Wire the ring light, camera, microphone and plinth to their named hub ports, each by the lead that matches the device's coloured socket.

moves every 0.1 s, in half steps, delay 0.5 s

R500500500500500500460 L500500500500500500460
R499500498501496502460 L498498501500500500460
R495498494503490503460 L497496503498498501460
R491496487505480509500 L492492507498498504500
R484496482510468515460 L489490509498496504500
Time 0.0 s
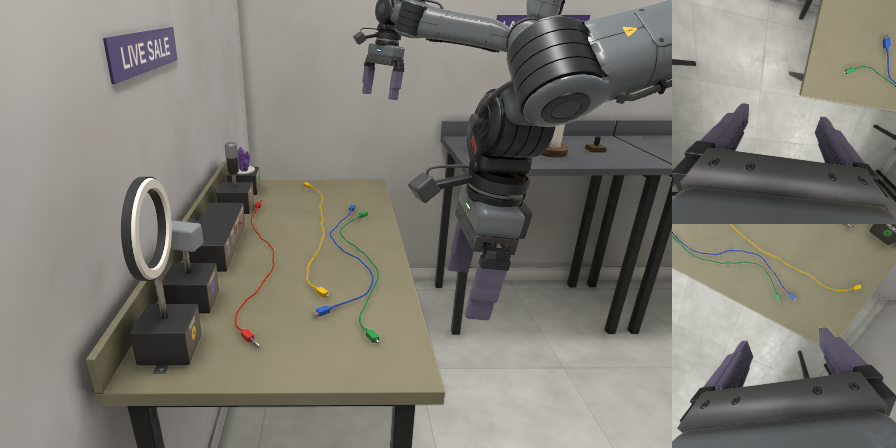C525 R530562590488599493437498578094e615523555 L542587381489599504501496600094e620496364

R479494473515454521462 L482484510497494505460
R471490467521442524500 L476478515495494510465
R469490464528436526500 L474474519495492510500
R468488459533432527500 L473474521495490510500
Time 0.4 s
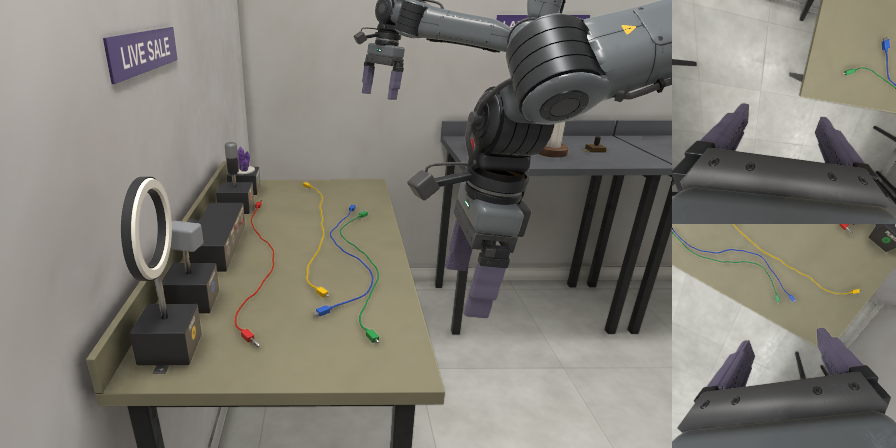C525 R529562589486599494433495574081e615523555 L542586381488599503500497600093e620496364

R466488458538432526500 L472472519494492511500
R466488458541434523500 L473472521494492511500
R468486459543434519500 L473474521495490510500
R466484458547436518500 L473474521495492510500
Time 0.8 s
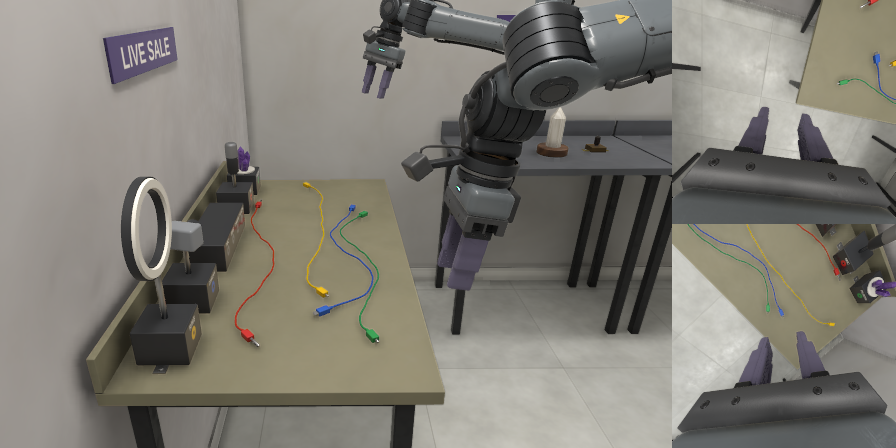C525 R524560583472596499413475542036e618524546 L538582384483598500496499600036e620497364

R466486458548440516500 L471472522495492512500
R469488458550442512500 L473472521495492512500
R466486458553442507500 L473472521495492512500
R468486456555444506500 L470472520495492512500
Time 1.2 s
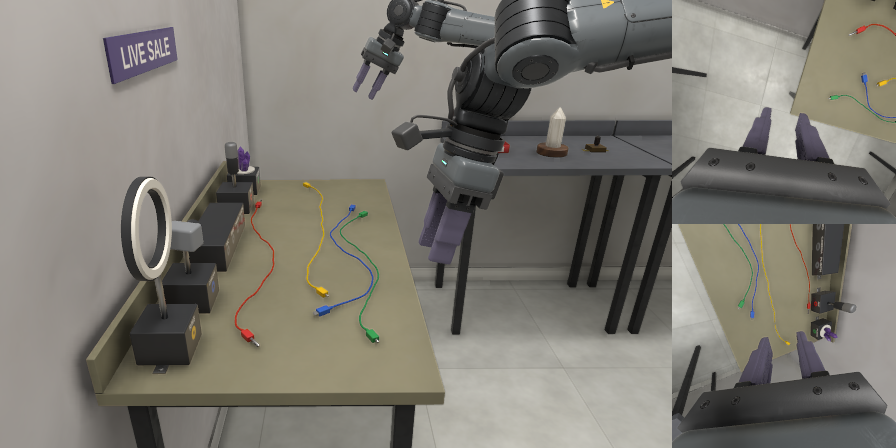C525 R517557574453588507412455483036e626524540 L532576388475597494488503599036e619498365

R471488457557448501500 L472472519496492511500
R471488457557450499500 L472472519496492511500e490514516
R469488458559450494500 L470472520496492511500
R473490457560450490500 L473472521496492511500
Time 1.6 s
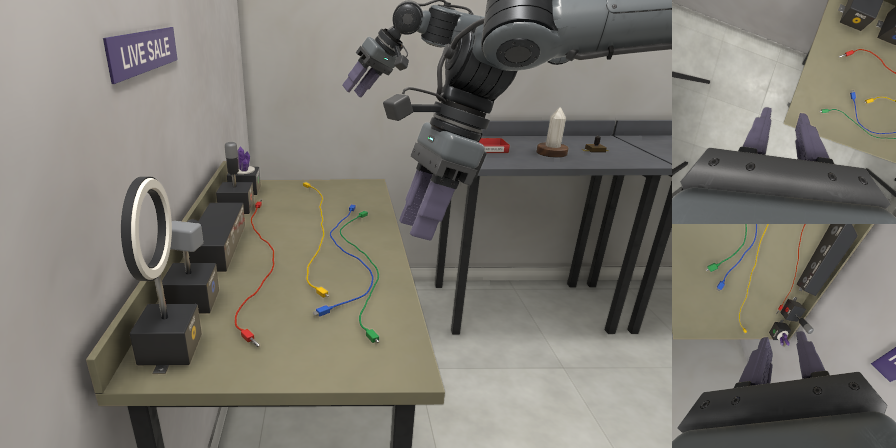C525 R509554564440579515437465431036e632524559 L526570393467594488482506598036e617499367

R475490456560452487500 L473470518495492512500
R474490454564454485500 L473472521495492512500
R473490457562454481500 L473472521496492511500
R473490457561454476500 L473470521498492513500
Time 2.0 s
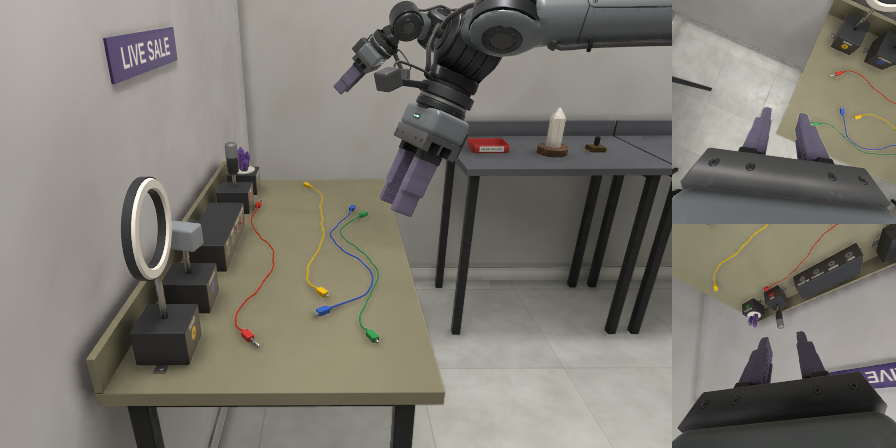C525 R502551555432570522471503404036e618516586 L519564398460590483475507597036e615502370

R475492453563454472500 L473470521496492514500
R474490454562454471500 L473472518496492514500
R473488457562456468500 L472472519498492513500
R476490457561456466500 L473472521498494513500
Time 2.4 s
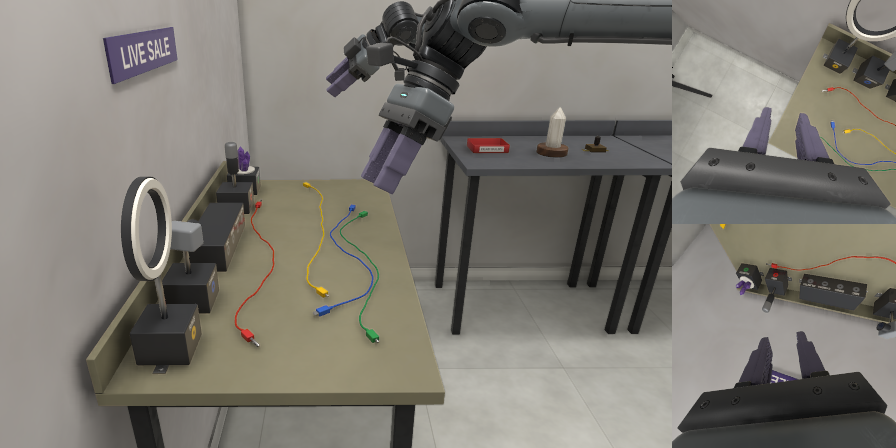C525 R496549546430565530508549413036e595504594 L513558402454586478469508595036e612503372

R475490456560454462500 L473470521498494513500
R475490456560454459500 L474470519498492513500
R475490456558454458500 L473472521498492513500
R473490457556454455500 L472472519496494514500
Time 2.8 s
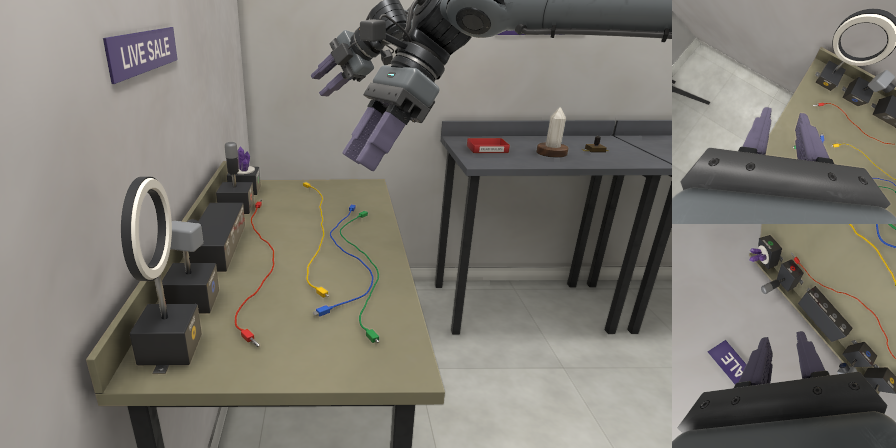C525 R490546537432563537546576455036e579496589 L507551407447580472462506592036e608502372

R475492458553454454500 L474472519498494513500
R478492459552454456500 L476472518498494513500
R481492466544460459500 L479476518498496510500
R484492472534468466500 L482480513499496508500
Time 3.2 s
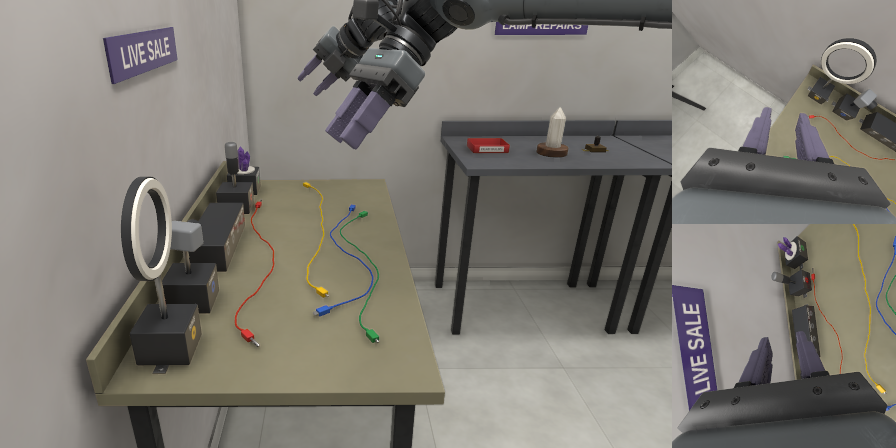C525 R484544527437564544575566511036e571495578 L501545411441574468456504590036e602499372

R489496481524476476500 L489488512500498506500
R492496488514484485500 L492492507498498504500
R496498493506492492500 L495496504
R500500497503498497500
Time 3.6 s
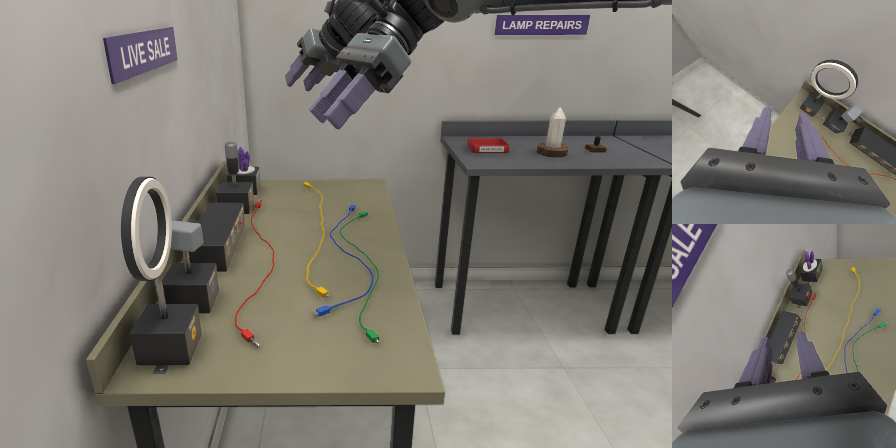C525 R479542518444566550578524558036e565495563 L496538416436567463452501588036e593494371

hold
hold
hold
B504496500
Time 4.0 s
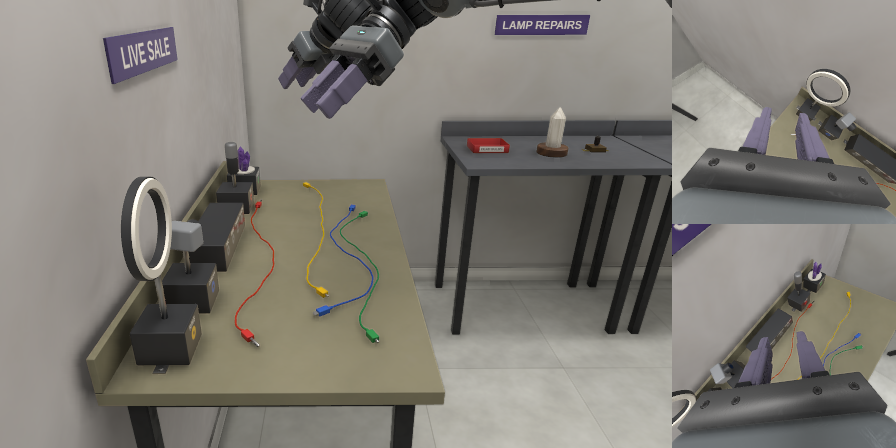C525 R476541514447567551570501571036e562493555 L493536418434564462450500587036e589491372

B513487500
B524477501
B531470501
B532468501
L500500500 B527473501
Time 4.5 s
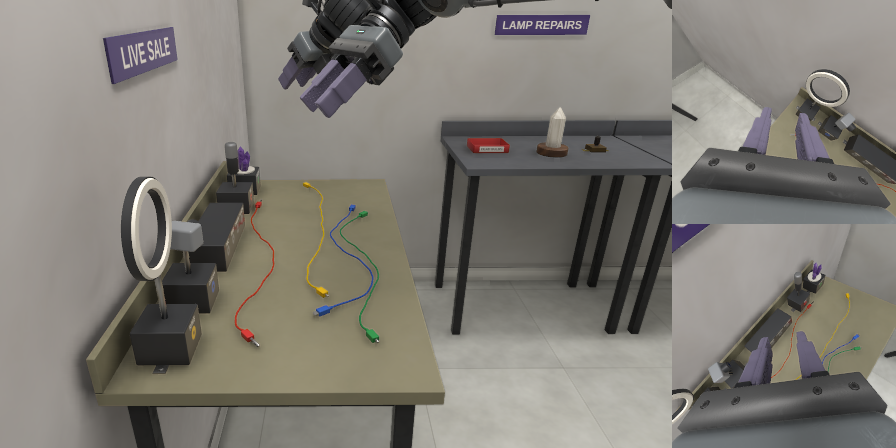C525 R477541514447567552570500572036e562493554 L493536418434564462450500587036e588491372

B516483500
R502502496
hold
hold
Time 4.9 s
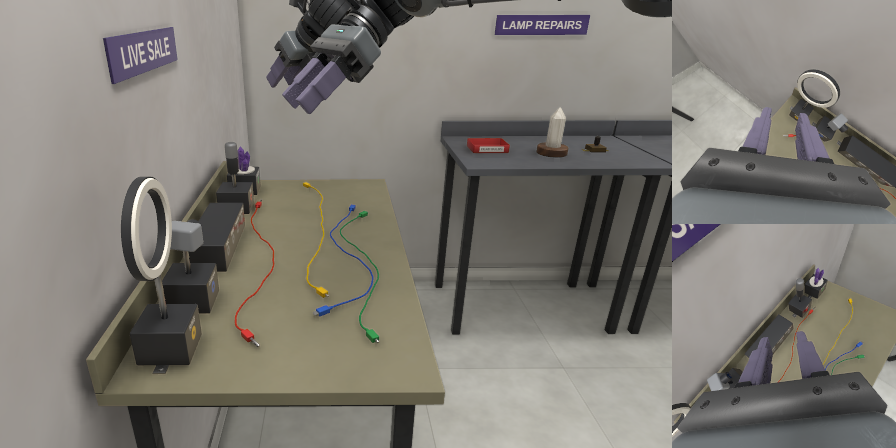C525 R467541522447567552570500572036e553493563 L484536426434564462450500587036e580491381

hold
hold
hold
hold
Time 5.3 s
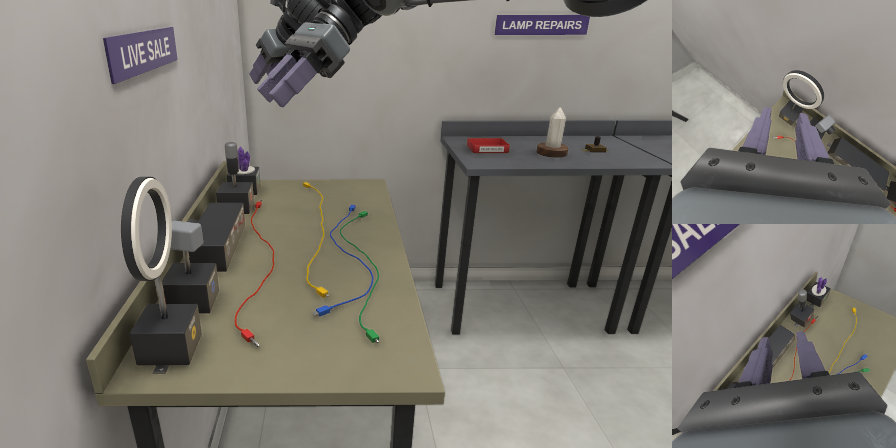C525 R459541531447567552570500572036e545493571 L476536435434564461450500586036e572491389

R500506500 L500506500
R500512500e500512500 L500512500e500512500
R500520500e500524500 L500520500e501526502
R500526500e500530500 L500526500e501532502
R500530500e500534500 L500532500e500534500
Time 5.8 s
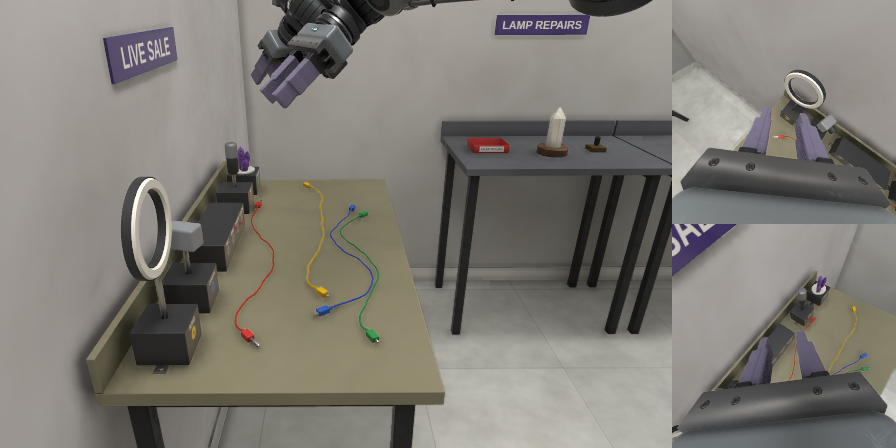C525 R460541530447567552570500572036e545493571 L477536434434564461450500586036e572491389

R500538500e500538500 L500538500e500540500
R500544500e500542500 L500544500e500540500
R500550500e502542499 L500550500e497536497
R500550500e500540497 L500550500e496534498
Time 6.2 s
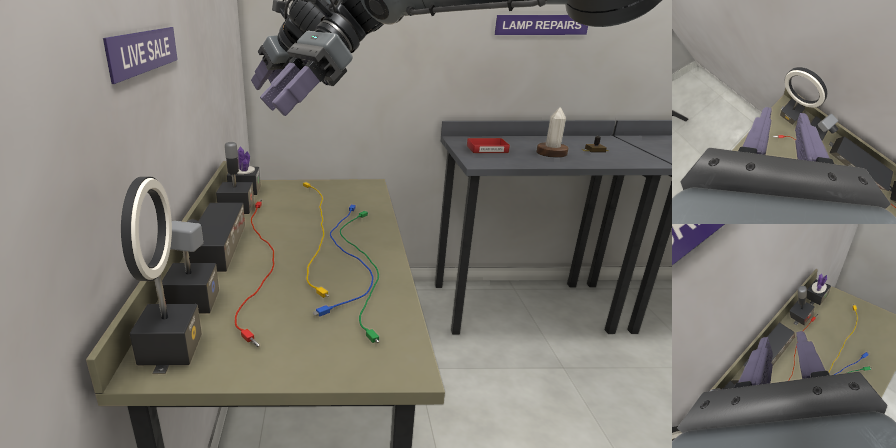C525 R460545530447567552570500572036e545495570 L477539434434564461450500586036e572494389

R500544500e500540500 L500542500e499538498
R500538500e500540500 L500538500e500540500
R502542499e500540500 L500542500e500540500
R500538500e500540500 L500540500e500540500
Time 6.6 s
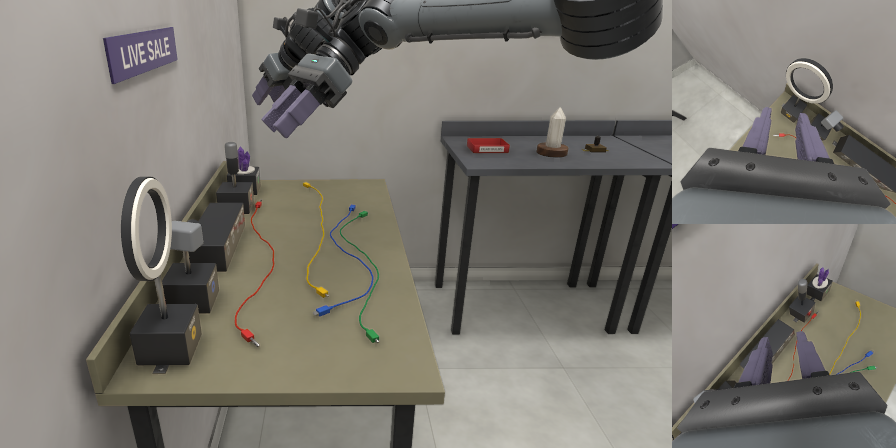C525 R460554530447567552570500572036e545503570 L476548434434564461450500586036e572502389

R500538500e500540500 L500538500e500542500
R500540500e500540500 L500540500e500542500
R500540500e500542500 L500540500e500542500
R500540500e500542500 L500540500e500542500
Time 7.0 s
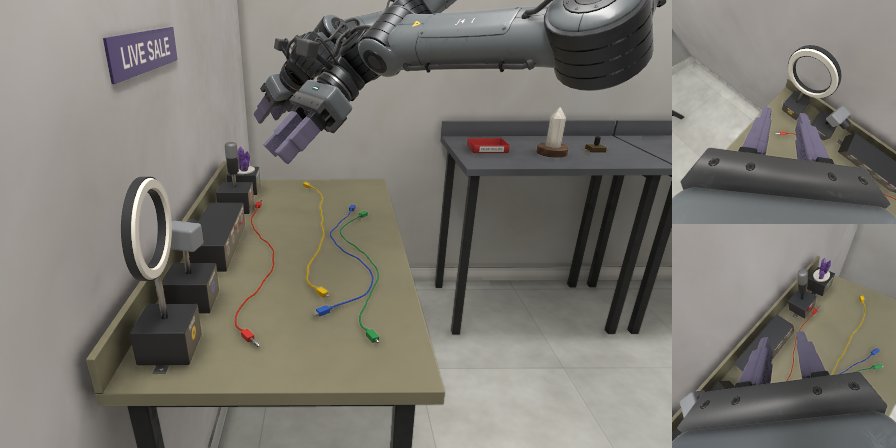C525 R460564530447567552570500572036e545512570 L477558434434564461450500586036e571510388

R500544500e500542500 L500542500e500542500
R500542500e500542500 L500542500e500542500
R500538500e501542502 L500538500e501542502
R500540500e500540500 L500540500e500540500
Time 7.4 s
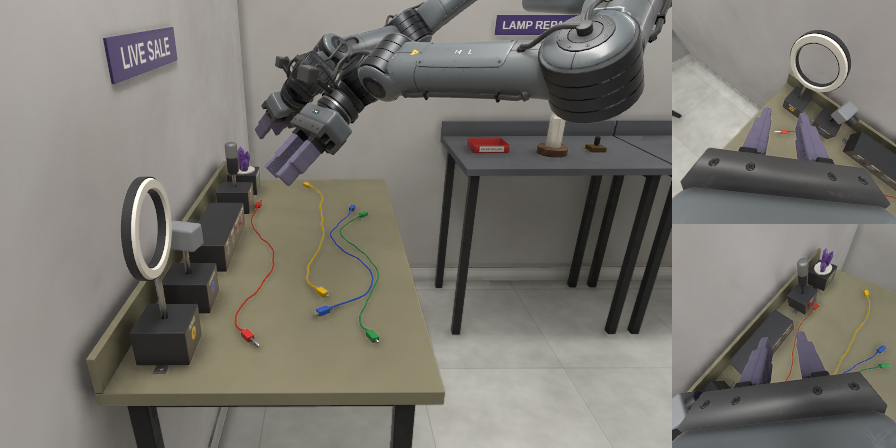C525 R460573530447567552570500572036e545521570 L477567434434564461450500586036e571519388

R500542500e500540500 L500542500e500540500
R500538500e500540500 L500540500e500540500
R500538500e500540500 L500538500e500542500
R500542500e500542500 L500540500e500542500
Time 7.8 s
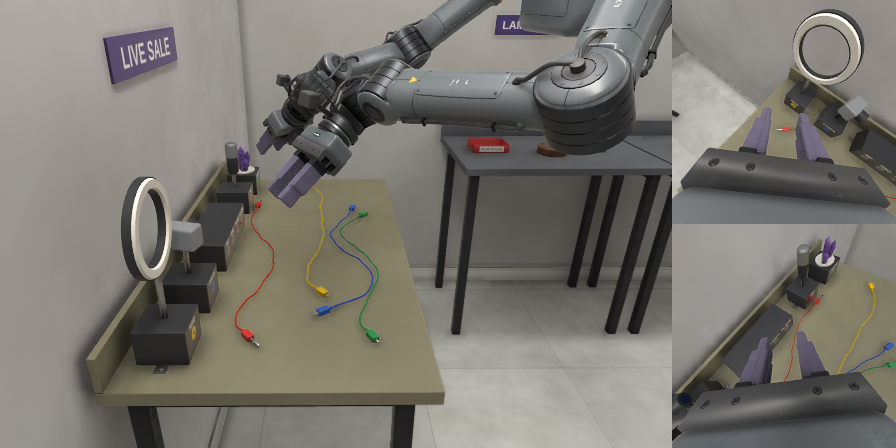C525 R460582530447567552570500572036e545531570 L477576434434564461450500586036e571528388

R500544500e500542500 L500544500e500542500
R500540500e500542500 L500542500e500542500
R500540500e500542500 L500540500e500542500
R500542500e500542500 L500540500e500542500
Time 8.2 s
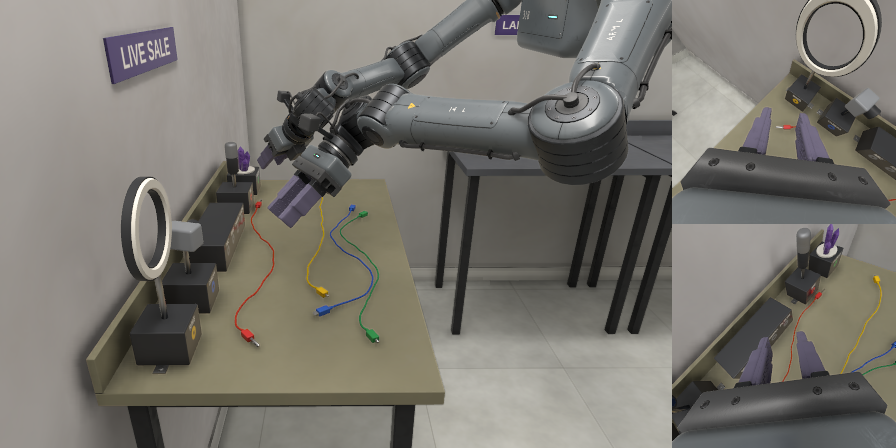C525 R460591530447567552570500572036e545540570 L477586434434564461450500586036e571537388

R500542500e500542500 L500542500e500542500
R500540500e500542500 L500542500e500542500
R500542500e500542500 L500542500e500542500
R500544500e500542500 L500544500e500542500
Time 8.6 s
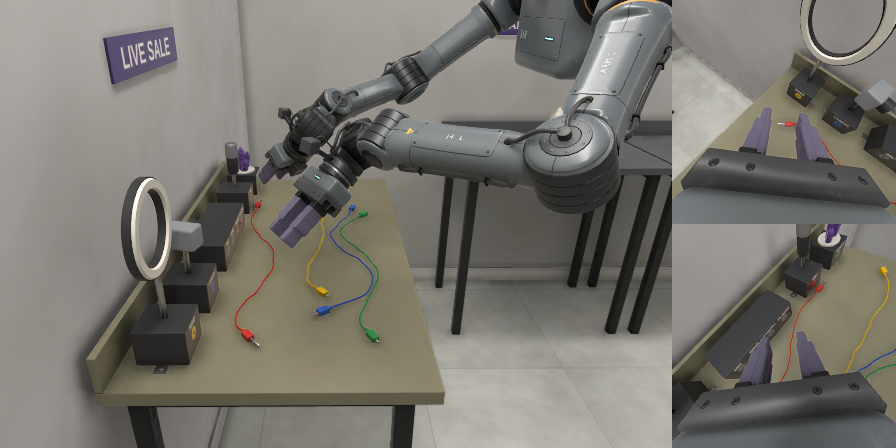C525 R460600530447567552570500572036e545549570 L477595434434564461450500586036e571547388

R500542500e500542500 L500542500e500542500
R500542500e500542500 L500542500e500542500
R500542500e500542500 L500542500e500542500
R500542500e500542500 L500542500e500542500
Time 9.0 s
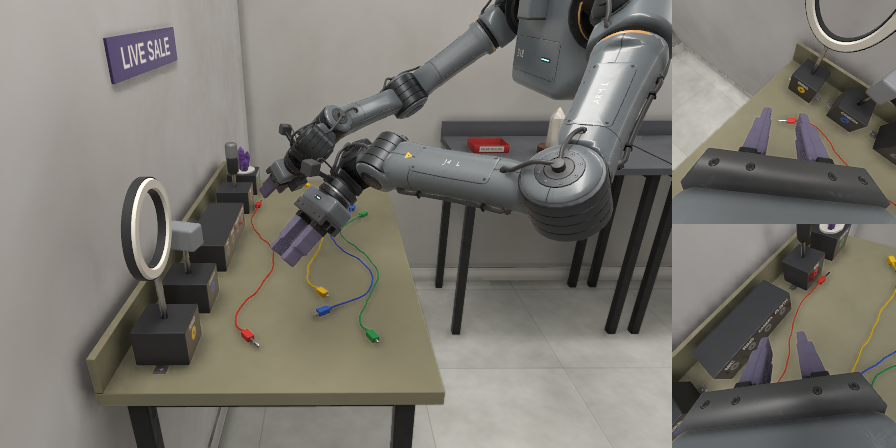C525 R460610530447567552570500572036e545558570 L477604434434564461450500586036e571556388

R500540500e500542500 L500540500e503542500
R500536500e501540502 L500536500e503544500
R500530500e500540503 L500530500e504544502
R500524500e500534503 L500524500e503538503
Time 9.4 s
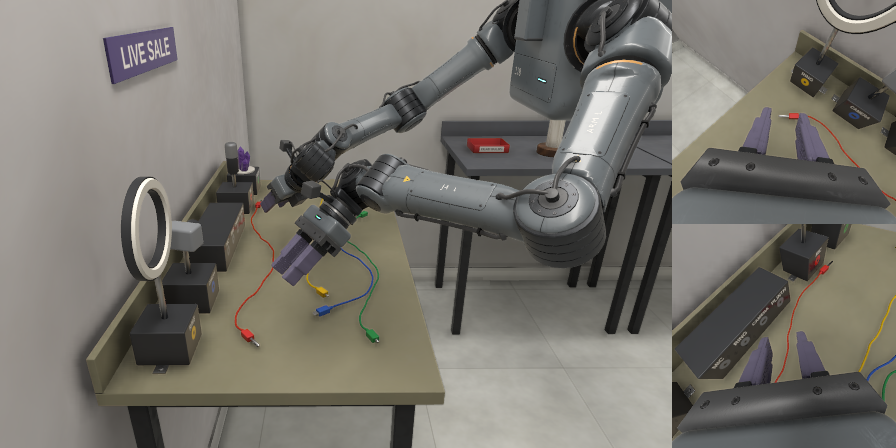C525 R460619530447567552570500572036e545568570 L477614434434564461450500586036e571565388

R500518500e500522500 L500518500e501524502
R500510500e500510500 L500510500e500510500
hold
hold
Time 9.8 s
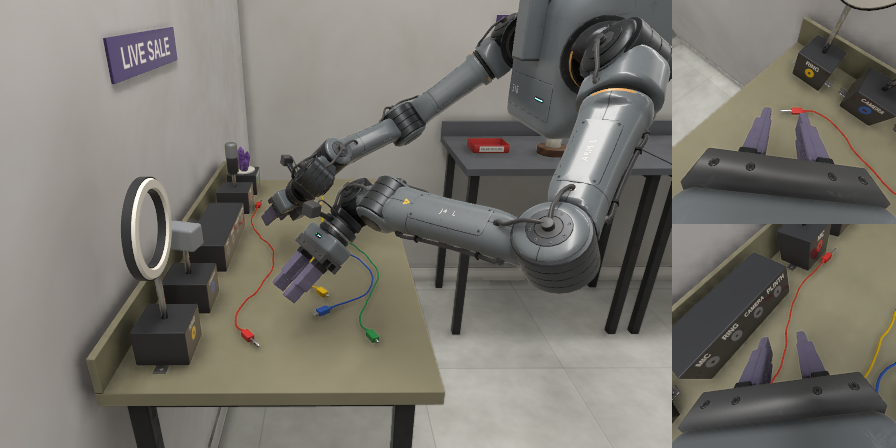C525 R460628530447567552570500572036e545577570 L477622434434564461450500586036e572575388

R494508505500502500500
R489516509500504500500
R482526516500508500500
R476534521500512500500
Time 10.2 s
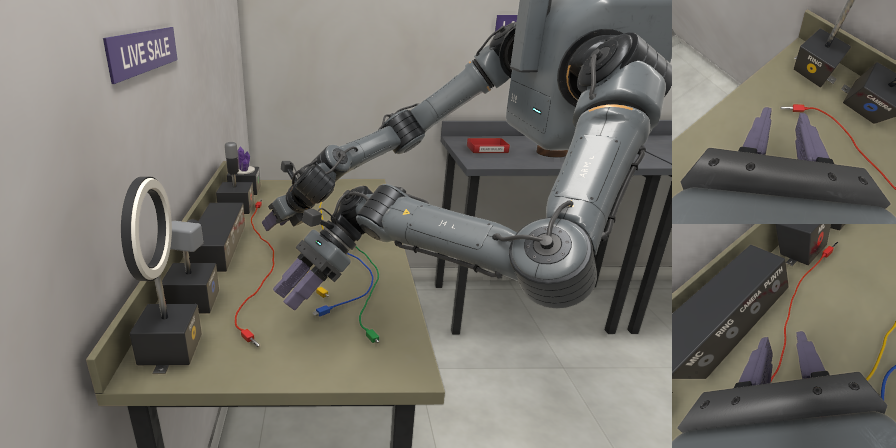C525 R460631530447567552570500572036e545582571 L477625434434564461450500586036e572581389

R474536522500512500500
R477536520500510500500
R483532514500508500500
R491526508
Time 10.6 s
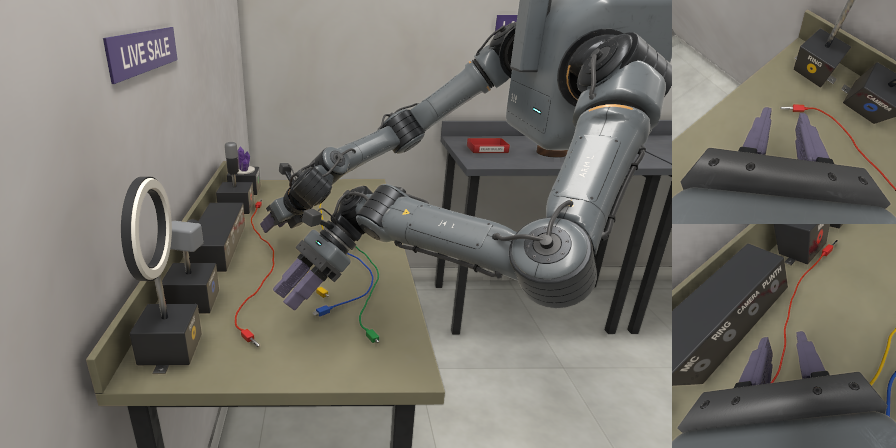C525 R458633531448567553571500570036e545582570 L477625434434564461450500586036e572581389

R497520503
R498512501
R501506502
hold
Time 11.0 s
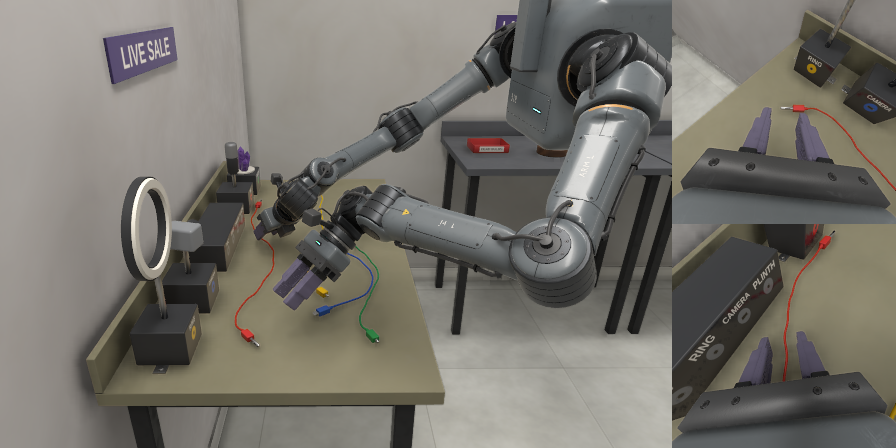C525 R453641536453567558577500564036e543579564 L476625434434564461450500586036e572581389

hold
hold
R501506502500500500464
hold
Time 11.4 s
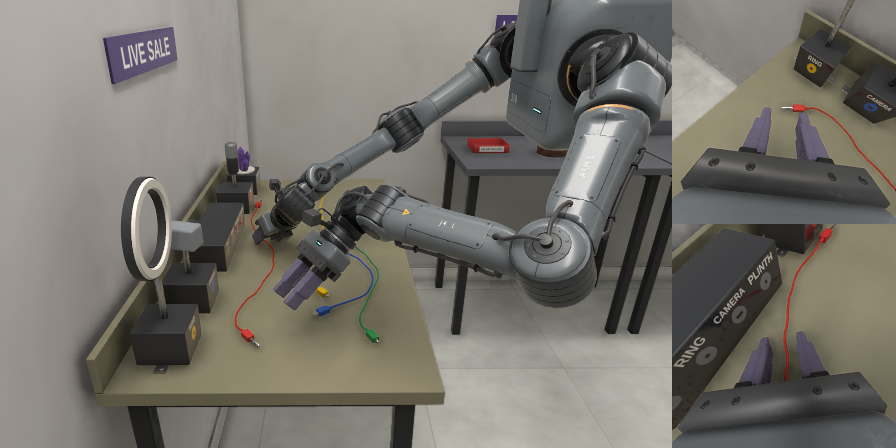C525 R452644537453567558578500563036e543579560 L477625434434564461450500586036e572581389

hold
hold
hold
hold
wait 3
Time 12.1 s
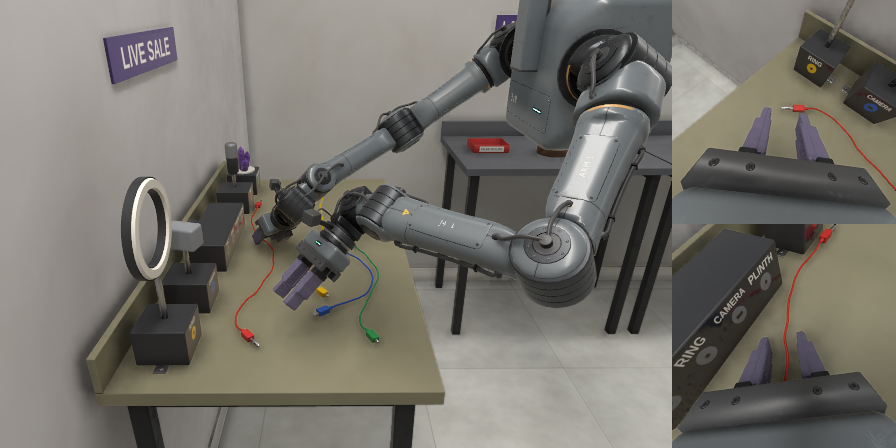C525 R452644537453566558578500563034e543579561 L476625434434564461450500586036e572581389

hold
R507502502
R520496504
R541488504499496498500
R558482509
R571486512500496500500
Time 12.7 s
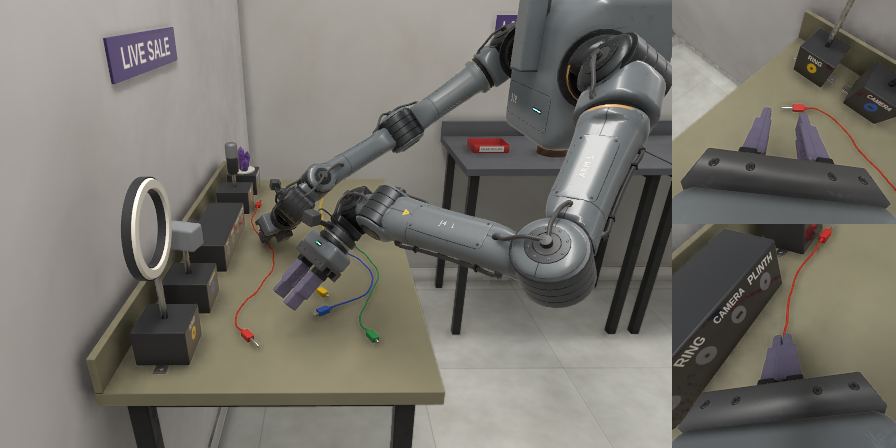C525 R452644537453567558578500563001e543579561 L476625434434564461450500586036e572581389

R579494509500494500500
R582498509499494498500
R583500510499494498500
R583500510502496499500
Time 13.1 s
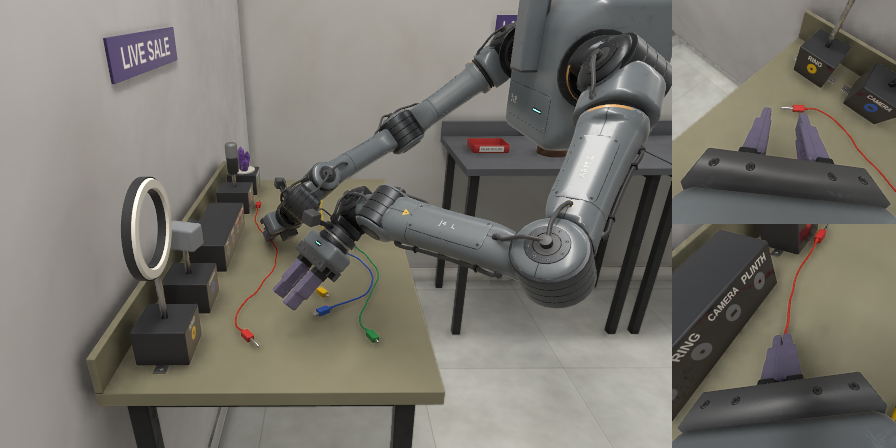C525 R456643537453567557577500564001e544582567 L476625434434564461450500586036e572581389

R584502509502496499500
R583502508500494500500
R582504509500494500500
R576508511499496498500
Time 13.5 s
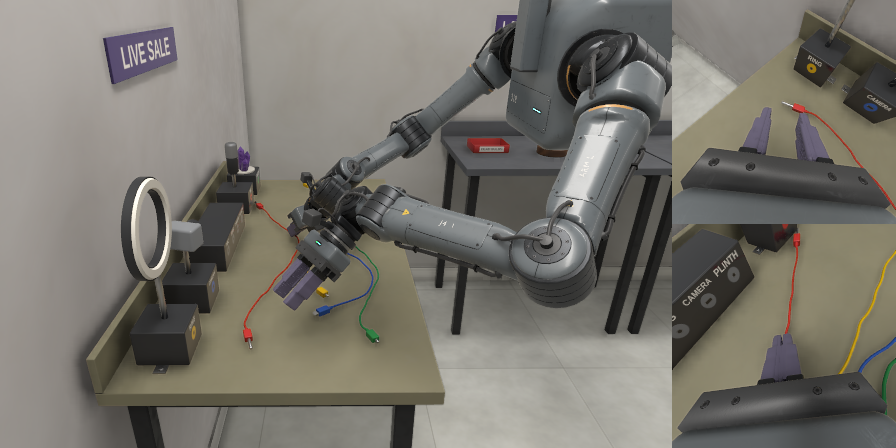C525 R473641539450568554574500567001e553589581 L477625434434564461450500586036e572581389

R566510509499496498500
R546510505
R528508502
R511504501
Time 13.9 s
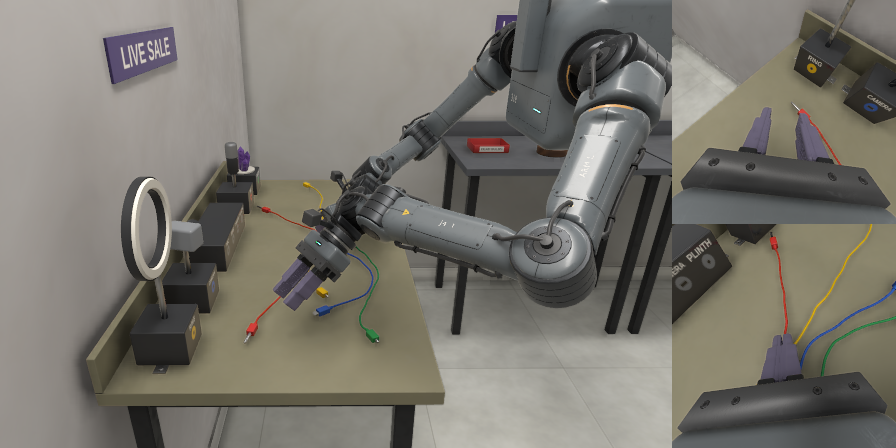C525 R492641541448568552571500570001e562593591 L477625434434564461450500586036e572581389

R503500500502500499500
hold
R500500500500500500500
R500502500500500500535
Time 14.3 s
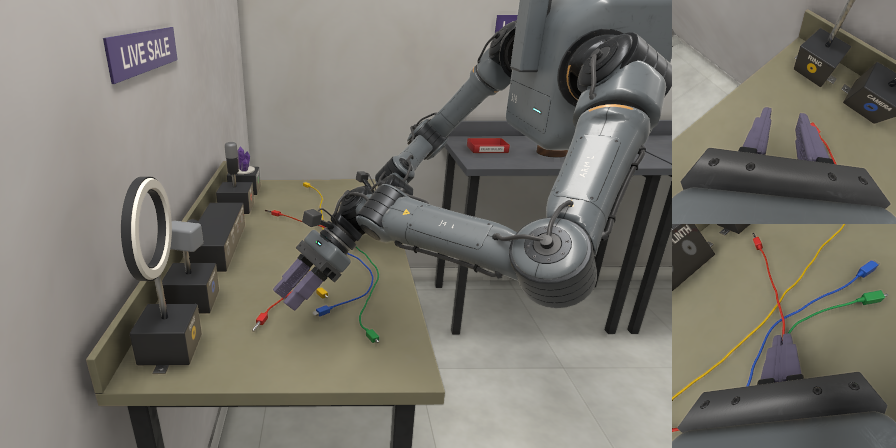C525 R506642543447568550569501573001e568595598 L477625434434565461450500586036e572581389

R498500501
hold
R500500500
hold
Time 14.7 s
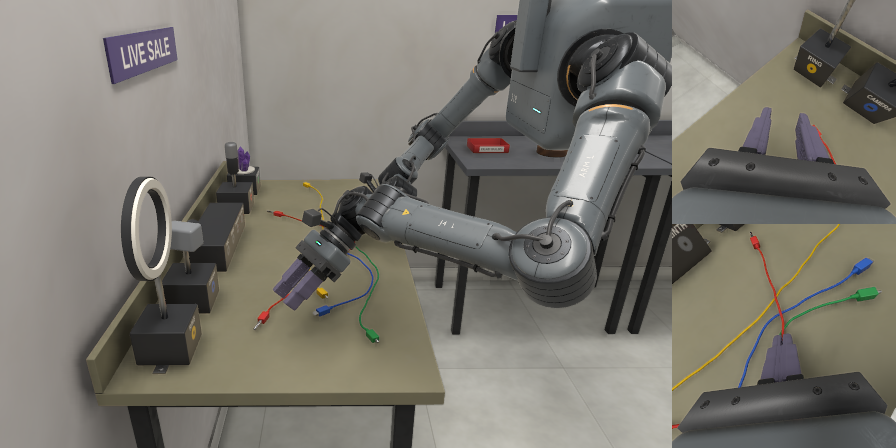C525 R508643543447568550569500573001e568595599 L476625434434564461450500586036e572581389

hold
hold
hold
R500498500
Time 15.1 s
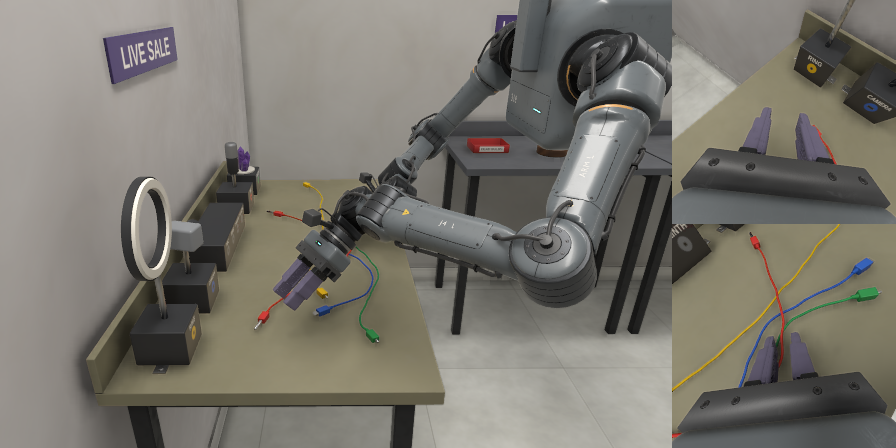C525 R508643543447568550569500573028e568595599 L476625434434564461450500586036e572581389

R498492501500498500500 L500502506500498500500
R494482502501496502500 L498502513500494500500
R488466508501494502500 L492504525500488500500
R482452513501494502500 L489508533500484500500
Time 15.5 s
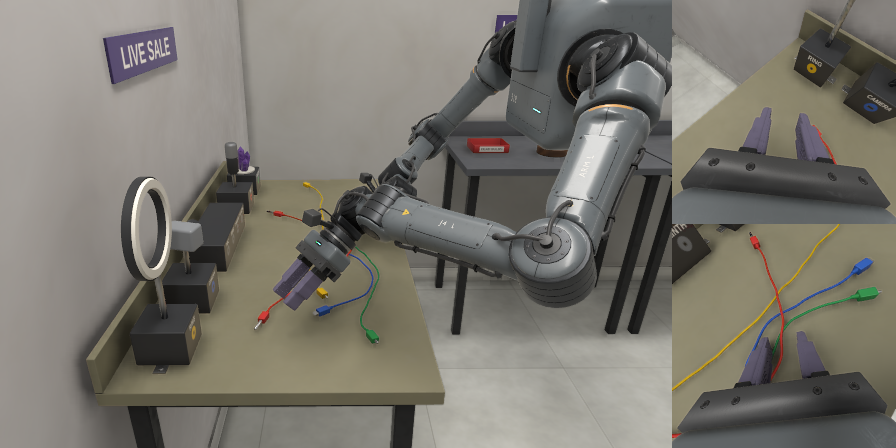C525 R508643543447568550569500573036e568595599 L476625434434564461450500586036e572581389

R470454523501492502500 L487510540498480501500
R452464533503490503500 L486510541498478501500
R435478548503490503500 L485508544500478503500
R422488557501490504500 L487510543500480500500
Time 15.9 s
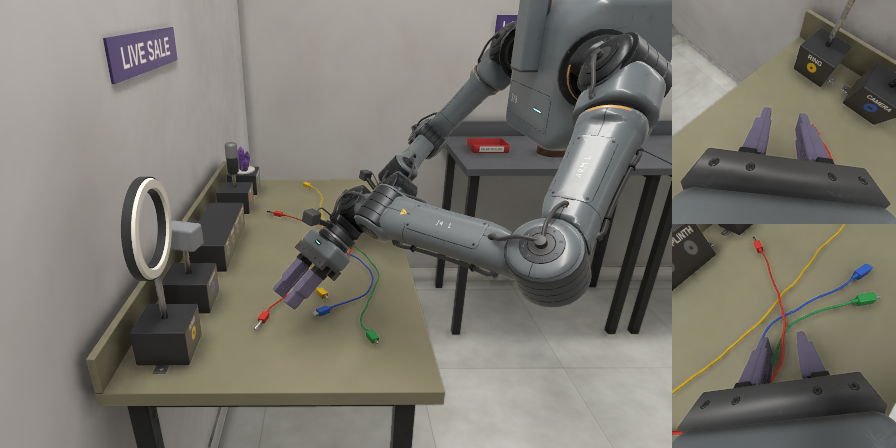C525 R507640543446568550567500574036e568594599 L476626436435564459447500585036e571581390

R420494561501490504500 L490512540500480500500
R420496561503490503500 L492512536498478501500
R422502557501490502500 L492514531498478501500
R427506553500490503500 L492516528500480500500
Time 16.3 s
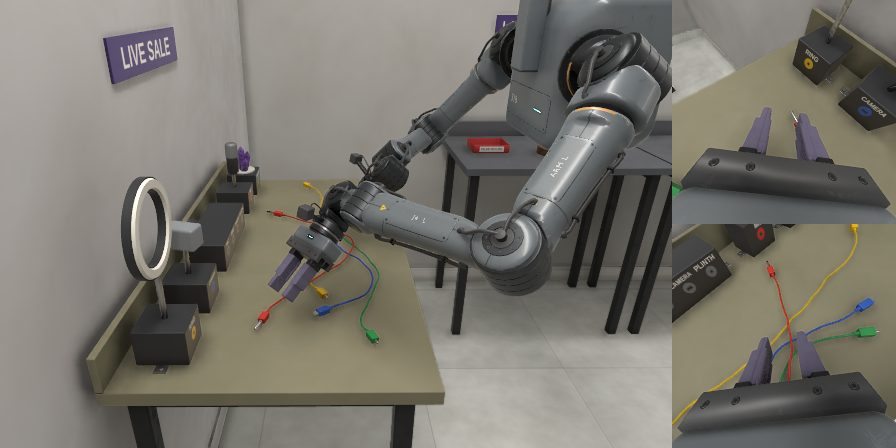C525 R499631549441566547562500578036e568592604 L473628444442564449434500576036e563584401

R438514545503490503500 L494516524500480500500
R452520536503492503500 L495514522500482500500
R468518525e491480511 L497510515500488500500
R482512513498496501500 L498506510500492500500
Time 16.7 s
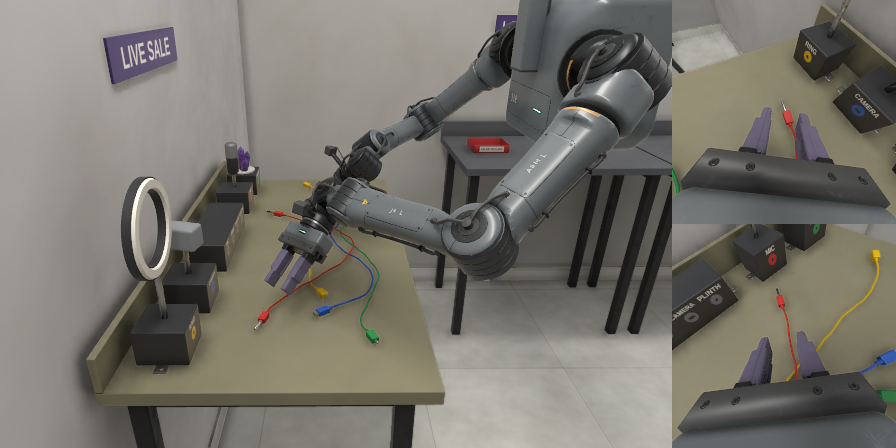C525 R481630563437564543556500583036e566585611 L471630453451563440423500564036e556586415

hold
R498500501
hold
hold
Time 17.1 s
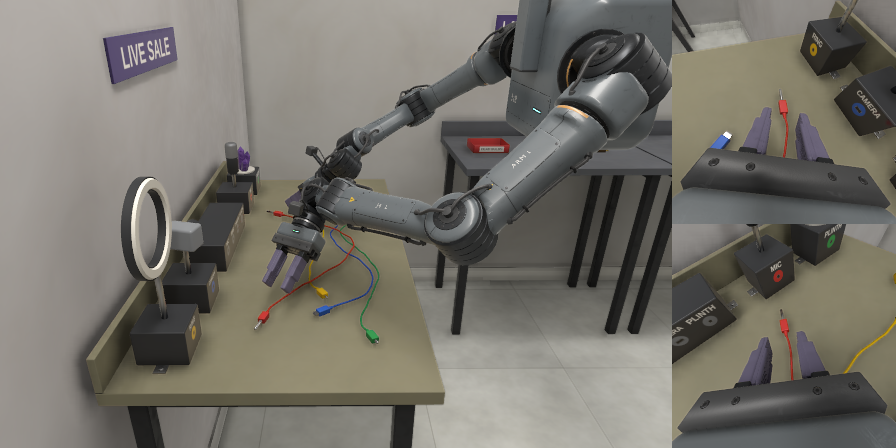C525 R468633572433562540551500586036e560575616 L470634458460563434415500552036e551586426

hold
hold
R502500499
hold
R502502499
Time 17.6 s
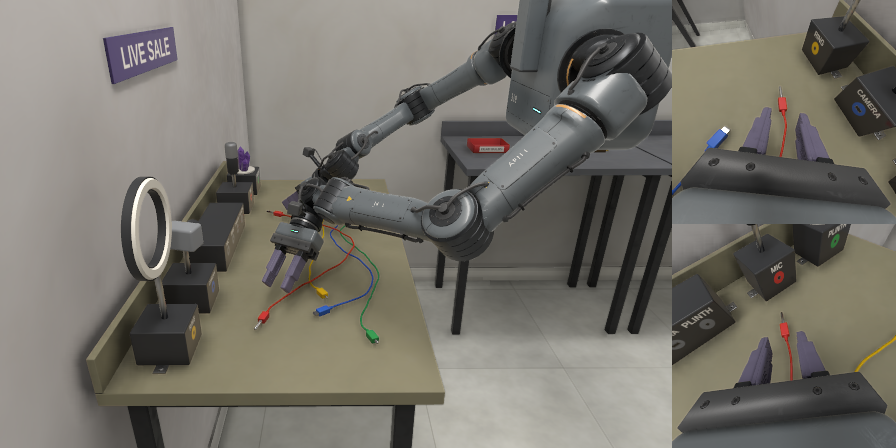C525 R467634573432562539550500587036e560574617 L470634459461563433413500550036e550586429

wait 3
R490508506500498500500 L494508490500490500500
R478516511 L488518476500480500500
R466526519500496500500 L478526466500472500500
R462534520500494500500 L475532461500470503500
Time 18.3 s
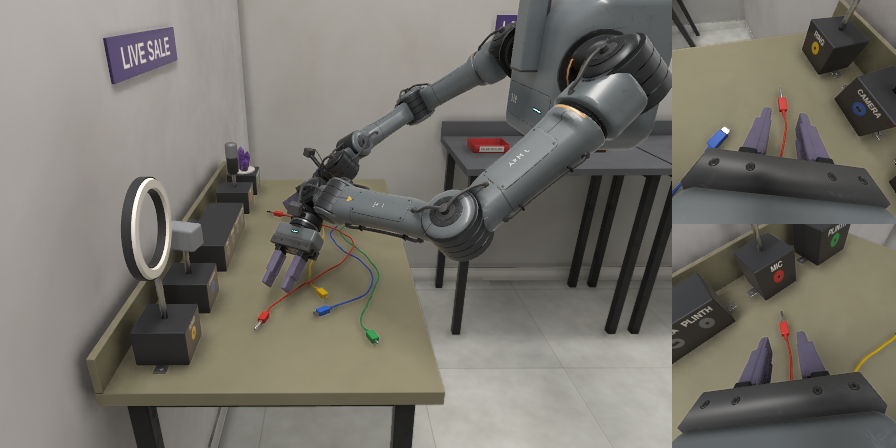C525 R467634573432562539550500587036e560574617 L470634459461563433413500550036e550586429

R468532517 L483532468500478503500
R479526510500498500500 L493528477500490500500
R491520505 L497520487
R497510503 L499510496
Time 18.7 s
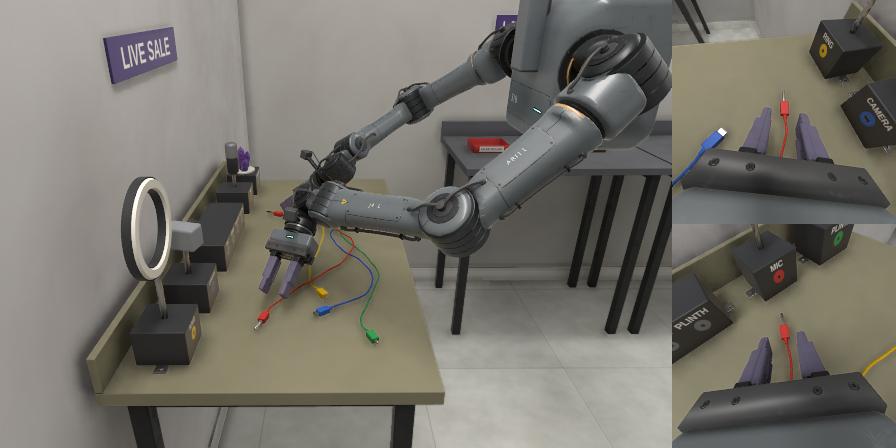C525 R464637575431562538549500587036e559573617 L468637455468563429409501541036e550585432

R498506501 L498504501
hold
hold
hold
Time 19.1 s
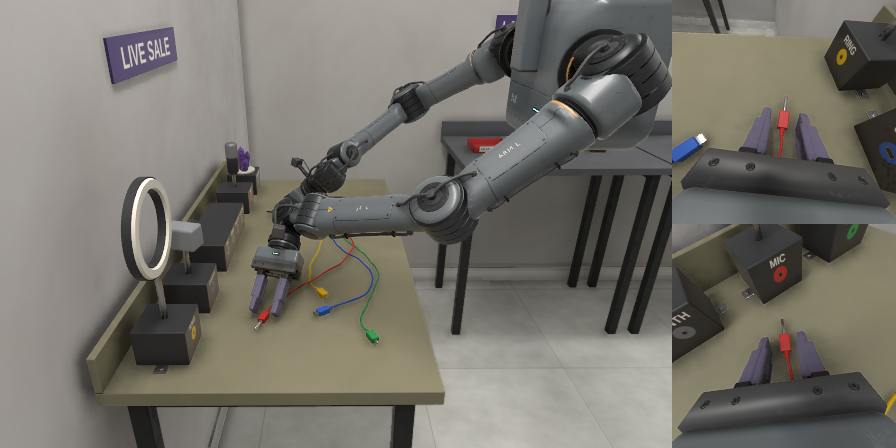C525 R458644578431562537547500588036e556572614 L464644449478562425404500528036e547583439

R497506503
hold
hold
R497506503500500500464 L498504501502500499464
hold
hold
L500504500500502500500
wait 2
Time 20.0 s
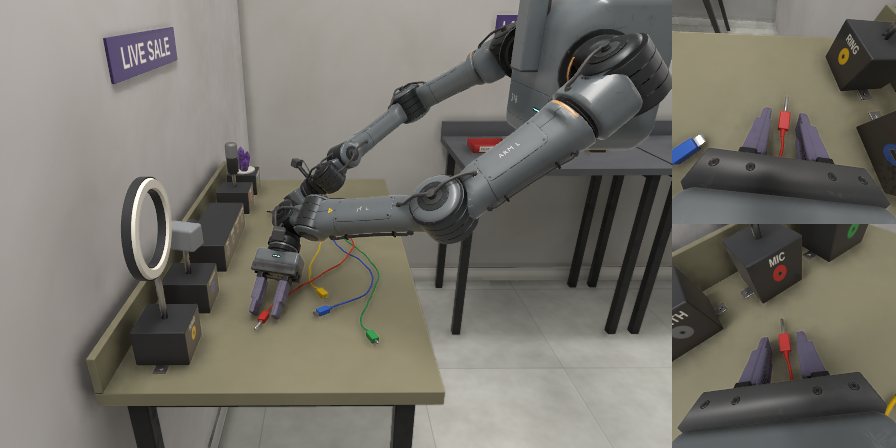C525 R458644578431562537547500588036e556572614 L465644448478562425404500528036e547583439

hold
hold
hold
hold
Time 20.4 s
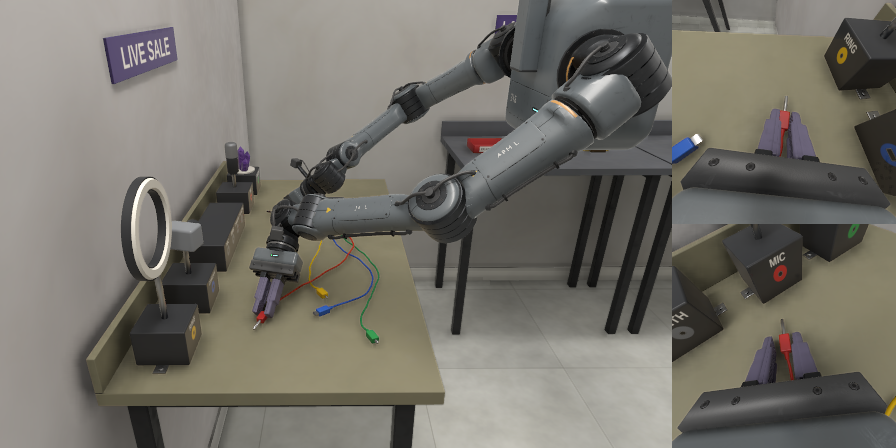C525 R457644578431562537547500588018e556572614 L464644449478562425404500528014e546583440

R498502501500496500500 L503496500502506499500
R498498501500494500500 L500486503502514499500
R496488501500490500500 L492466509500528500500
R496474501500486500500 L487452519498540501500
R497468500500482500500 L486456536500546500500
R499468498500480500500 L488468553500550500500
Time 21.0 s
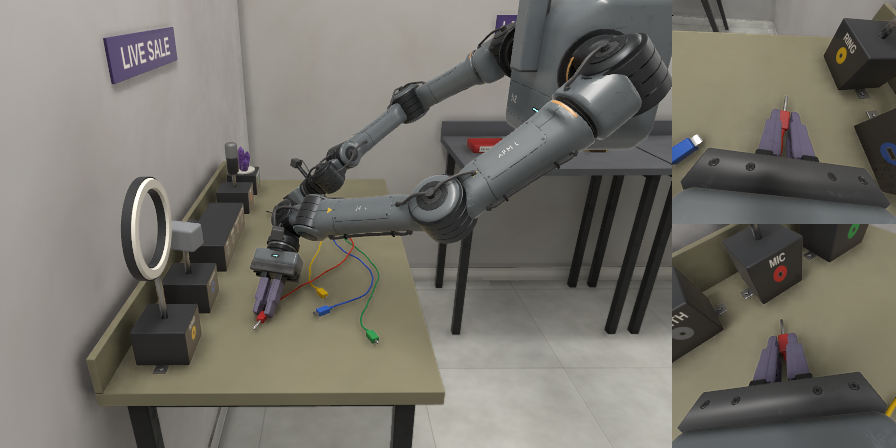C525 R457644578430562536546500589013e556572614 L464644449477562425404500529014e547583440

R498470501500480500500 L485484574500552500500
R498474507500480500500 L484498588500550500500
R496482517500480500500 L484502598500550500500
R495490525500480500500 L485504600500550500500
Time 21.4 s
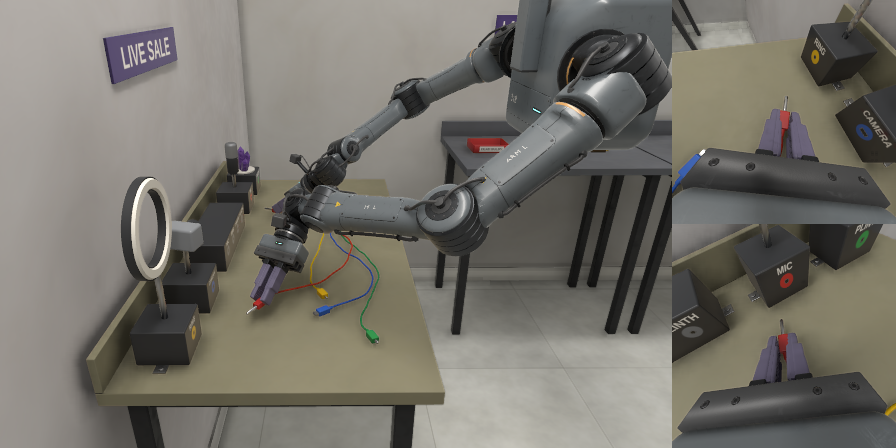C525 R457640578427562530538500592013e556569617 L462636452460562433414500551014e548584430

R497500534500480500500 L485504600502552499500
R497504539500480500500 L487504601502552499500e484480512
R494506542500482500500 L487506598500550500500
R491506539500484500500 L489506591501546502500
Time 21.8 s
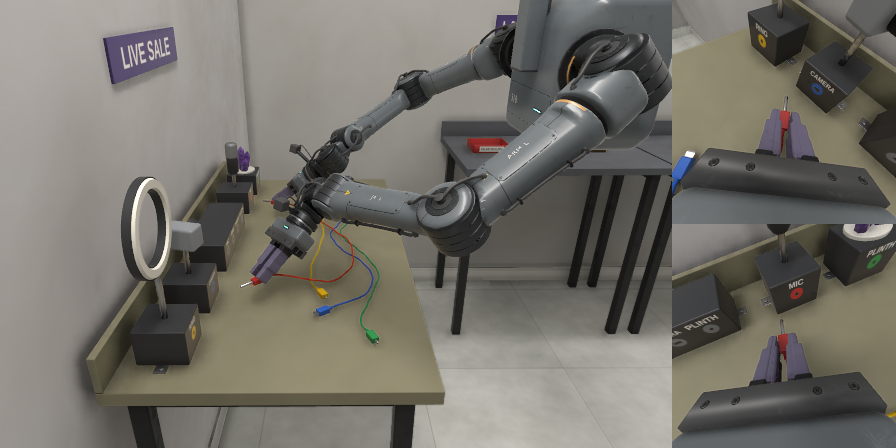C525 R456634579424562519524500597013e559564623 L459633469438562453440500580014e547581425

R487508527500486500500 L482504571503536500500
R480508517500490500500 L475504545502524499500
R475506508 L474506522500512500500
R474506501 L474504507500504500500
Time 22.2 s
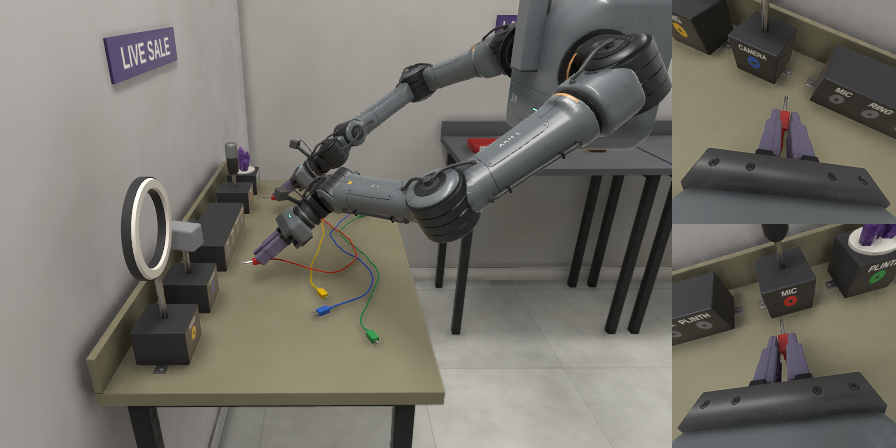C525 R456634587422562507509500600013e563559629 L456634491425563480475501597014e543576428

R480504499 L479504500
R489502499 L487502500
R494500502 L494502500
hold
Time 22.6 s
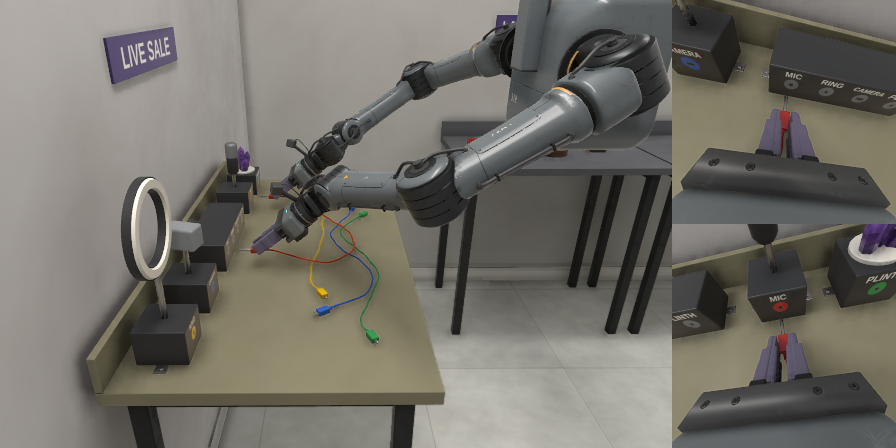C525 R452635592422562500500500600013e565558631 L452635505422563499499500600014e540572433

hold
hold
hold
R497500500 L497500500
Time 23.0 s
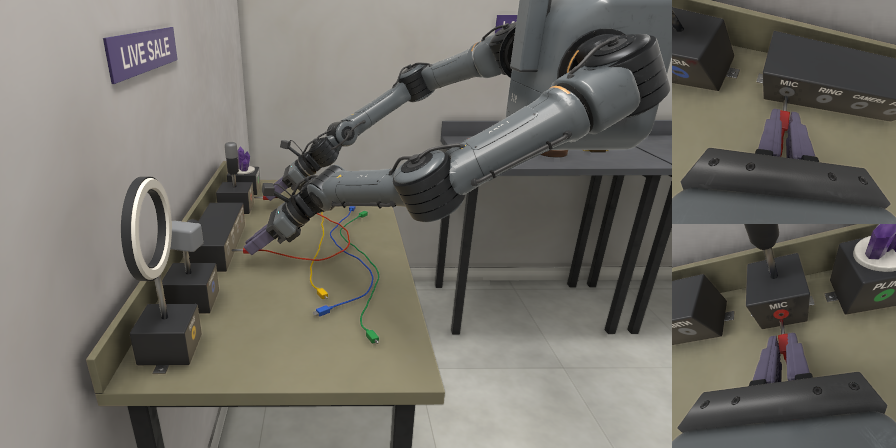C525 R448636593422562500500500600013e562559629 L448636506422563500499500600014e539571436

R492498499 L492498499
R486498499 L487498500
R483500499 L484498500
R480500499 L482500500
R482500500 L480500499
R485500497 L485500497
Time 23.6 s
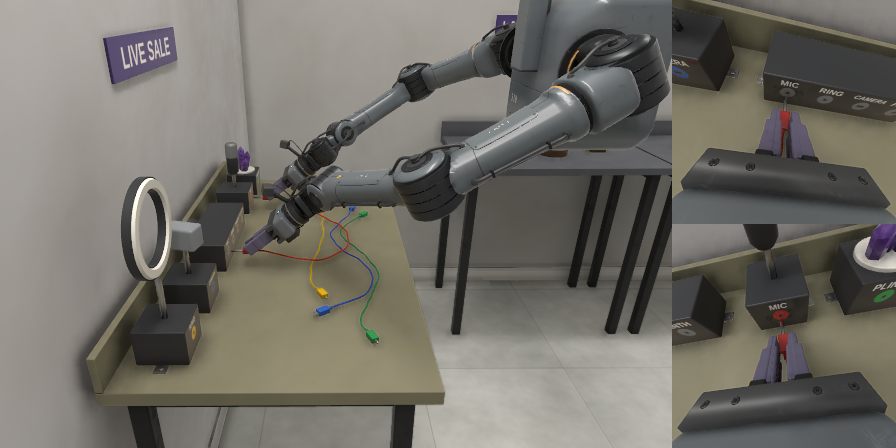C525 R448636593422562500500500600013e562559628 L448636505422563499499500600014e539571436

R489500499 L490500498
hold
hold
hold
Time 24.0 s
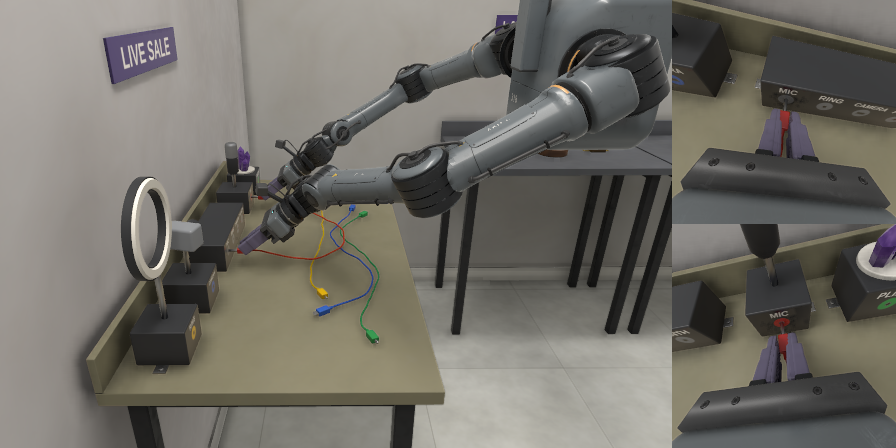C525 R444636593421562500500500600013e560559626 L444636506422563500499500600014e538570438

L496500498
hold
hold
R493500498 L493500498
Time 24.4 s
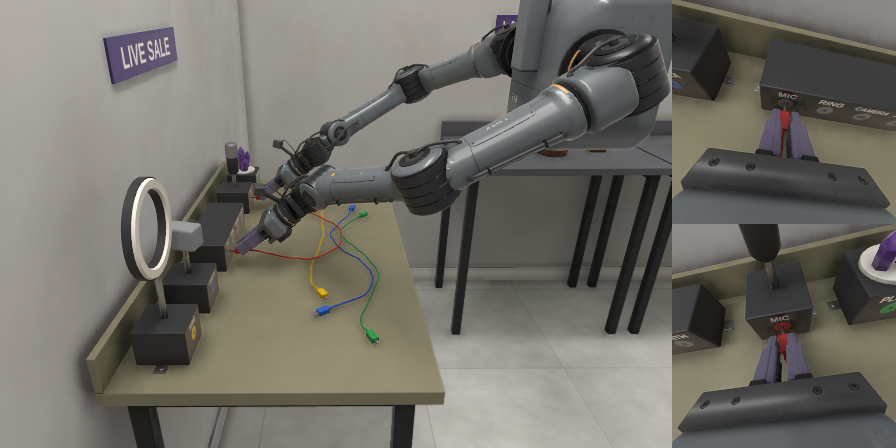C525 R443636593422562500500500600013e559559625 L443636506422563500500500600014e538570440

R489500499 L489498499
R482496500 L482496497
R476492500 L475492498
R467490499500500503500 L469488498500500503500
R459486498 L462486499500500506500
R456484498498500507500 L459482498501500507500
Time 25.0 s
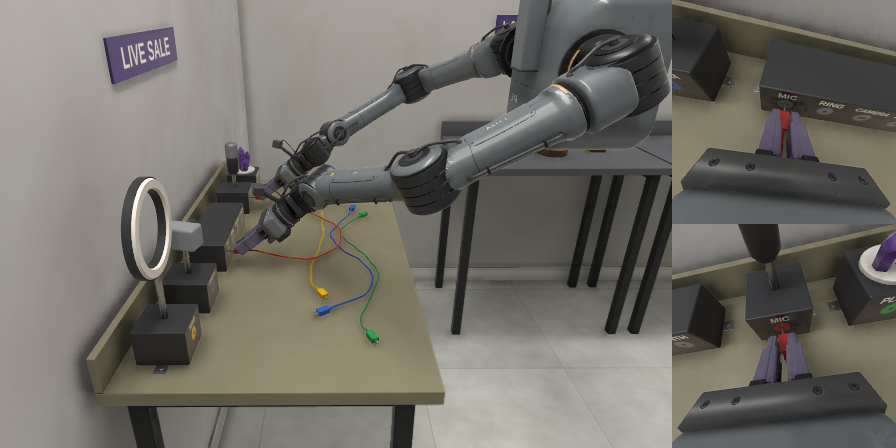C525 R442636592422562500500500600013e558560625 L442636506422563500499500600014e538570440

R459480498 L459480498
R455478499499500508500 L455478499501500510500
R452478499 L452476499
hold
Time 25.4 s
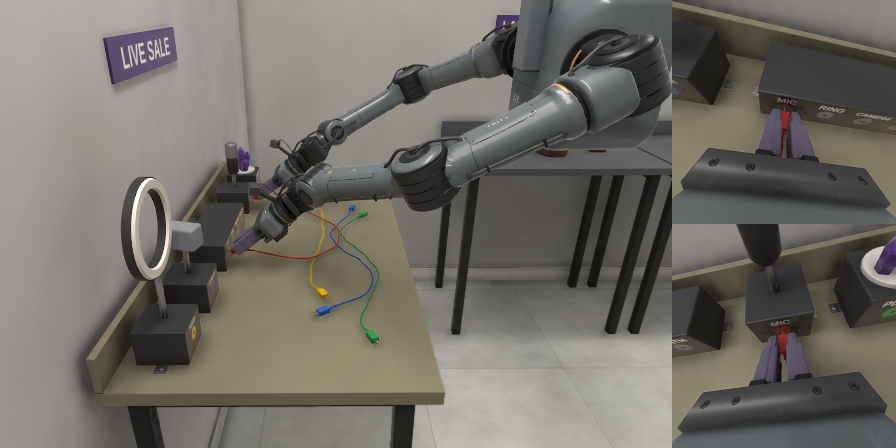C525 R441636593422563500500499600013e556560623 L441636506423564500500500600014e537569442

hold
R459480498 L457478500
R465484499 L465482499504500507500
R477490498500500506500 L477488498502500506500
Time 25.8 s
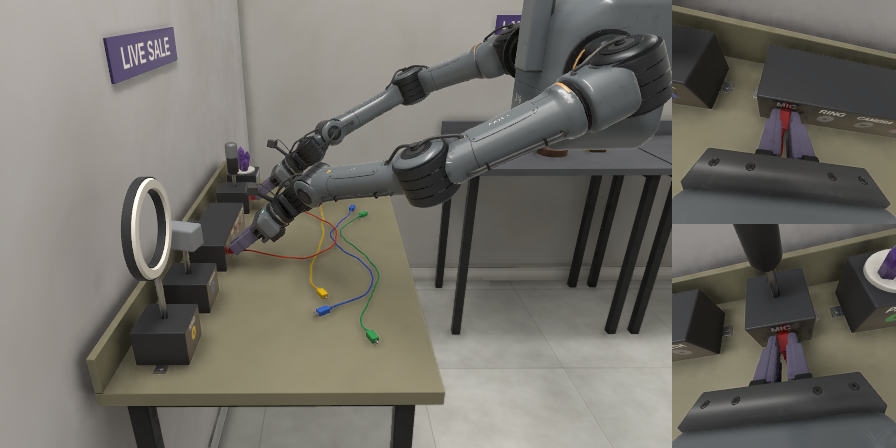C525 R439636593422563500499500600013e555560621 L439636506423563499500501600014e537568445

R490496501498500504500 L489494499501500504500
R497500500 L497498500
R503502500500500503500 L503500500501498502500
R504502499 L503500500
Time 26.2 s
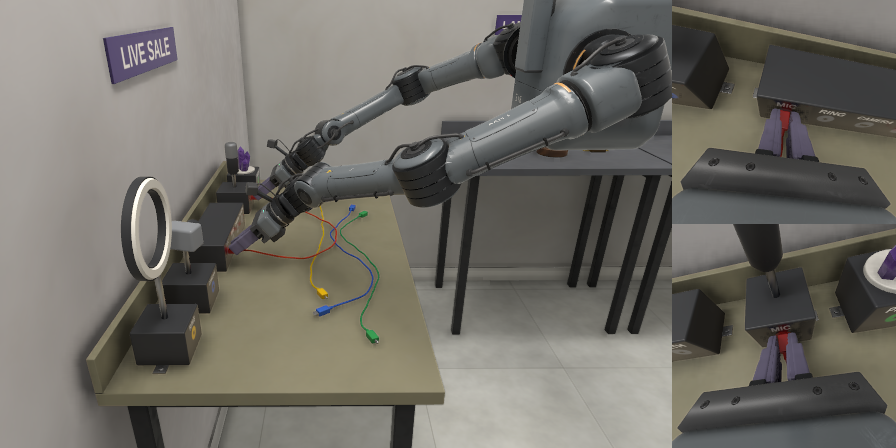C525 R439636593422563500499499600013e555560622 L439636506422563499500501600014e537568445

hold
hold
R502502499500500500522 L502500499500500500522
L500500500
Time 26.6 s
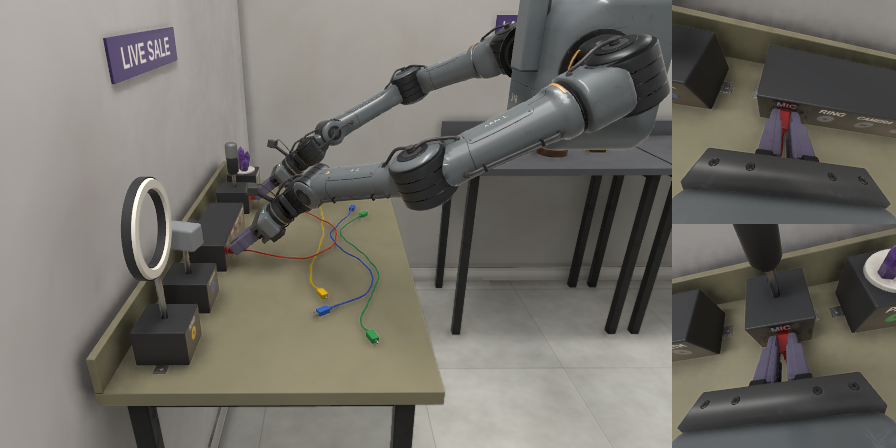C525 R439636593422562499499500600013e556560623 L439636506422563500500500600014e537569442

R500502500
hold
hold
R500500500
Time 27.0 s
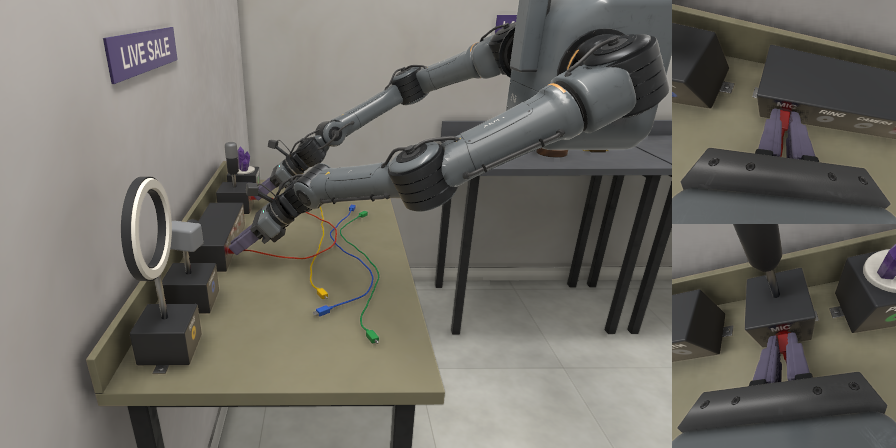C525 R439636593421562500499500600013e557560623 L439636506422563500499500600014e537569442

hold
hold
hold
hold
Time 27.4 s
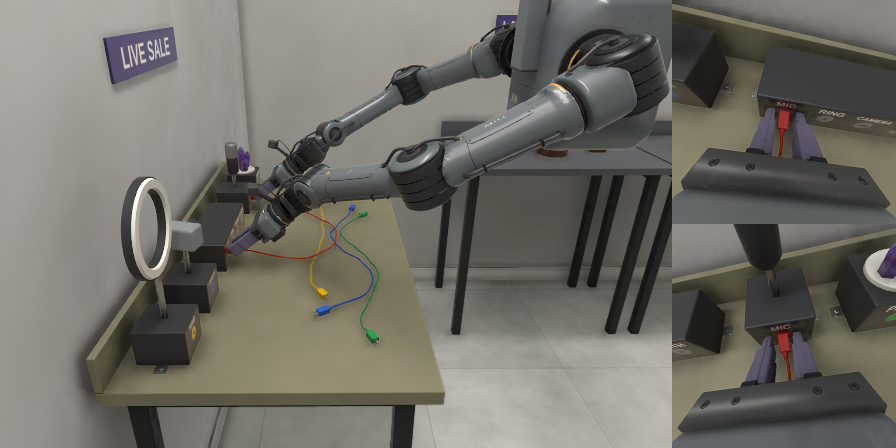C525 R439636593421562500499500600033e557560623 L439636506422563500499500600034e537569443

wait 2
R508494501 L507494499
R518486500 L518488500
R530480498 L534480494500498500500
R540476492500502500500 L548474485500494500500
R541478480500506500500 L551478461500486500500
R535486467499508498500 L552488434500476500500
R525496452499510498500 L549498410500468500500
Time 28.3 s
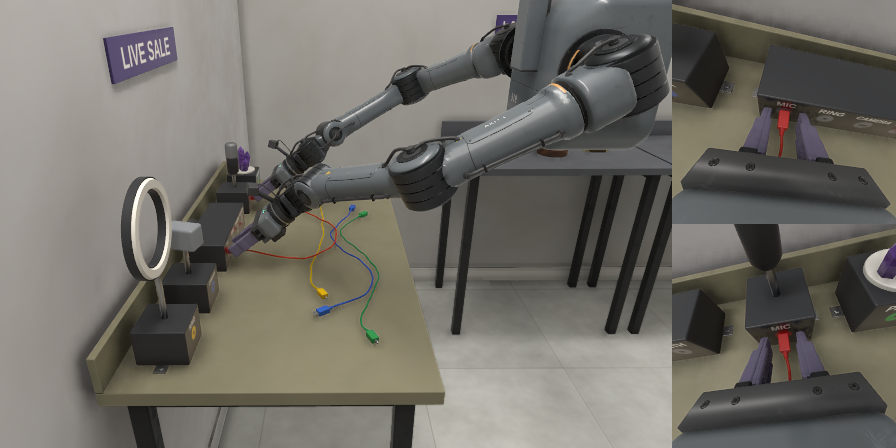C525 R440636593421562500499500600035e557560624 L440635506422563500499500600036e537569442

R518504445500512500500 L549504397500462500500
R516506442500512500500e479514476 L549506392499458498500
R516506442500512500500e477514473 L549508392499458498500
R515504444500514500500 L548508393500458500500
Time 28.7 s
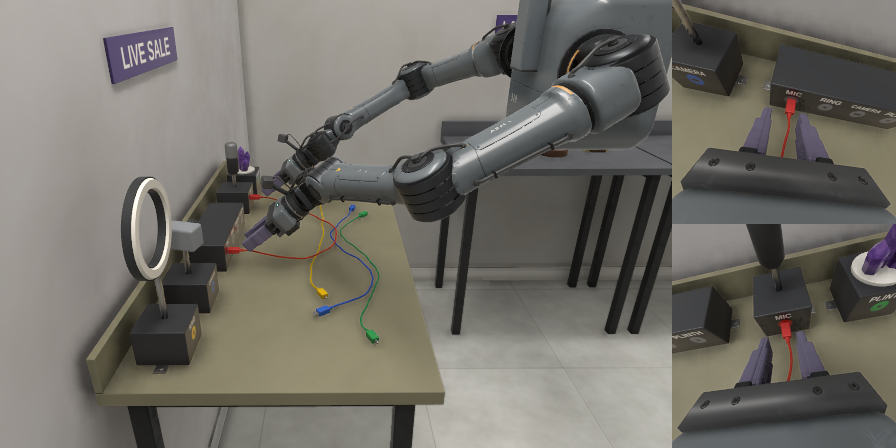C525 R448631591421562501502500600035e562557629 L449631502422563496494500600036e539571432

R517506443500514500500 L549506392500460500500
R516506442500512500500 L552506392499460498500
R516508442502512499500 L552508395499458498500
R517506443502514499500 L552508397500458500500
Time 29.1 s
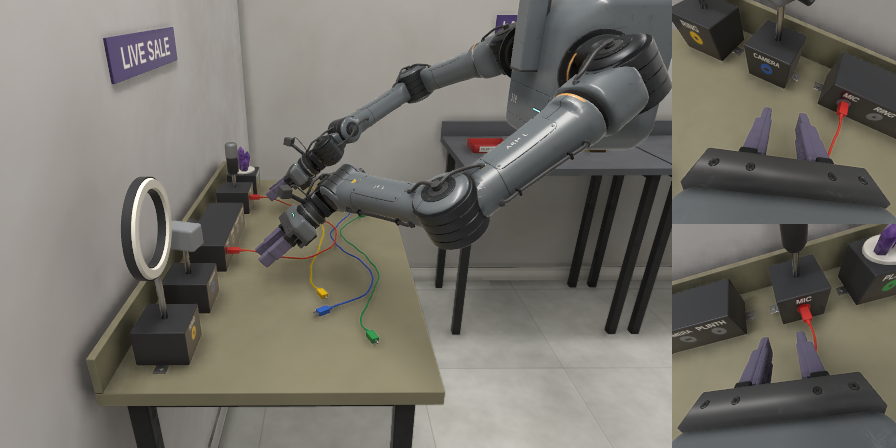C525 R453631579422562508510500600035e560560626 L460631480427563475467500595036e546577419

R516504442499514498500 L552506395500460500500
R517508440499512498500 L553506393500460500500
R517506443500512500500 L553506396500460500500e547508465
R518506445500514500500 L553506399499460498500e544506468
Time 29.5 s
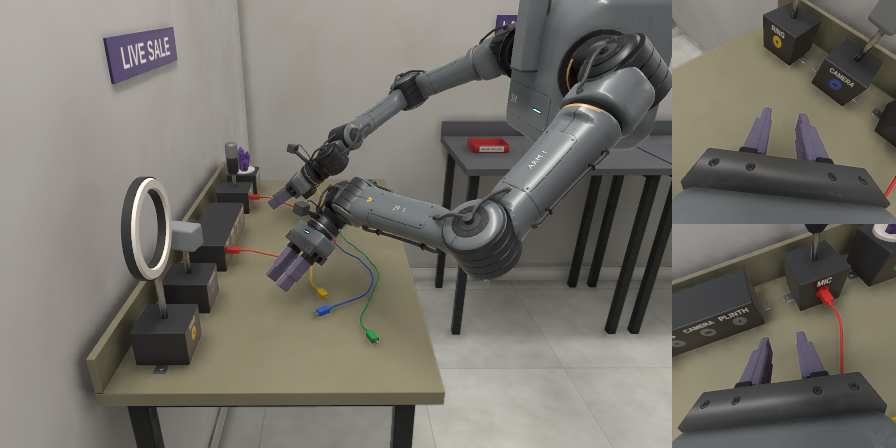C525 R456632566423562515520500598035e555564619 L471632456438563454440500580036e556584409

R517506443500514500500 L553506399499460498500
R516506442500512500500 L554506398500460500500
R517504443500512500500 L554504398500460500500
R517506443500514500500 L554504401500460500500
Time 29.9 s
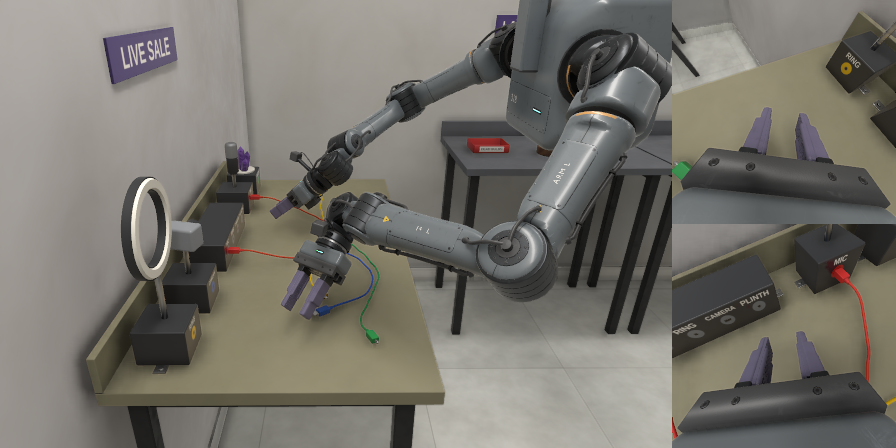C525 R460633553426563523529500596035e551571609 L483633433455564437419500558036e568588401

R517506443500514500500 L554506403500460500500
R517506446500512500500 L549506407500462500500
R515504453500510500500 L544504417500466500500
R510502465500508500500 L534504439500474500500
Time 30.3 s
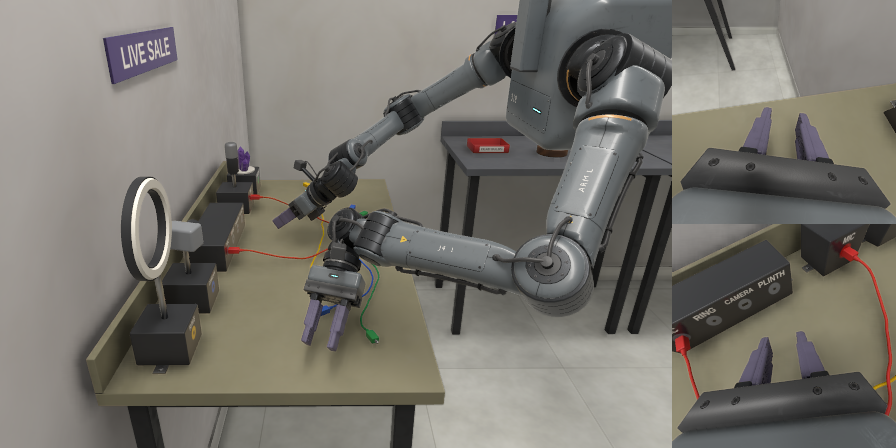C525 R463635541428563530539500592035e549577598 L495635410476564427405500531036e578590394

R506502479 L521502463499484498500
R502502493502502499500 L508502485
L502500499
hold
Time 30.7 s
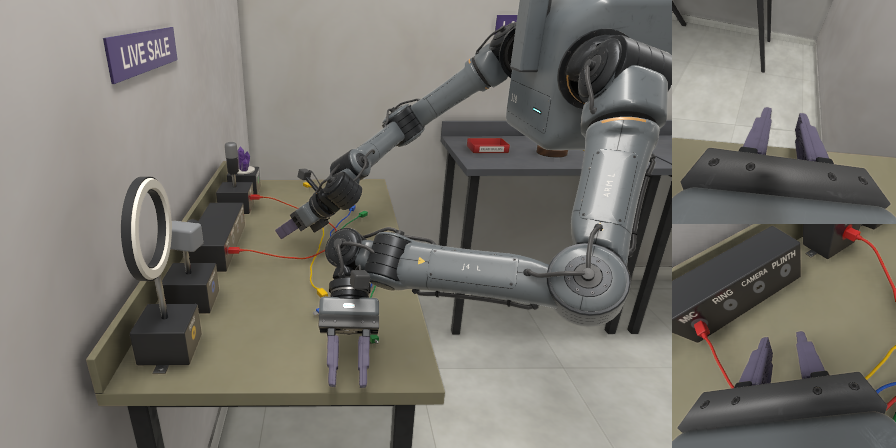C525 R467636528432563537548500588035e547582585 L506636388499565424400500501036e587591390

L500500500
L500500500
R500492500e500492503 L500492500e497488497
R500476500e501476502 L500476500e497472497
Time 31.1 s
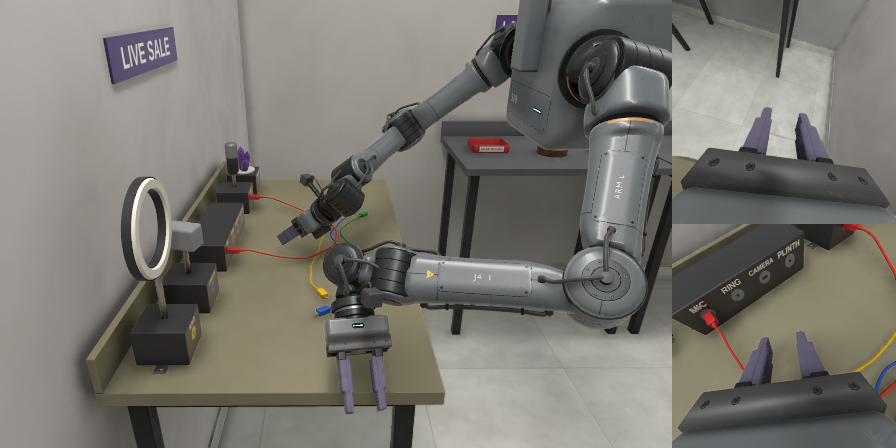C525 R469636523434563540551500586035e547583578 L511636379510564424401500487036e590591389

R500462500e500462500 L499460498e499460498
R500452500e500458503 L498452501e500458500
R500446500e500458503 L498448501e500458500
R500452500e500458500 L500454500e500458500
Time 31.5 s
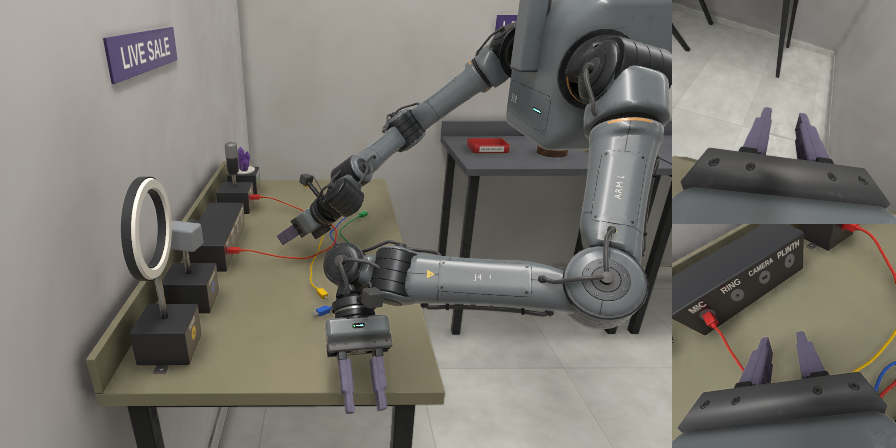C525 R469636523434563540551500586035e547583578 L511636379510564424401501488036e590591389

R499460498e500458500 L502460499e500458500
R500462500e500458500 L502460499e500458500
R500460500e500458500 L500460500e500458500
R500466500e499458498 L500466500e498460501
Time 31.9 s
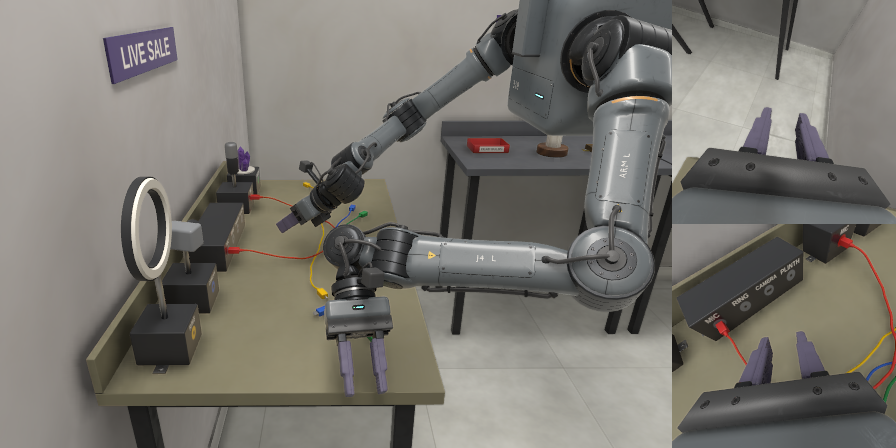C525 R469627523434563540551500586035e547576579 L511627379510564424401500488036e590583388

R500482500e499468498 L500480500e500470503
R500494500e499486498
L501502502
hold
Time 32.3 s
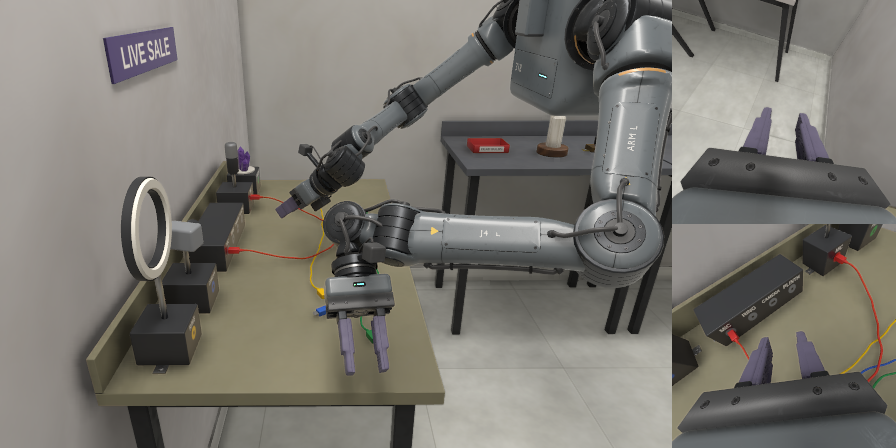C525 R469617523434563540551500586035e547567579 L511617379510564424401500488036e590574388

hold
hold
B500497499
B500489495
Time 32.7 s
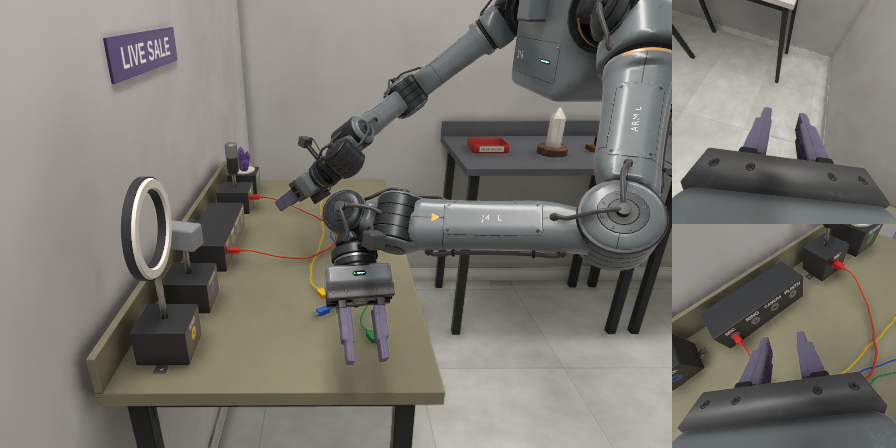C525 R469614523434563540551500586035e547560578 L511614379510564424401501488036e590567388

B500478490
B500466485
B501456481
B501447477
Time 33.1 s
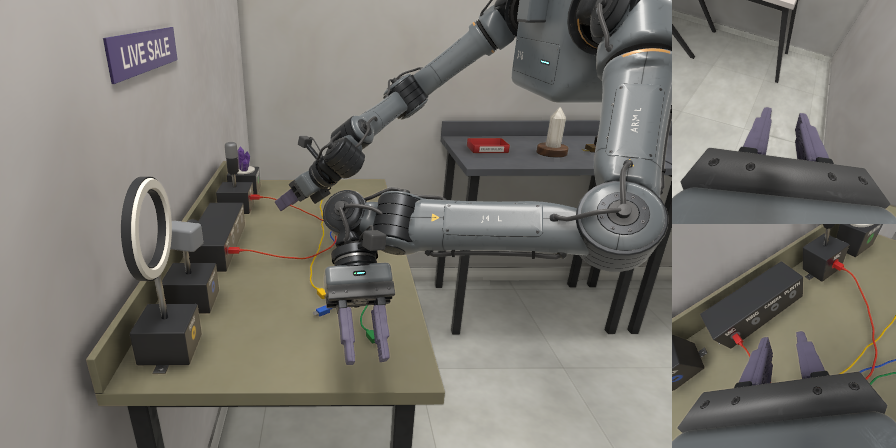C525 R469614523434563540551500586035e547560578 L511614379510564424401500488036e590568388

B500441474
B500438473
B500437472
B500437472
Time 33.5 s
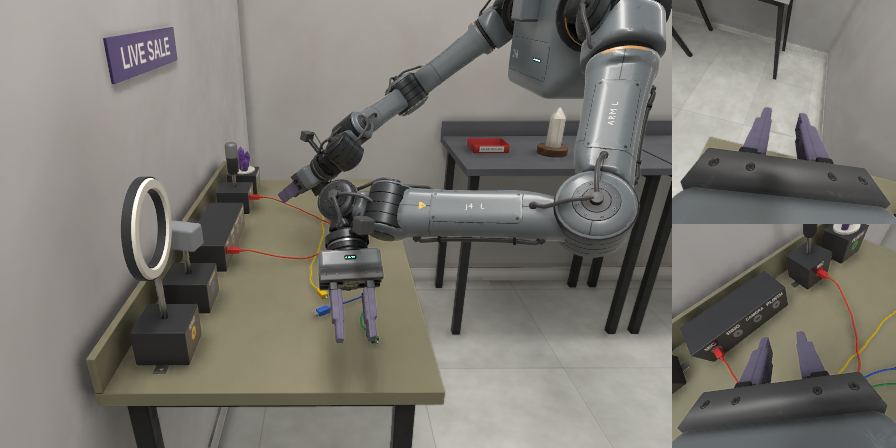C525 R469614539435563542554500584035e549560589 L507614394507564424400500491036e587568398

B500440474
B500445476
B500453479
B500462483
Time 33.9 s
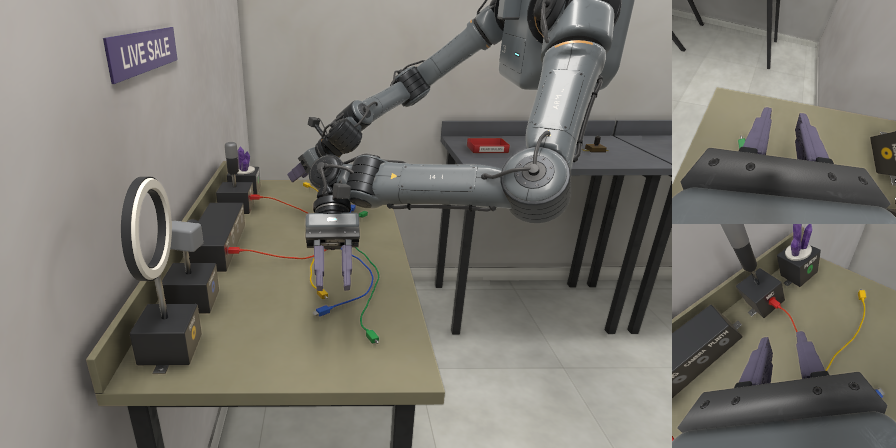C525 R473614579439563547561500579035e556560620 L499614430501564423400501499036e579568427

B501473488
B501484493
hold
hold
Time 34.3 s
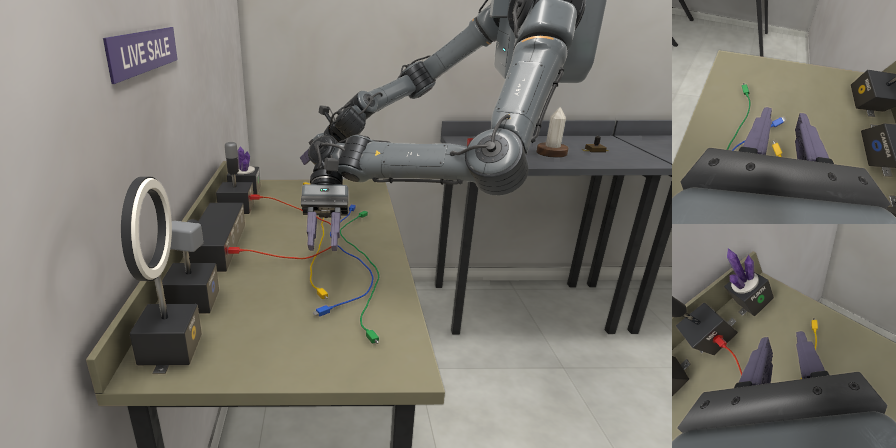C525 R479614616443563552567500574035e566560652 L493614467495564424400501507036e573568457

hold
hold
hold
hold
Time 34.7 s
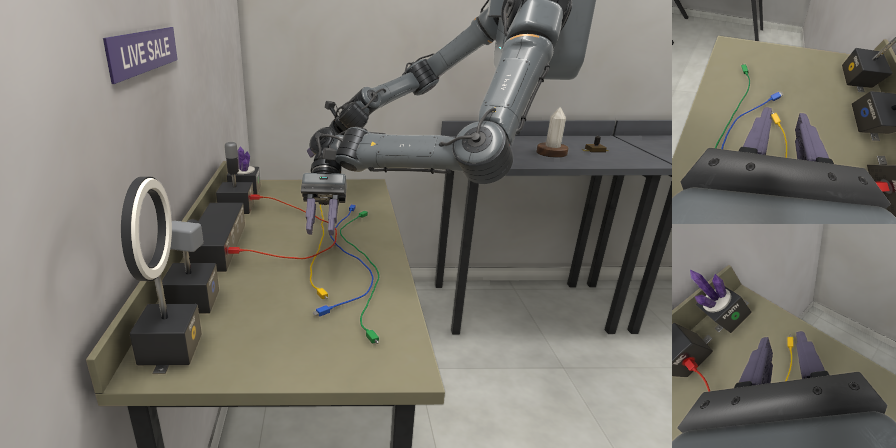C525 R483614632444563554569500572035e571560667 L492614482492564424401500510036e570568472

hold
hold
hold
hold
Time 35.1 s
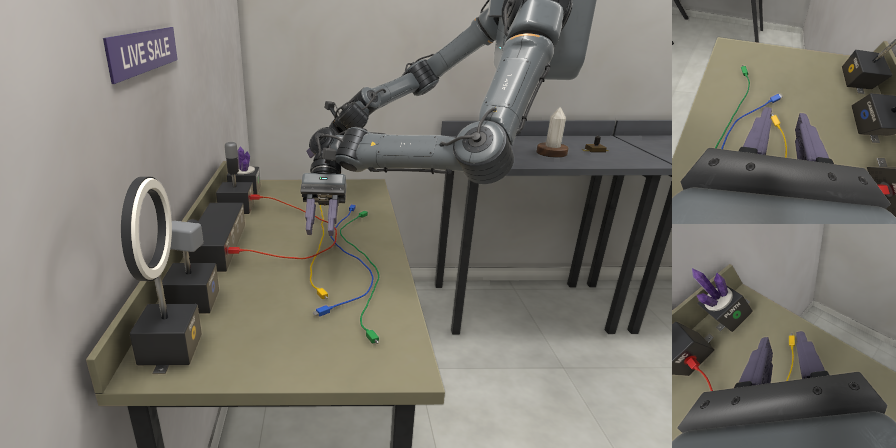C525 R483614630444563554569500572035e571560667 L492614480492564424401500510036e570568472

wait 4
R497514503500502500500 L500512494500492500500
R492530509500504500500 L499530490500480500500
R487546516500506500500 L500548484500468500500
R484562519500508500500 L500562482501458502500
R483570520500510500500 L500570479501452502500
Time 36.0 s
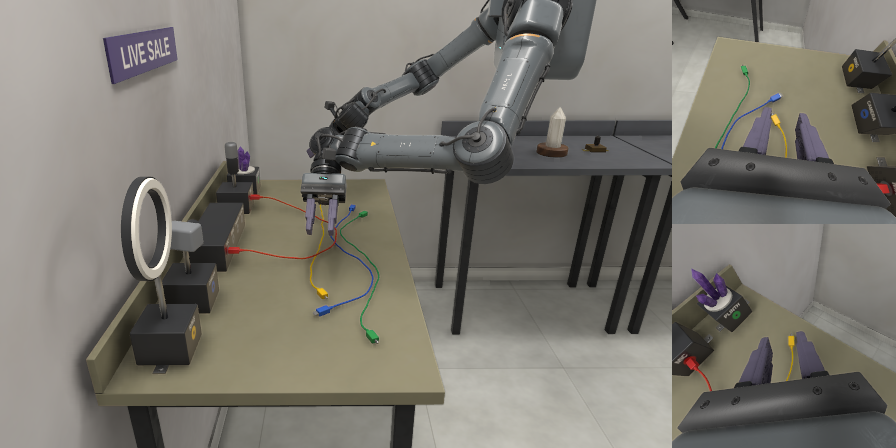C525 R483614630444563554569500572035e571560667 L492614480492564424401500510036e570568472

R483570520500510500500 L500572479500452500500
R483564520498508501500 L501568480500456500500
R486558520498506501500 L504560480501464502500
R489548518500504500500 L506546482501478502500
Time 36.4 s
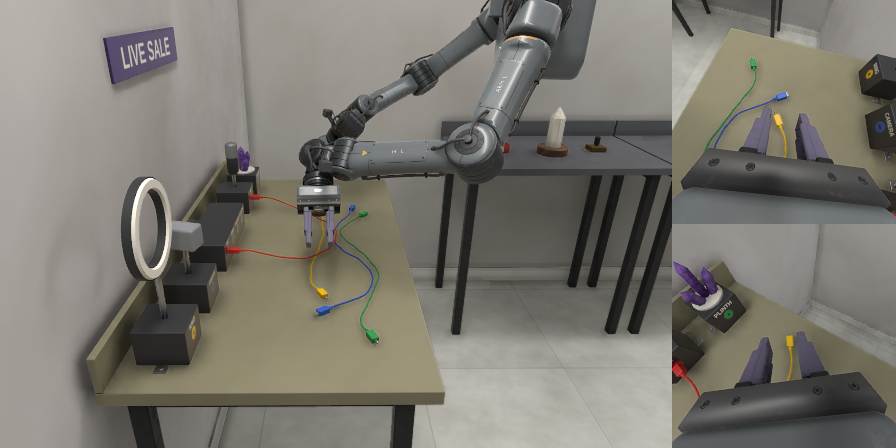C525 R481622633447563556572499569035e570560665 L492622478507564424400500492036e568569477

R489534512 L508534485500490500500
R492520507 L505520490
R497510503 L502512496
R501504502
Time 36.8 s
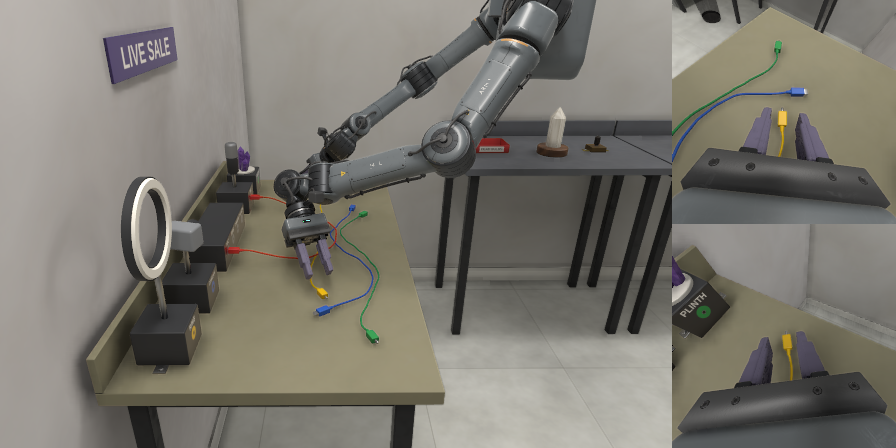C525 R477637638450563560577500564035e568561655 L492637473532565431409500458036e558572491

hold
hold
hold
R500500500500500500464 L500500500500500500464
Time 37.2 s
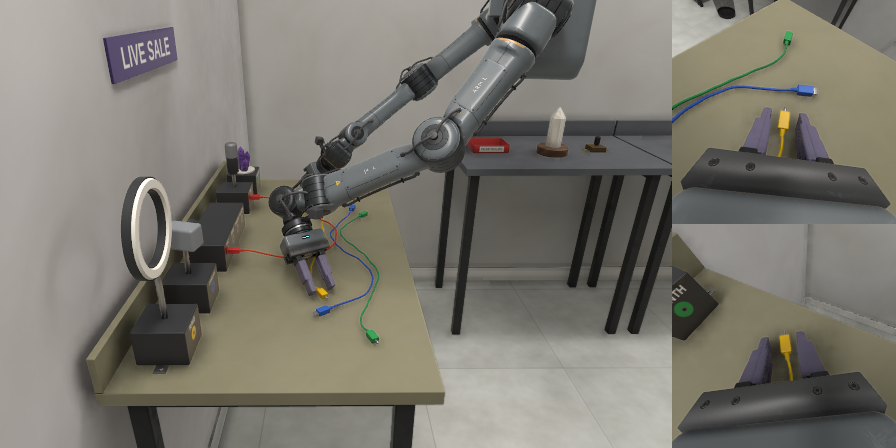C525 R475643640451563560578500563035e567561648 L493644470537565434413500451036e554571496

hold
hold
hold
hold
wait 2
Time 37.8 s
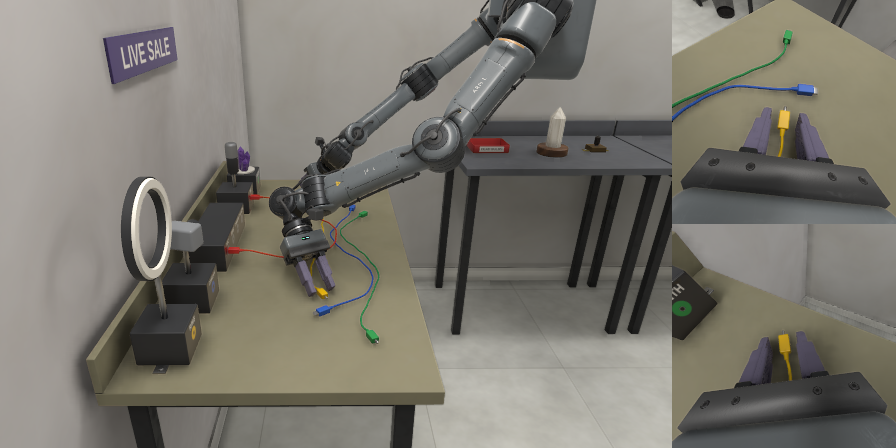C525 R475644640451563560578500563035e567561648 L493644470537565433413500451036e554571496

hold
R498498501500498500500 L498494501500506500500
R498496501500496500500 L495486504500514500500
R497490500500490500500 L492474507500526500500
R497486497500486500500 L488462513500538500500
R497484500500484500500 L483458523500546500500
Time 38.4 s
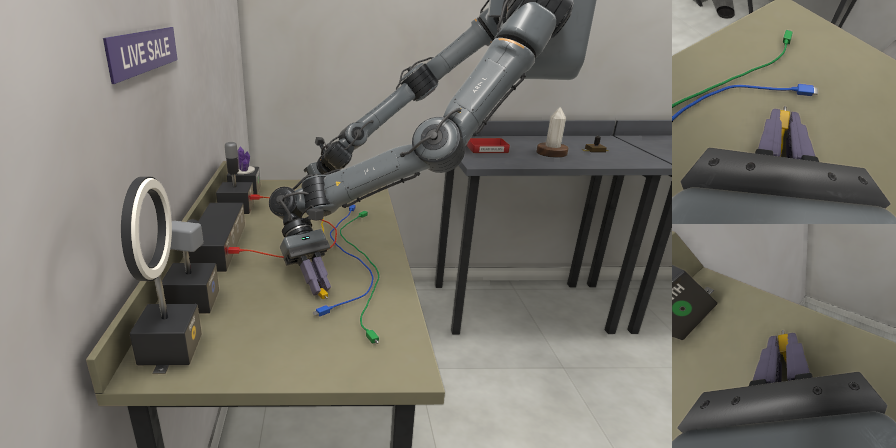C525 R475644640451563560578500563013e567561648 L493644470537565433413500451014e554571496

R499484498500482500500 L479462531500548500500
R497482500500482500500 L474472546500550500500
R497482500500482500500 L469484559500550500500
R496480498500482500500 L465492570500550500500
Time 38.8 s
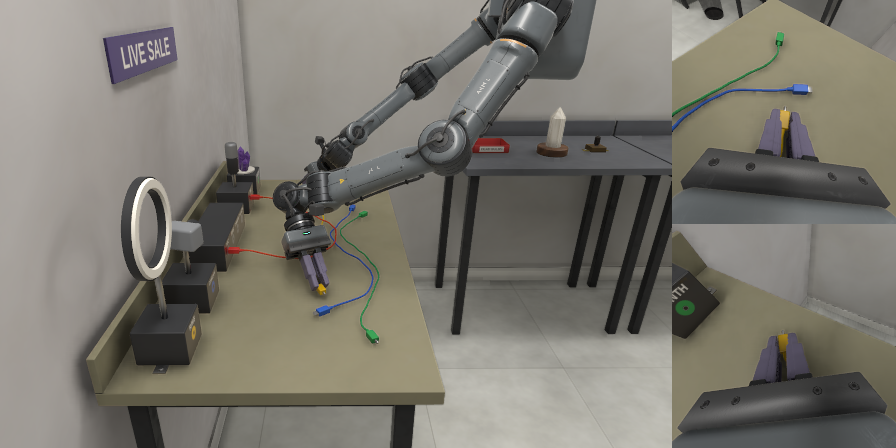C525 R475643640449563558575500566013e567561651 L492641471529565430408500461014e558572492

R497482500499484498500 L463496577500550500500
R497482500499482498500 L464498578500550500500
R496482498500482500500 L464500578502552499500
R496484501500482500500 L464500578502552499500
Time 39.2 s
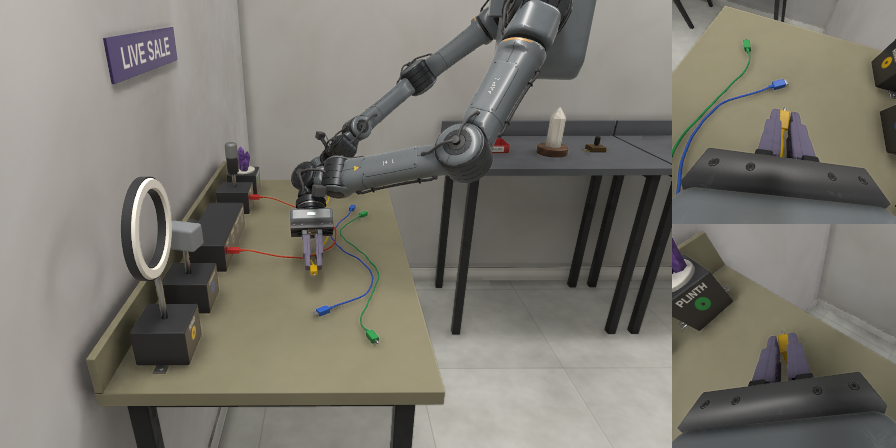C525 R474639640442563551566500575015e568559660 L487633478502565424400500497014e564571482

R495486504500482500500 L466498580500550500500
R494490511500482500500 L464498584501550502500
R492494518500482500500 L465498583503550500500
R491496521500482500500 L467498581502550499500
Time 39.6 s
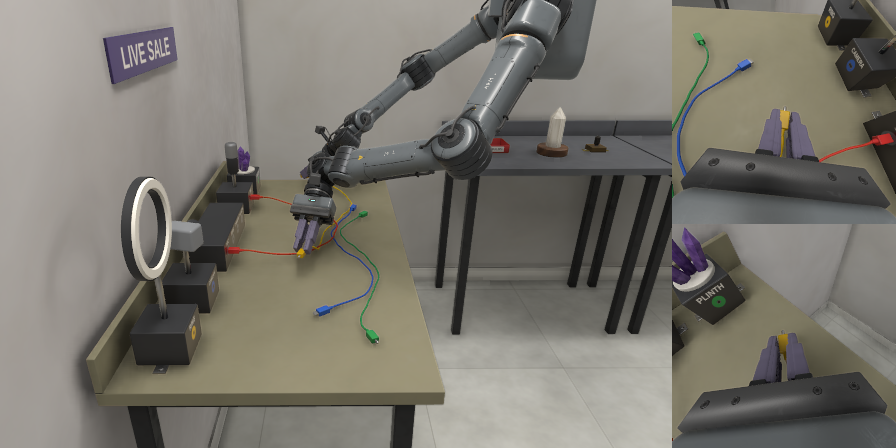C525 R473635640436564542555500584013e568556668 L480631495473564428406500535014e562568480

R491496521498482501500 L468498583500550500500e467470505
R490496522500482500500 L470498584500550500500e470472508
R491496521500482500500 L471498586500550500500
R491498521500482500500 L470496584500552500500
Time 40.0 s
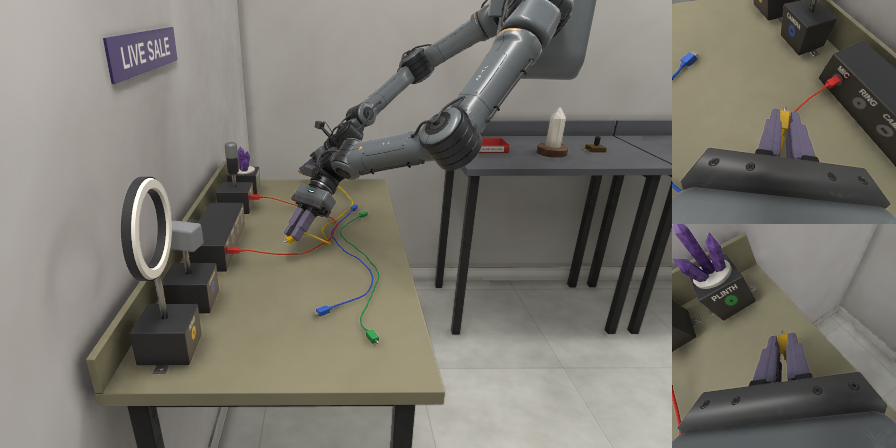C525 R472632641430563533543500590013e568551675 L472631513448564444427500568014e555562479

R491498521500484500500 L471496583502550499500
R491496521500484500500 L476498579502548499500
R494498518500484500500 L478500572500542500500
R496498514500490500500 L485498553501530502500
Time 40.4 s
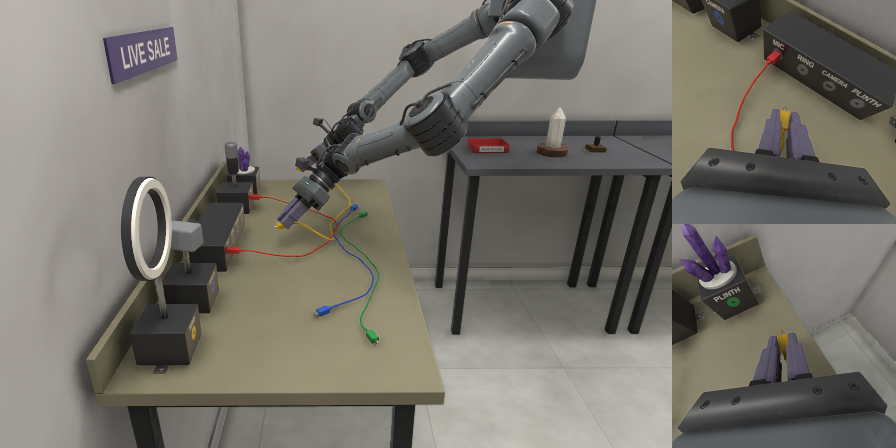C525 R470631645426563523530500595013e569547682 L465631531431565468458500591014e548556481

R498498507500494500500 L491498532501518502500
L498500513500510500500
R500500500 L500500503
hold
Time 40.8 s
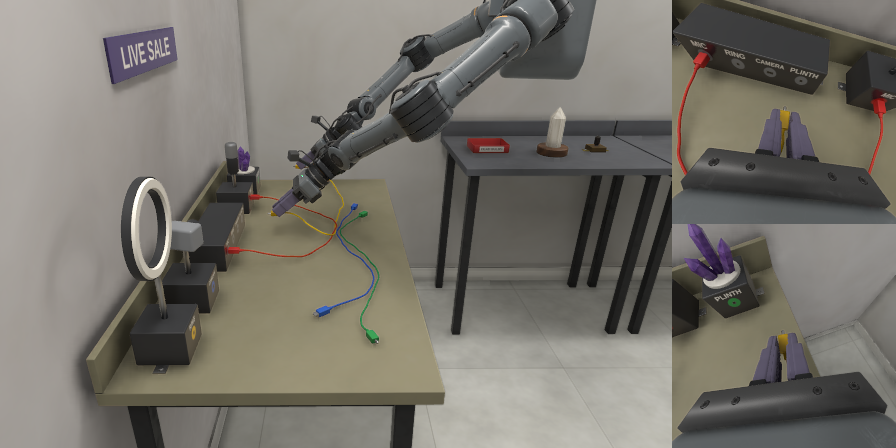C525 R469630650424563514517500598013e570543686 L459630550424565496495500600014e541550484

hold
hold
B499505501
B499513502
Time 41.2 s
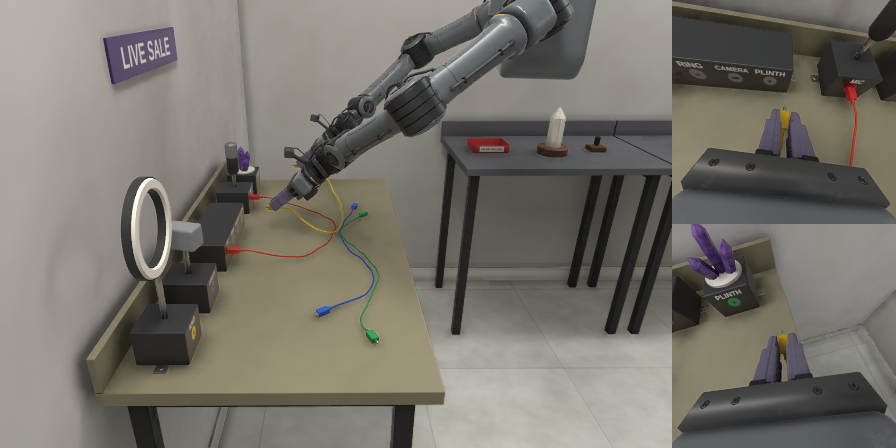C525 R468630652423563509512500599013e571542688 L457630558424565509512500599014e539549486

B498522503
B497531505
B495539506
B494546507
B494552508
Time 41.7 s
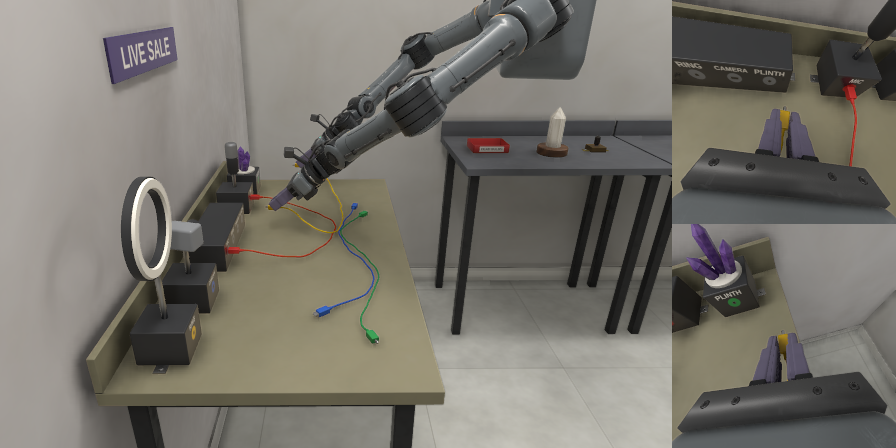C525 R468630652423563509512499599013e570542687 L457630558424565509512500599014e539549485

B494557509
B493561510
B492565511
B492567511
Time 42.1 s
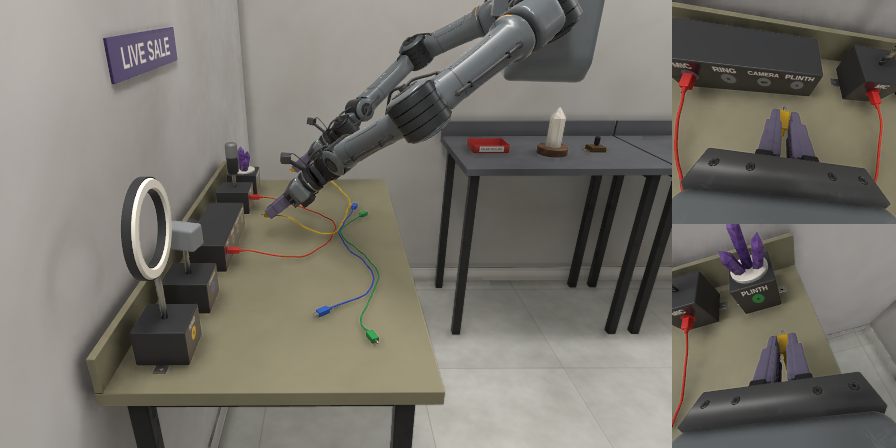C525 R465630636423563508510500599013e568542674 L456630542424565508510500599014e539549471

B492568511
B492567510
B492565510
B493563510
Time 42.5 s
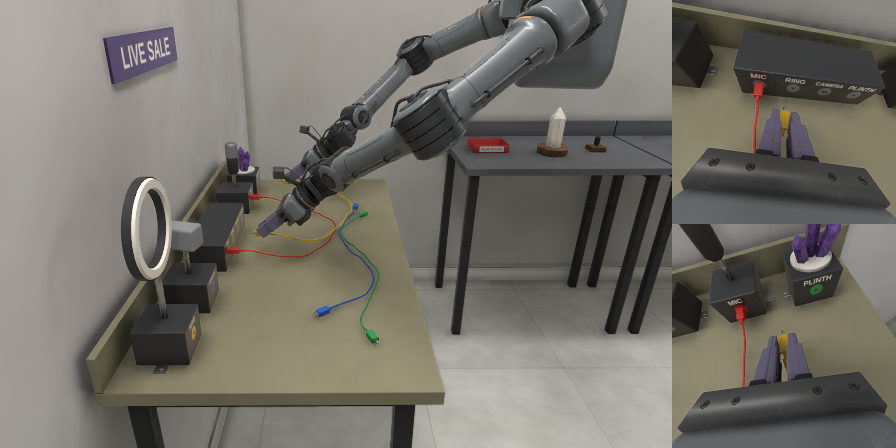C525 R461630607423563506507500600013e562542647 L454630512424565505507500600014e539549444

B493559510
B494554509
B494547507
B495540506
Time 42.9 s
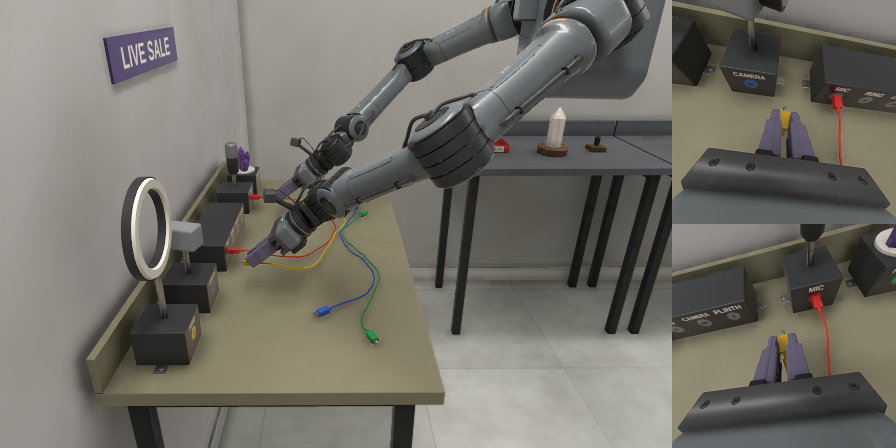C525 R458630571423563503504500600013e557542615 L454630476424565503504500600014e541549411

B496533505
B498525504
B498516503
B499507501
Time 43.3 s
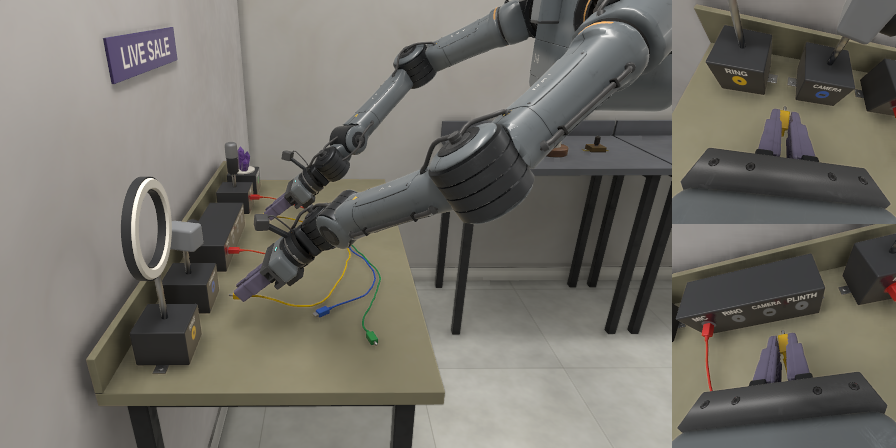C525 R455630539423563501501500600013e553542586 L454630444424565501501500600014e544549382

hold
hold
hold
hold
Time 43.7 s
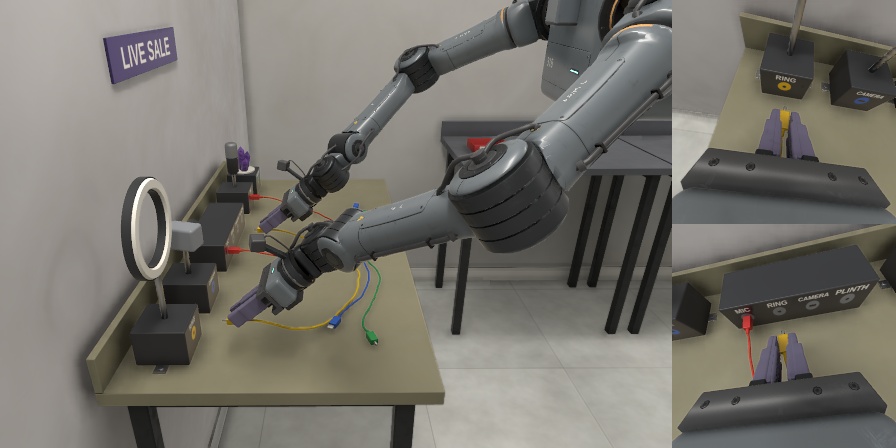C525 R455630521423563500500500600013e552542570 L455630426424565499500500600014e545549365

hold
hold
R490508503 L490508503
R481518506 L480518507
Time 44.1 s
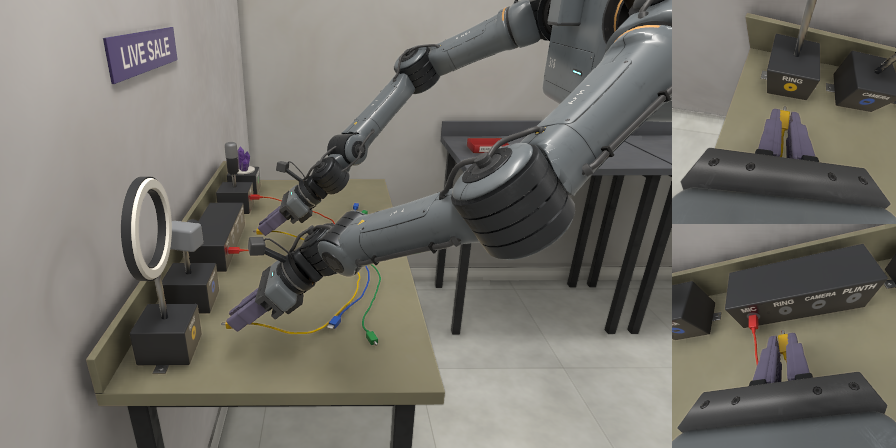C525 R455630519423563500499500600013e552542568 L455630425424565499499500600014e545549364

R471522509 L470522508
R462522509 L462522509
R464516504 L463516506
R472510501 L469508501
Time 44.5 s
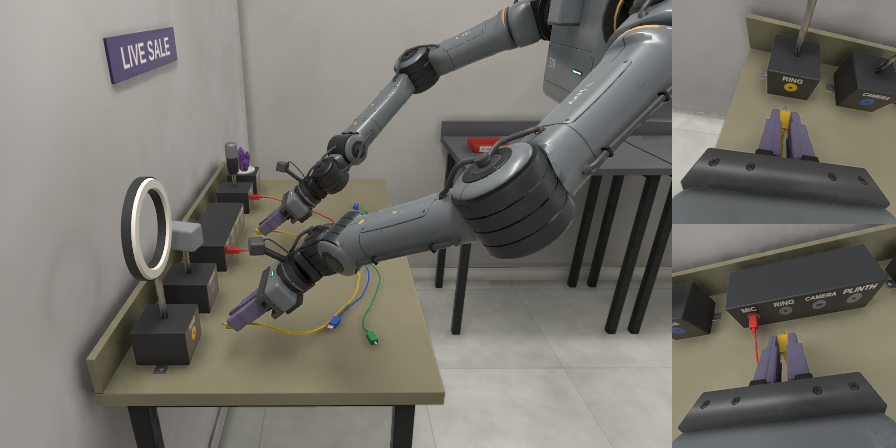C525 R455630519423563500499500600013e552542568 L455630424424565499499500600014e546549364

R482506500 L480504499
R487502498 L489502499
R493500501 L494502500
L497500500
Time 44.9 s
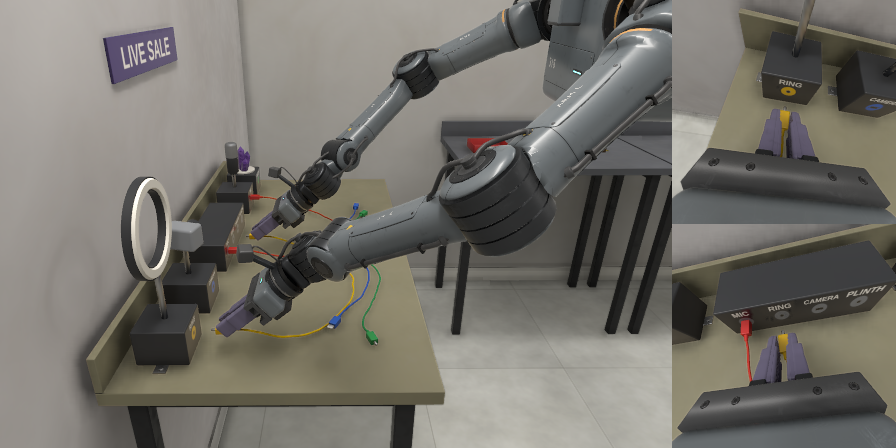C525 R448634521423563500499500600013e550545562 L449635426424565499499500600014e543551370

hold
hold
hold
R496498498 L496500501
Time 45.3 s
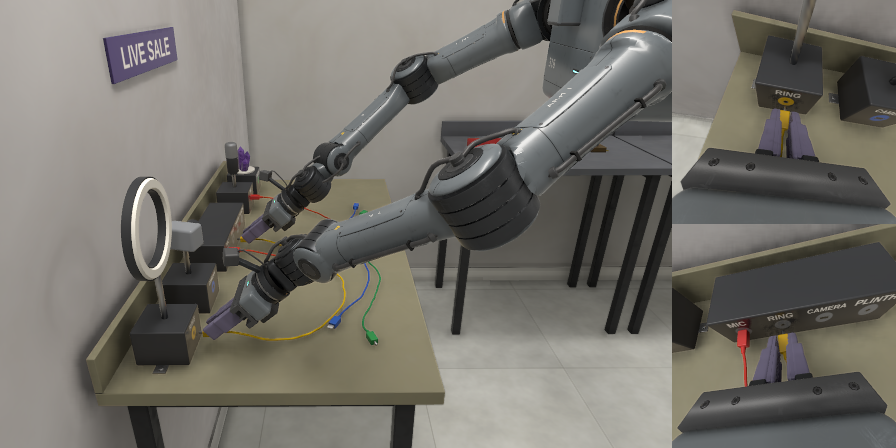C525 R444636521423563500499500600013e549546557 L444636426424565499499500600014e541552374

R492498499 L491500502
R486498499 L487498503
R483496502 L484496500
R482494500 L482494500
R476490500 L475490498
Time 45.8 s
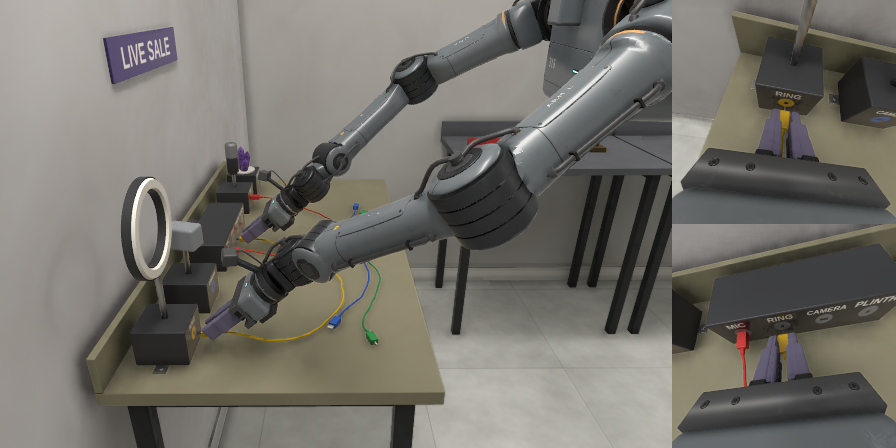C525 R443636521423563500499500600013e549546556 L444636426424565499499500600014e541552374

R470488499498500504500 L469488501501500504500
R466484497498500507500 L466484500
R462482499 L463482500501500507500
R459480498499500508500 L459478501
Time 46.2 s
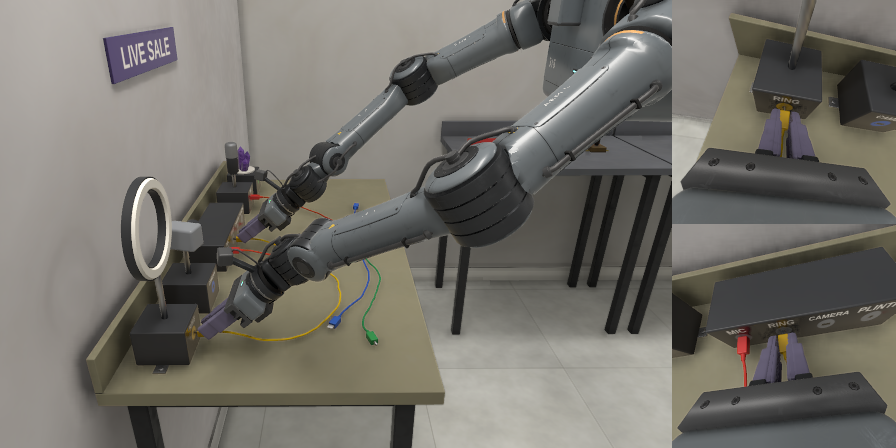C525 R441636521423564500499500600013e548546554 L442636427424565499499500600014e541552376

R455478499 L455478499502500509500
R452476499 L453476501502500509500
L450476501
hold
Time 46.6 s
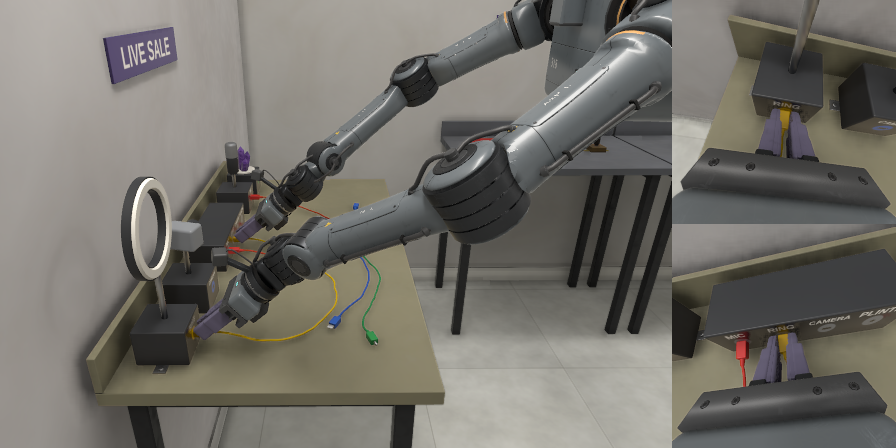C525 R439636521423564500499500600013e547546551 L440636426424566499500501600014e540551378

hold
R457480500 L457478500
R465482499 L466482500502498506500
R477488498498500504500 L477488501
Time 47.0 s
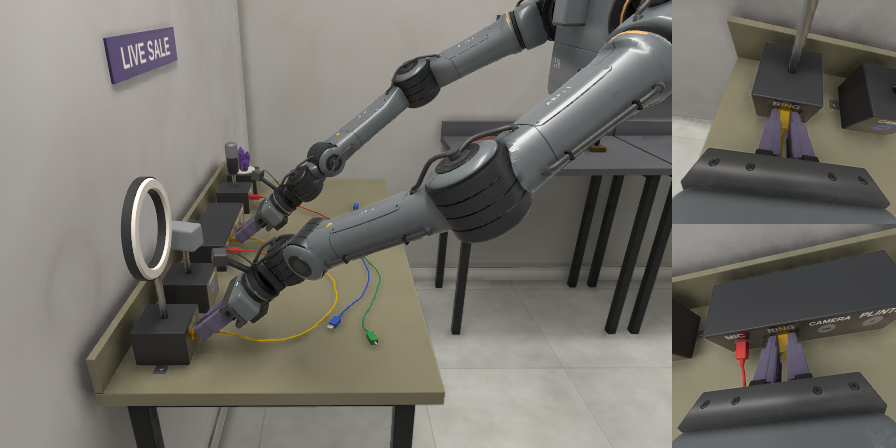C525 R439636521423564500499499600013e547546550 L440636426424565500500501600014e539551379

R489494499 L489494499501498504500
R497498500500500503500 L497498500501500502500
R503500500500500500500 L503500500
hold
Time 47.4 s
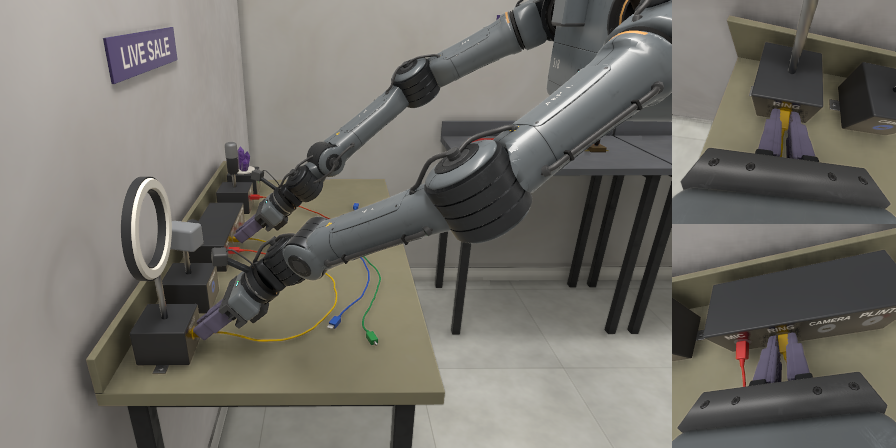C525 R439636521423564500499499600013e547546550 L440636426424565499500501600014e539551379

hold
R500500500500500500522 L502500499500500500522
L500500500
R500500500
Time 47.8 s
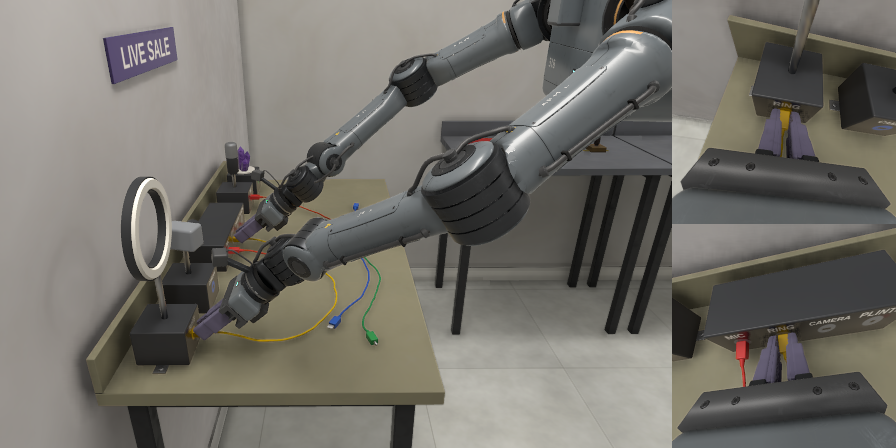C525 R439636521423564500499500600013e547547552 L440636426424565500500500600014e540552377

hold
hold
hold
hold
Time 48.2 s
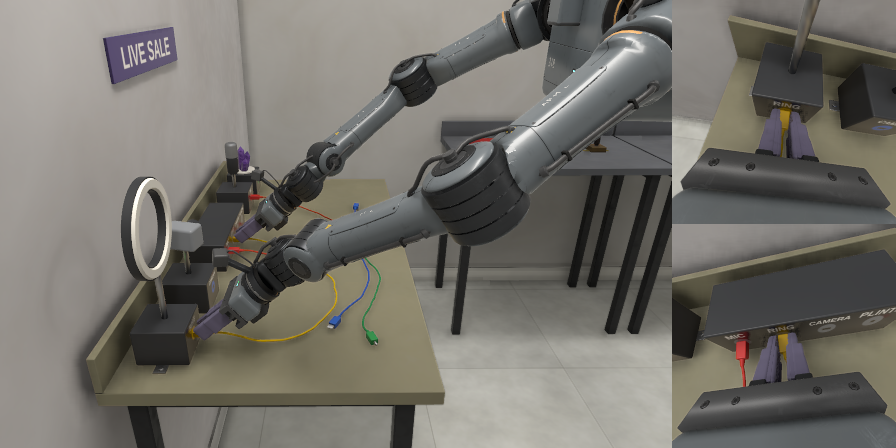C525 R439636521423564500499500600013e547547553 L440636426424565500500500600014e540552377

hold
R508494501 L507494499
R517488501 L518488500
R534480505500504500500 L534480503500498500500
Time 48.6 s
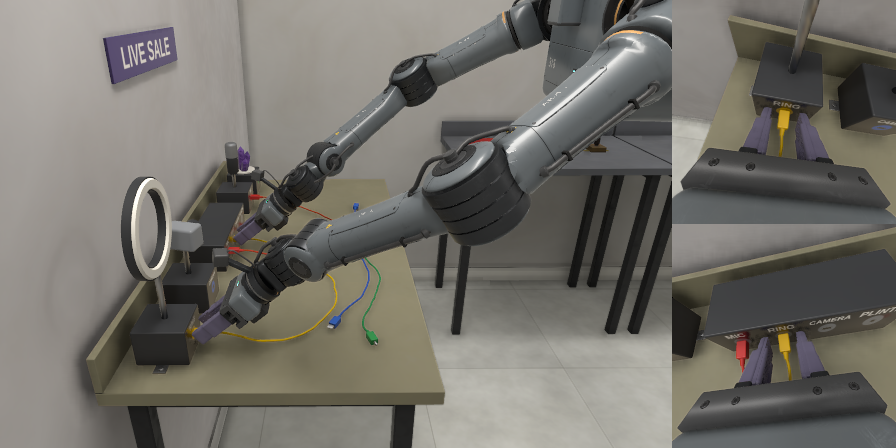C525 R440636521423564500499500600035e548547552 L440636426424565500500500600036e540552377

R549474511500508500500 L549474505500496500500
R562476529500518500500 L559476513500490500500
R569484546500528500500 L564484522500482500500
R573492564499538498500 L566492530500476500500
R574498574499546498500 L568498533500472500500
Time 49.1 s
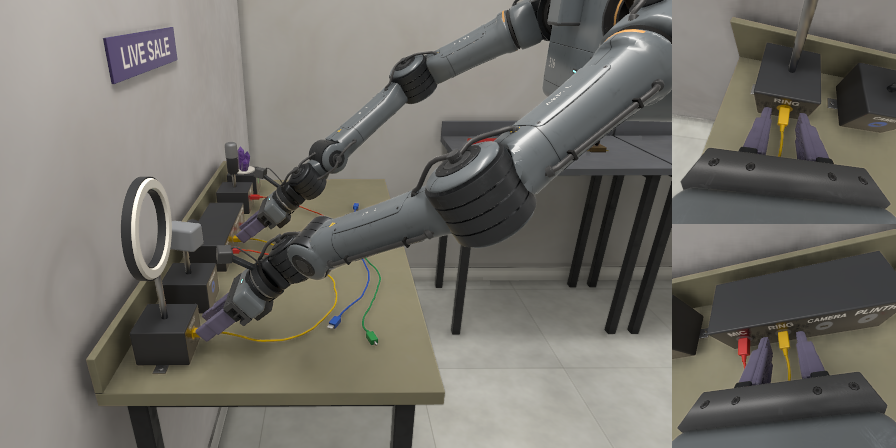C525 R442634521423564500500500600035e548546556 L443634426424565500499500600036e541551375

R577500577500550500500 L567498535500470500500
R578500578502552499500 L567500535499470498500
R578502578500552497500 L568500536499470498500
R579502577499550498500 L570498538500470500500
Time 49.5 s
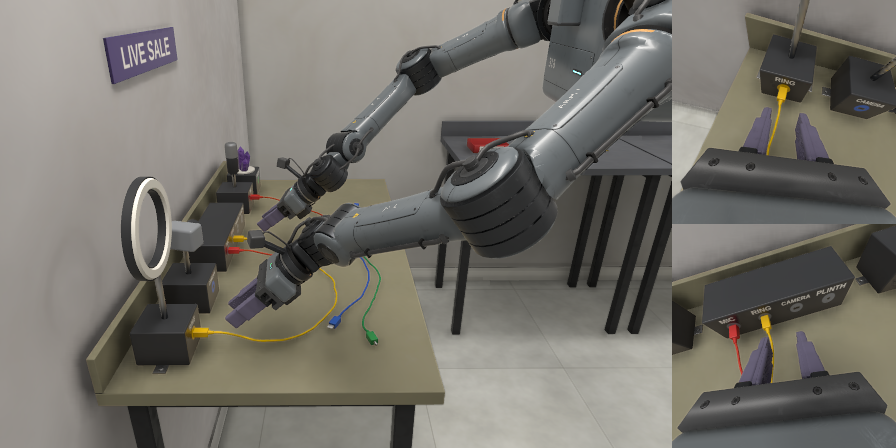C525 R456629529424564513516500599035e553543569 L456629430424565492489500599036e544551369

R579502577499550498500 L570500535500470500500
R581502576499552498500 L570500535500470500500
R582502574500552500500 L570500535500470500500
R581502573502550499500 L568502533500470500500
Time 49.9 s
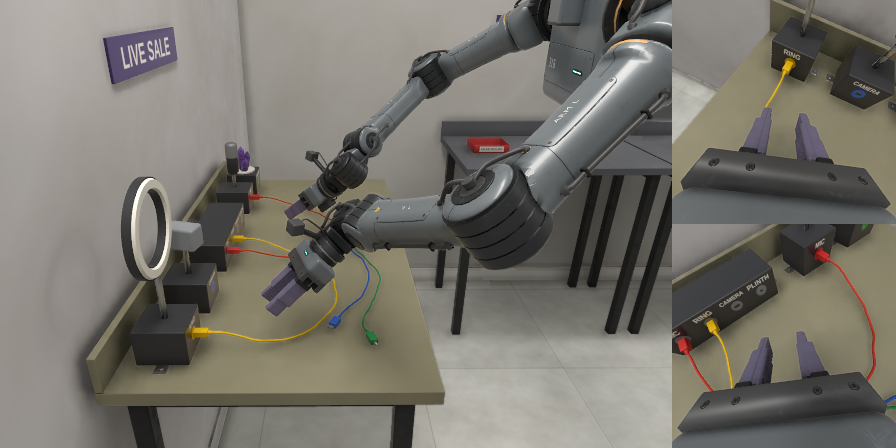C525 R474629546435564540552500586035e563547578 L471629437428565475467500595036e546558374

R578504570500550497500 L564506532499470498500
R573510564499550498500 L559512528499470498500
R566518552500548500500 L550518521500472500500
R554520541500542500500 L540520516500474500500
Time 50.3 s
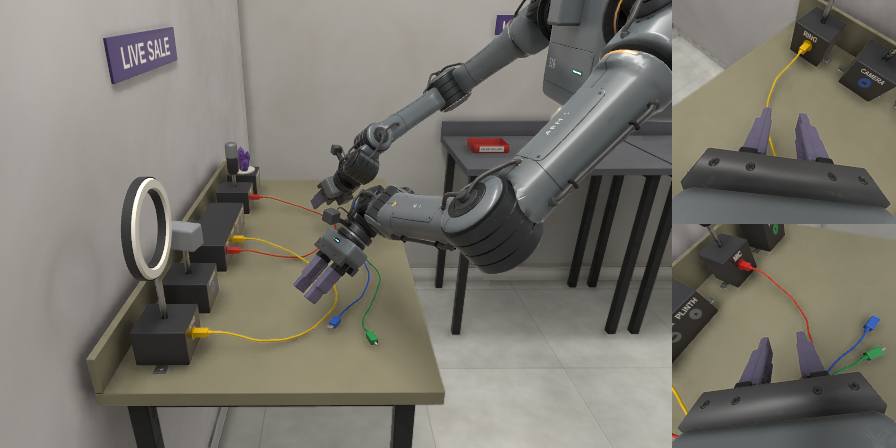C525 R491629562455566560580501560035e576557582 L487629445436565460447500585036e548565384

R537518524500530500500 L528514511500482500500
R520512514500518500500 L517510507500490500500
R508506506500508500500 L507506502
L501500502500498500500
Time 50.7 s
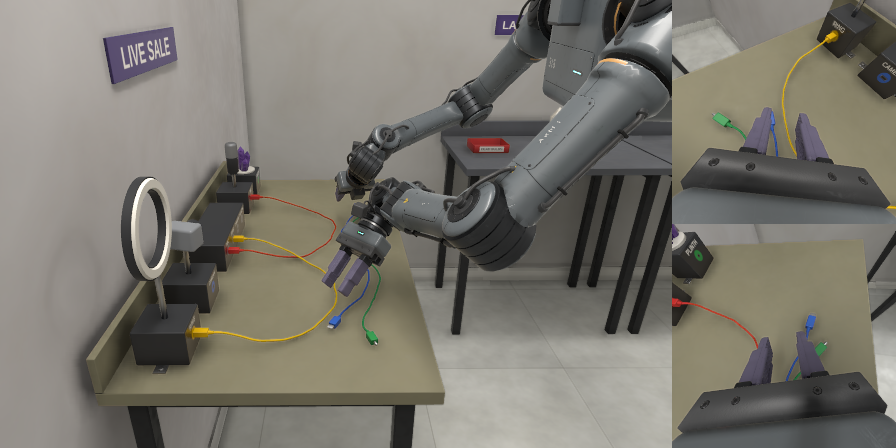C525 R509630577481567572597500526035e591567581 L501631452447566446429500570036e551570395

hold
hold
hold
hold
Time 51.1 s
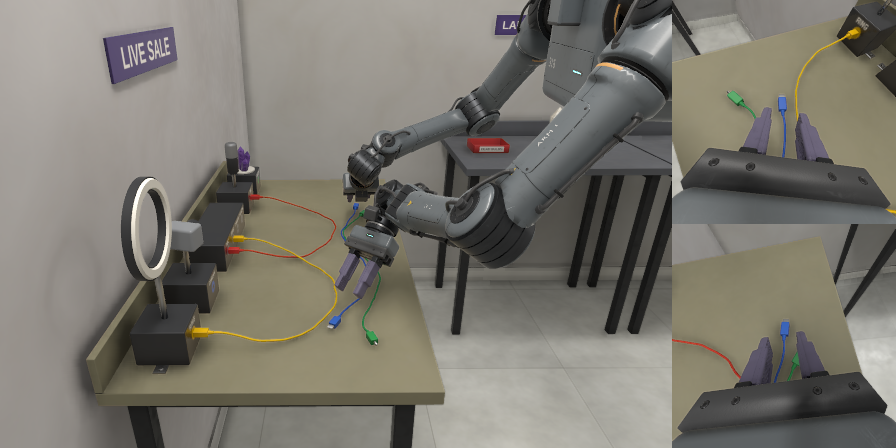C525 R516634582496567574600500506035e595571578 L506634454454565440421500561036e554573402

R498506510500508500500 L494508490500494500493
R497516521501518502500 L485518479500486500500
R495526534501526502500 L474526470500478500500
R496534541500528500500 L471532464500476500500
R496532535500520500500 L480534470500484500500
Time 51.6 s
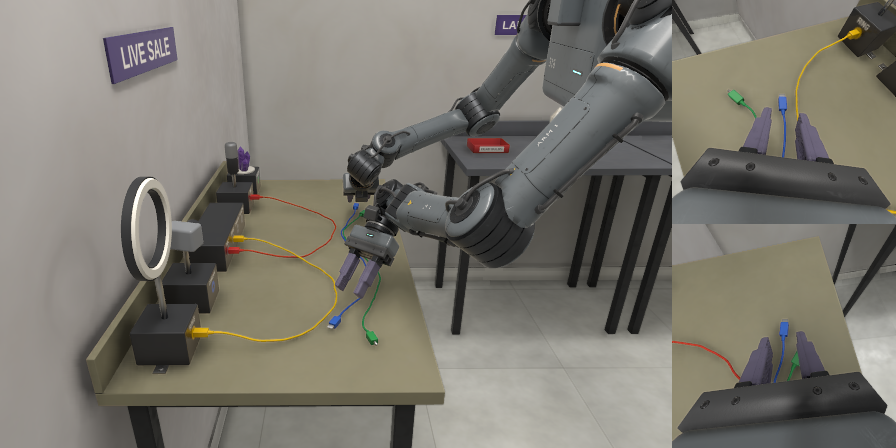C525 R516634582496567574600500506035e596572578 L506634454454565440421500561036e554573403

R500526521500508500500 L489528481
R502518511500502500500 L494518490500498500500
R501510504 L498510494
L499504498
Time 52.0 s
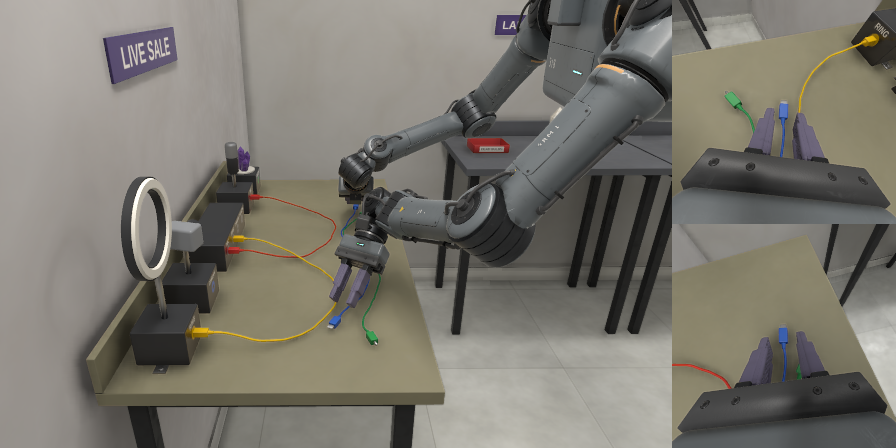C525 R515638588507566575600500490035e592572575 L502638449462565435414500551029e555574404

R500500500
hold
hold
R500500500500500500464 L500500500500500500471
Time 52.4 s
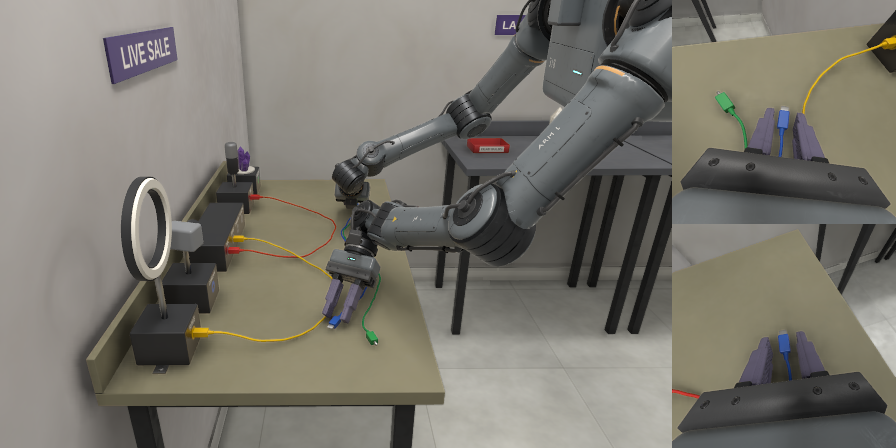C525 R515644592512566574599500484035e589572573 L500644445466565433411500546029e556575406

hold
hold
hold
hold
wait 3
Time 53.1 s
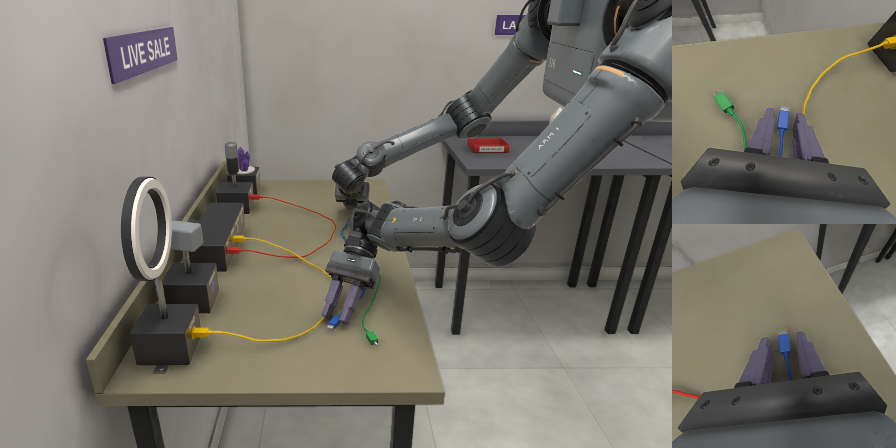C525 R515644592512566574599500484034e589572573 L500644445466565433411500546029e556575406

R496494498500494500500 L498496501500504500500
R493484495500486500500 L497488503500508500500
R489470494500476500500 L493478504500516500500
R481458490500464500500 L488470505500524500500
R470456481500456500500 L485464505500528500500
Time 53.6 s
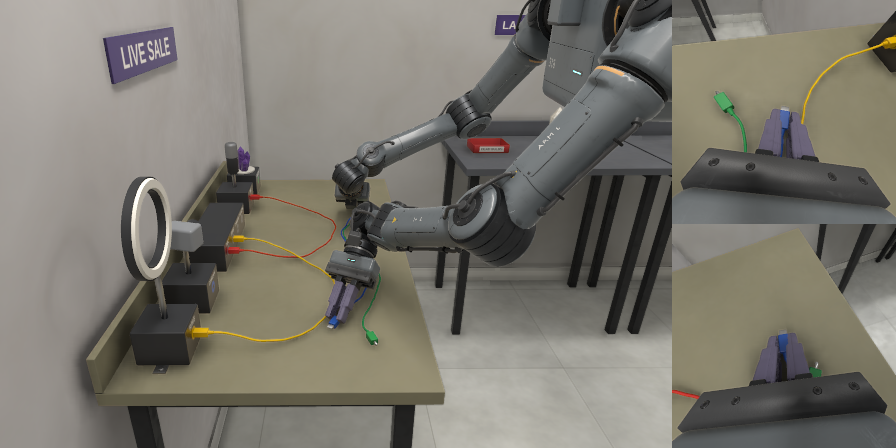C525 R515644592512566574599500484013e589572573 L500644445466565433411500546014e556575406

R460458471500452500500 L484462506500528500500
R448466458499452498500 L475464511500530500500
R437476449499452498500 L466468516500530500500
R431482441500452500500 L455474518500530500500
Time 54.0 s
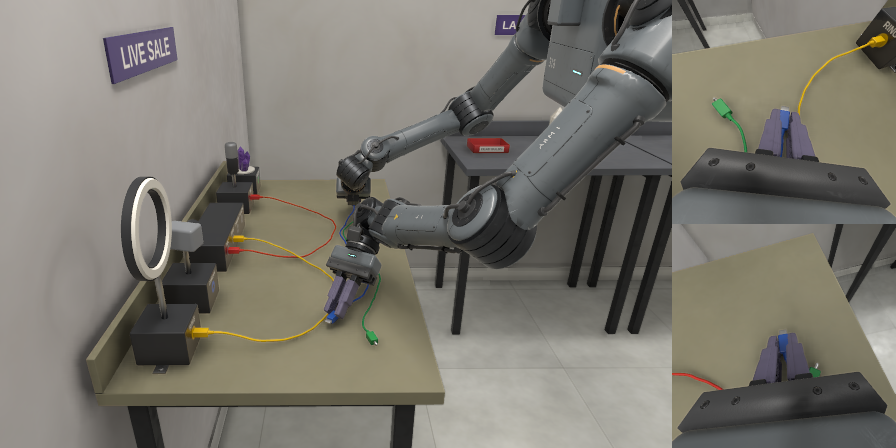C525 R513639591501566575600500498013e591571576 L499640445459565436416500554014e555574403

R431482438498452501500 L447480522500530500500
R431482438498452501500 L443482523500530500500
R430484437500450500500 L443482523500532500500
R431484435499450498500 L441480524501532502500
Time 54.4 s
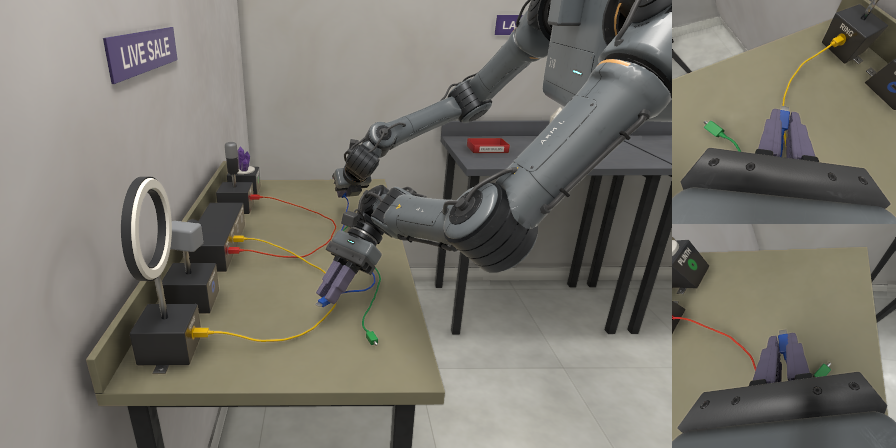C525 R503630583475566570594500534013e591564584 L494632448446565447430500572014e552571395

R433484434499452498500 L443482526501530502500
R433484434498452501500 L444482524502530499500
R433484434498450501500 L446482523502530499500e488484492
R434484433500450500500 L446482523500530500500e488484492
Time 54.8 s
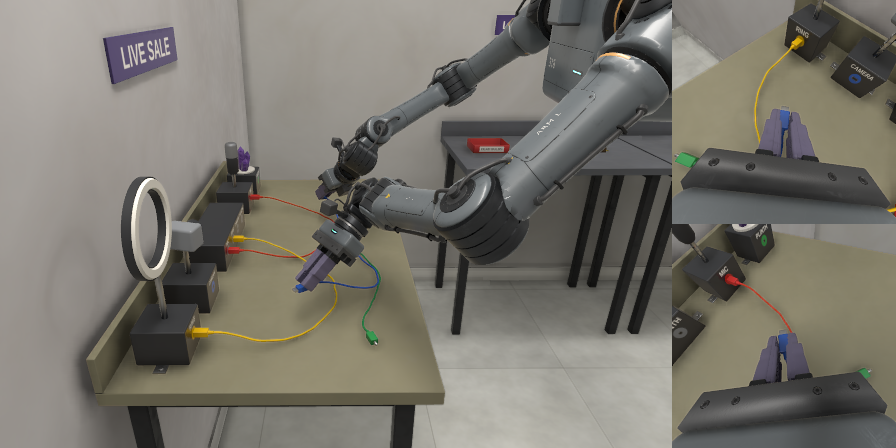C525 R488627570451566557575500566013e581554587 L483628452435565461448501586014e547566392

R437482433500452500500 L446482526500532500500
R441482437500456500500 L449482523500530500500
R446486444500460500500 L454484521501526502500
R462490459498470501500 L468488515501518502500
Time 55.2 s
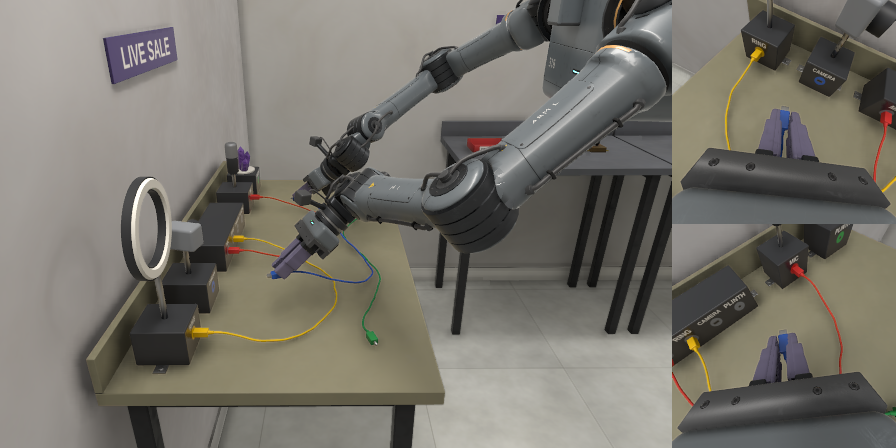C525 R473623556434566534546500589013e571545587 L470624458428566477470500595014e543561391

R479494476497482500500 L481494509500510500500
R492498491500492500500 L494498505
L498498504500502500500
hold
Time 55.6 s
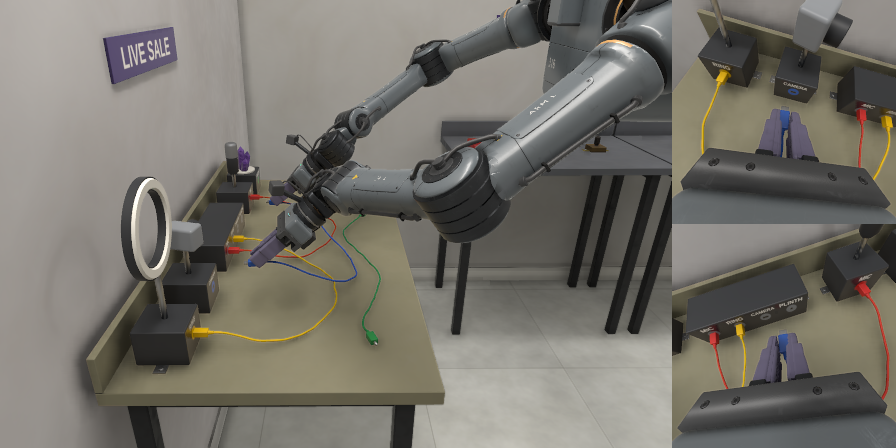C525 R459620541426566510512499599013e564540584 L458620463425565494492500600014e540557390

hold
hold
hold
hold
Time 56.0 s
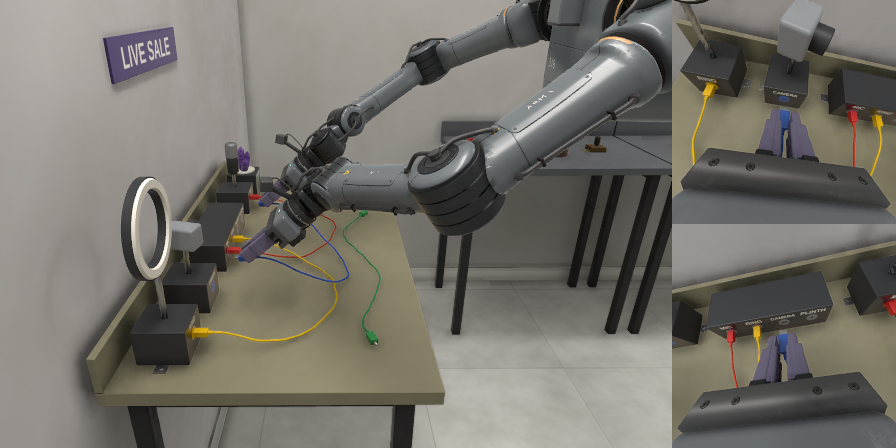C525 R454618537425566500500500600013e561539582 L455619465424565499499500600014e538555390

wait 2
R498506501 L500506500
R498520501e503522500 L500518500e502520499
R500534500e504540502 L502534499e502538499
R503544500e501544502 L502544499e502544499
R500540500e500540500 L500542500e500540500
R497530500e501534502 L498532501e499536498
R500516500e501518502 L500516500e500520497
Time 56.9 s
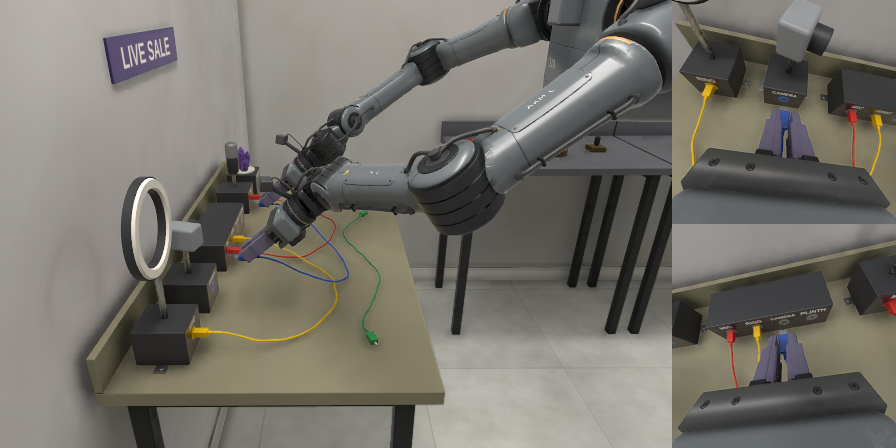C525 R454619537425566500500500600013e561539581 L454619465424565499499500600014e538555391

R500502500 L500502500
hold
hold
hold
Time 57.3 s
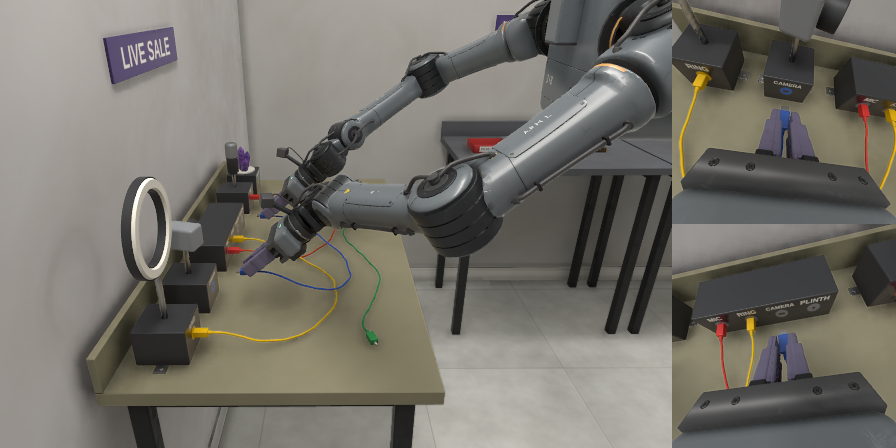C525 R454628537425566500500500600013e561548581 L455628465424565499499500600014e538564390

R493510498499498498500 L492510499
R483520499 L482520500
R470524499 L470524499
R465526499 L465526499
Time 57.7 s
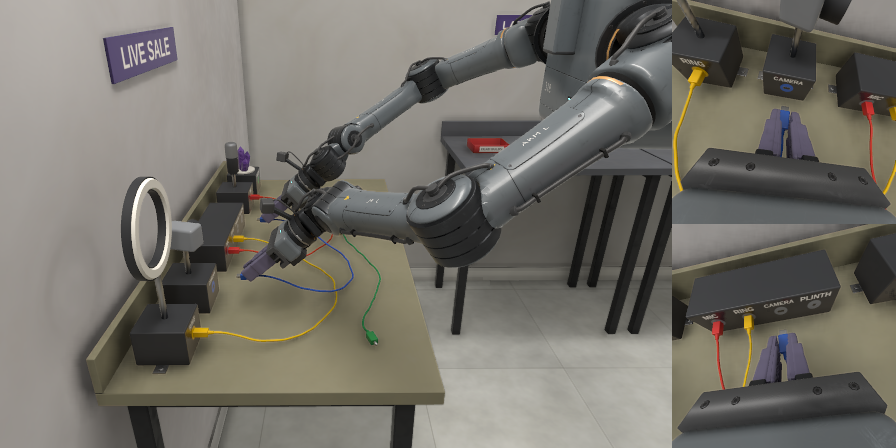C525 R454629537425566500500500600013e561551582 L454630465424565499499500600014e538566390

R465520499 L466518500
R472510501 L470508499
R480504501 L479504500
R487502500 L487502500
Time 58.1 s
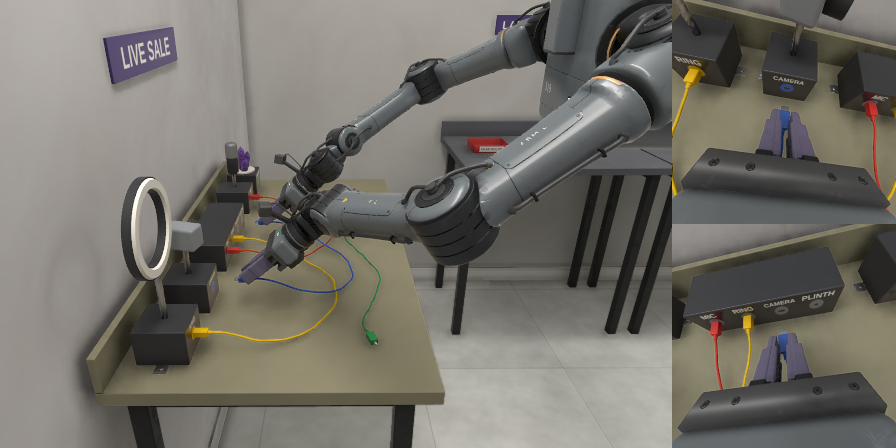C525 R453632536426567499499500600013e560552580 L453632465424565499499500600014e538566392

R494500500
R497500500 L497500500
hold
hold
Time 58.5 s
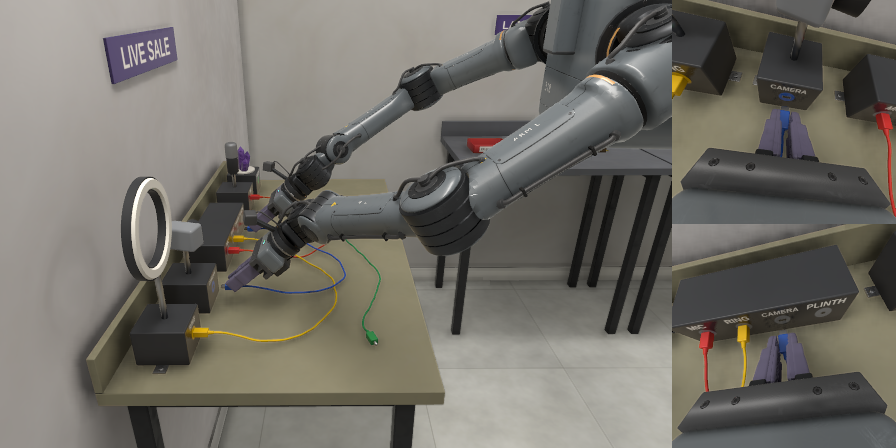C525 R445636536426567499499500600013e556554572 L445636465424565499499500600014e537566398

hold
R497500500 L499500498
R493500501 L493500498
R487498500 L486498499
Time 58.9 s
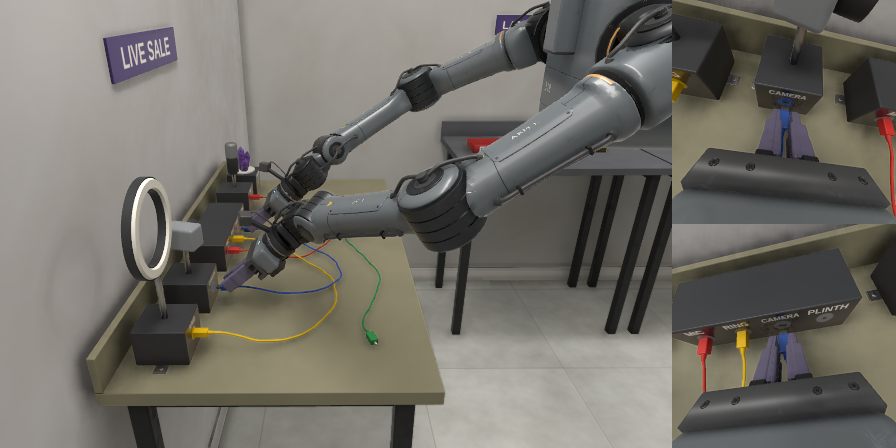C525 R443636536426567499499500600013e555554571 L443636465424565500499500600014e536565400

R482496500 L483496502
R480494501 L483494502
R479492500 L477492498501500502500
R472490501500500503500 L470488499501500504500
R466488500500500506500 L465486499
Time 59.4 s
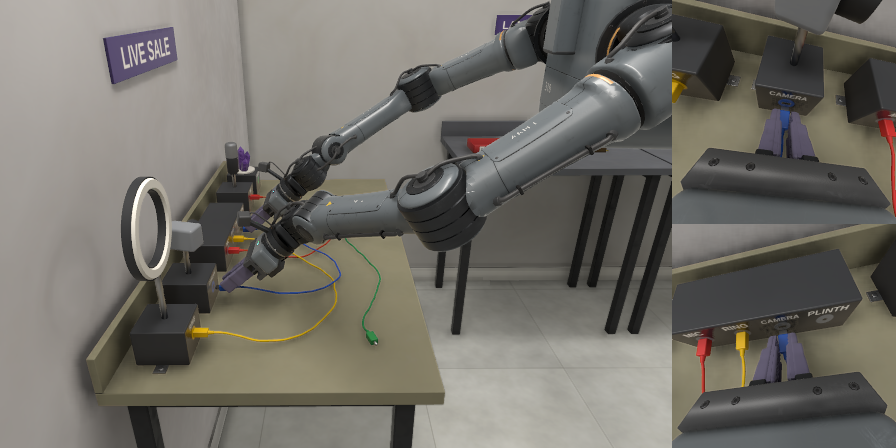C525 R443636537426567499499500600013e554554570 L443636465424565499499500600014e536565400

R462484501 L462484499501500507500
R459482501501502507500 L459480498
R455480499499502508500 L456478498
R453480501 L453478498
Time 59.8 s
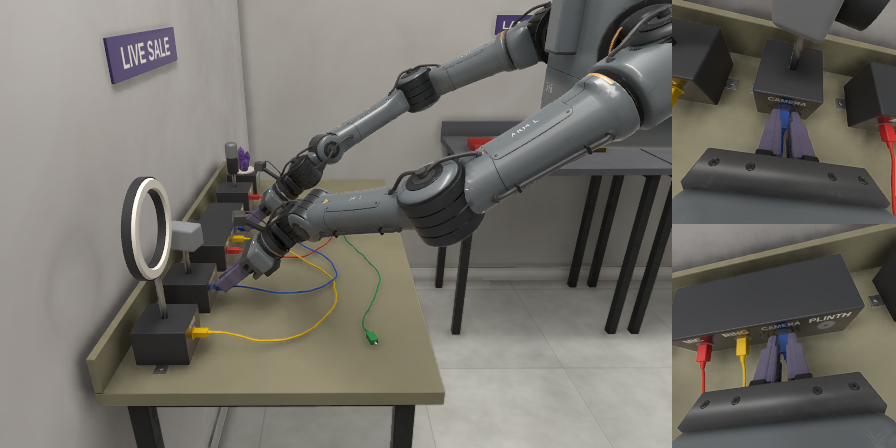C525 R440636536426567499499500600013e552554567 L441636465425566500500500600014e536564402

hold
R452478499 L453478498502498509500
hold
hold
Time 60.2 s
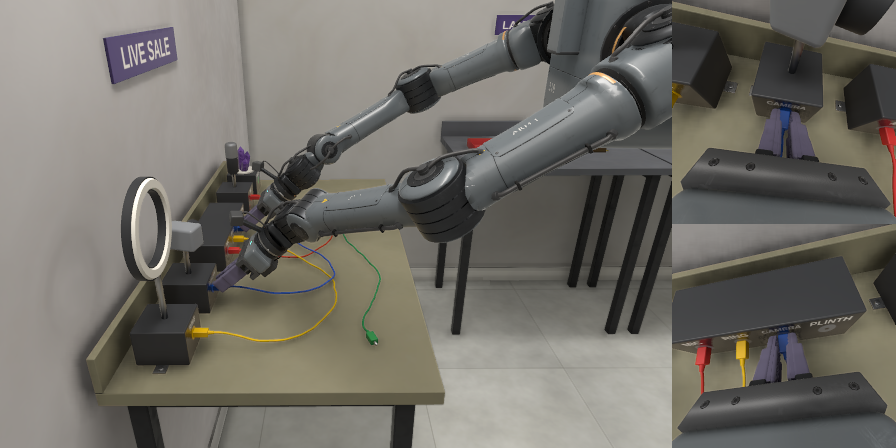C525 R439636536426567499499500600013e551554565 L440636465425566500500500600014e535563404

R457482500 L459480498
R466486500498502507500 L465484499501498507500
R479490500498502504500 L479490500501498504500
R489496499 L489496499
R497500500498502501500 L497498500501498502500
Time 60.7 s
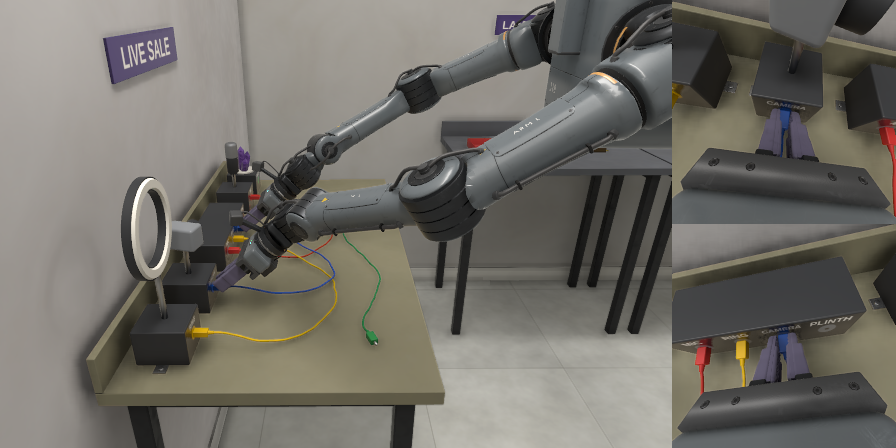C525 R439636536426567499499500600013e551554565 L440636465425566500500500600014e535563404

R502502499500500500500 L503502500
R504502499 L504502499
hold
hold
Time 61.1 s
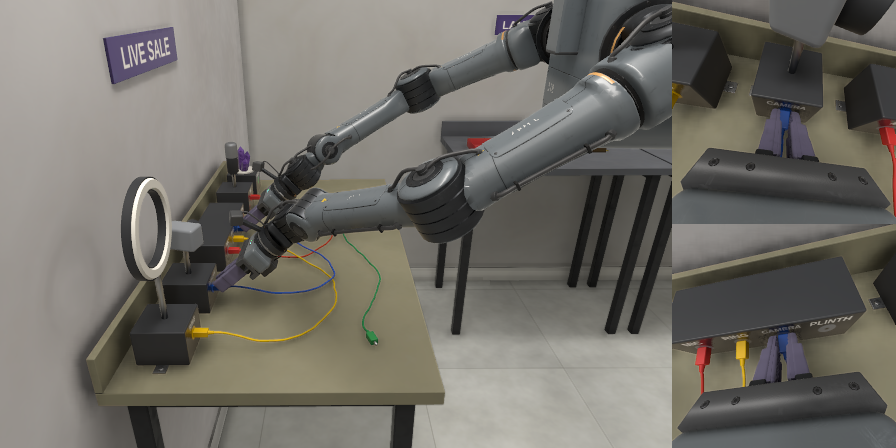C525 R439636536426567499499500600013e552554566 L440636465425566500500500600014e535564403

R502502499500500500522 L503502500500500500522
L500502500
R500502500
hold
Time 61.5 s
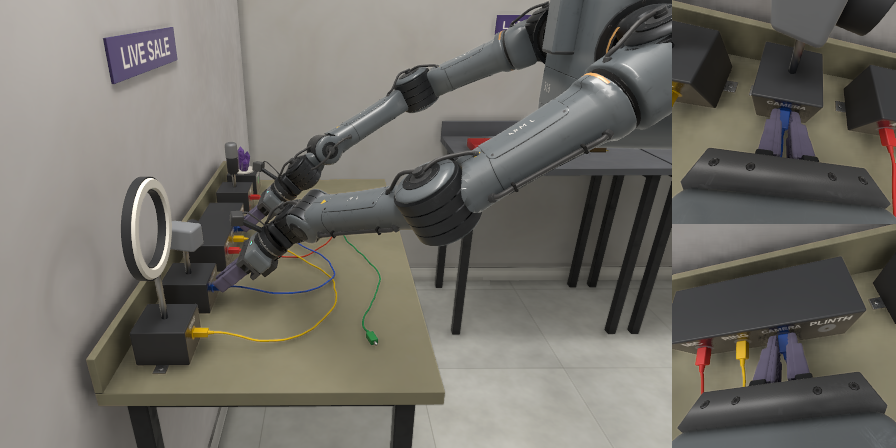C525 R439636536426567499499500600013e552554568 L440636465424565500499500600014e536565402

hold
L500498500
hold
hold
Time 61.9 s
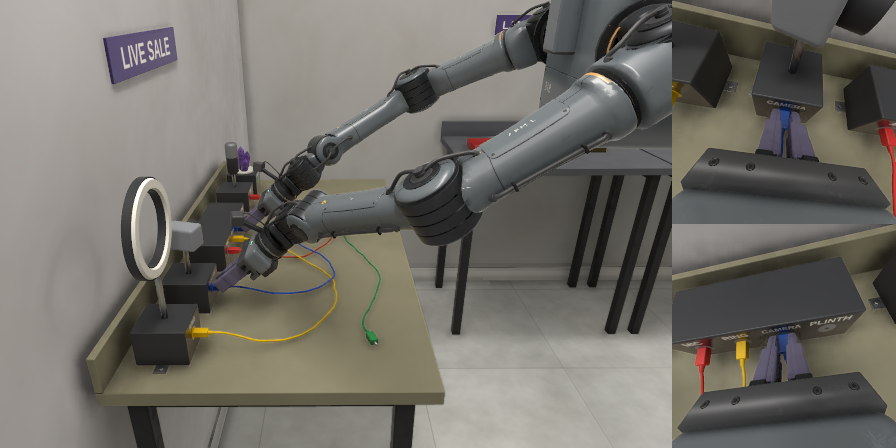C525 R439636536425566499499500600013e553554567 L440636465424565500499500600014e536565402

hold
hold
Re508516501
Re516528500
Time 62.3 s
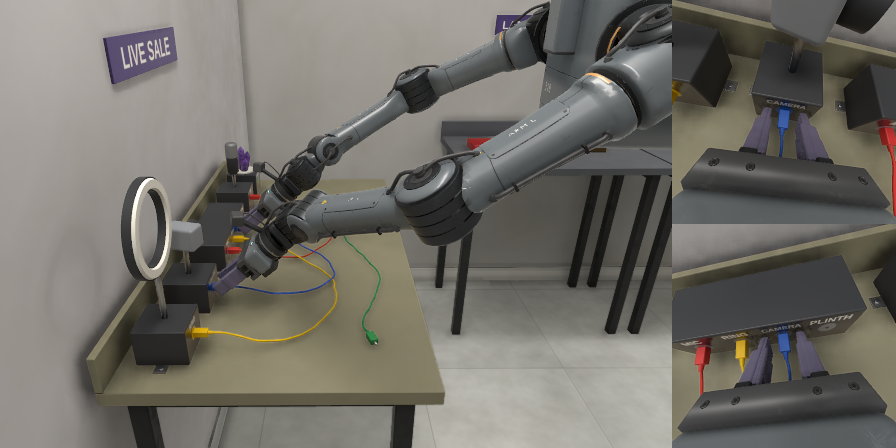C525 R439636536425567499499500600035e553555567 L440636465424565500499500600036e536565402

R502502499e517530498
Re517528496
Re516526494
R501500502
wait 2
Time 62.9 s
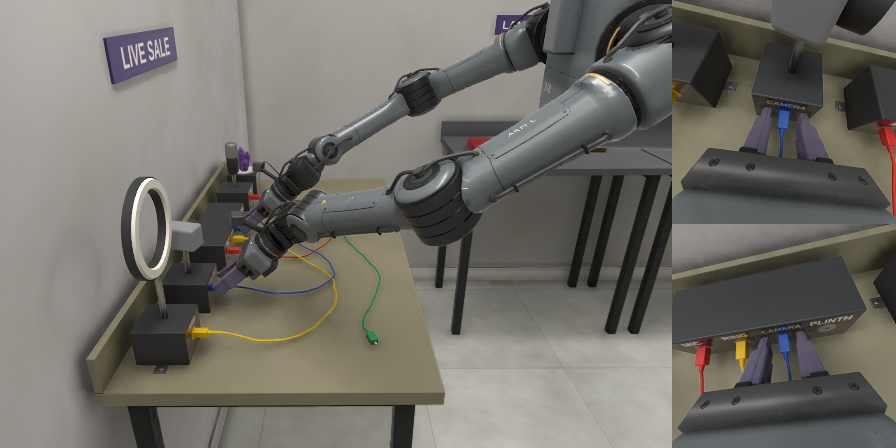C525 R439636536426567499499500600035e554558567 L440636465424565500499500600036e536565402

hold
R507494499 L508494501
R518488500 L518488500
R534480503499502498500 L534482497499498498500
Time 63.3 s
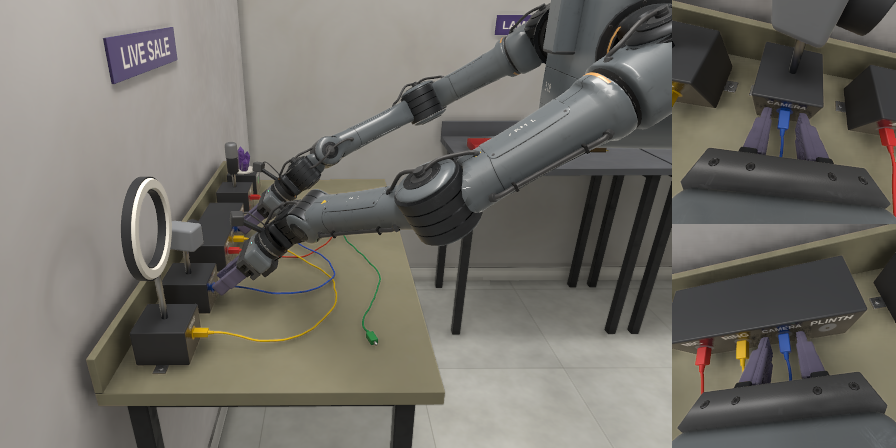C525 R440636536426567499499500600035e557562566 L440636465424565500499500600036e536565402

R549476505499508498500 L547476494499496498500
R564480510500518500500 L557480483500488500500
R576492514500528497500 L565490471502478499500
R581500520499540496500 L568500460500470497500
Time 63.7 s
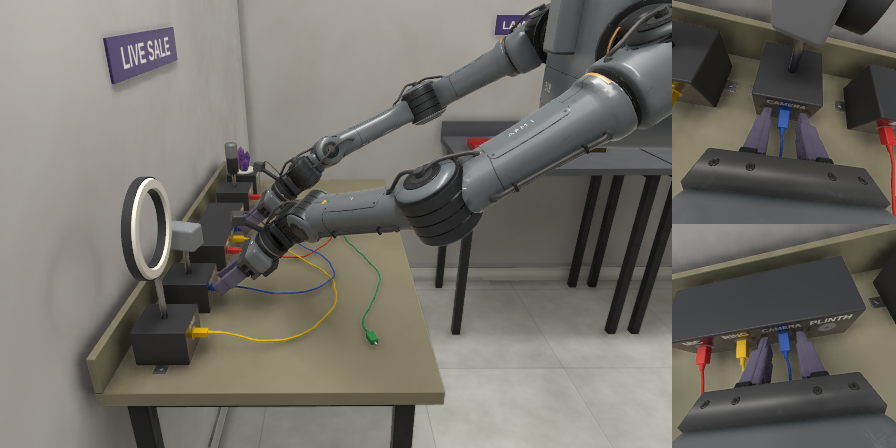C525 R440635536425567499499500600035e558562567 L440636465424565500499500600036e536565401

R582506527499548496500 L566508454500464497500
R584510528499550496500 L565510452500462497500
R586512526499550496500 L568510450499462498500
R587512525499552496500 L569510451499460498500
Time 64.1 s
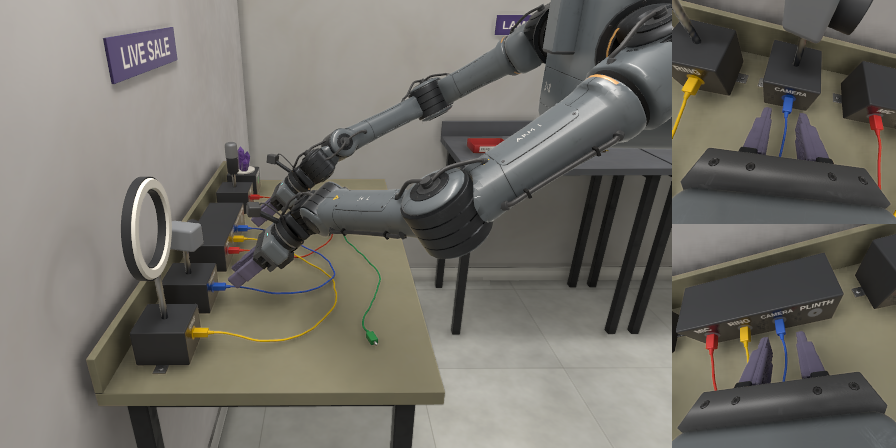C525 R451631538426567504506500600035e565562577 L450631463424565496495500600036e537566393

R587512525499552496500 L569512451500460497500
R587512525499552496500 L567510453502462499500
R589512524497552497500 L569510451502462499500
R591512522497552497500 L569510451500462497500
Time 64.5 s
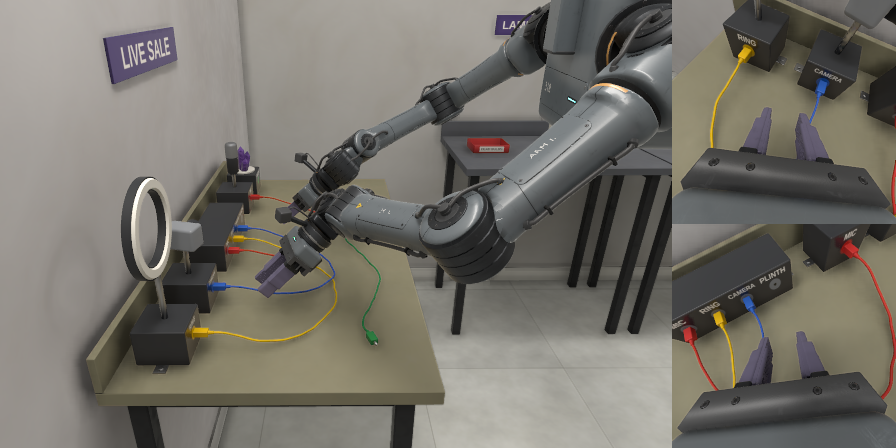C525 R469631543433569527538501592035e573566581 L465632454429567478470499595036e543572388

R591512522497550497500 L570512456500462497500
R586512521497548497500 L565510459500464500500
R575510517497544497500 L558508463500468500500
R553506510499532498500e520512496 L540506470499476498500
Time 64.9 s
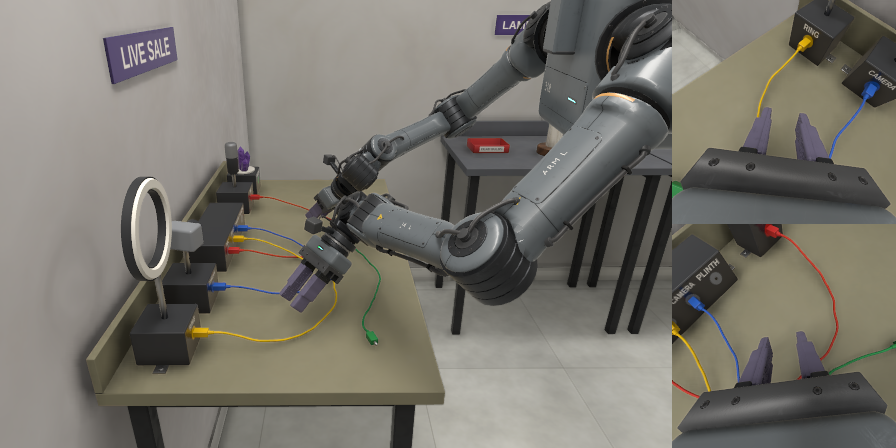C525 R488634548450572549570500571035e582575579 L480634443439568459444499583036e550578384

R532504507500518500500 L524502482499486498500e508502493
R514502507502508499500 L510500494500494500500e499498496
L503500500
hold
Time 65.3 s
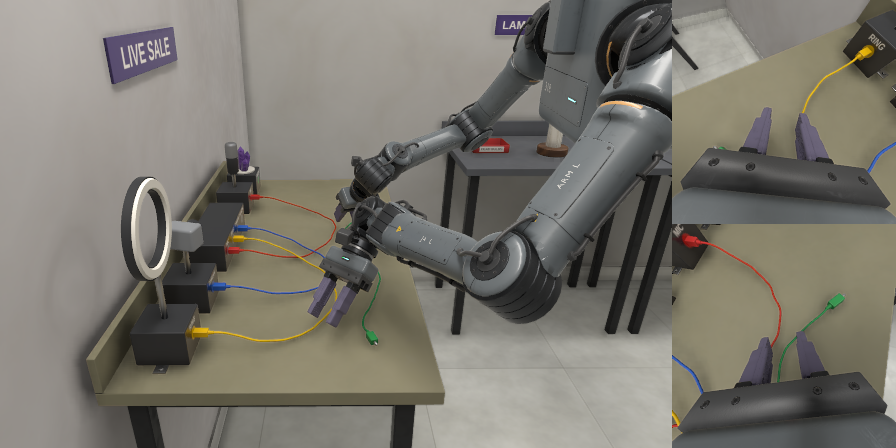C525 R508636553473574562592500540035e592583575 L495636433454569445423499564036e557582381

hold
hold
hold
R500496500 L500496500
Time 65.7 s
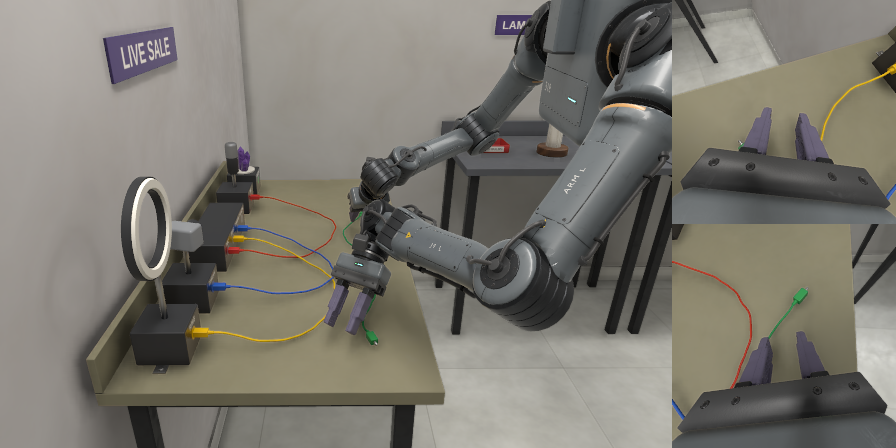C525 R517637555484574565597500525035e596585575 L502637428461569439416500554036e559583380

R500484500e502486499 L500484500e500486500
R500470500e502468499 L500470500e500468500
R499456498e500458500 L499456498e500458500
R500448500e500458500 L499448498e500458497
R500452500e500460500 L500454500e500460500
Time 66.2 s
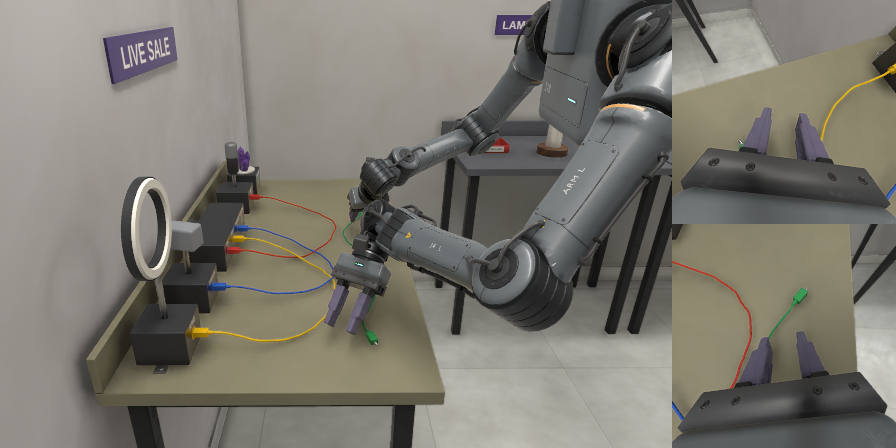C525 R516637555484574565597500524035e596585575 L502637428461569439416500554036e559584380

R500460500e500460500 L500460500e500460500
R500462500e500460500 L500460500e500460500
R500462500e500460500 L500462500e500460500
R500462500e500460500 L500462500e500460500
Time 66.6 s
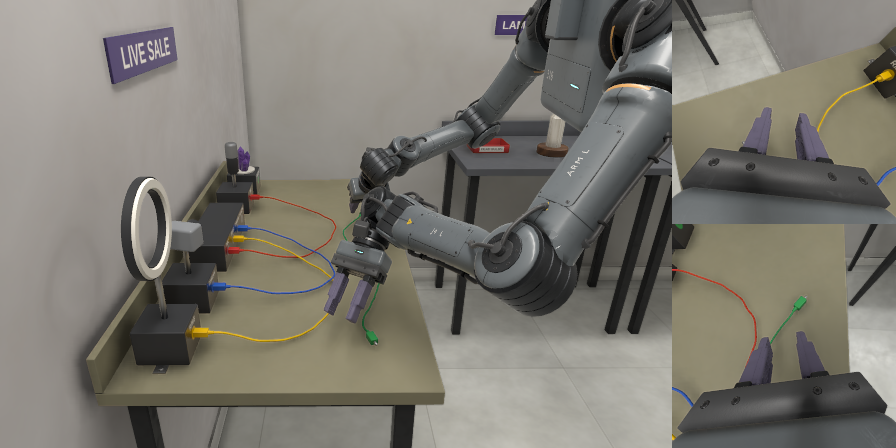C525 R516629555484574565597500525035e596579575 L502629428461569439416500554036e559578380

R500466500e500460500 L500466500e501460502
R500478500e499464498 L500476500e500466503
R500492500e499482498 Le500484503
Re500498500
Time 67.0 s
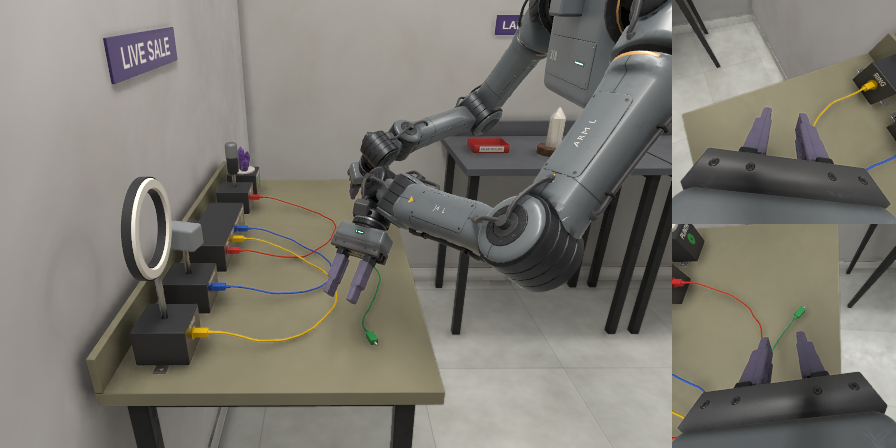C525 R516619555484574565597500525035e596570575 L502619428461569439416500554036e559569379

hold
hold
hold
B499497501
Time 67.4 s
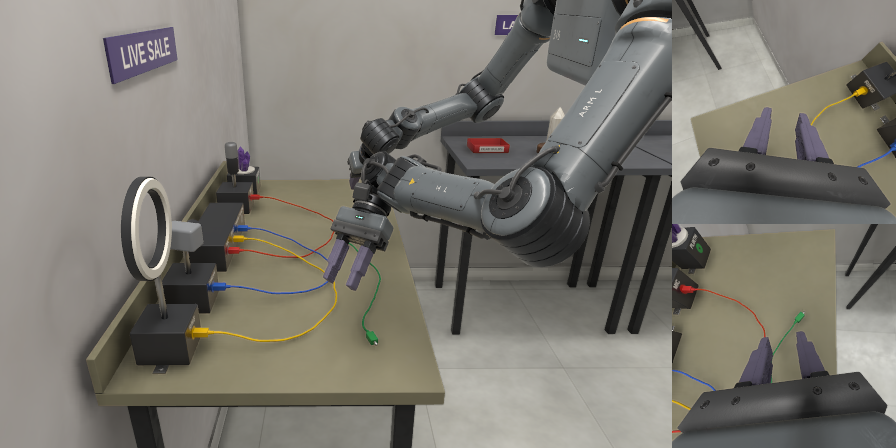C525 R516613555484574565597500525035e596562575 L502613428461569439416500554036e559560380

L500500500 B495488506
B488474514
R502500506500502500500 B483461521
B480454524
R501498504 B480454523
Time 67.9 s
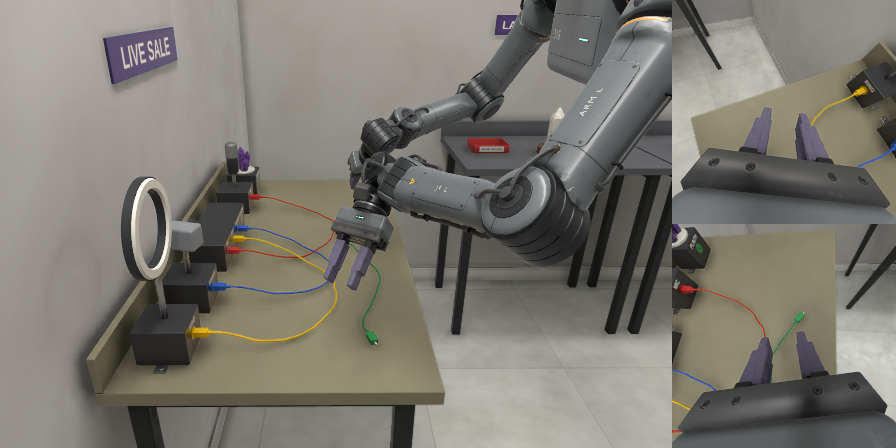C525 R516613555484574565597500525035e596561575 L502613428461569439416500554036e559560380

B483461520
B488473514
B495488507
hold
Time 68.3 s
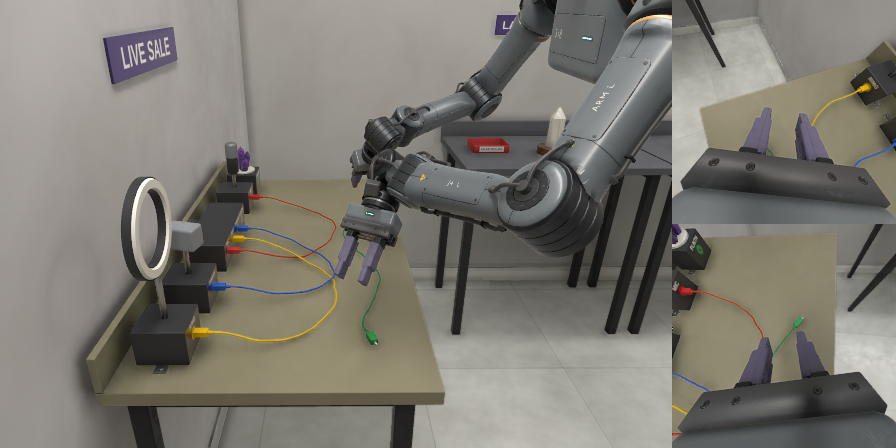C525 R518613560482574564596500528035e597562583 L509613433464569438414500550036e568560387

hold
hold
hold
hold
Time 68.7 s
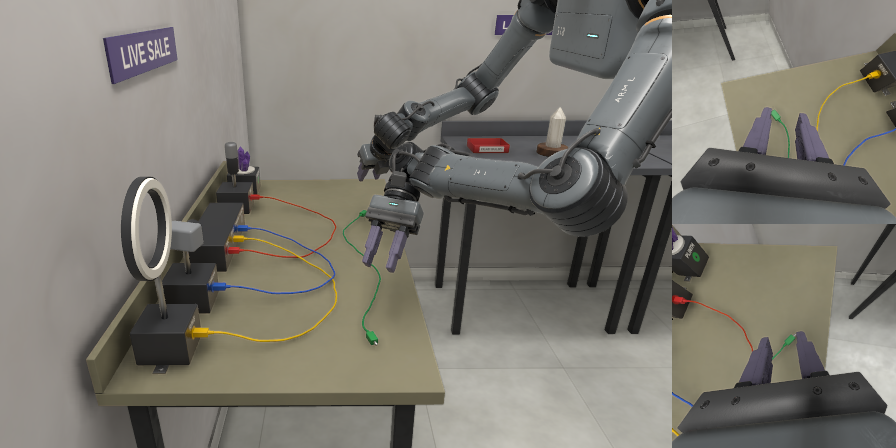C525 R522613571478574563594500533035e599562598 L520614444468570436411500545036e582560401

hold
R498506501500508500500 L499506498500494500500
R497514503499516498500 L497512500500488500500
R493524501497530500500 L494522500502480499500
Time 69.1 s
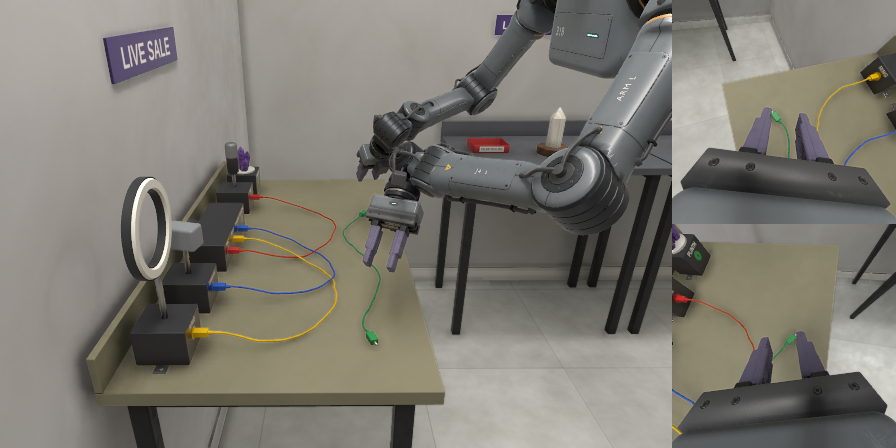C525 R522613570478574563594500533035e599562598 L520613443468569435411500545036e582560401

R490534501497542500500 L490532498502470499500
R490540501497548500500 L490540498503462500500
R489540502496550501500 L490542501503460500500
R491542502496550501500 L492544499503460500500
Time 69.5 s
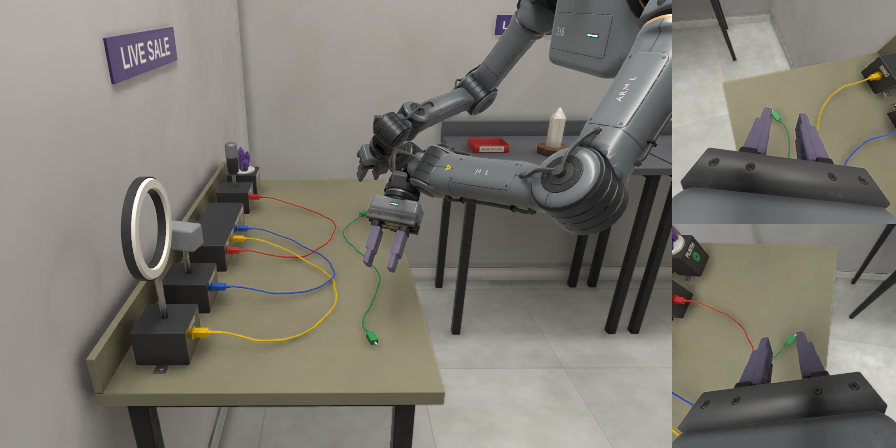C525 R522614571479574564595500531035e598562597 L520614443469569435410500543036e582560401

R490542501496550501500 L492544499503460500500
R489540499496548501500 L490540501503462500500
R489536496497544503500 L491534502501466502500
R493526498498534501500 L494526502500476500500
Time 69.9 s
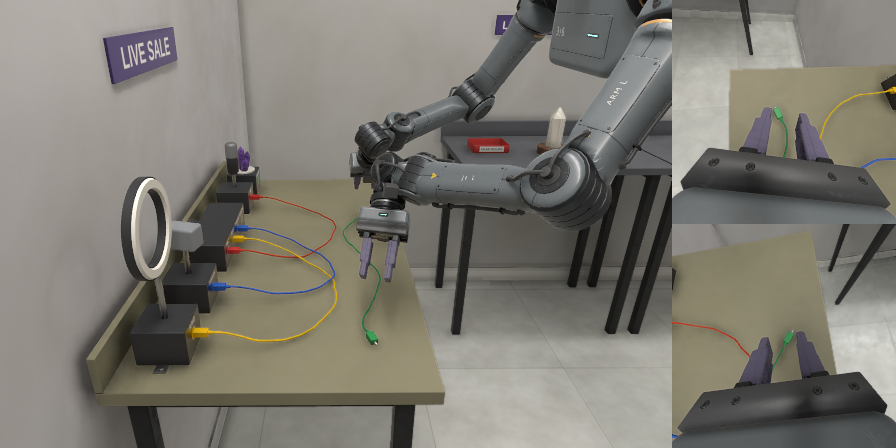C525 R520621571499576565600500503035e594565587 L518620442484570431403500523036e581563410

R496516498498520501500 L496516501500486500500
R497508500498510501500 L498508501501494502500
R500504500
hold
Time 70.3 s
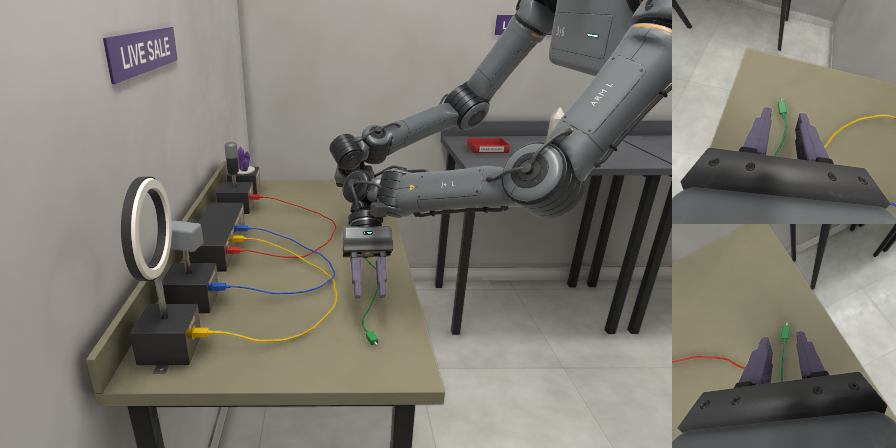C525 R518630571522578558594500465035e586567574 L516630442506572430400500492036e579564424

hold
hold
hold
R504506507 L501506489500496500500
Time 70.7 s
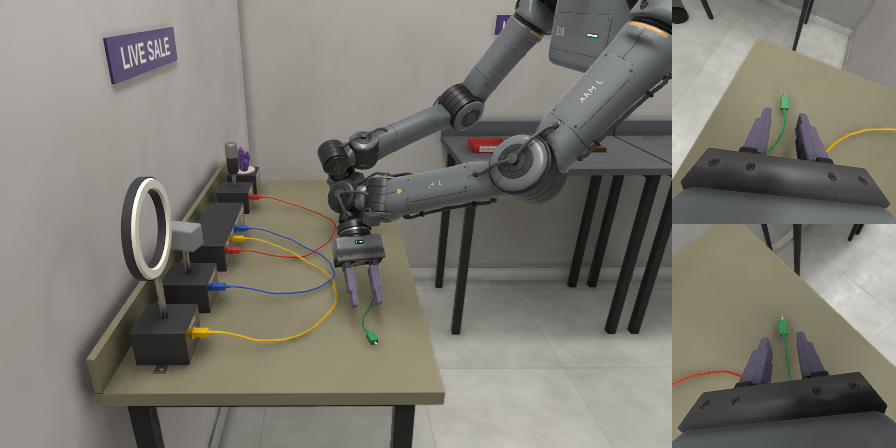C525 R516634571532579552585500448035e582565568 L515634443515572432402500479036e576563432

R507516515500504500500 L503516476500490500500
R512526524500506500500 L507528465500486500500
R514532528500506500500 L507534459500486500500
R514534525 L508532467500490500500
R509528516500502500500 L506528479
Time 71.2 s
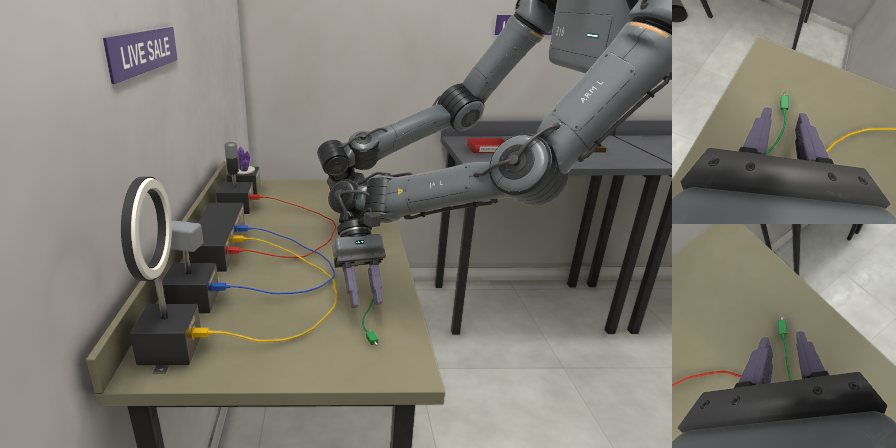C525 R516634571532579552585500448035e582565568 L515634443514572432402500479036e577563431

R505518509 L504518489
R500510503 L499510496500500500500
L499504498
hold
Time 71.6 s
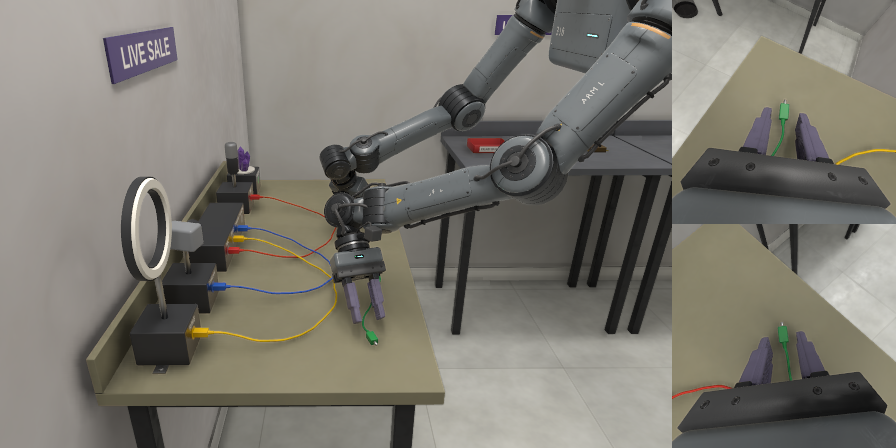C525 R519640576534579551583500445035e583566569 L516640436520572434405500470036e577563432

R500500500
hold
R500500500500500500464 L500500500500500500464
hold
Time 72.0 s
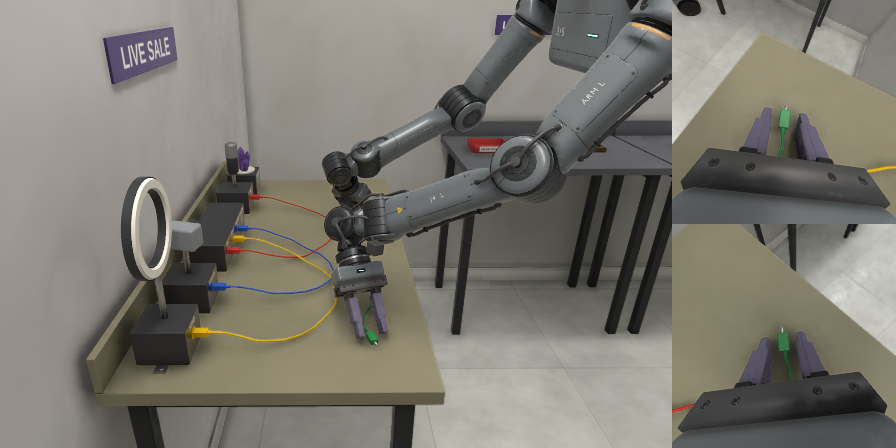C525 R520644578535579551583500444035e583566568 L517644433522572434405500468036e577563433

hold
hold
hold
hold
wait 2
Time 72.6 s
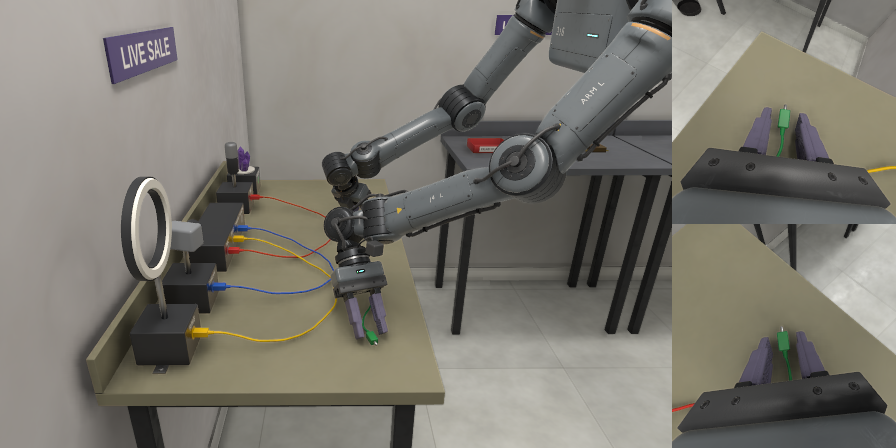C525 R520644578535579551583500444035e583566568 L517644433522572434405500468036e577563433

hold
hold
hold
hold
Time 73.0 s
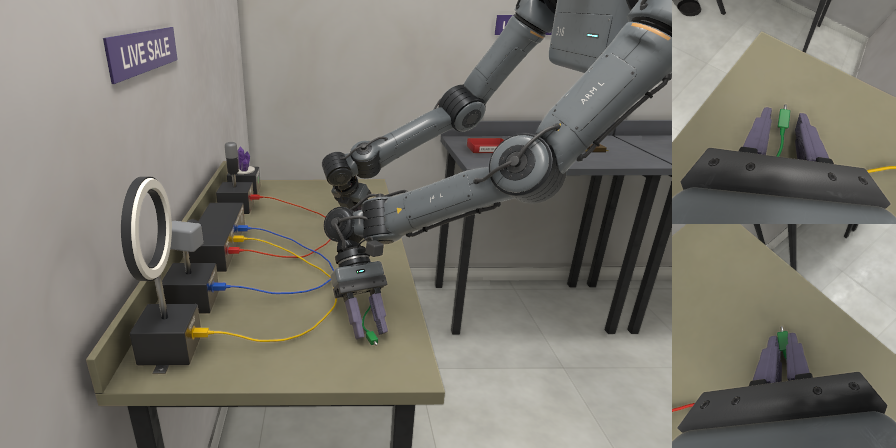C525 R520644578535579551583500444013e582566568 L517644433522572434405500468036e577563433

hold
hold
R502500499
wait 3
R497494500500494500500 L497496500500504500500
R494488500500486500500 L494490500500512500500
R493480498500474500500 L493480501500524500500
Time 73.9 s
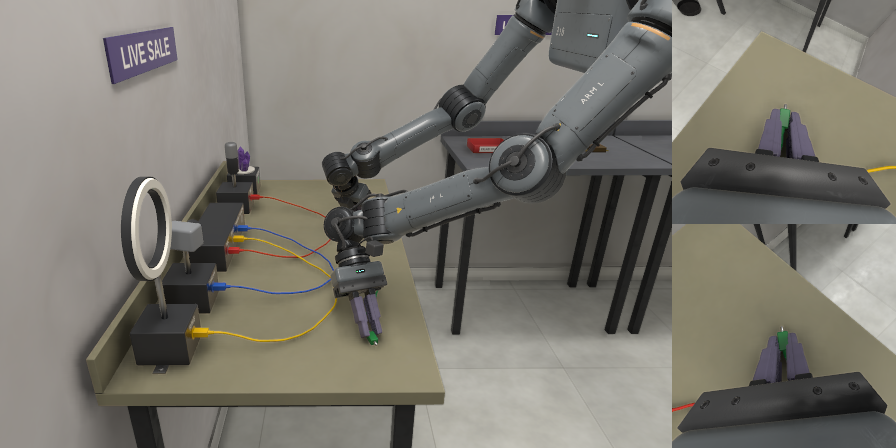C525 R520644578534579551583500444013e583566568 L517644433522572434405500468014e577563433

R490474498500462500500 L490472503500532500500
R487468498500456500500 L489468502500538500500
R483464499500452500500 L485466505500542500500
R478466493500450500500 L481468509500544500500
R473470487500450500500 L475470511499544498500
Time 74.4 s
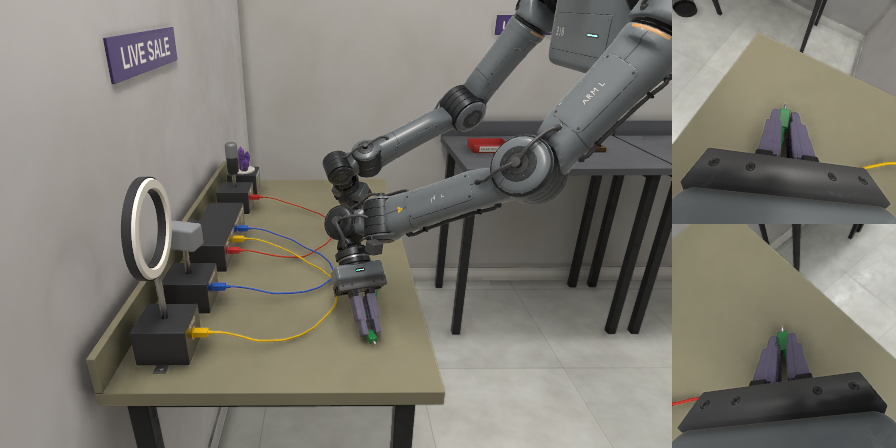C525 R519643578532579553586500449013e584566570 L516643433519572433404500472014e577563431

R462476480500450500500 L465474517500542500500
R454480474500452500500 L457478524500542500500
R450482469500452500500 L451482529500544500500
R449484468500450500500 L450484530500544500500
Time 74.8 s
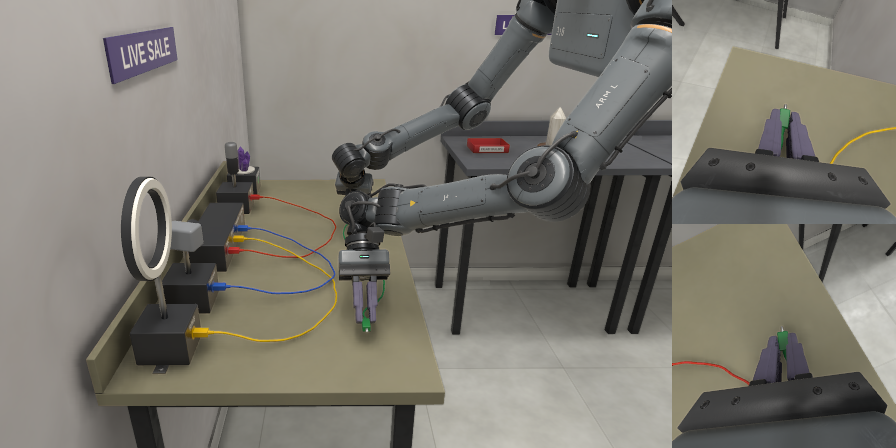C525 R517636577513579560598500479013e589567579 L514636433499572431400500501014e581565419

R449486468500450500500 L451484532500544500500
R449484468498450501500 L451484532500542500500
R449484465497450500500 L451484532503542500500
R450484466499450498500e486484515 L452484533503544500500
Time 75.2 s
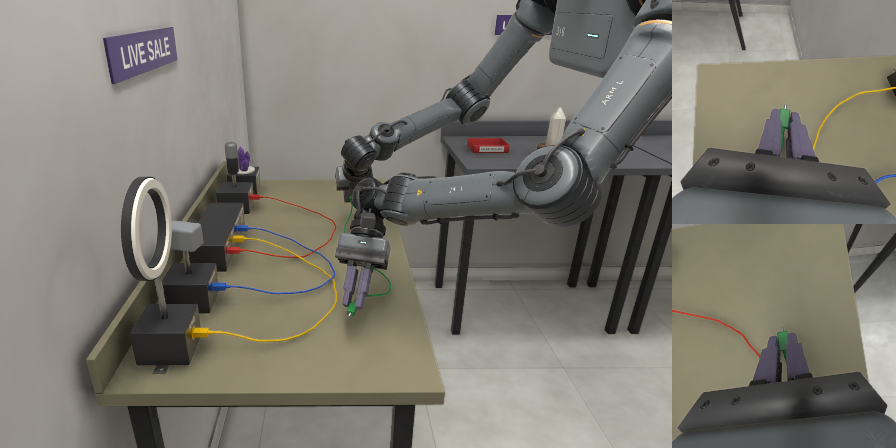C525 R509630573490579561599500517013e589565585 L507630437477572434406500533014e579562412

R450484464500450500500e485482513 L452484533500544500500e485482486
R450486464498450501500 L453486535500544500500
R450484464498450501500 L455486536500544500500
R452484462500450500500 L453482535500544500500
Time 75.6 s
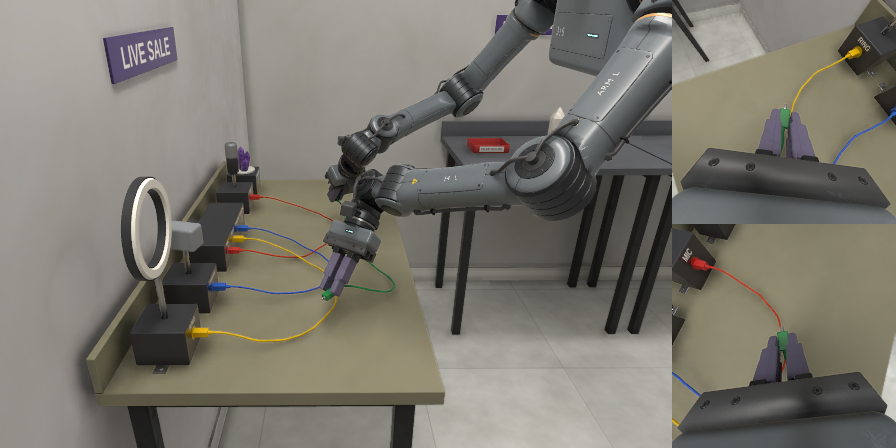C525 R497627566467579553585500553013e585561589 L496627444456571445422500563014e575558409

R452484462500450500500 L455482534500544500500
R453484464500452500500 L455484534502542499500
R458486467500454500500 L458486534502540499500
R463486469498458501500 L464488531501536502500
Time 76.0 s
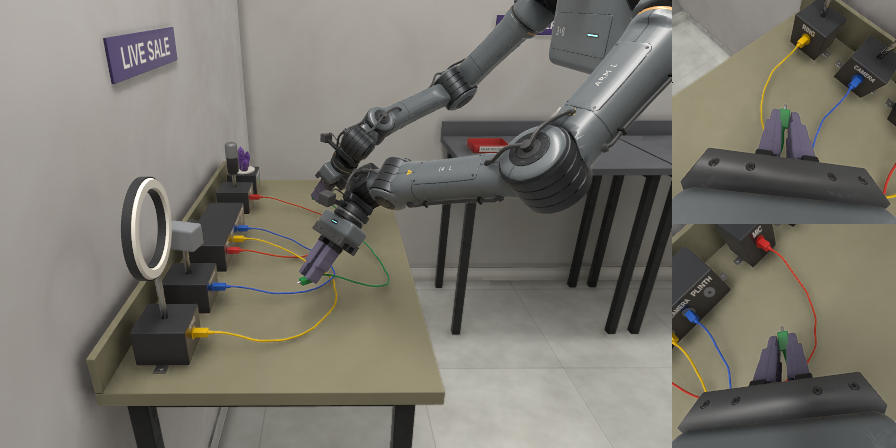C525 R486624558450579536559500581013e582556592 L485624452441572463447500585014e571554406

R475490477497470500500 L476490521501526502500
R485494486499482498500 L486494512500516500500
R493498492500492500500 L494498505500508500500
R497500497500498500500
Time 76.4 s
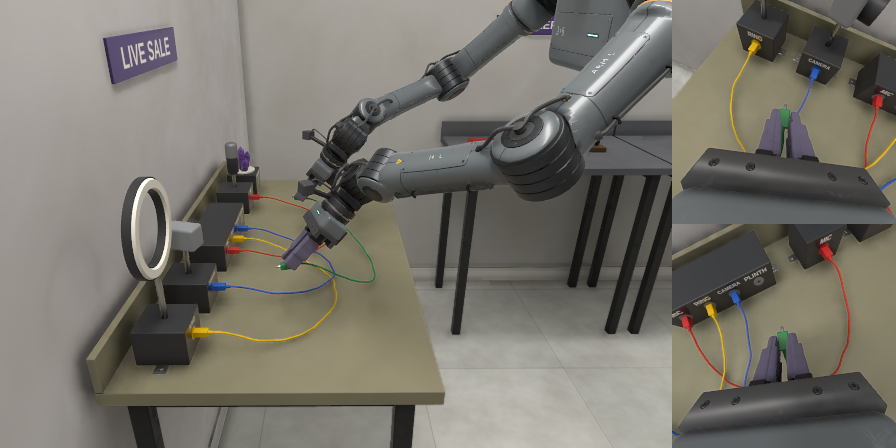C525 R475620550440579515524499597013e576551593 L475620460433572484478501597014e567548404

R500500500
hold
hold
B501495500
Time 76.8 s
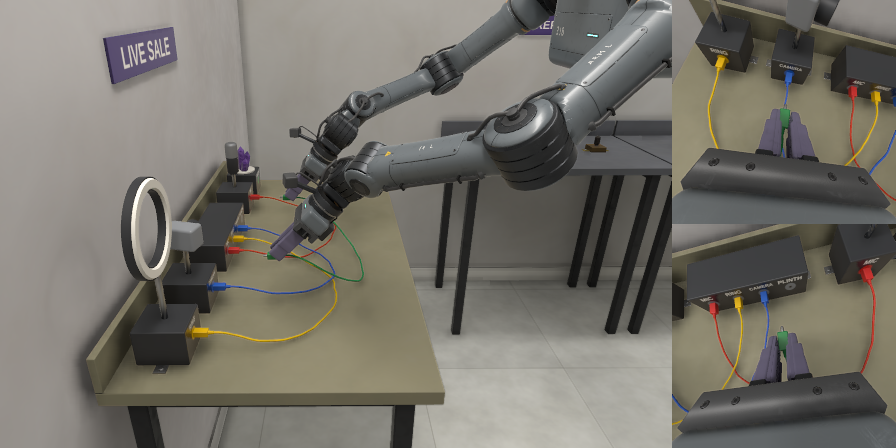C525 R469618545439579500501500600013e572547593 L469618465430572499498500600014e564545404

B503485500
B504474500
B505464500
B507456500
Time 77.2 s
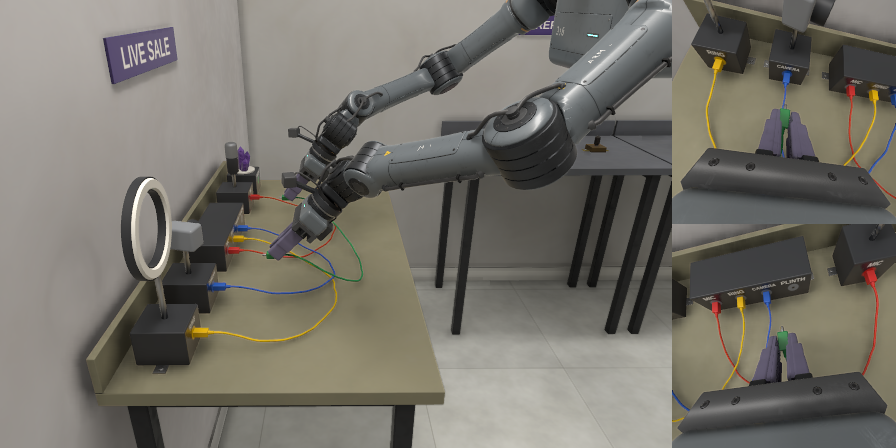C525 R469618544439579500500500600013e572547593 L469618465430572500499500600014e564545404

B509449500
B509443500
B509438500
B510435500
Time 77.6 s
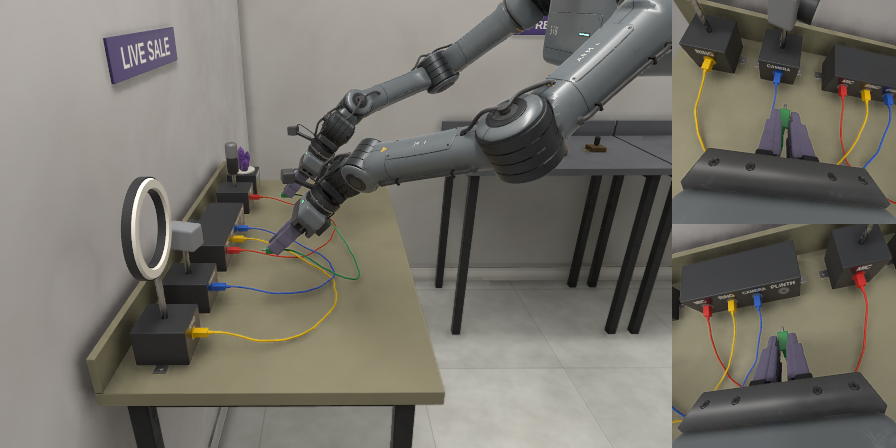C525 R468618552439579500500500600013e571547599 L468618473430572500500500600014e563545409

B511435500
B510436500
B509439500
B509443500
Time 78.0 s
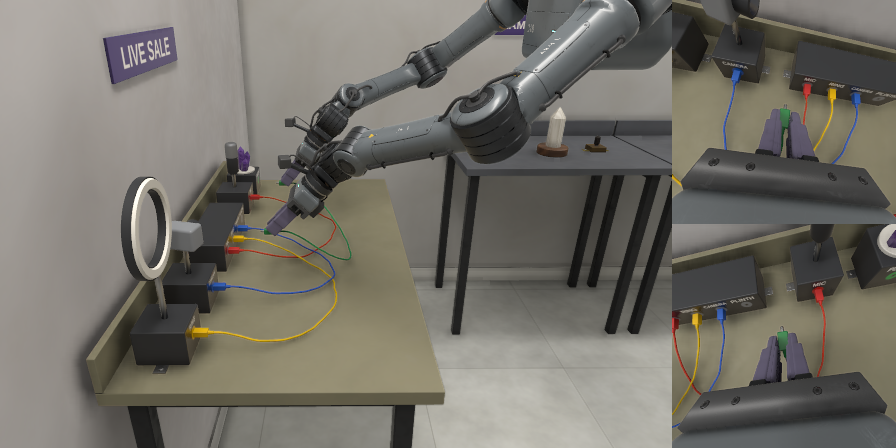C525 R464618575439579500500500600013e567547621 L464618496430572500499500600014e559545431

B508449500
B507457500
B506466500
B504476500
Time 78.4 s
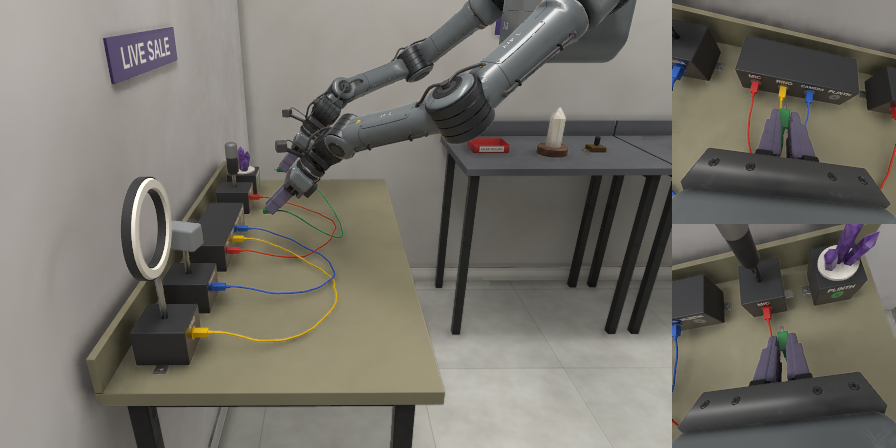C525 R459618605439579500500500600013e563547650 L459618525430572500499500600014e554545460

B502486500
hold
hold
hold
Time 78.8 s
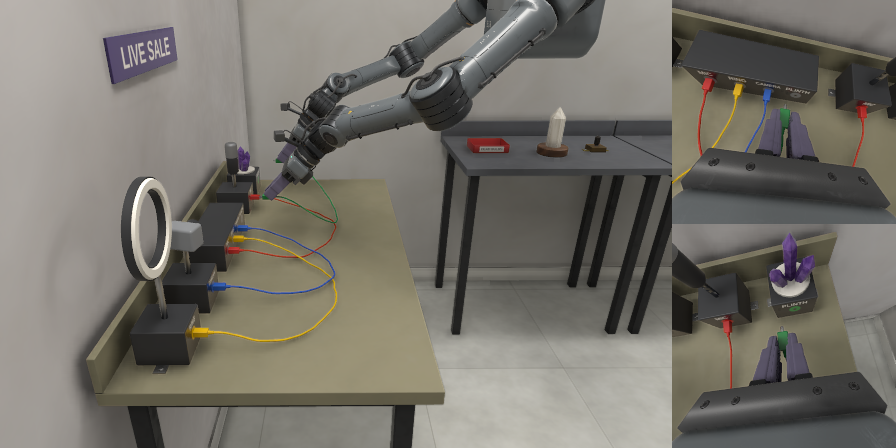C525 R456618626439579500500500600013e559547673 L456618547430572500499500600014e551545483

hold
hold
hold
hold
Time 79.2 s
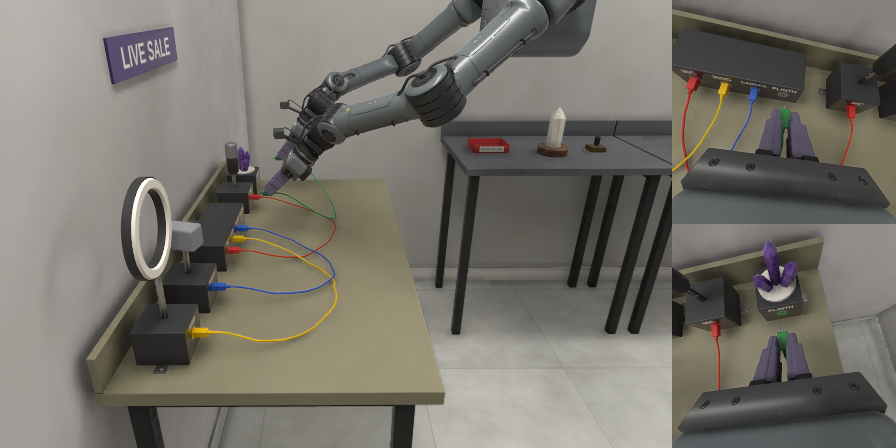C525 R455618631439579500500500600013e558547680 L455618552430572500499500600014e550545491

R500502500 L500502500
R500512500e500514500 L500512500e500514500
R500530500e500530500 L500530500e500530500
R502544499e500540500 L503544500e500540500
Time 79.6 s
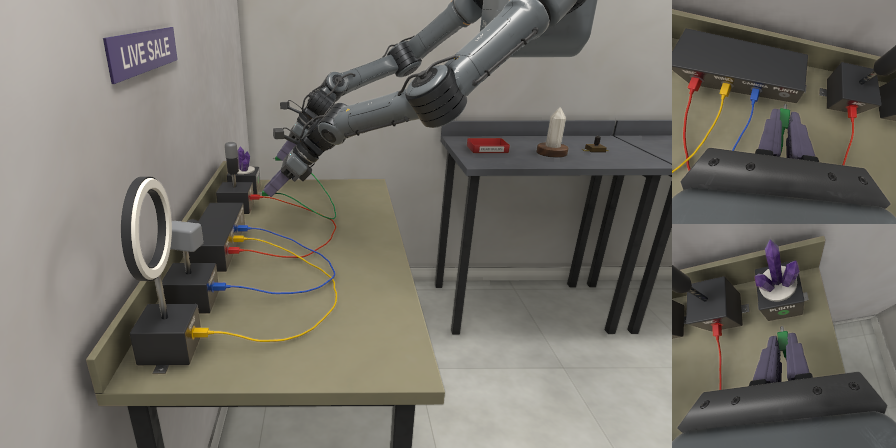C525 R455618631439579500500500600013e558547680 L455618552430572500499500600014e550545490

R502546499e500542500 L501546502e498542501
R500540500e500542500 L498540501e500542500
R498528501e501536502 L497528500e500536497
hold
R500502500
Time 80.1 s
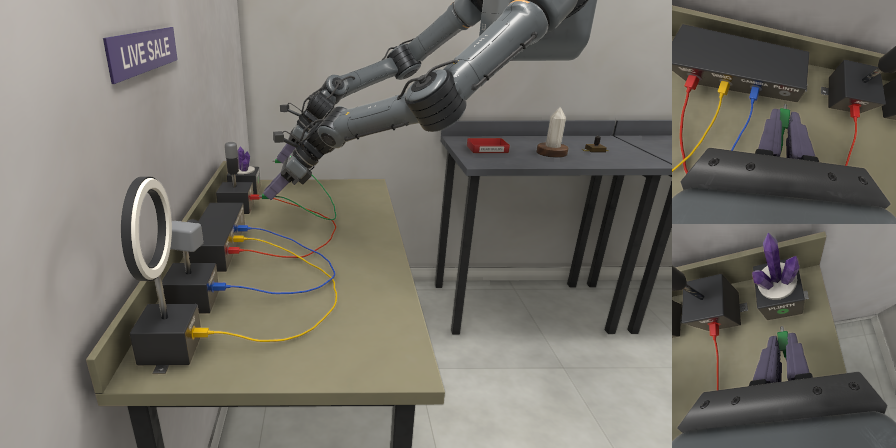C525 R455621631439579500500500600013e558550680 L455621552430572500499500600014e550548491

hold
hold
L503502500
R500502500 L500504500
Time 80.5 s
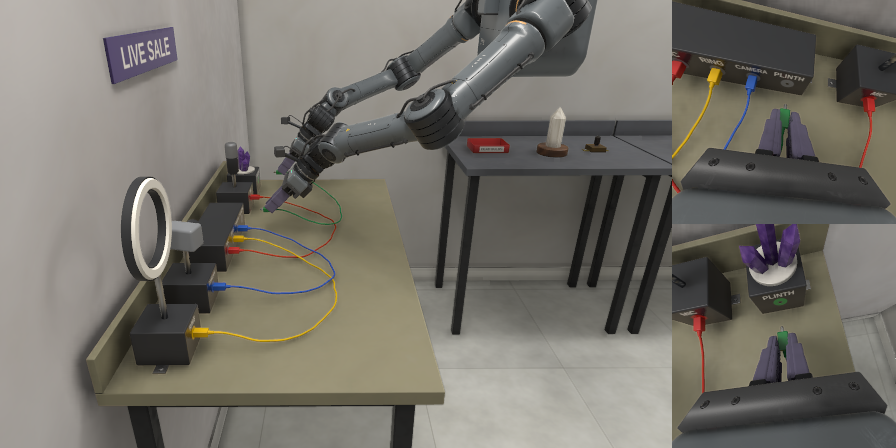C525 R455630631439579500500500600013e558559680 L455630552430572500499500600014e550557491

R490508501 L492510499
R480516501 L482516500
R469522501 L470522499
R463524500 L463524500
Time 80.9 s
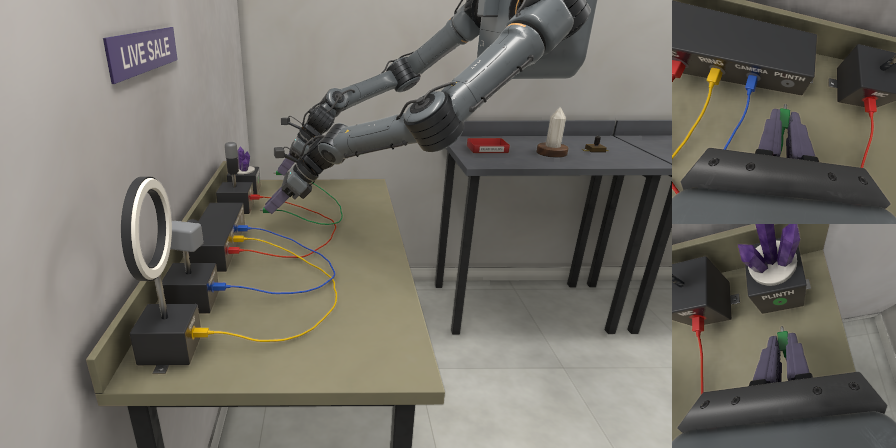C525 R455630631439579500500500600013e558560680 L455630552430572500499500600014e550557490

R466518500 L464518502
R472510501 L472510501
R479504500 L480504499
R487502500 L487502498
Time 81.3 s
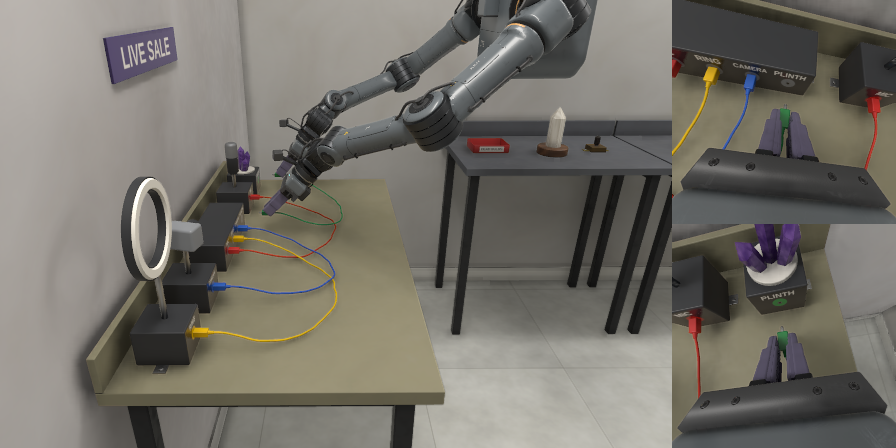C525 R453632631439579500500500600013e557560678 L453632552430572500499500600014e549557493

R494500500 L493500501
R497500500
hold
R500500500
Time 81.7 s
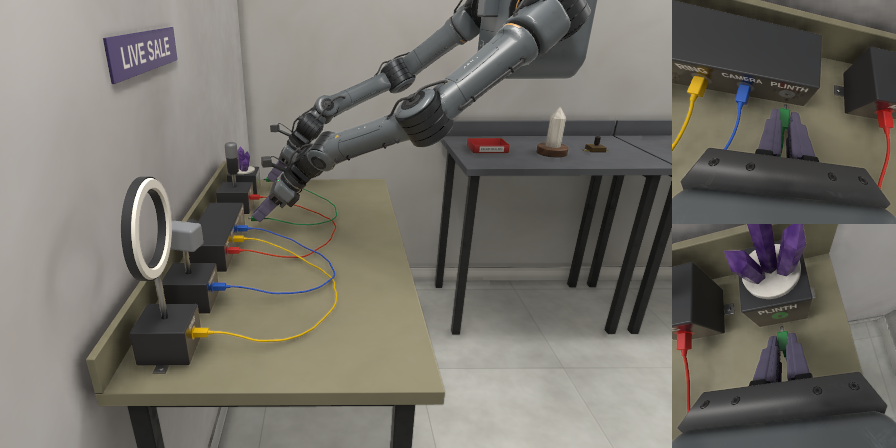C525 R445636631439579500500500600013e552559671 L445636552430572500499500600014e546557500

hold
hold
R497500500 L497502500
R493500501 L493500498
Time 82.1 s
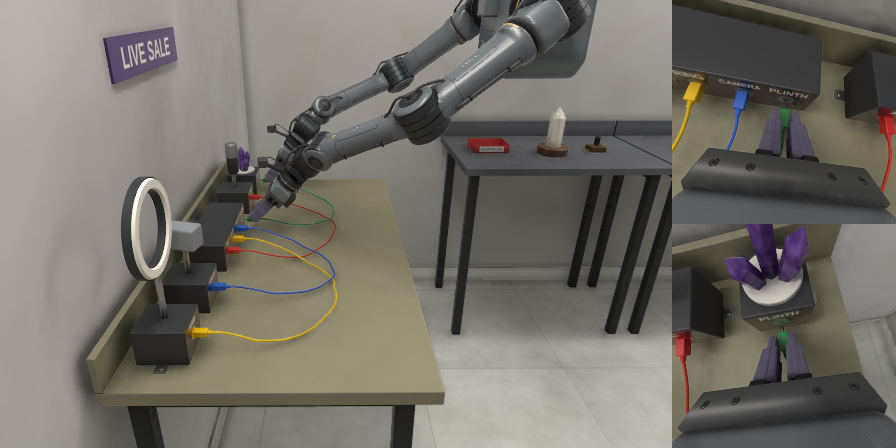C525 R443637631439579500500500600013e551559669 L444636552430572500499500600014e545557502

R487498500 L486498499
R483496499 L482496500
R480494499 L482494500
R477490498500500503500 L477492498
R470488499 L472490498500500503500
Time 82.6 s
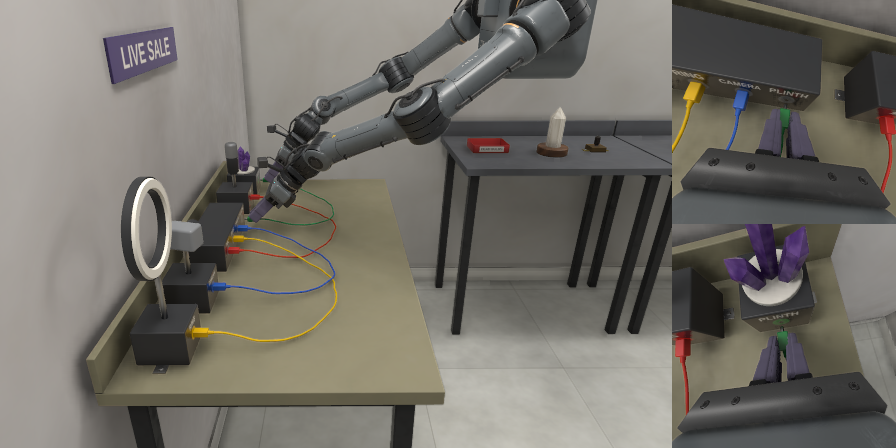C525 R443637631439579500500500600013e550559669 L443637552430572500499500600014e545557503

R466486500500500506500 L467486499500500506500
R463484500 L463484497
R460482500499500508500 L459482498501500507500
R455480499 L455480499
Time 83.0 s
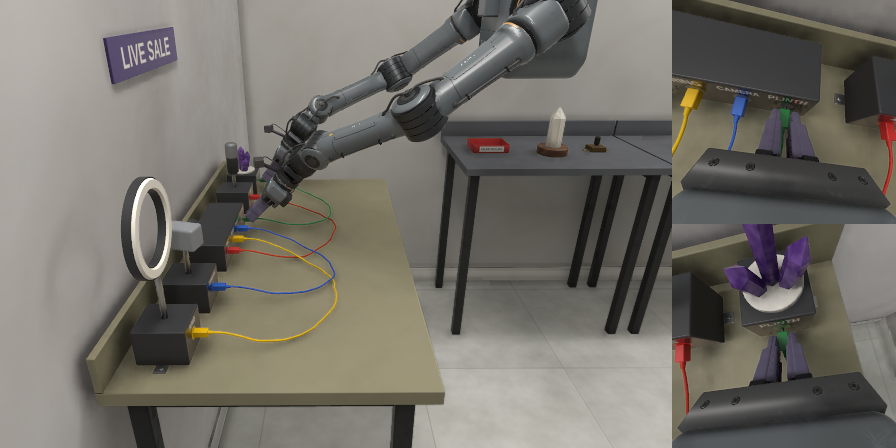C525 R441636631439579500500500600013e548557666 L441636552431572500499500600014e544556505

R452478499499502508500 L452478499
hold
hold
R457480500 L459482498
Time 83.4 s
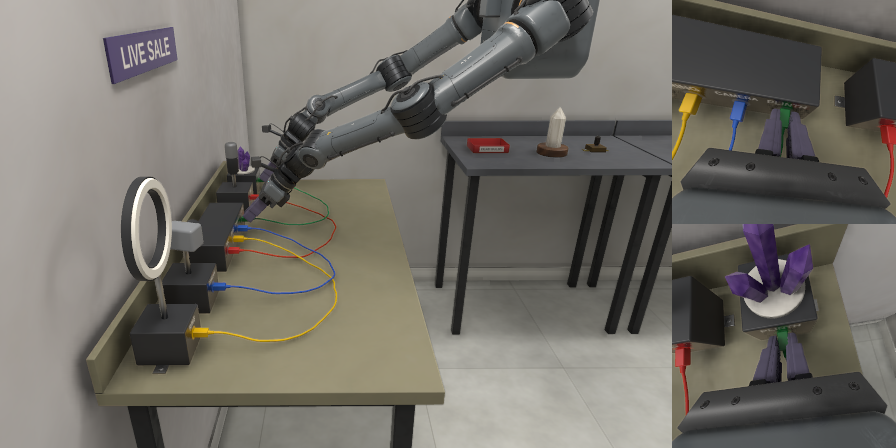C525 R440636631439579500499500600013e546556664 L440636552431572500500500600014e543555508

R466484500498502507500 L465484499
R479490500498502504500 L479490500502498506500
R490494501 L492496499501498504500
R497498500500500503500 L497500500501500502500
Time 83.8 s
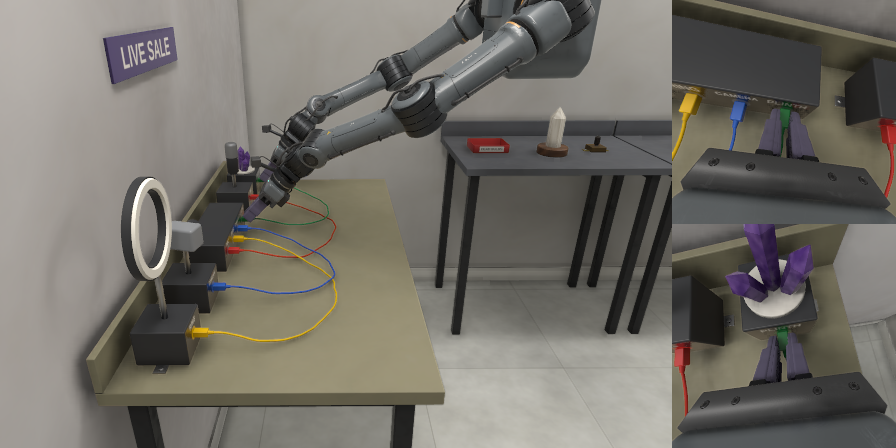C525 R440636631439579500499499600013e546556663 L440636552431573500500501600014e542554509

R503500500 L503502500
R503502500500500500500 L506502500
hold
hold
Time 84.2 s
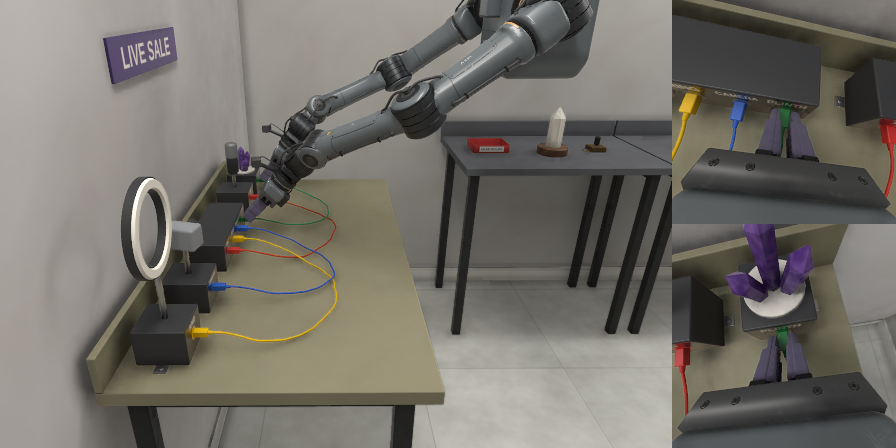C525 R440636631439579500499500600013e547557664 L440636552431572500500500600014e543555507

L506502500
hold
R503502500500500500523 L506502500499500498522
R503500500 L503502500
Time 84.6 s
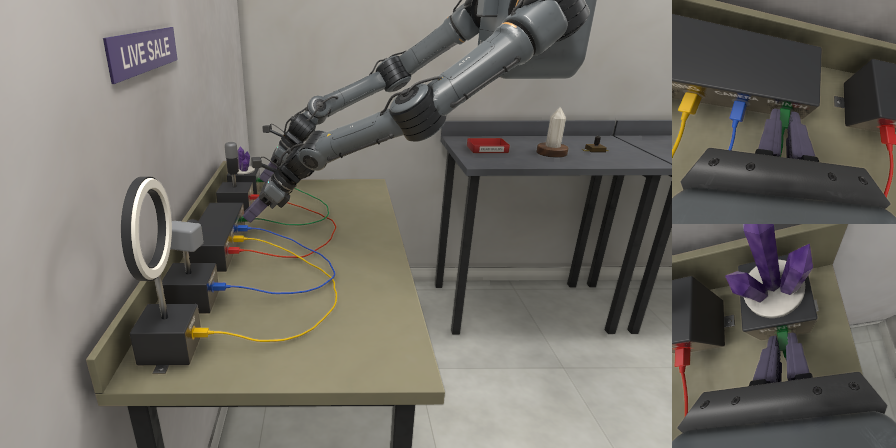C525 R440636631438579500499500600013e548557666 L440636552430572500500500600014e544556505

R500500500
hold
hold
R500500500
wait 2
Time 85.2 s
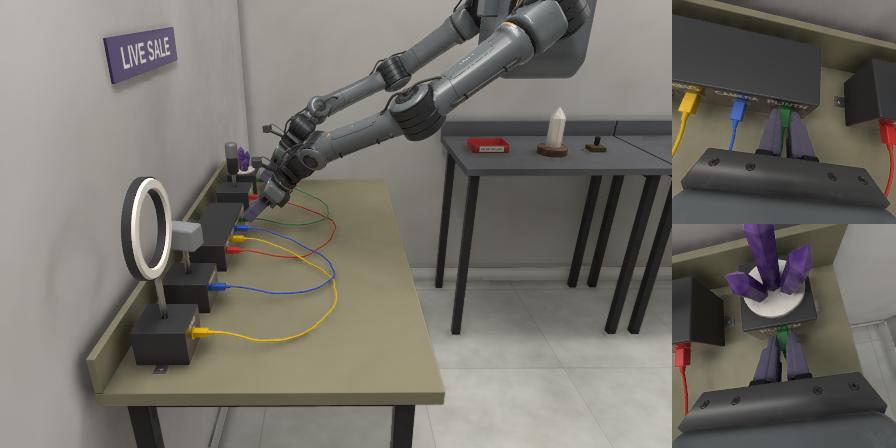C525 R440636631438579500499500600013e548557666 L440636552430572500500500600014e544556506

hold
R508494501 L506494500
R518486500 L517486501
R534478500 L534478500
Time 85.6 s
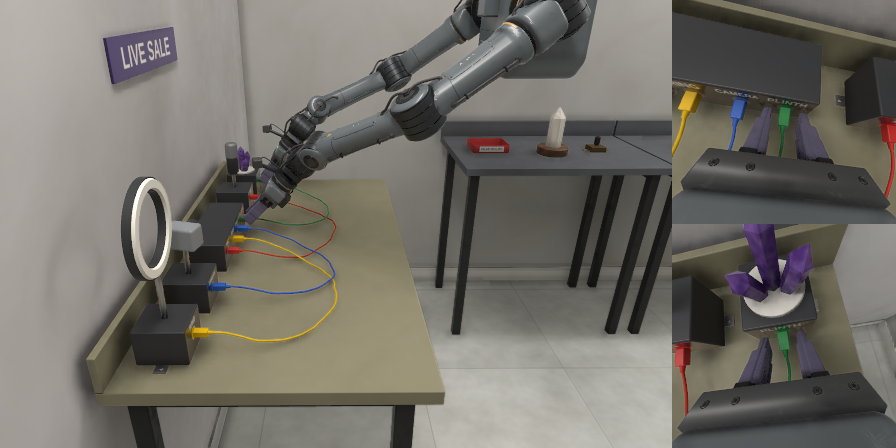C525 R440636631438579500499500600036e548557666 L440637552430572500500500600036e544556506

R547468499 L550468499
R559458502 L560460499
R565452502 L564454500
R565450502 L567448501
R564448500e538502544 L567448501
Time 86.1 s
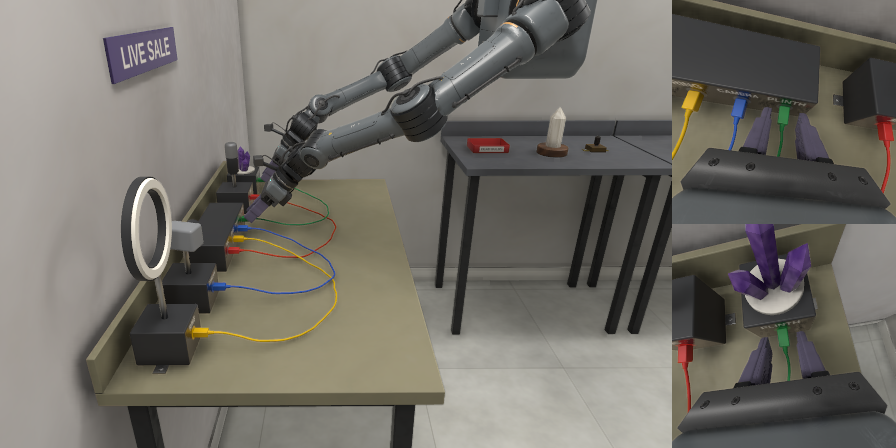C525 R442635631438579500499500600036e549558668 L442635552430572500500500600036e544556503

R562450499 L561452500
R557456501 L554456501
R538468501 L540468500
R521482500 L524480500
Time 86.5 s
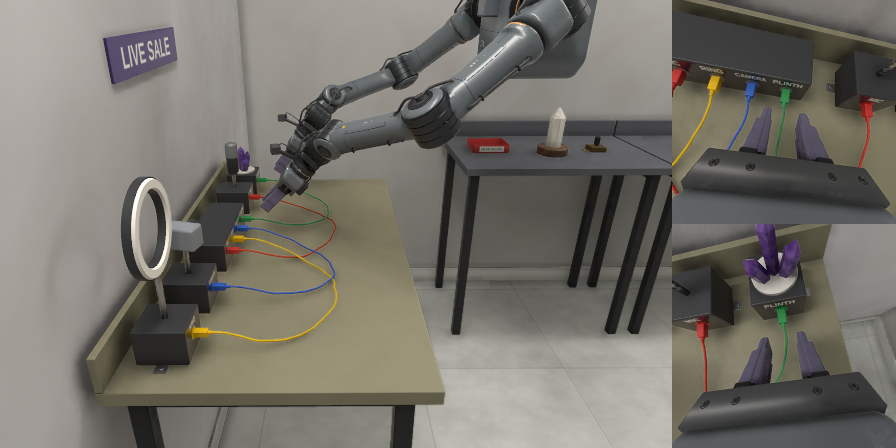C525 R454626631438579500499500600036e557558681 L454626552430572500500500600036e549556489

R510492499 L510490499
hold
hold
hold
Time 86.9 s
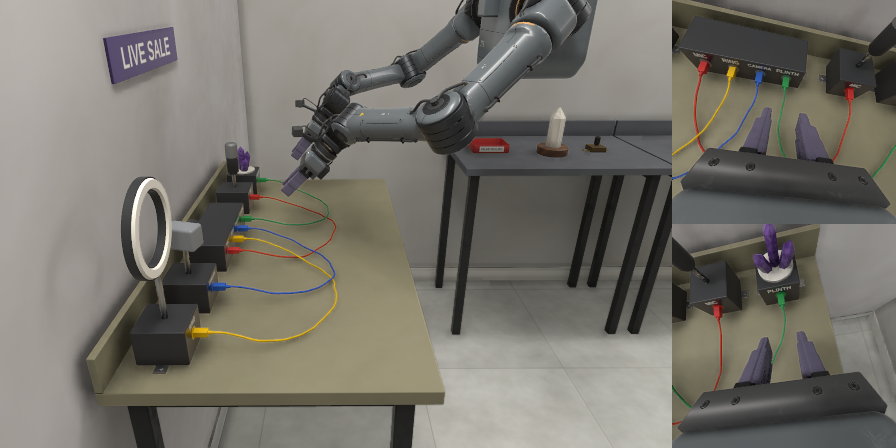C525 R468615631438579500499500600036e565558690 L468615552430572500500500600036e554556480

hold
hold
hold
hold
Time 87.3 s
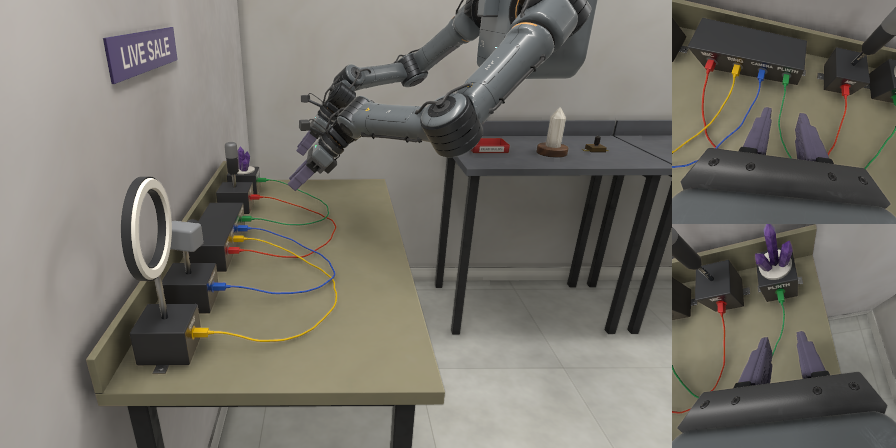C525 R471613632438579500499500600036e566558692 L471613552430572500500500600036e556556478

hold
hold
hold
hold
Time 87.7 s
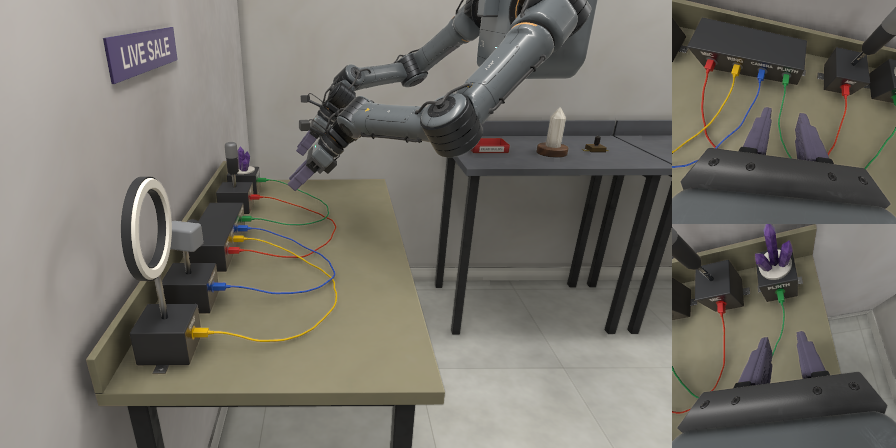C525 R471613631438579500499500600036e566558691 L471613552431572500500500600036e556556478

hold
hold
hold
hold
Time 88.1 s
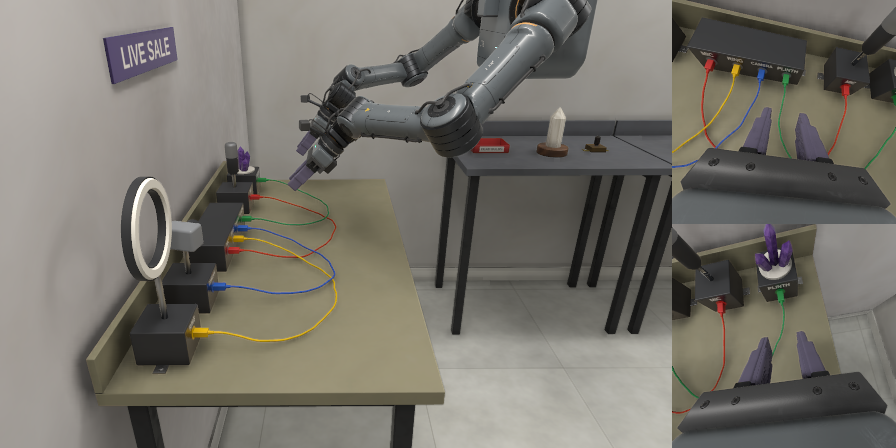C525 R471613631438579500499500600036e566558691 L471613552431572500500500600036e556556478

done
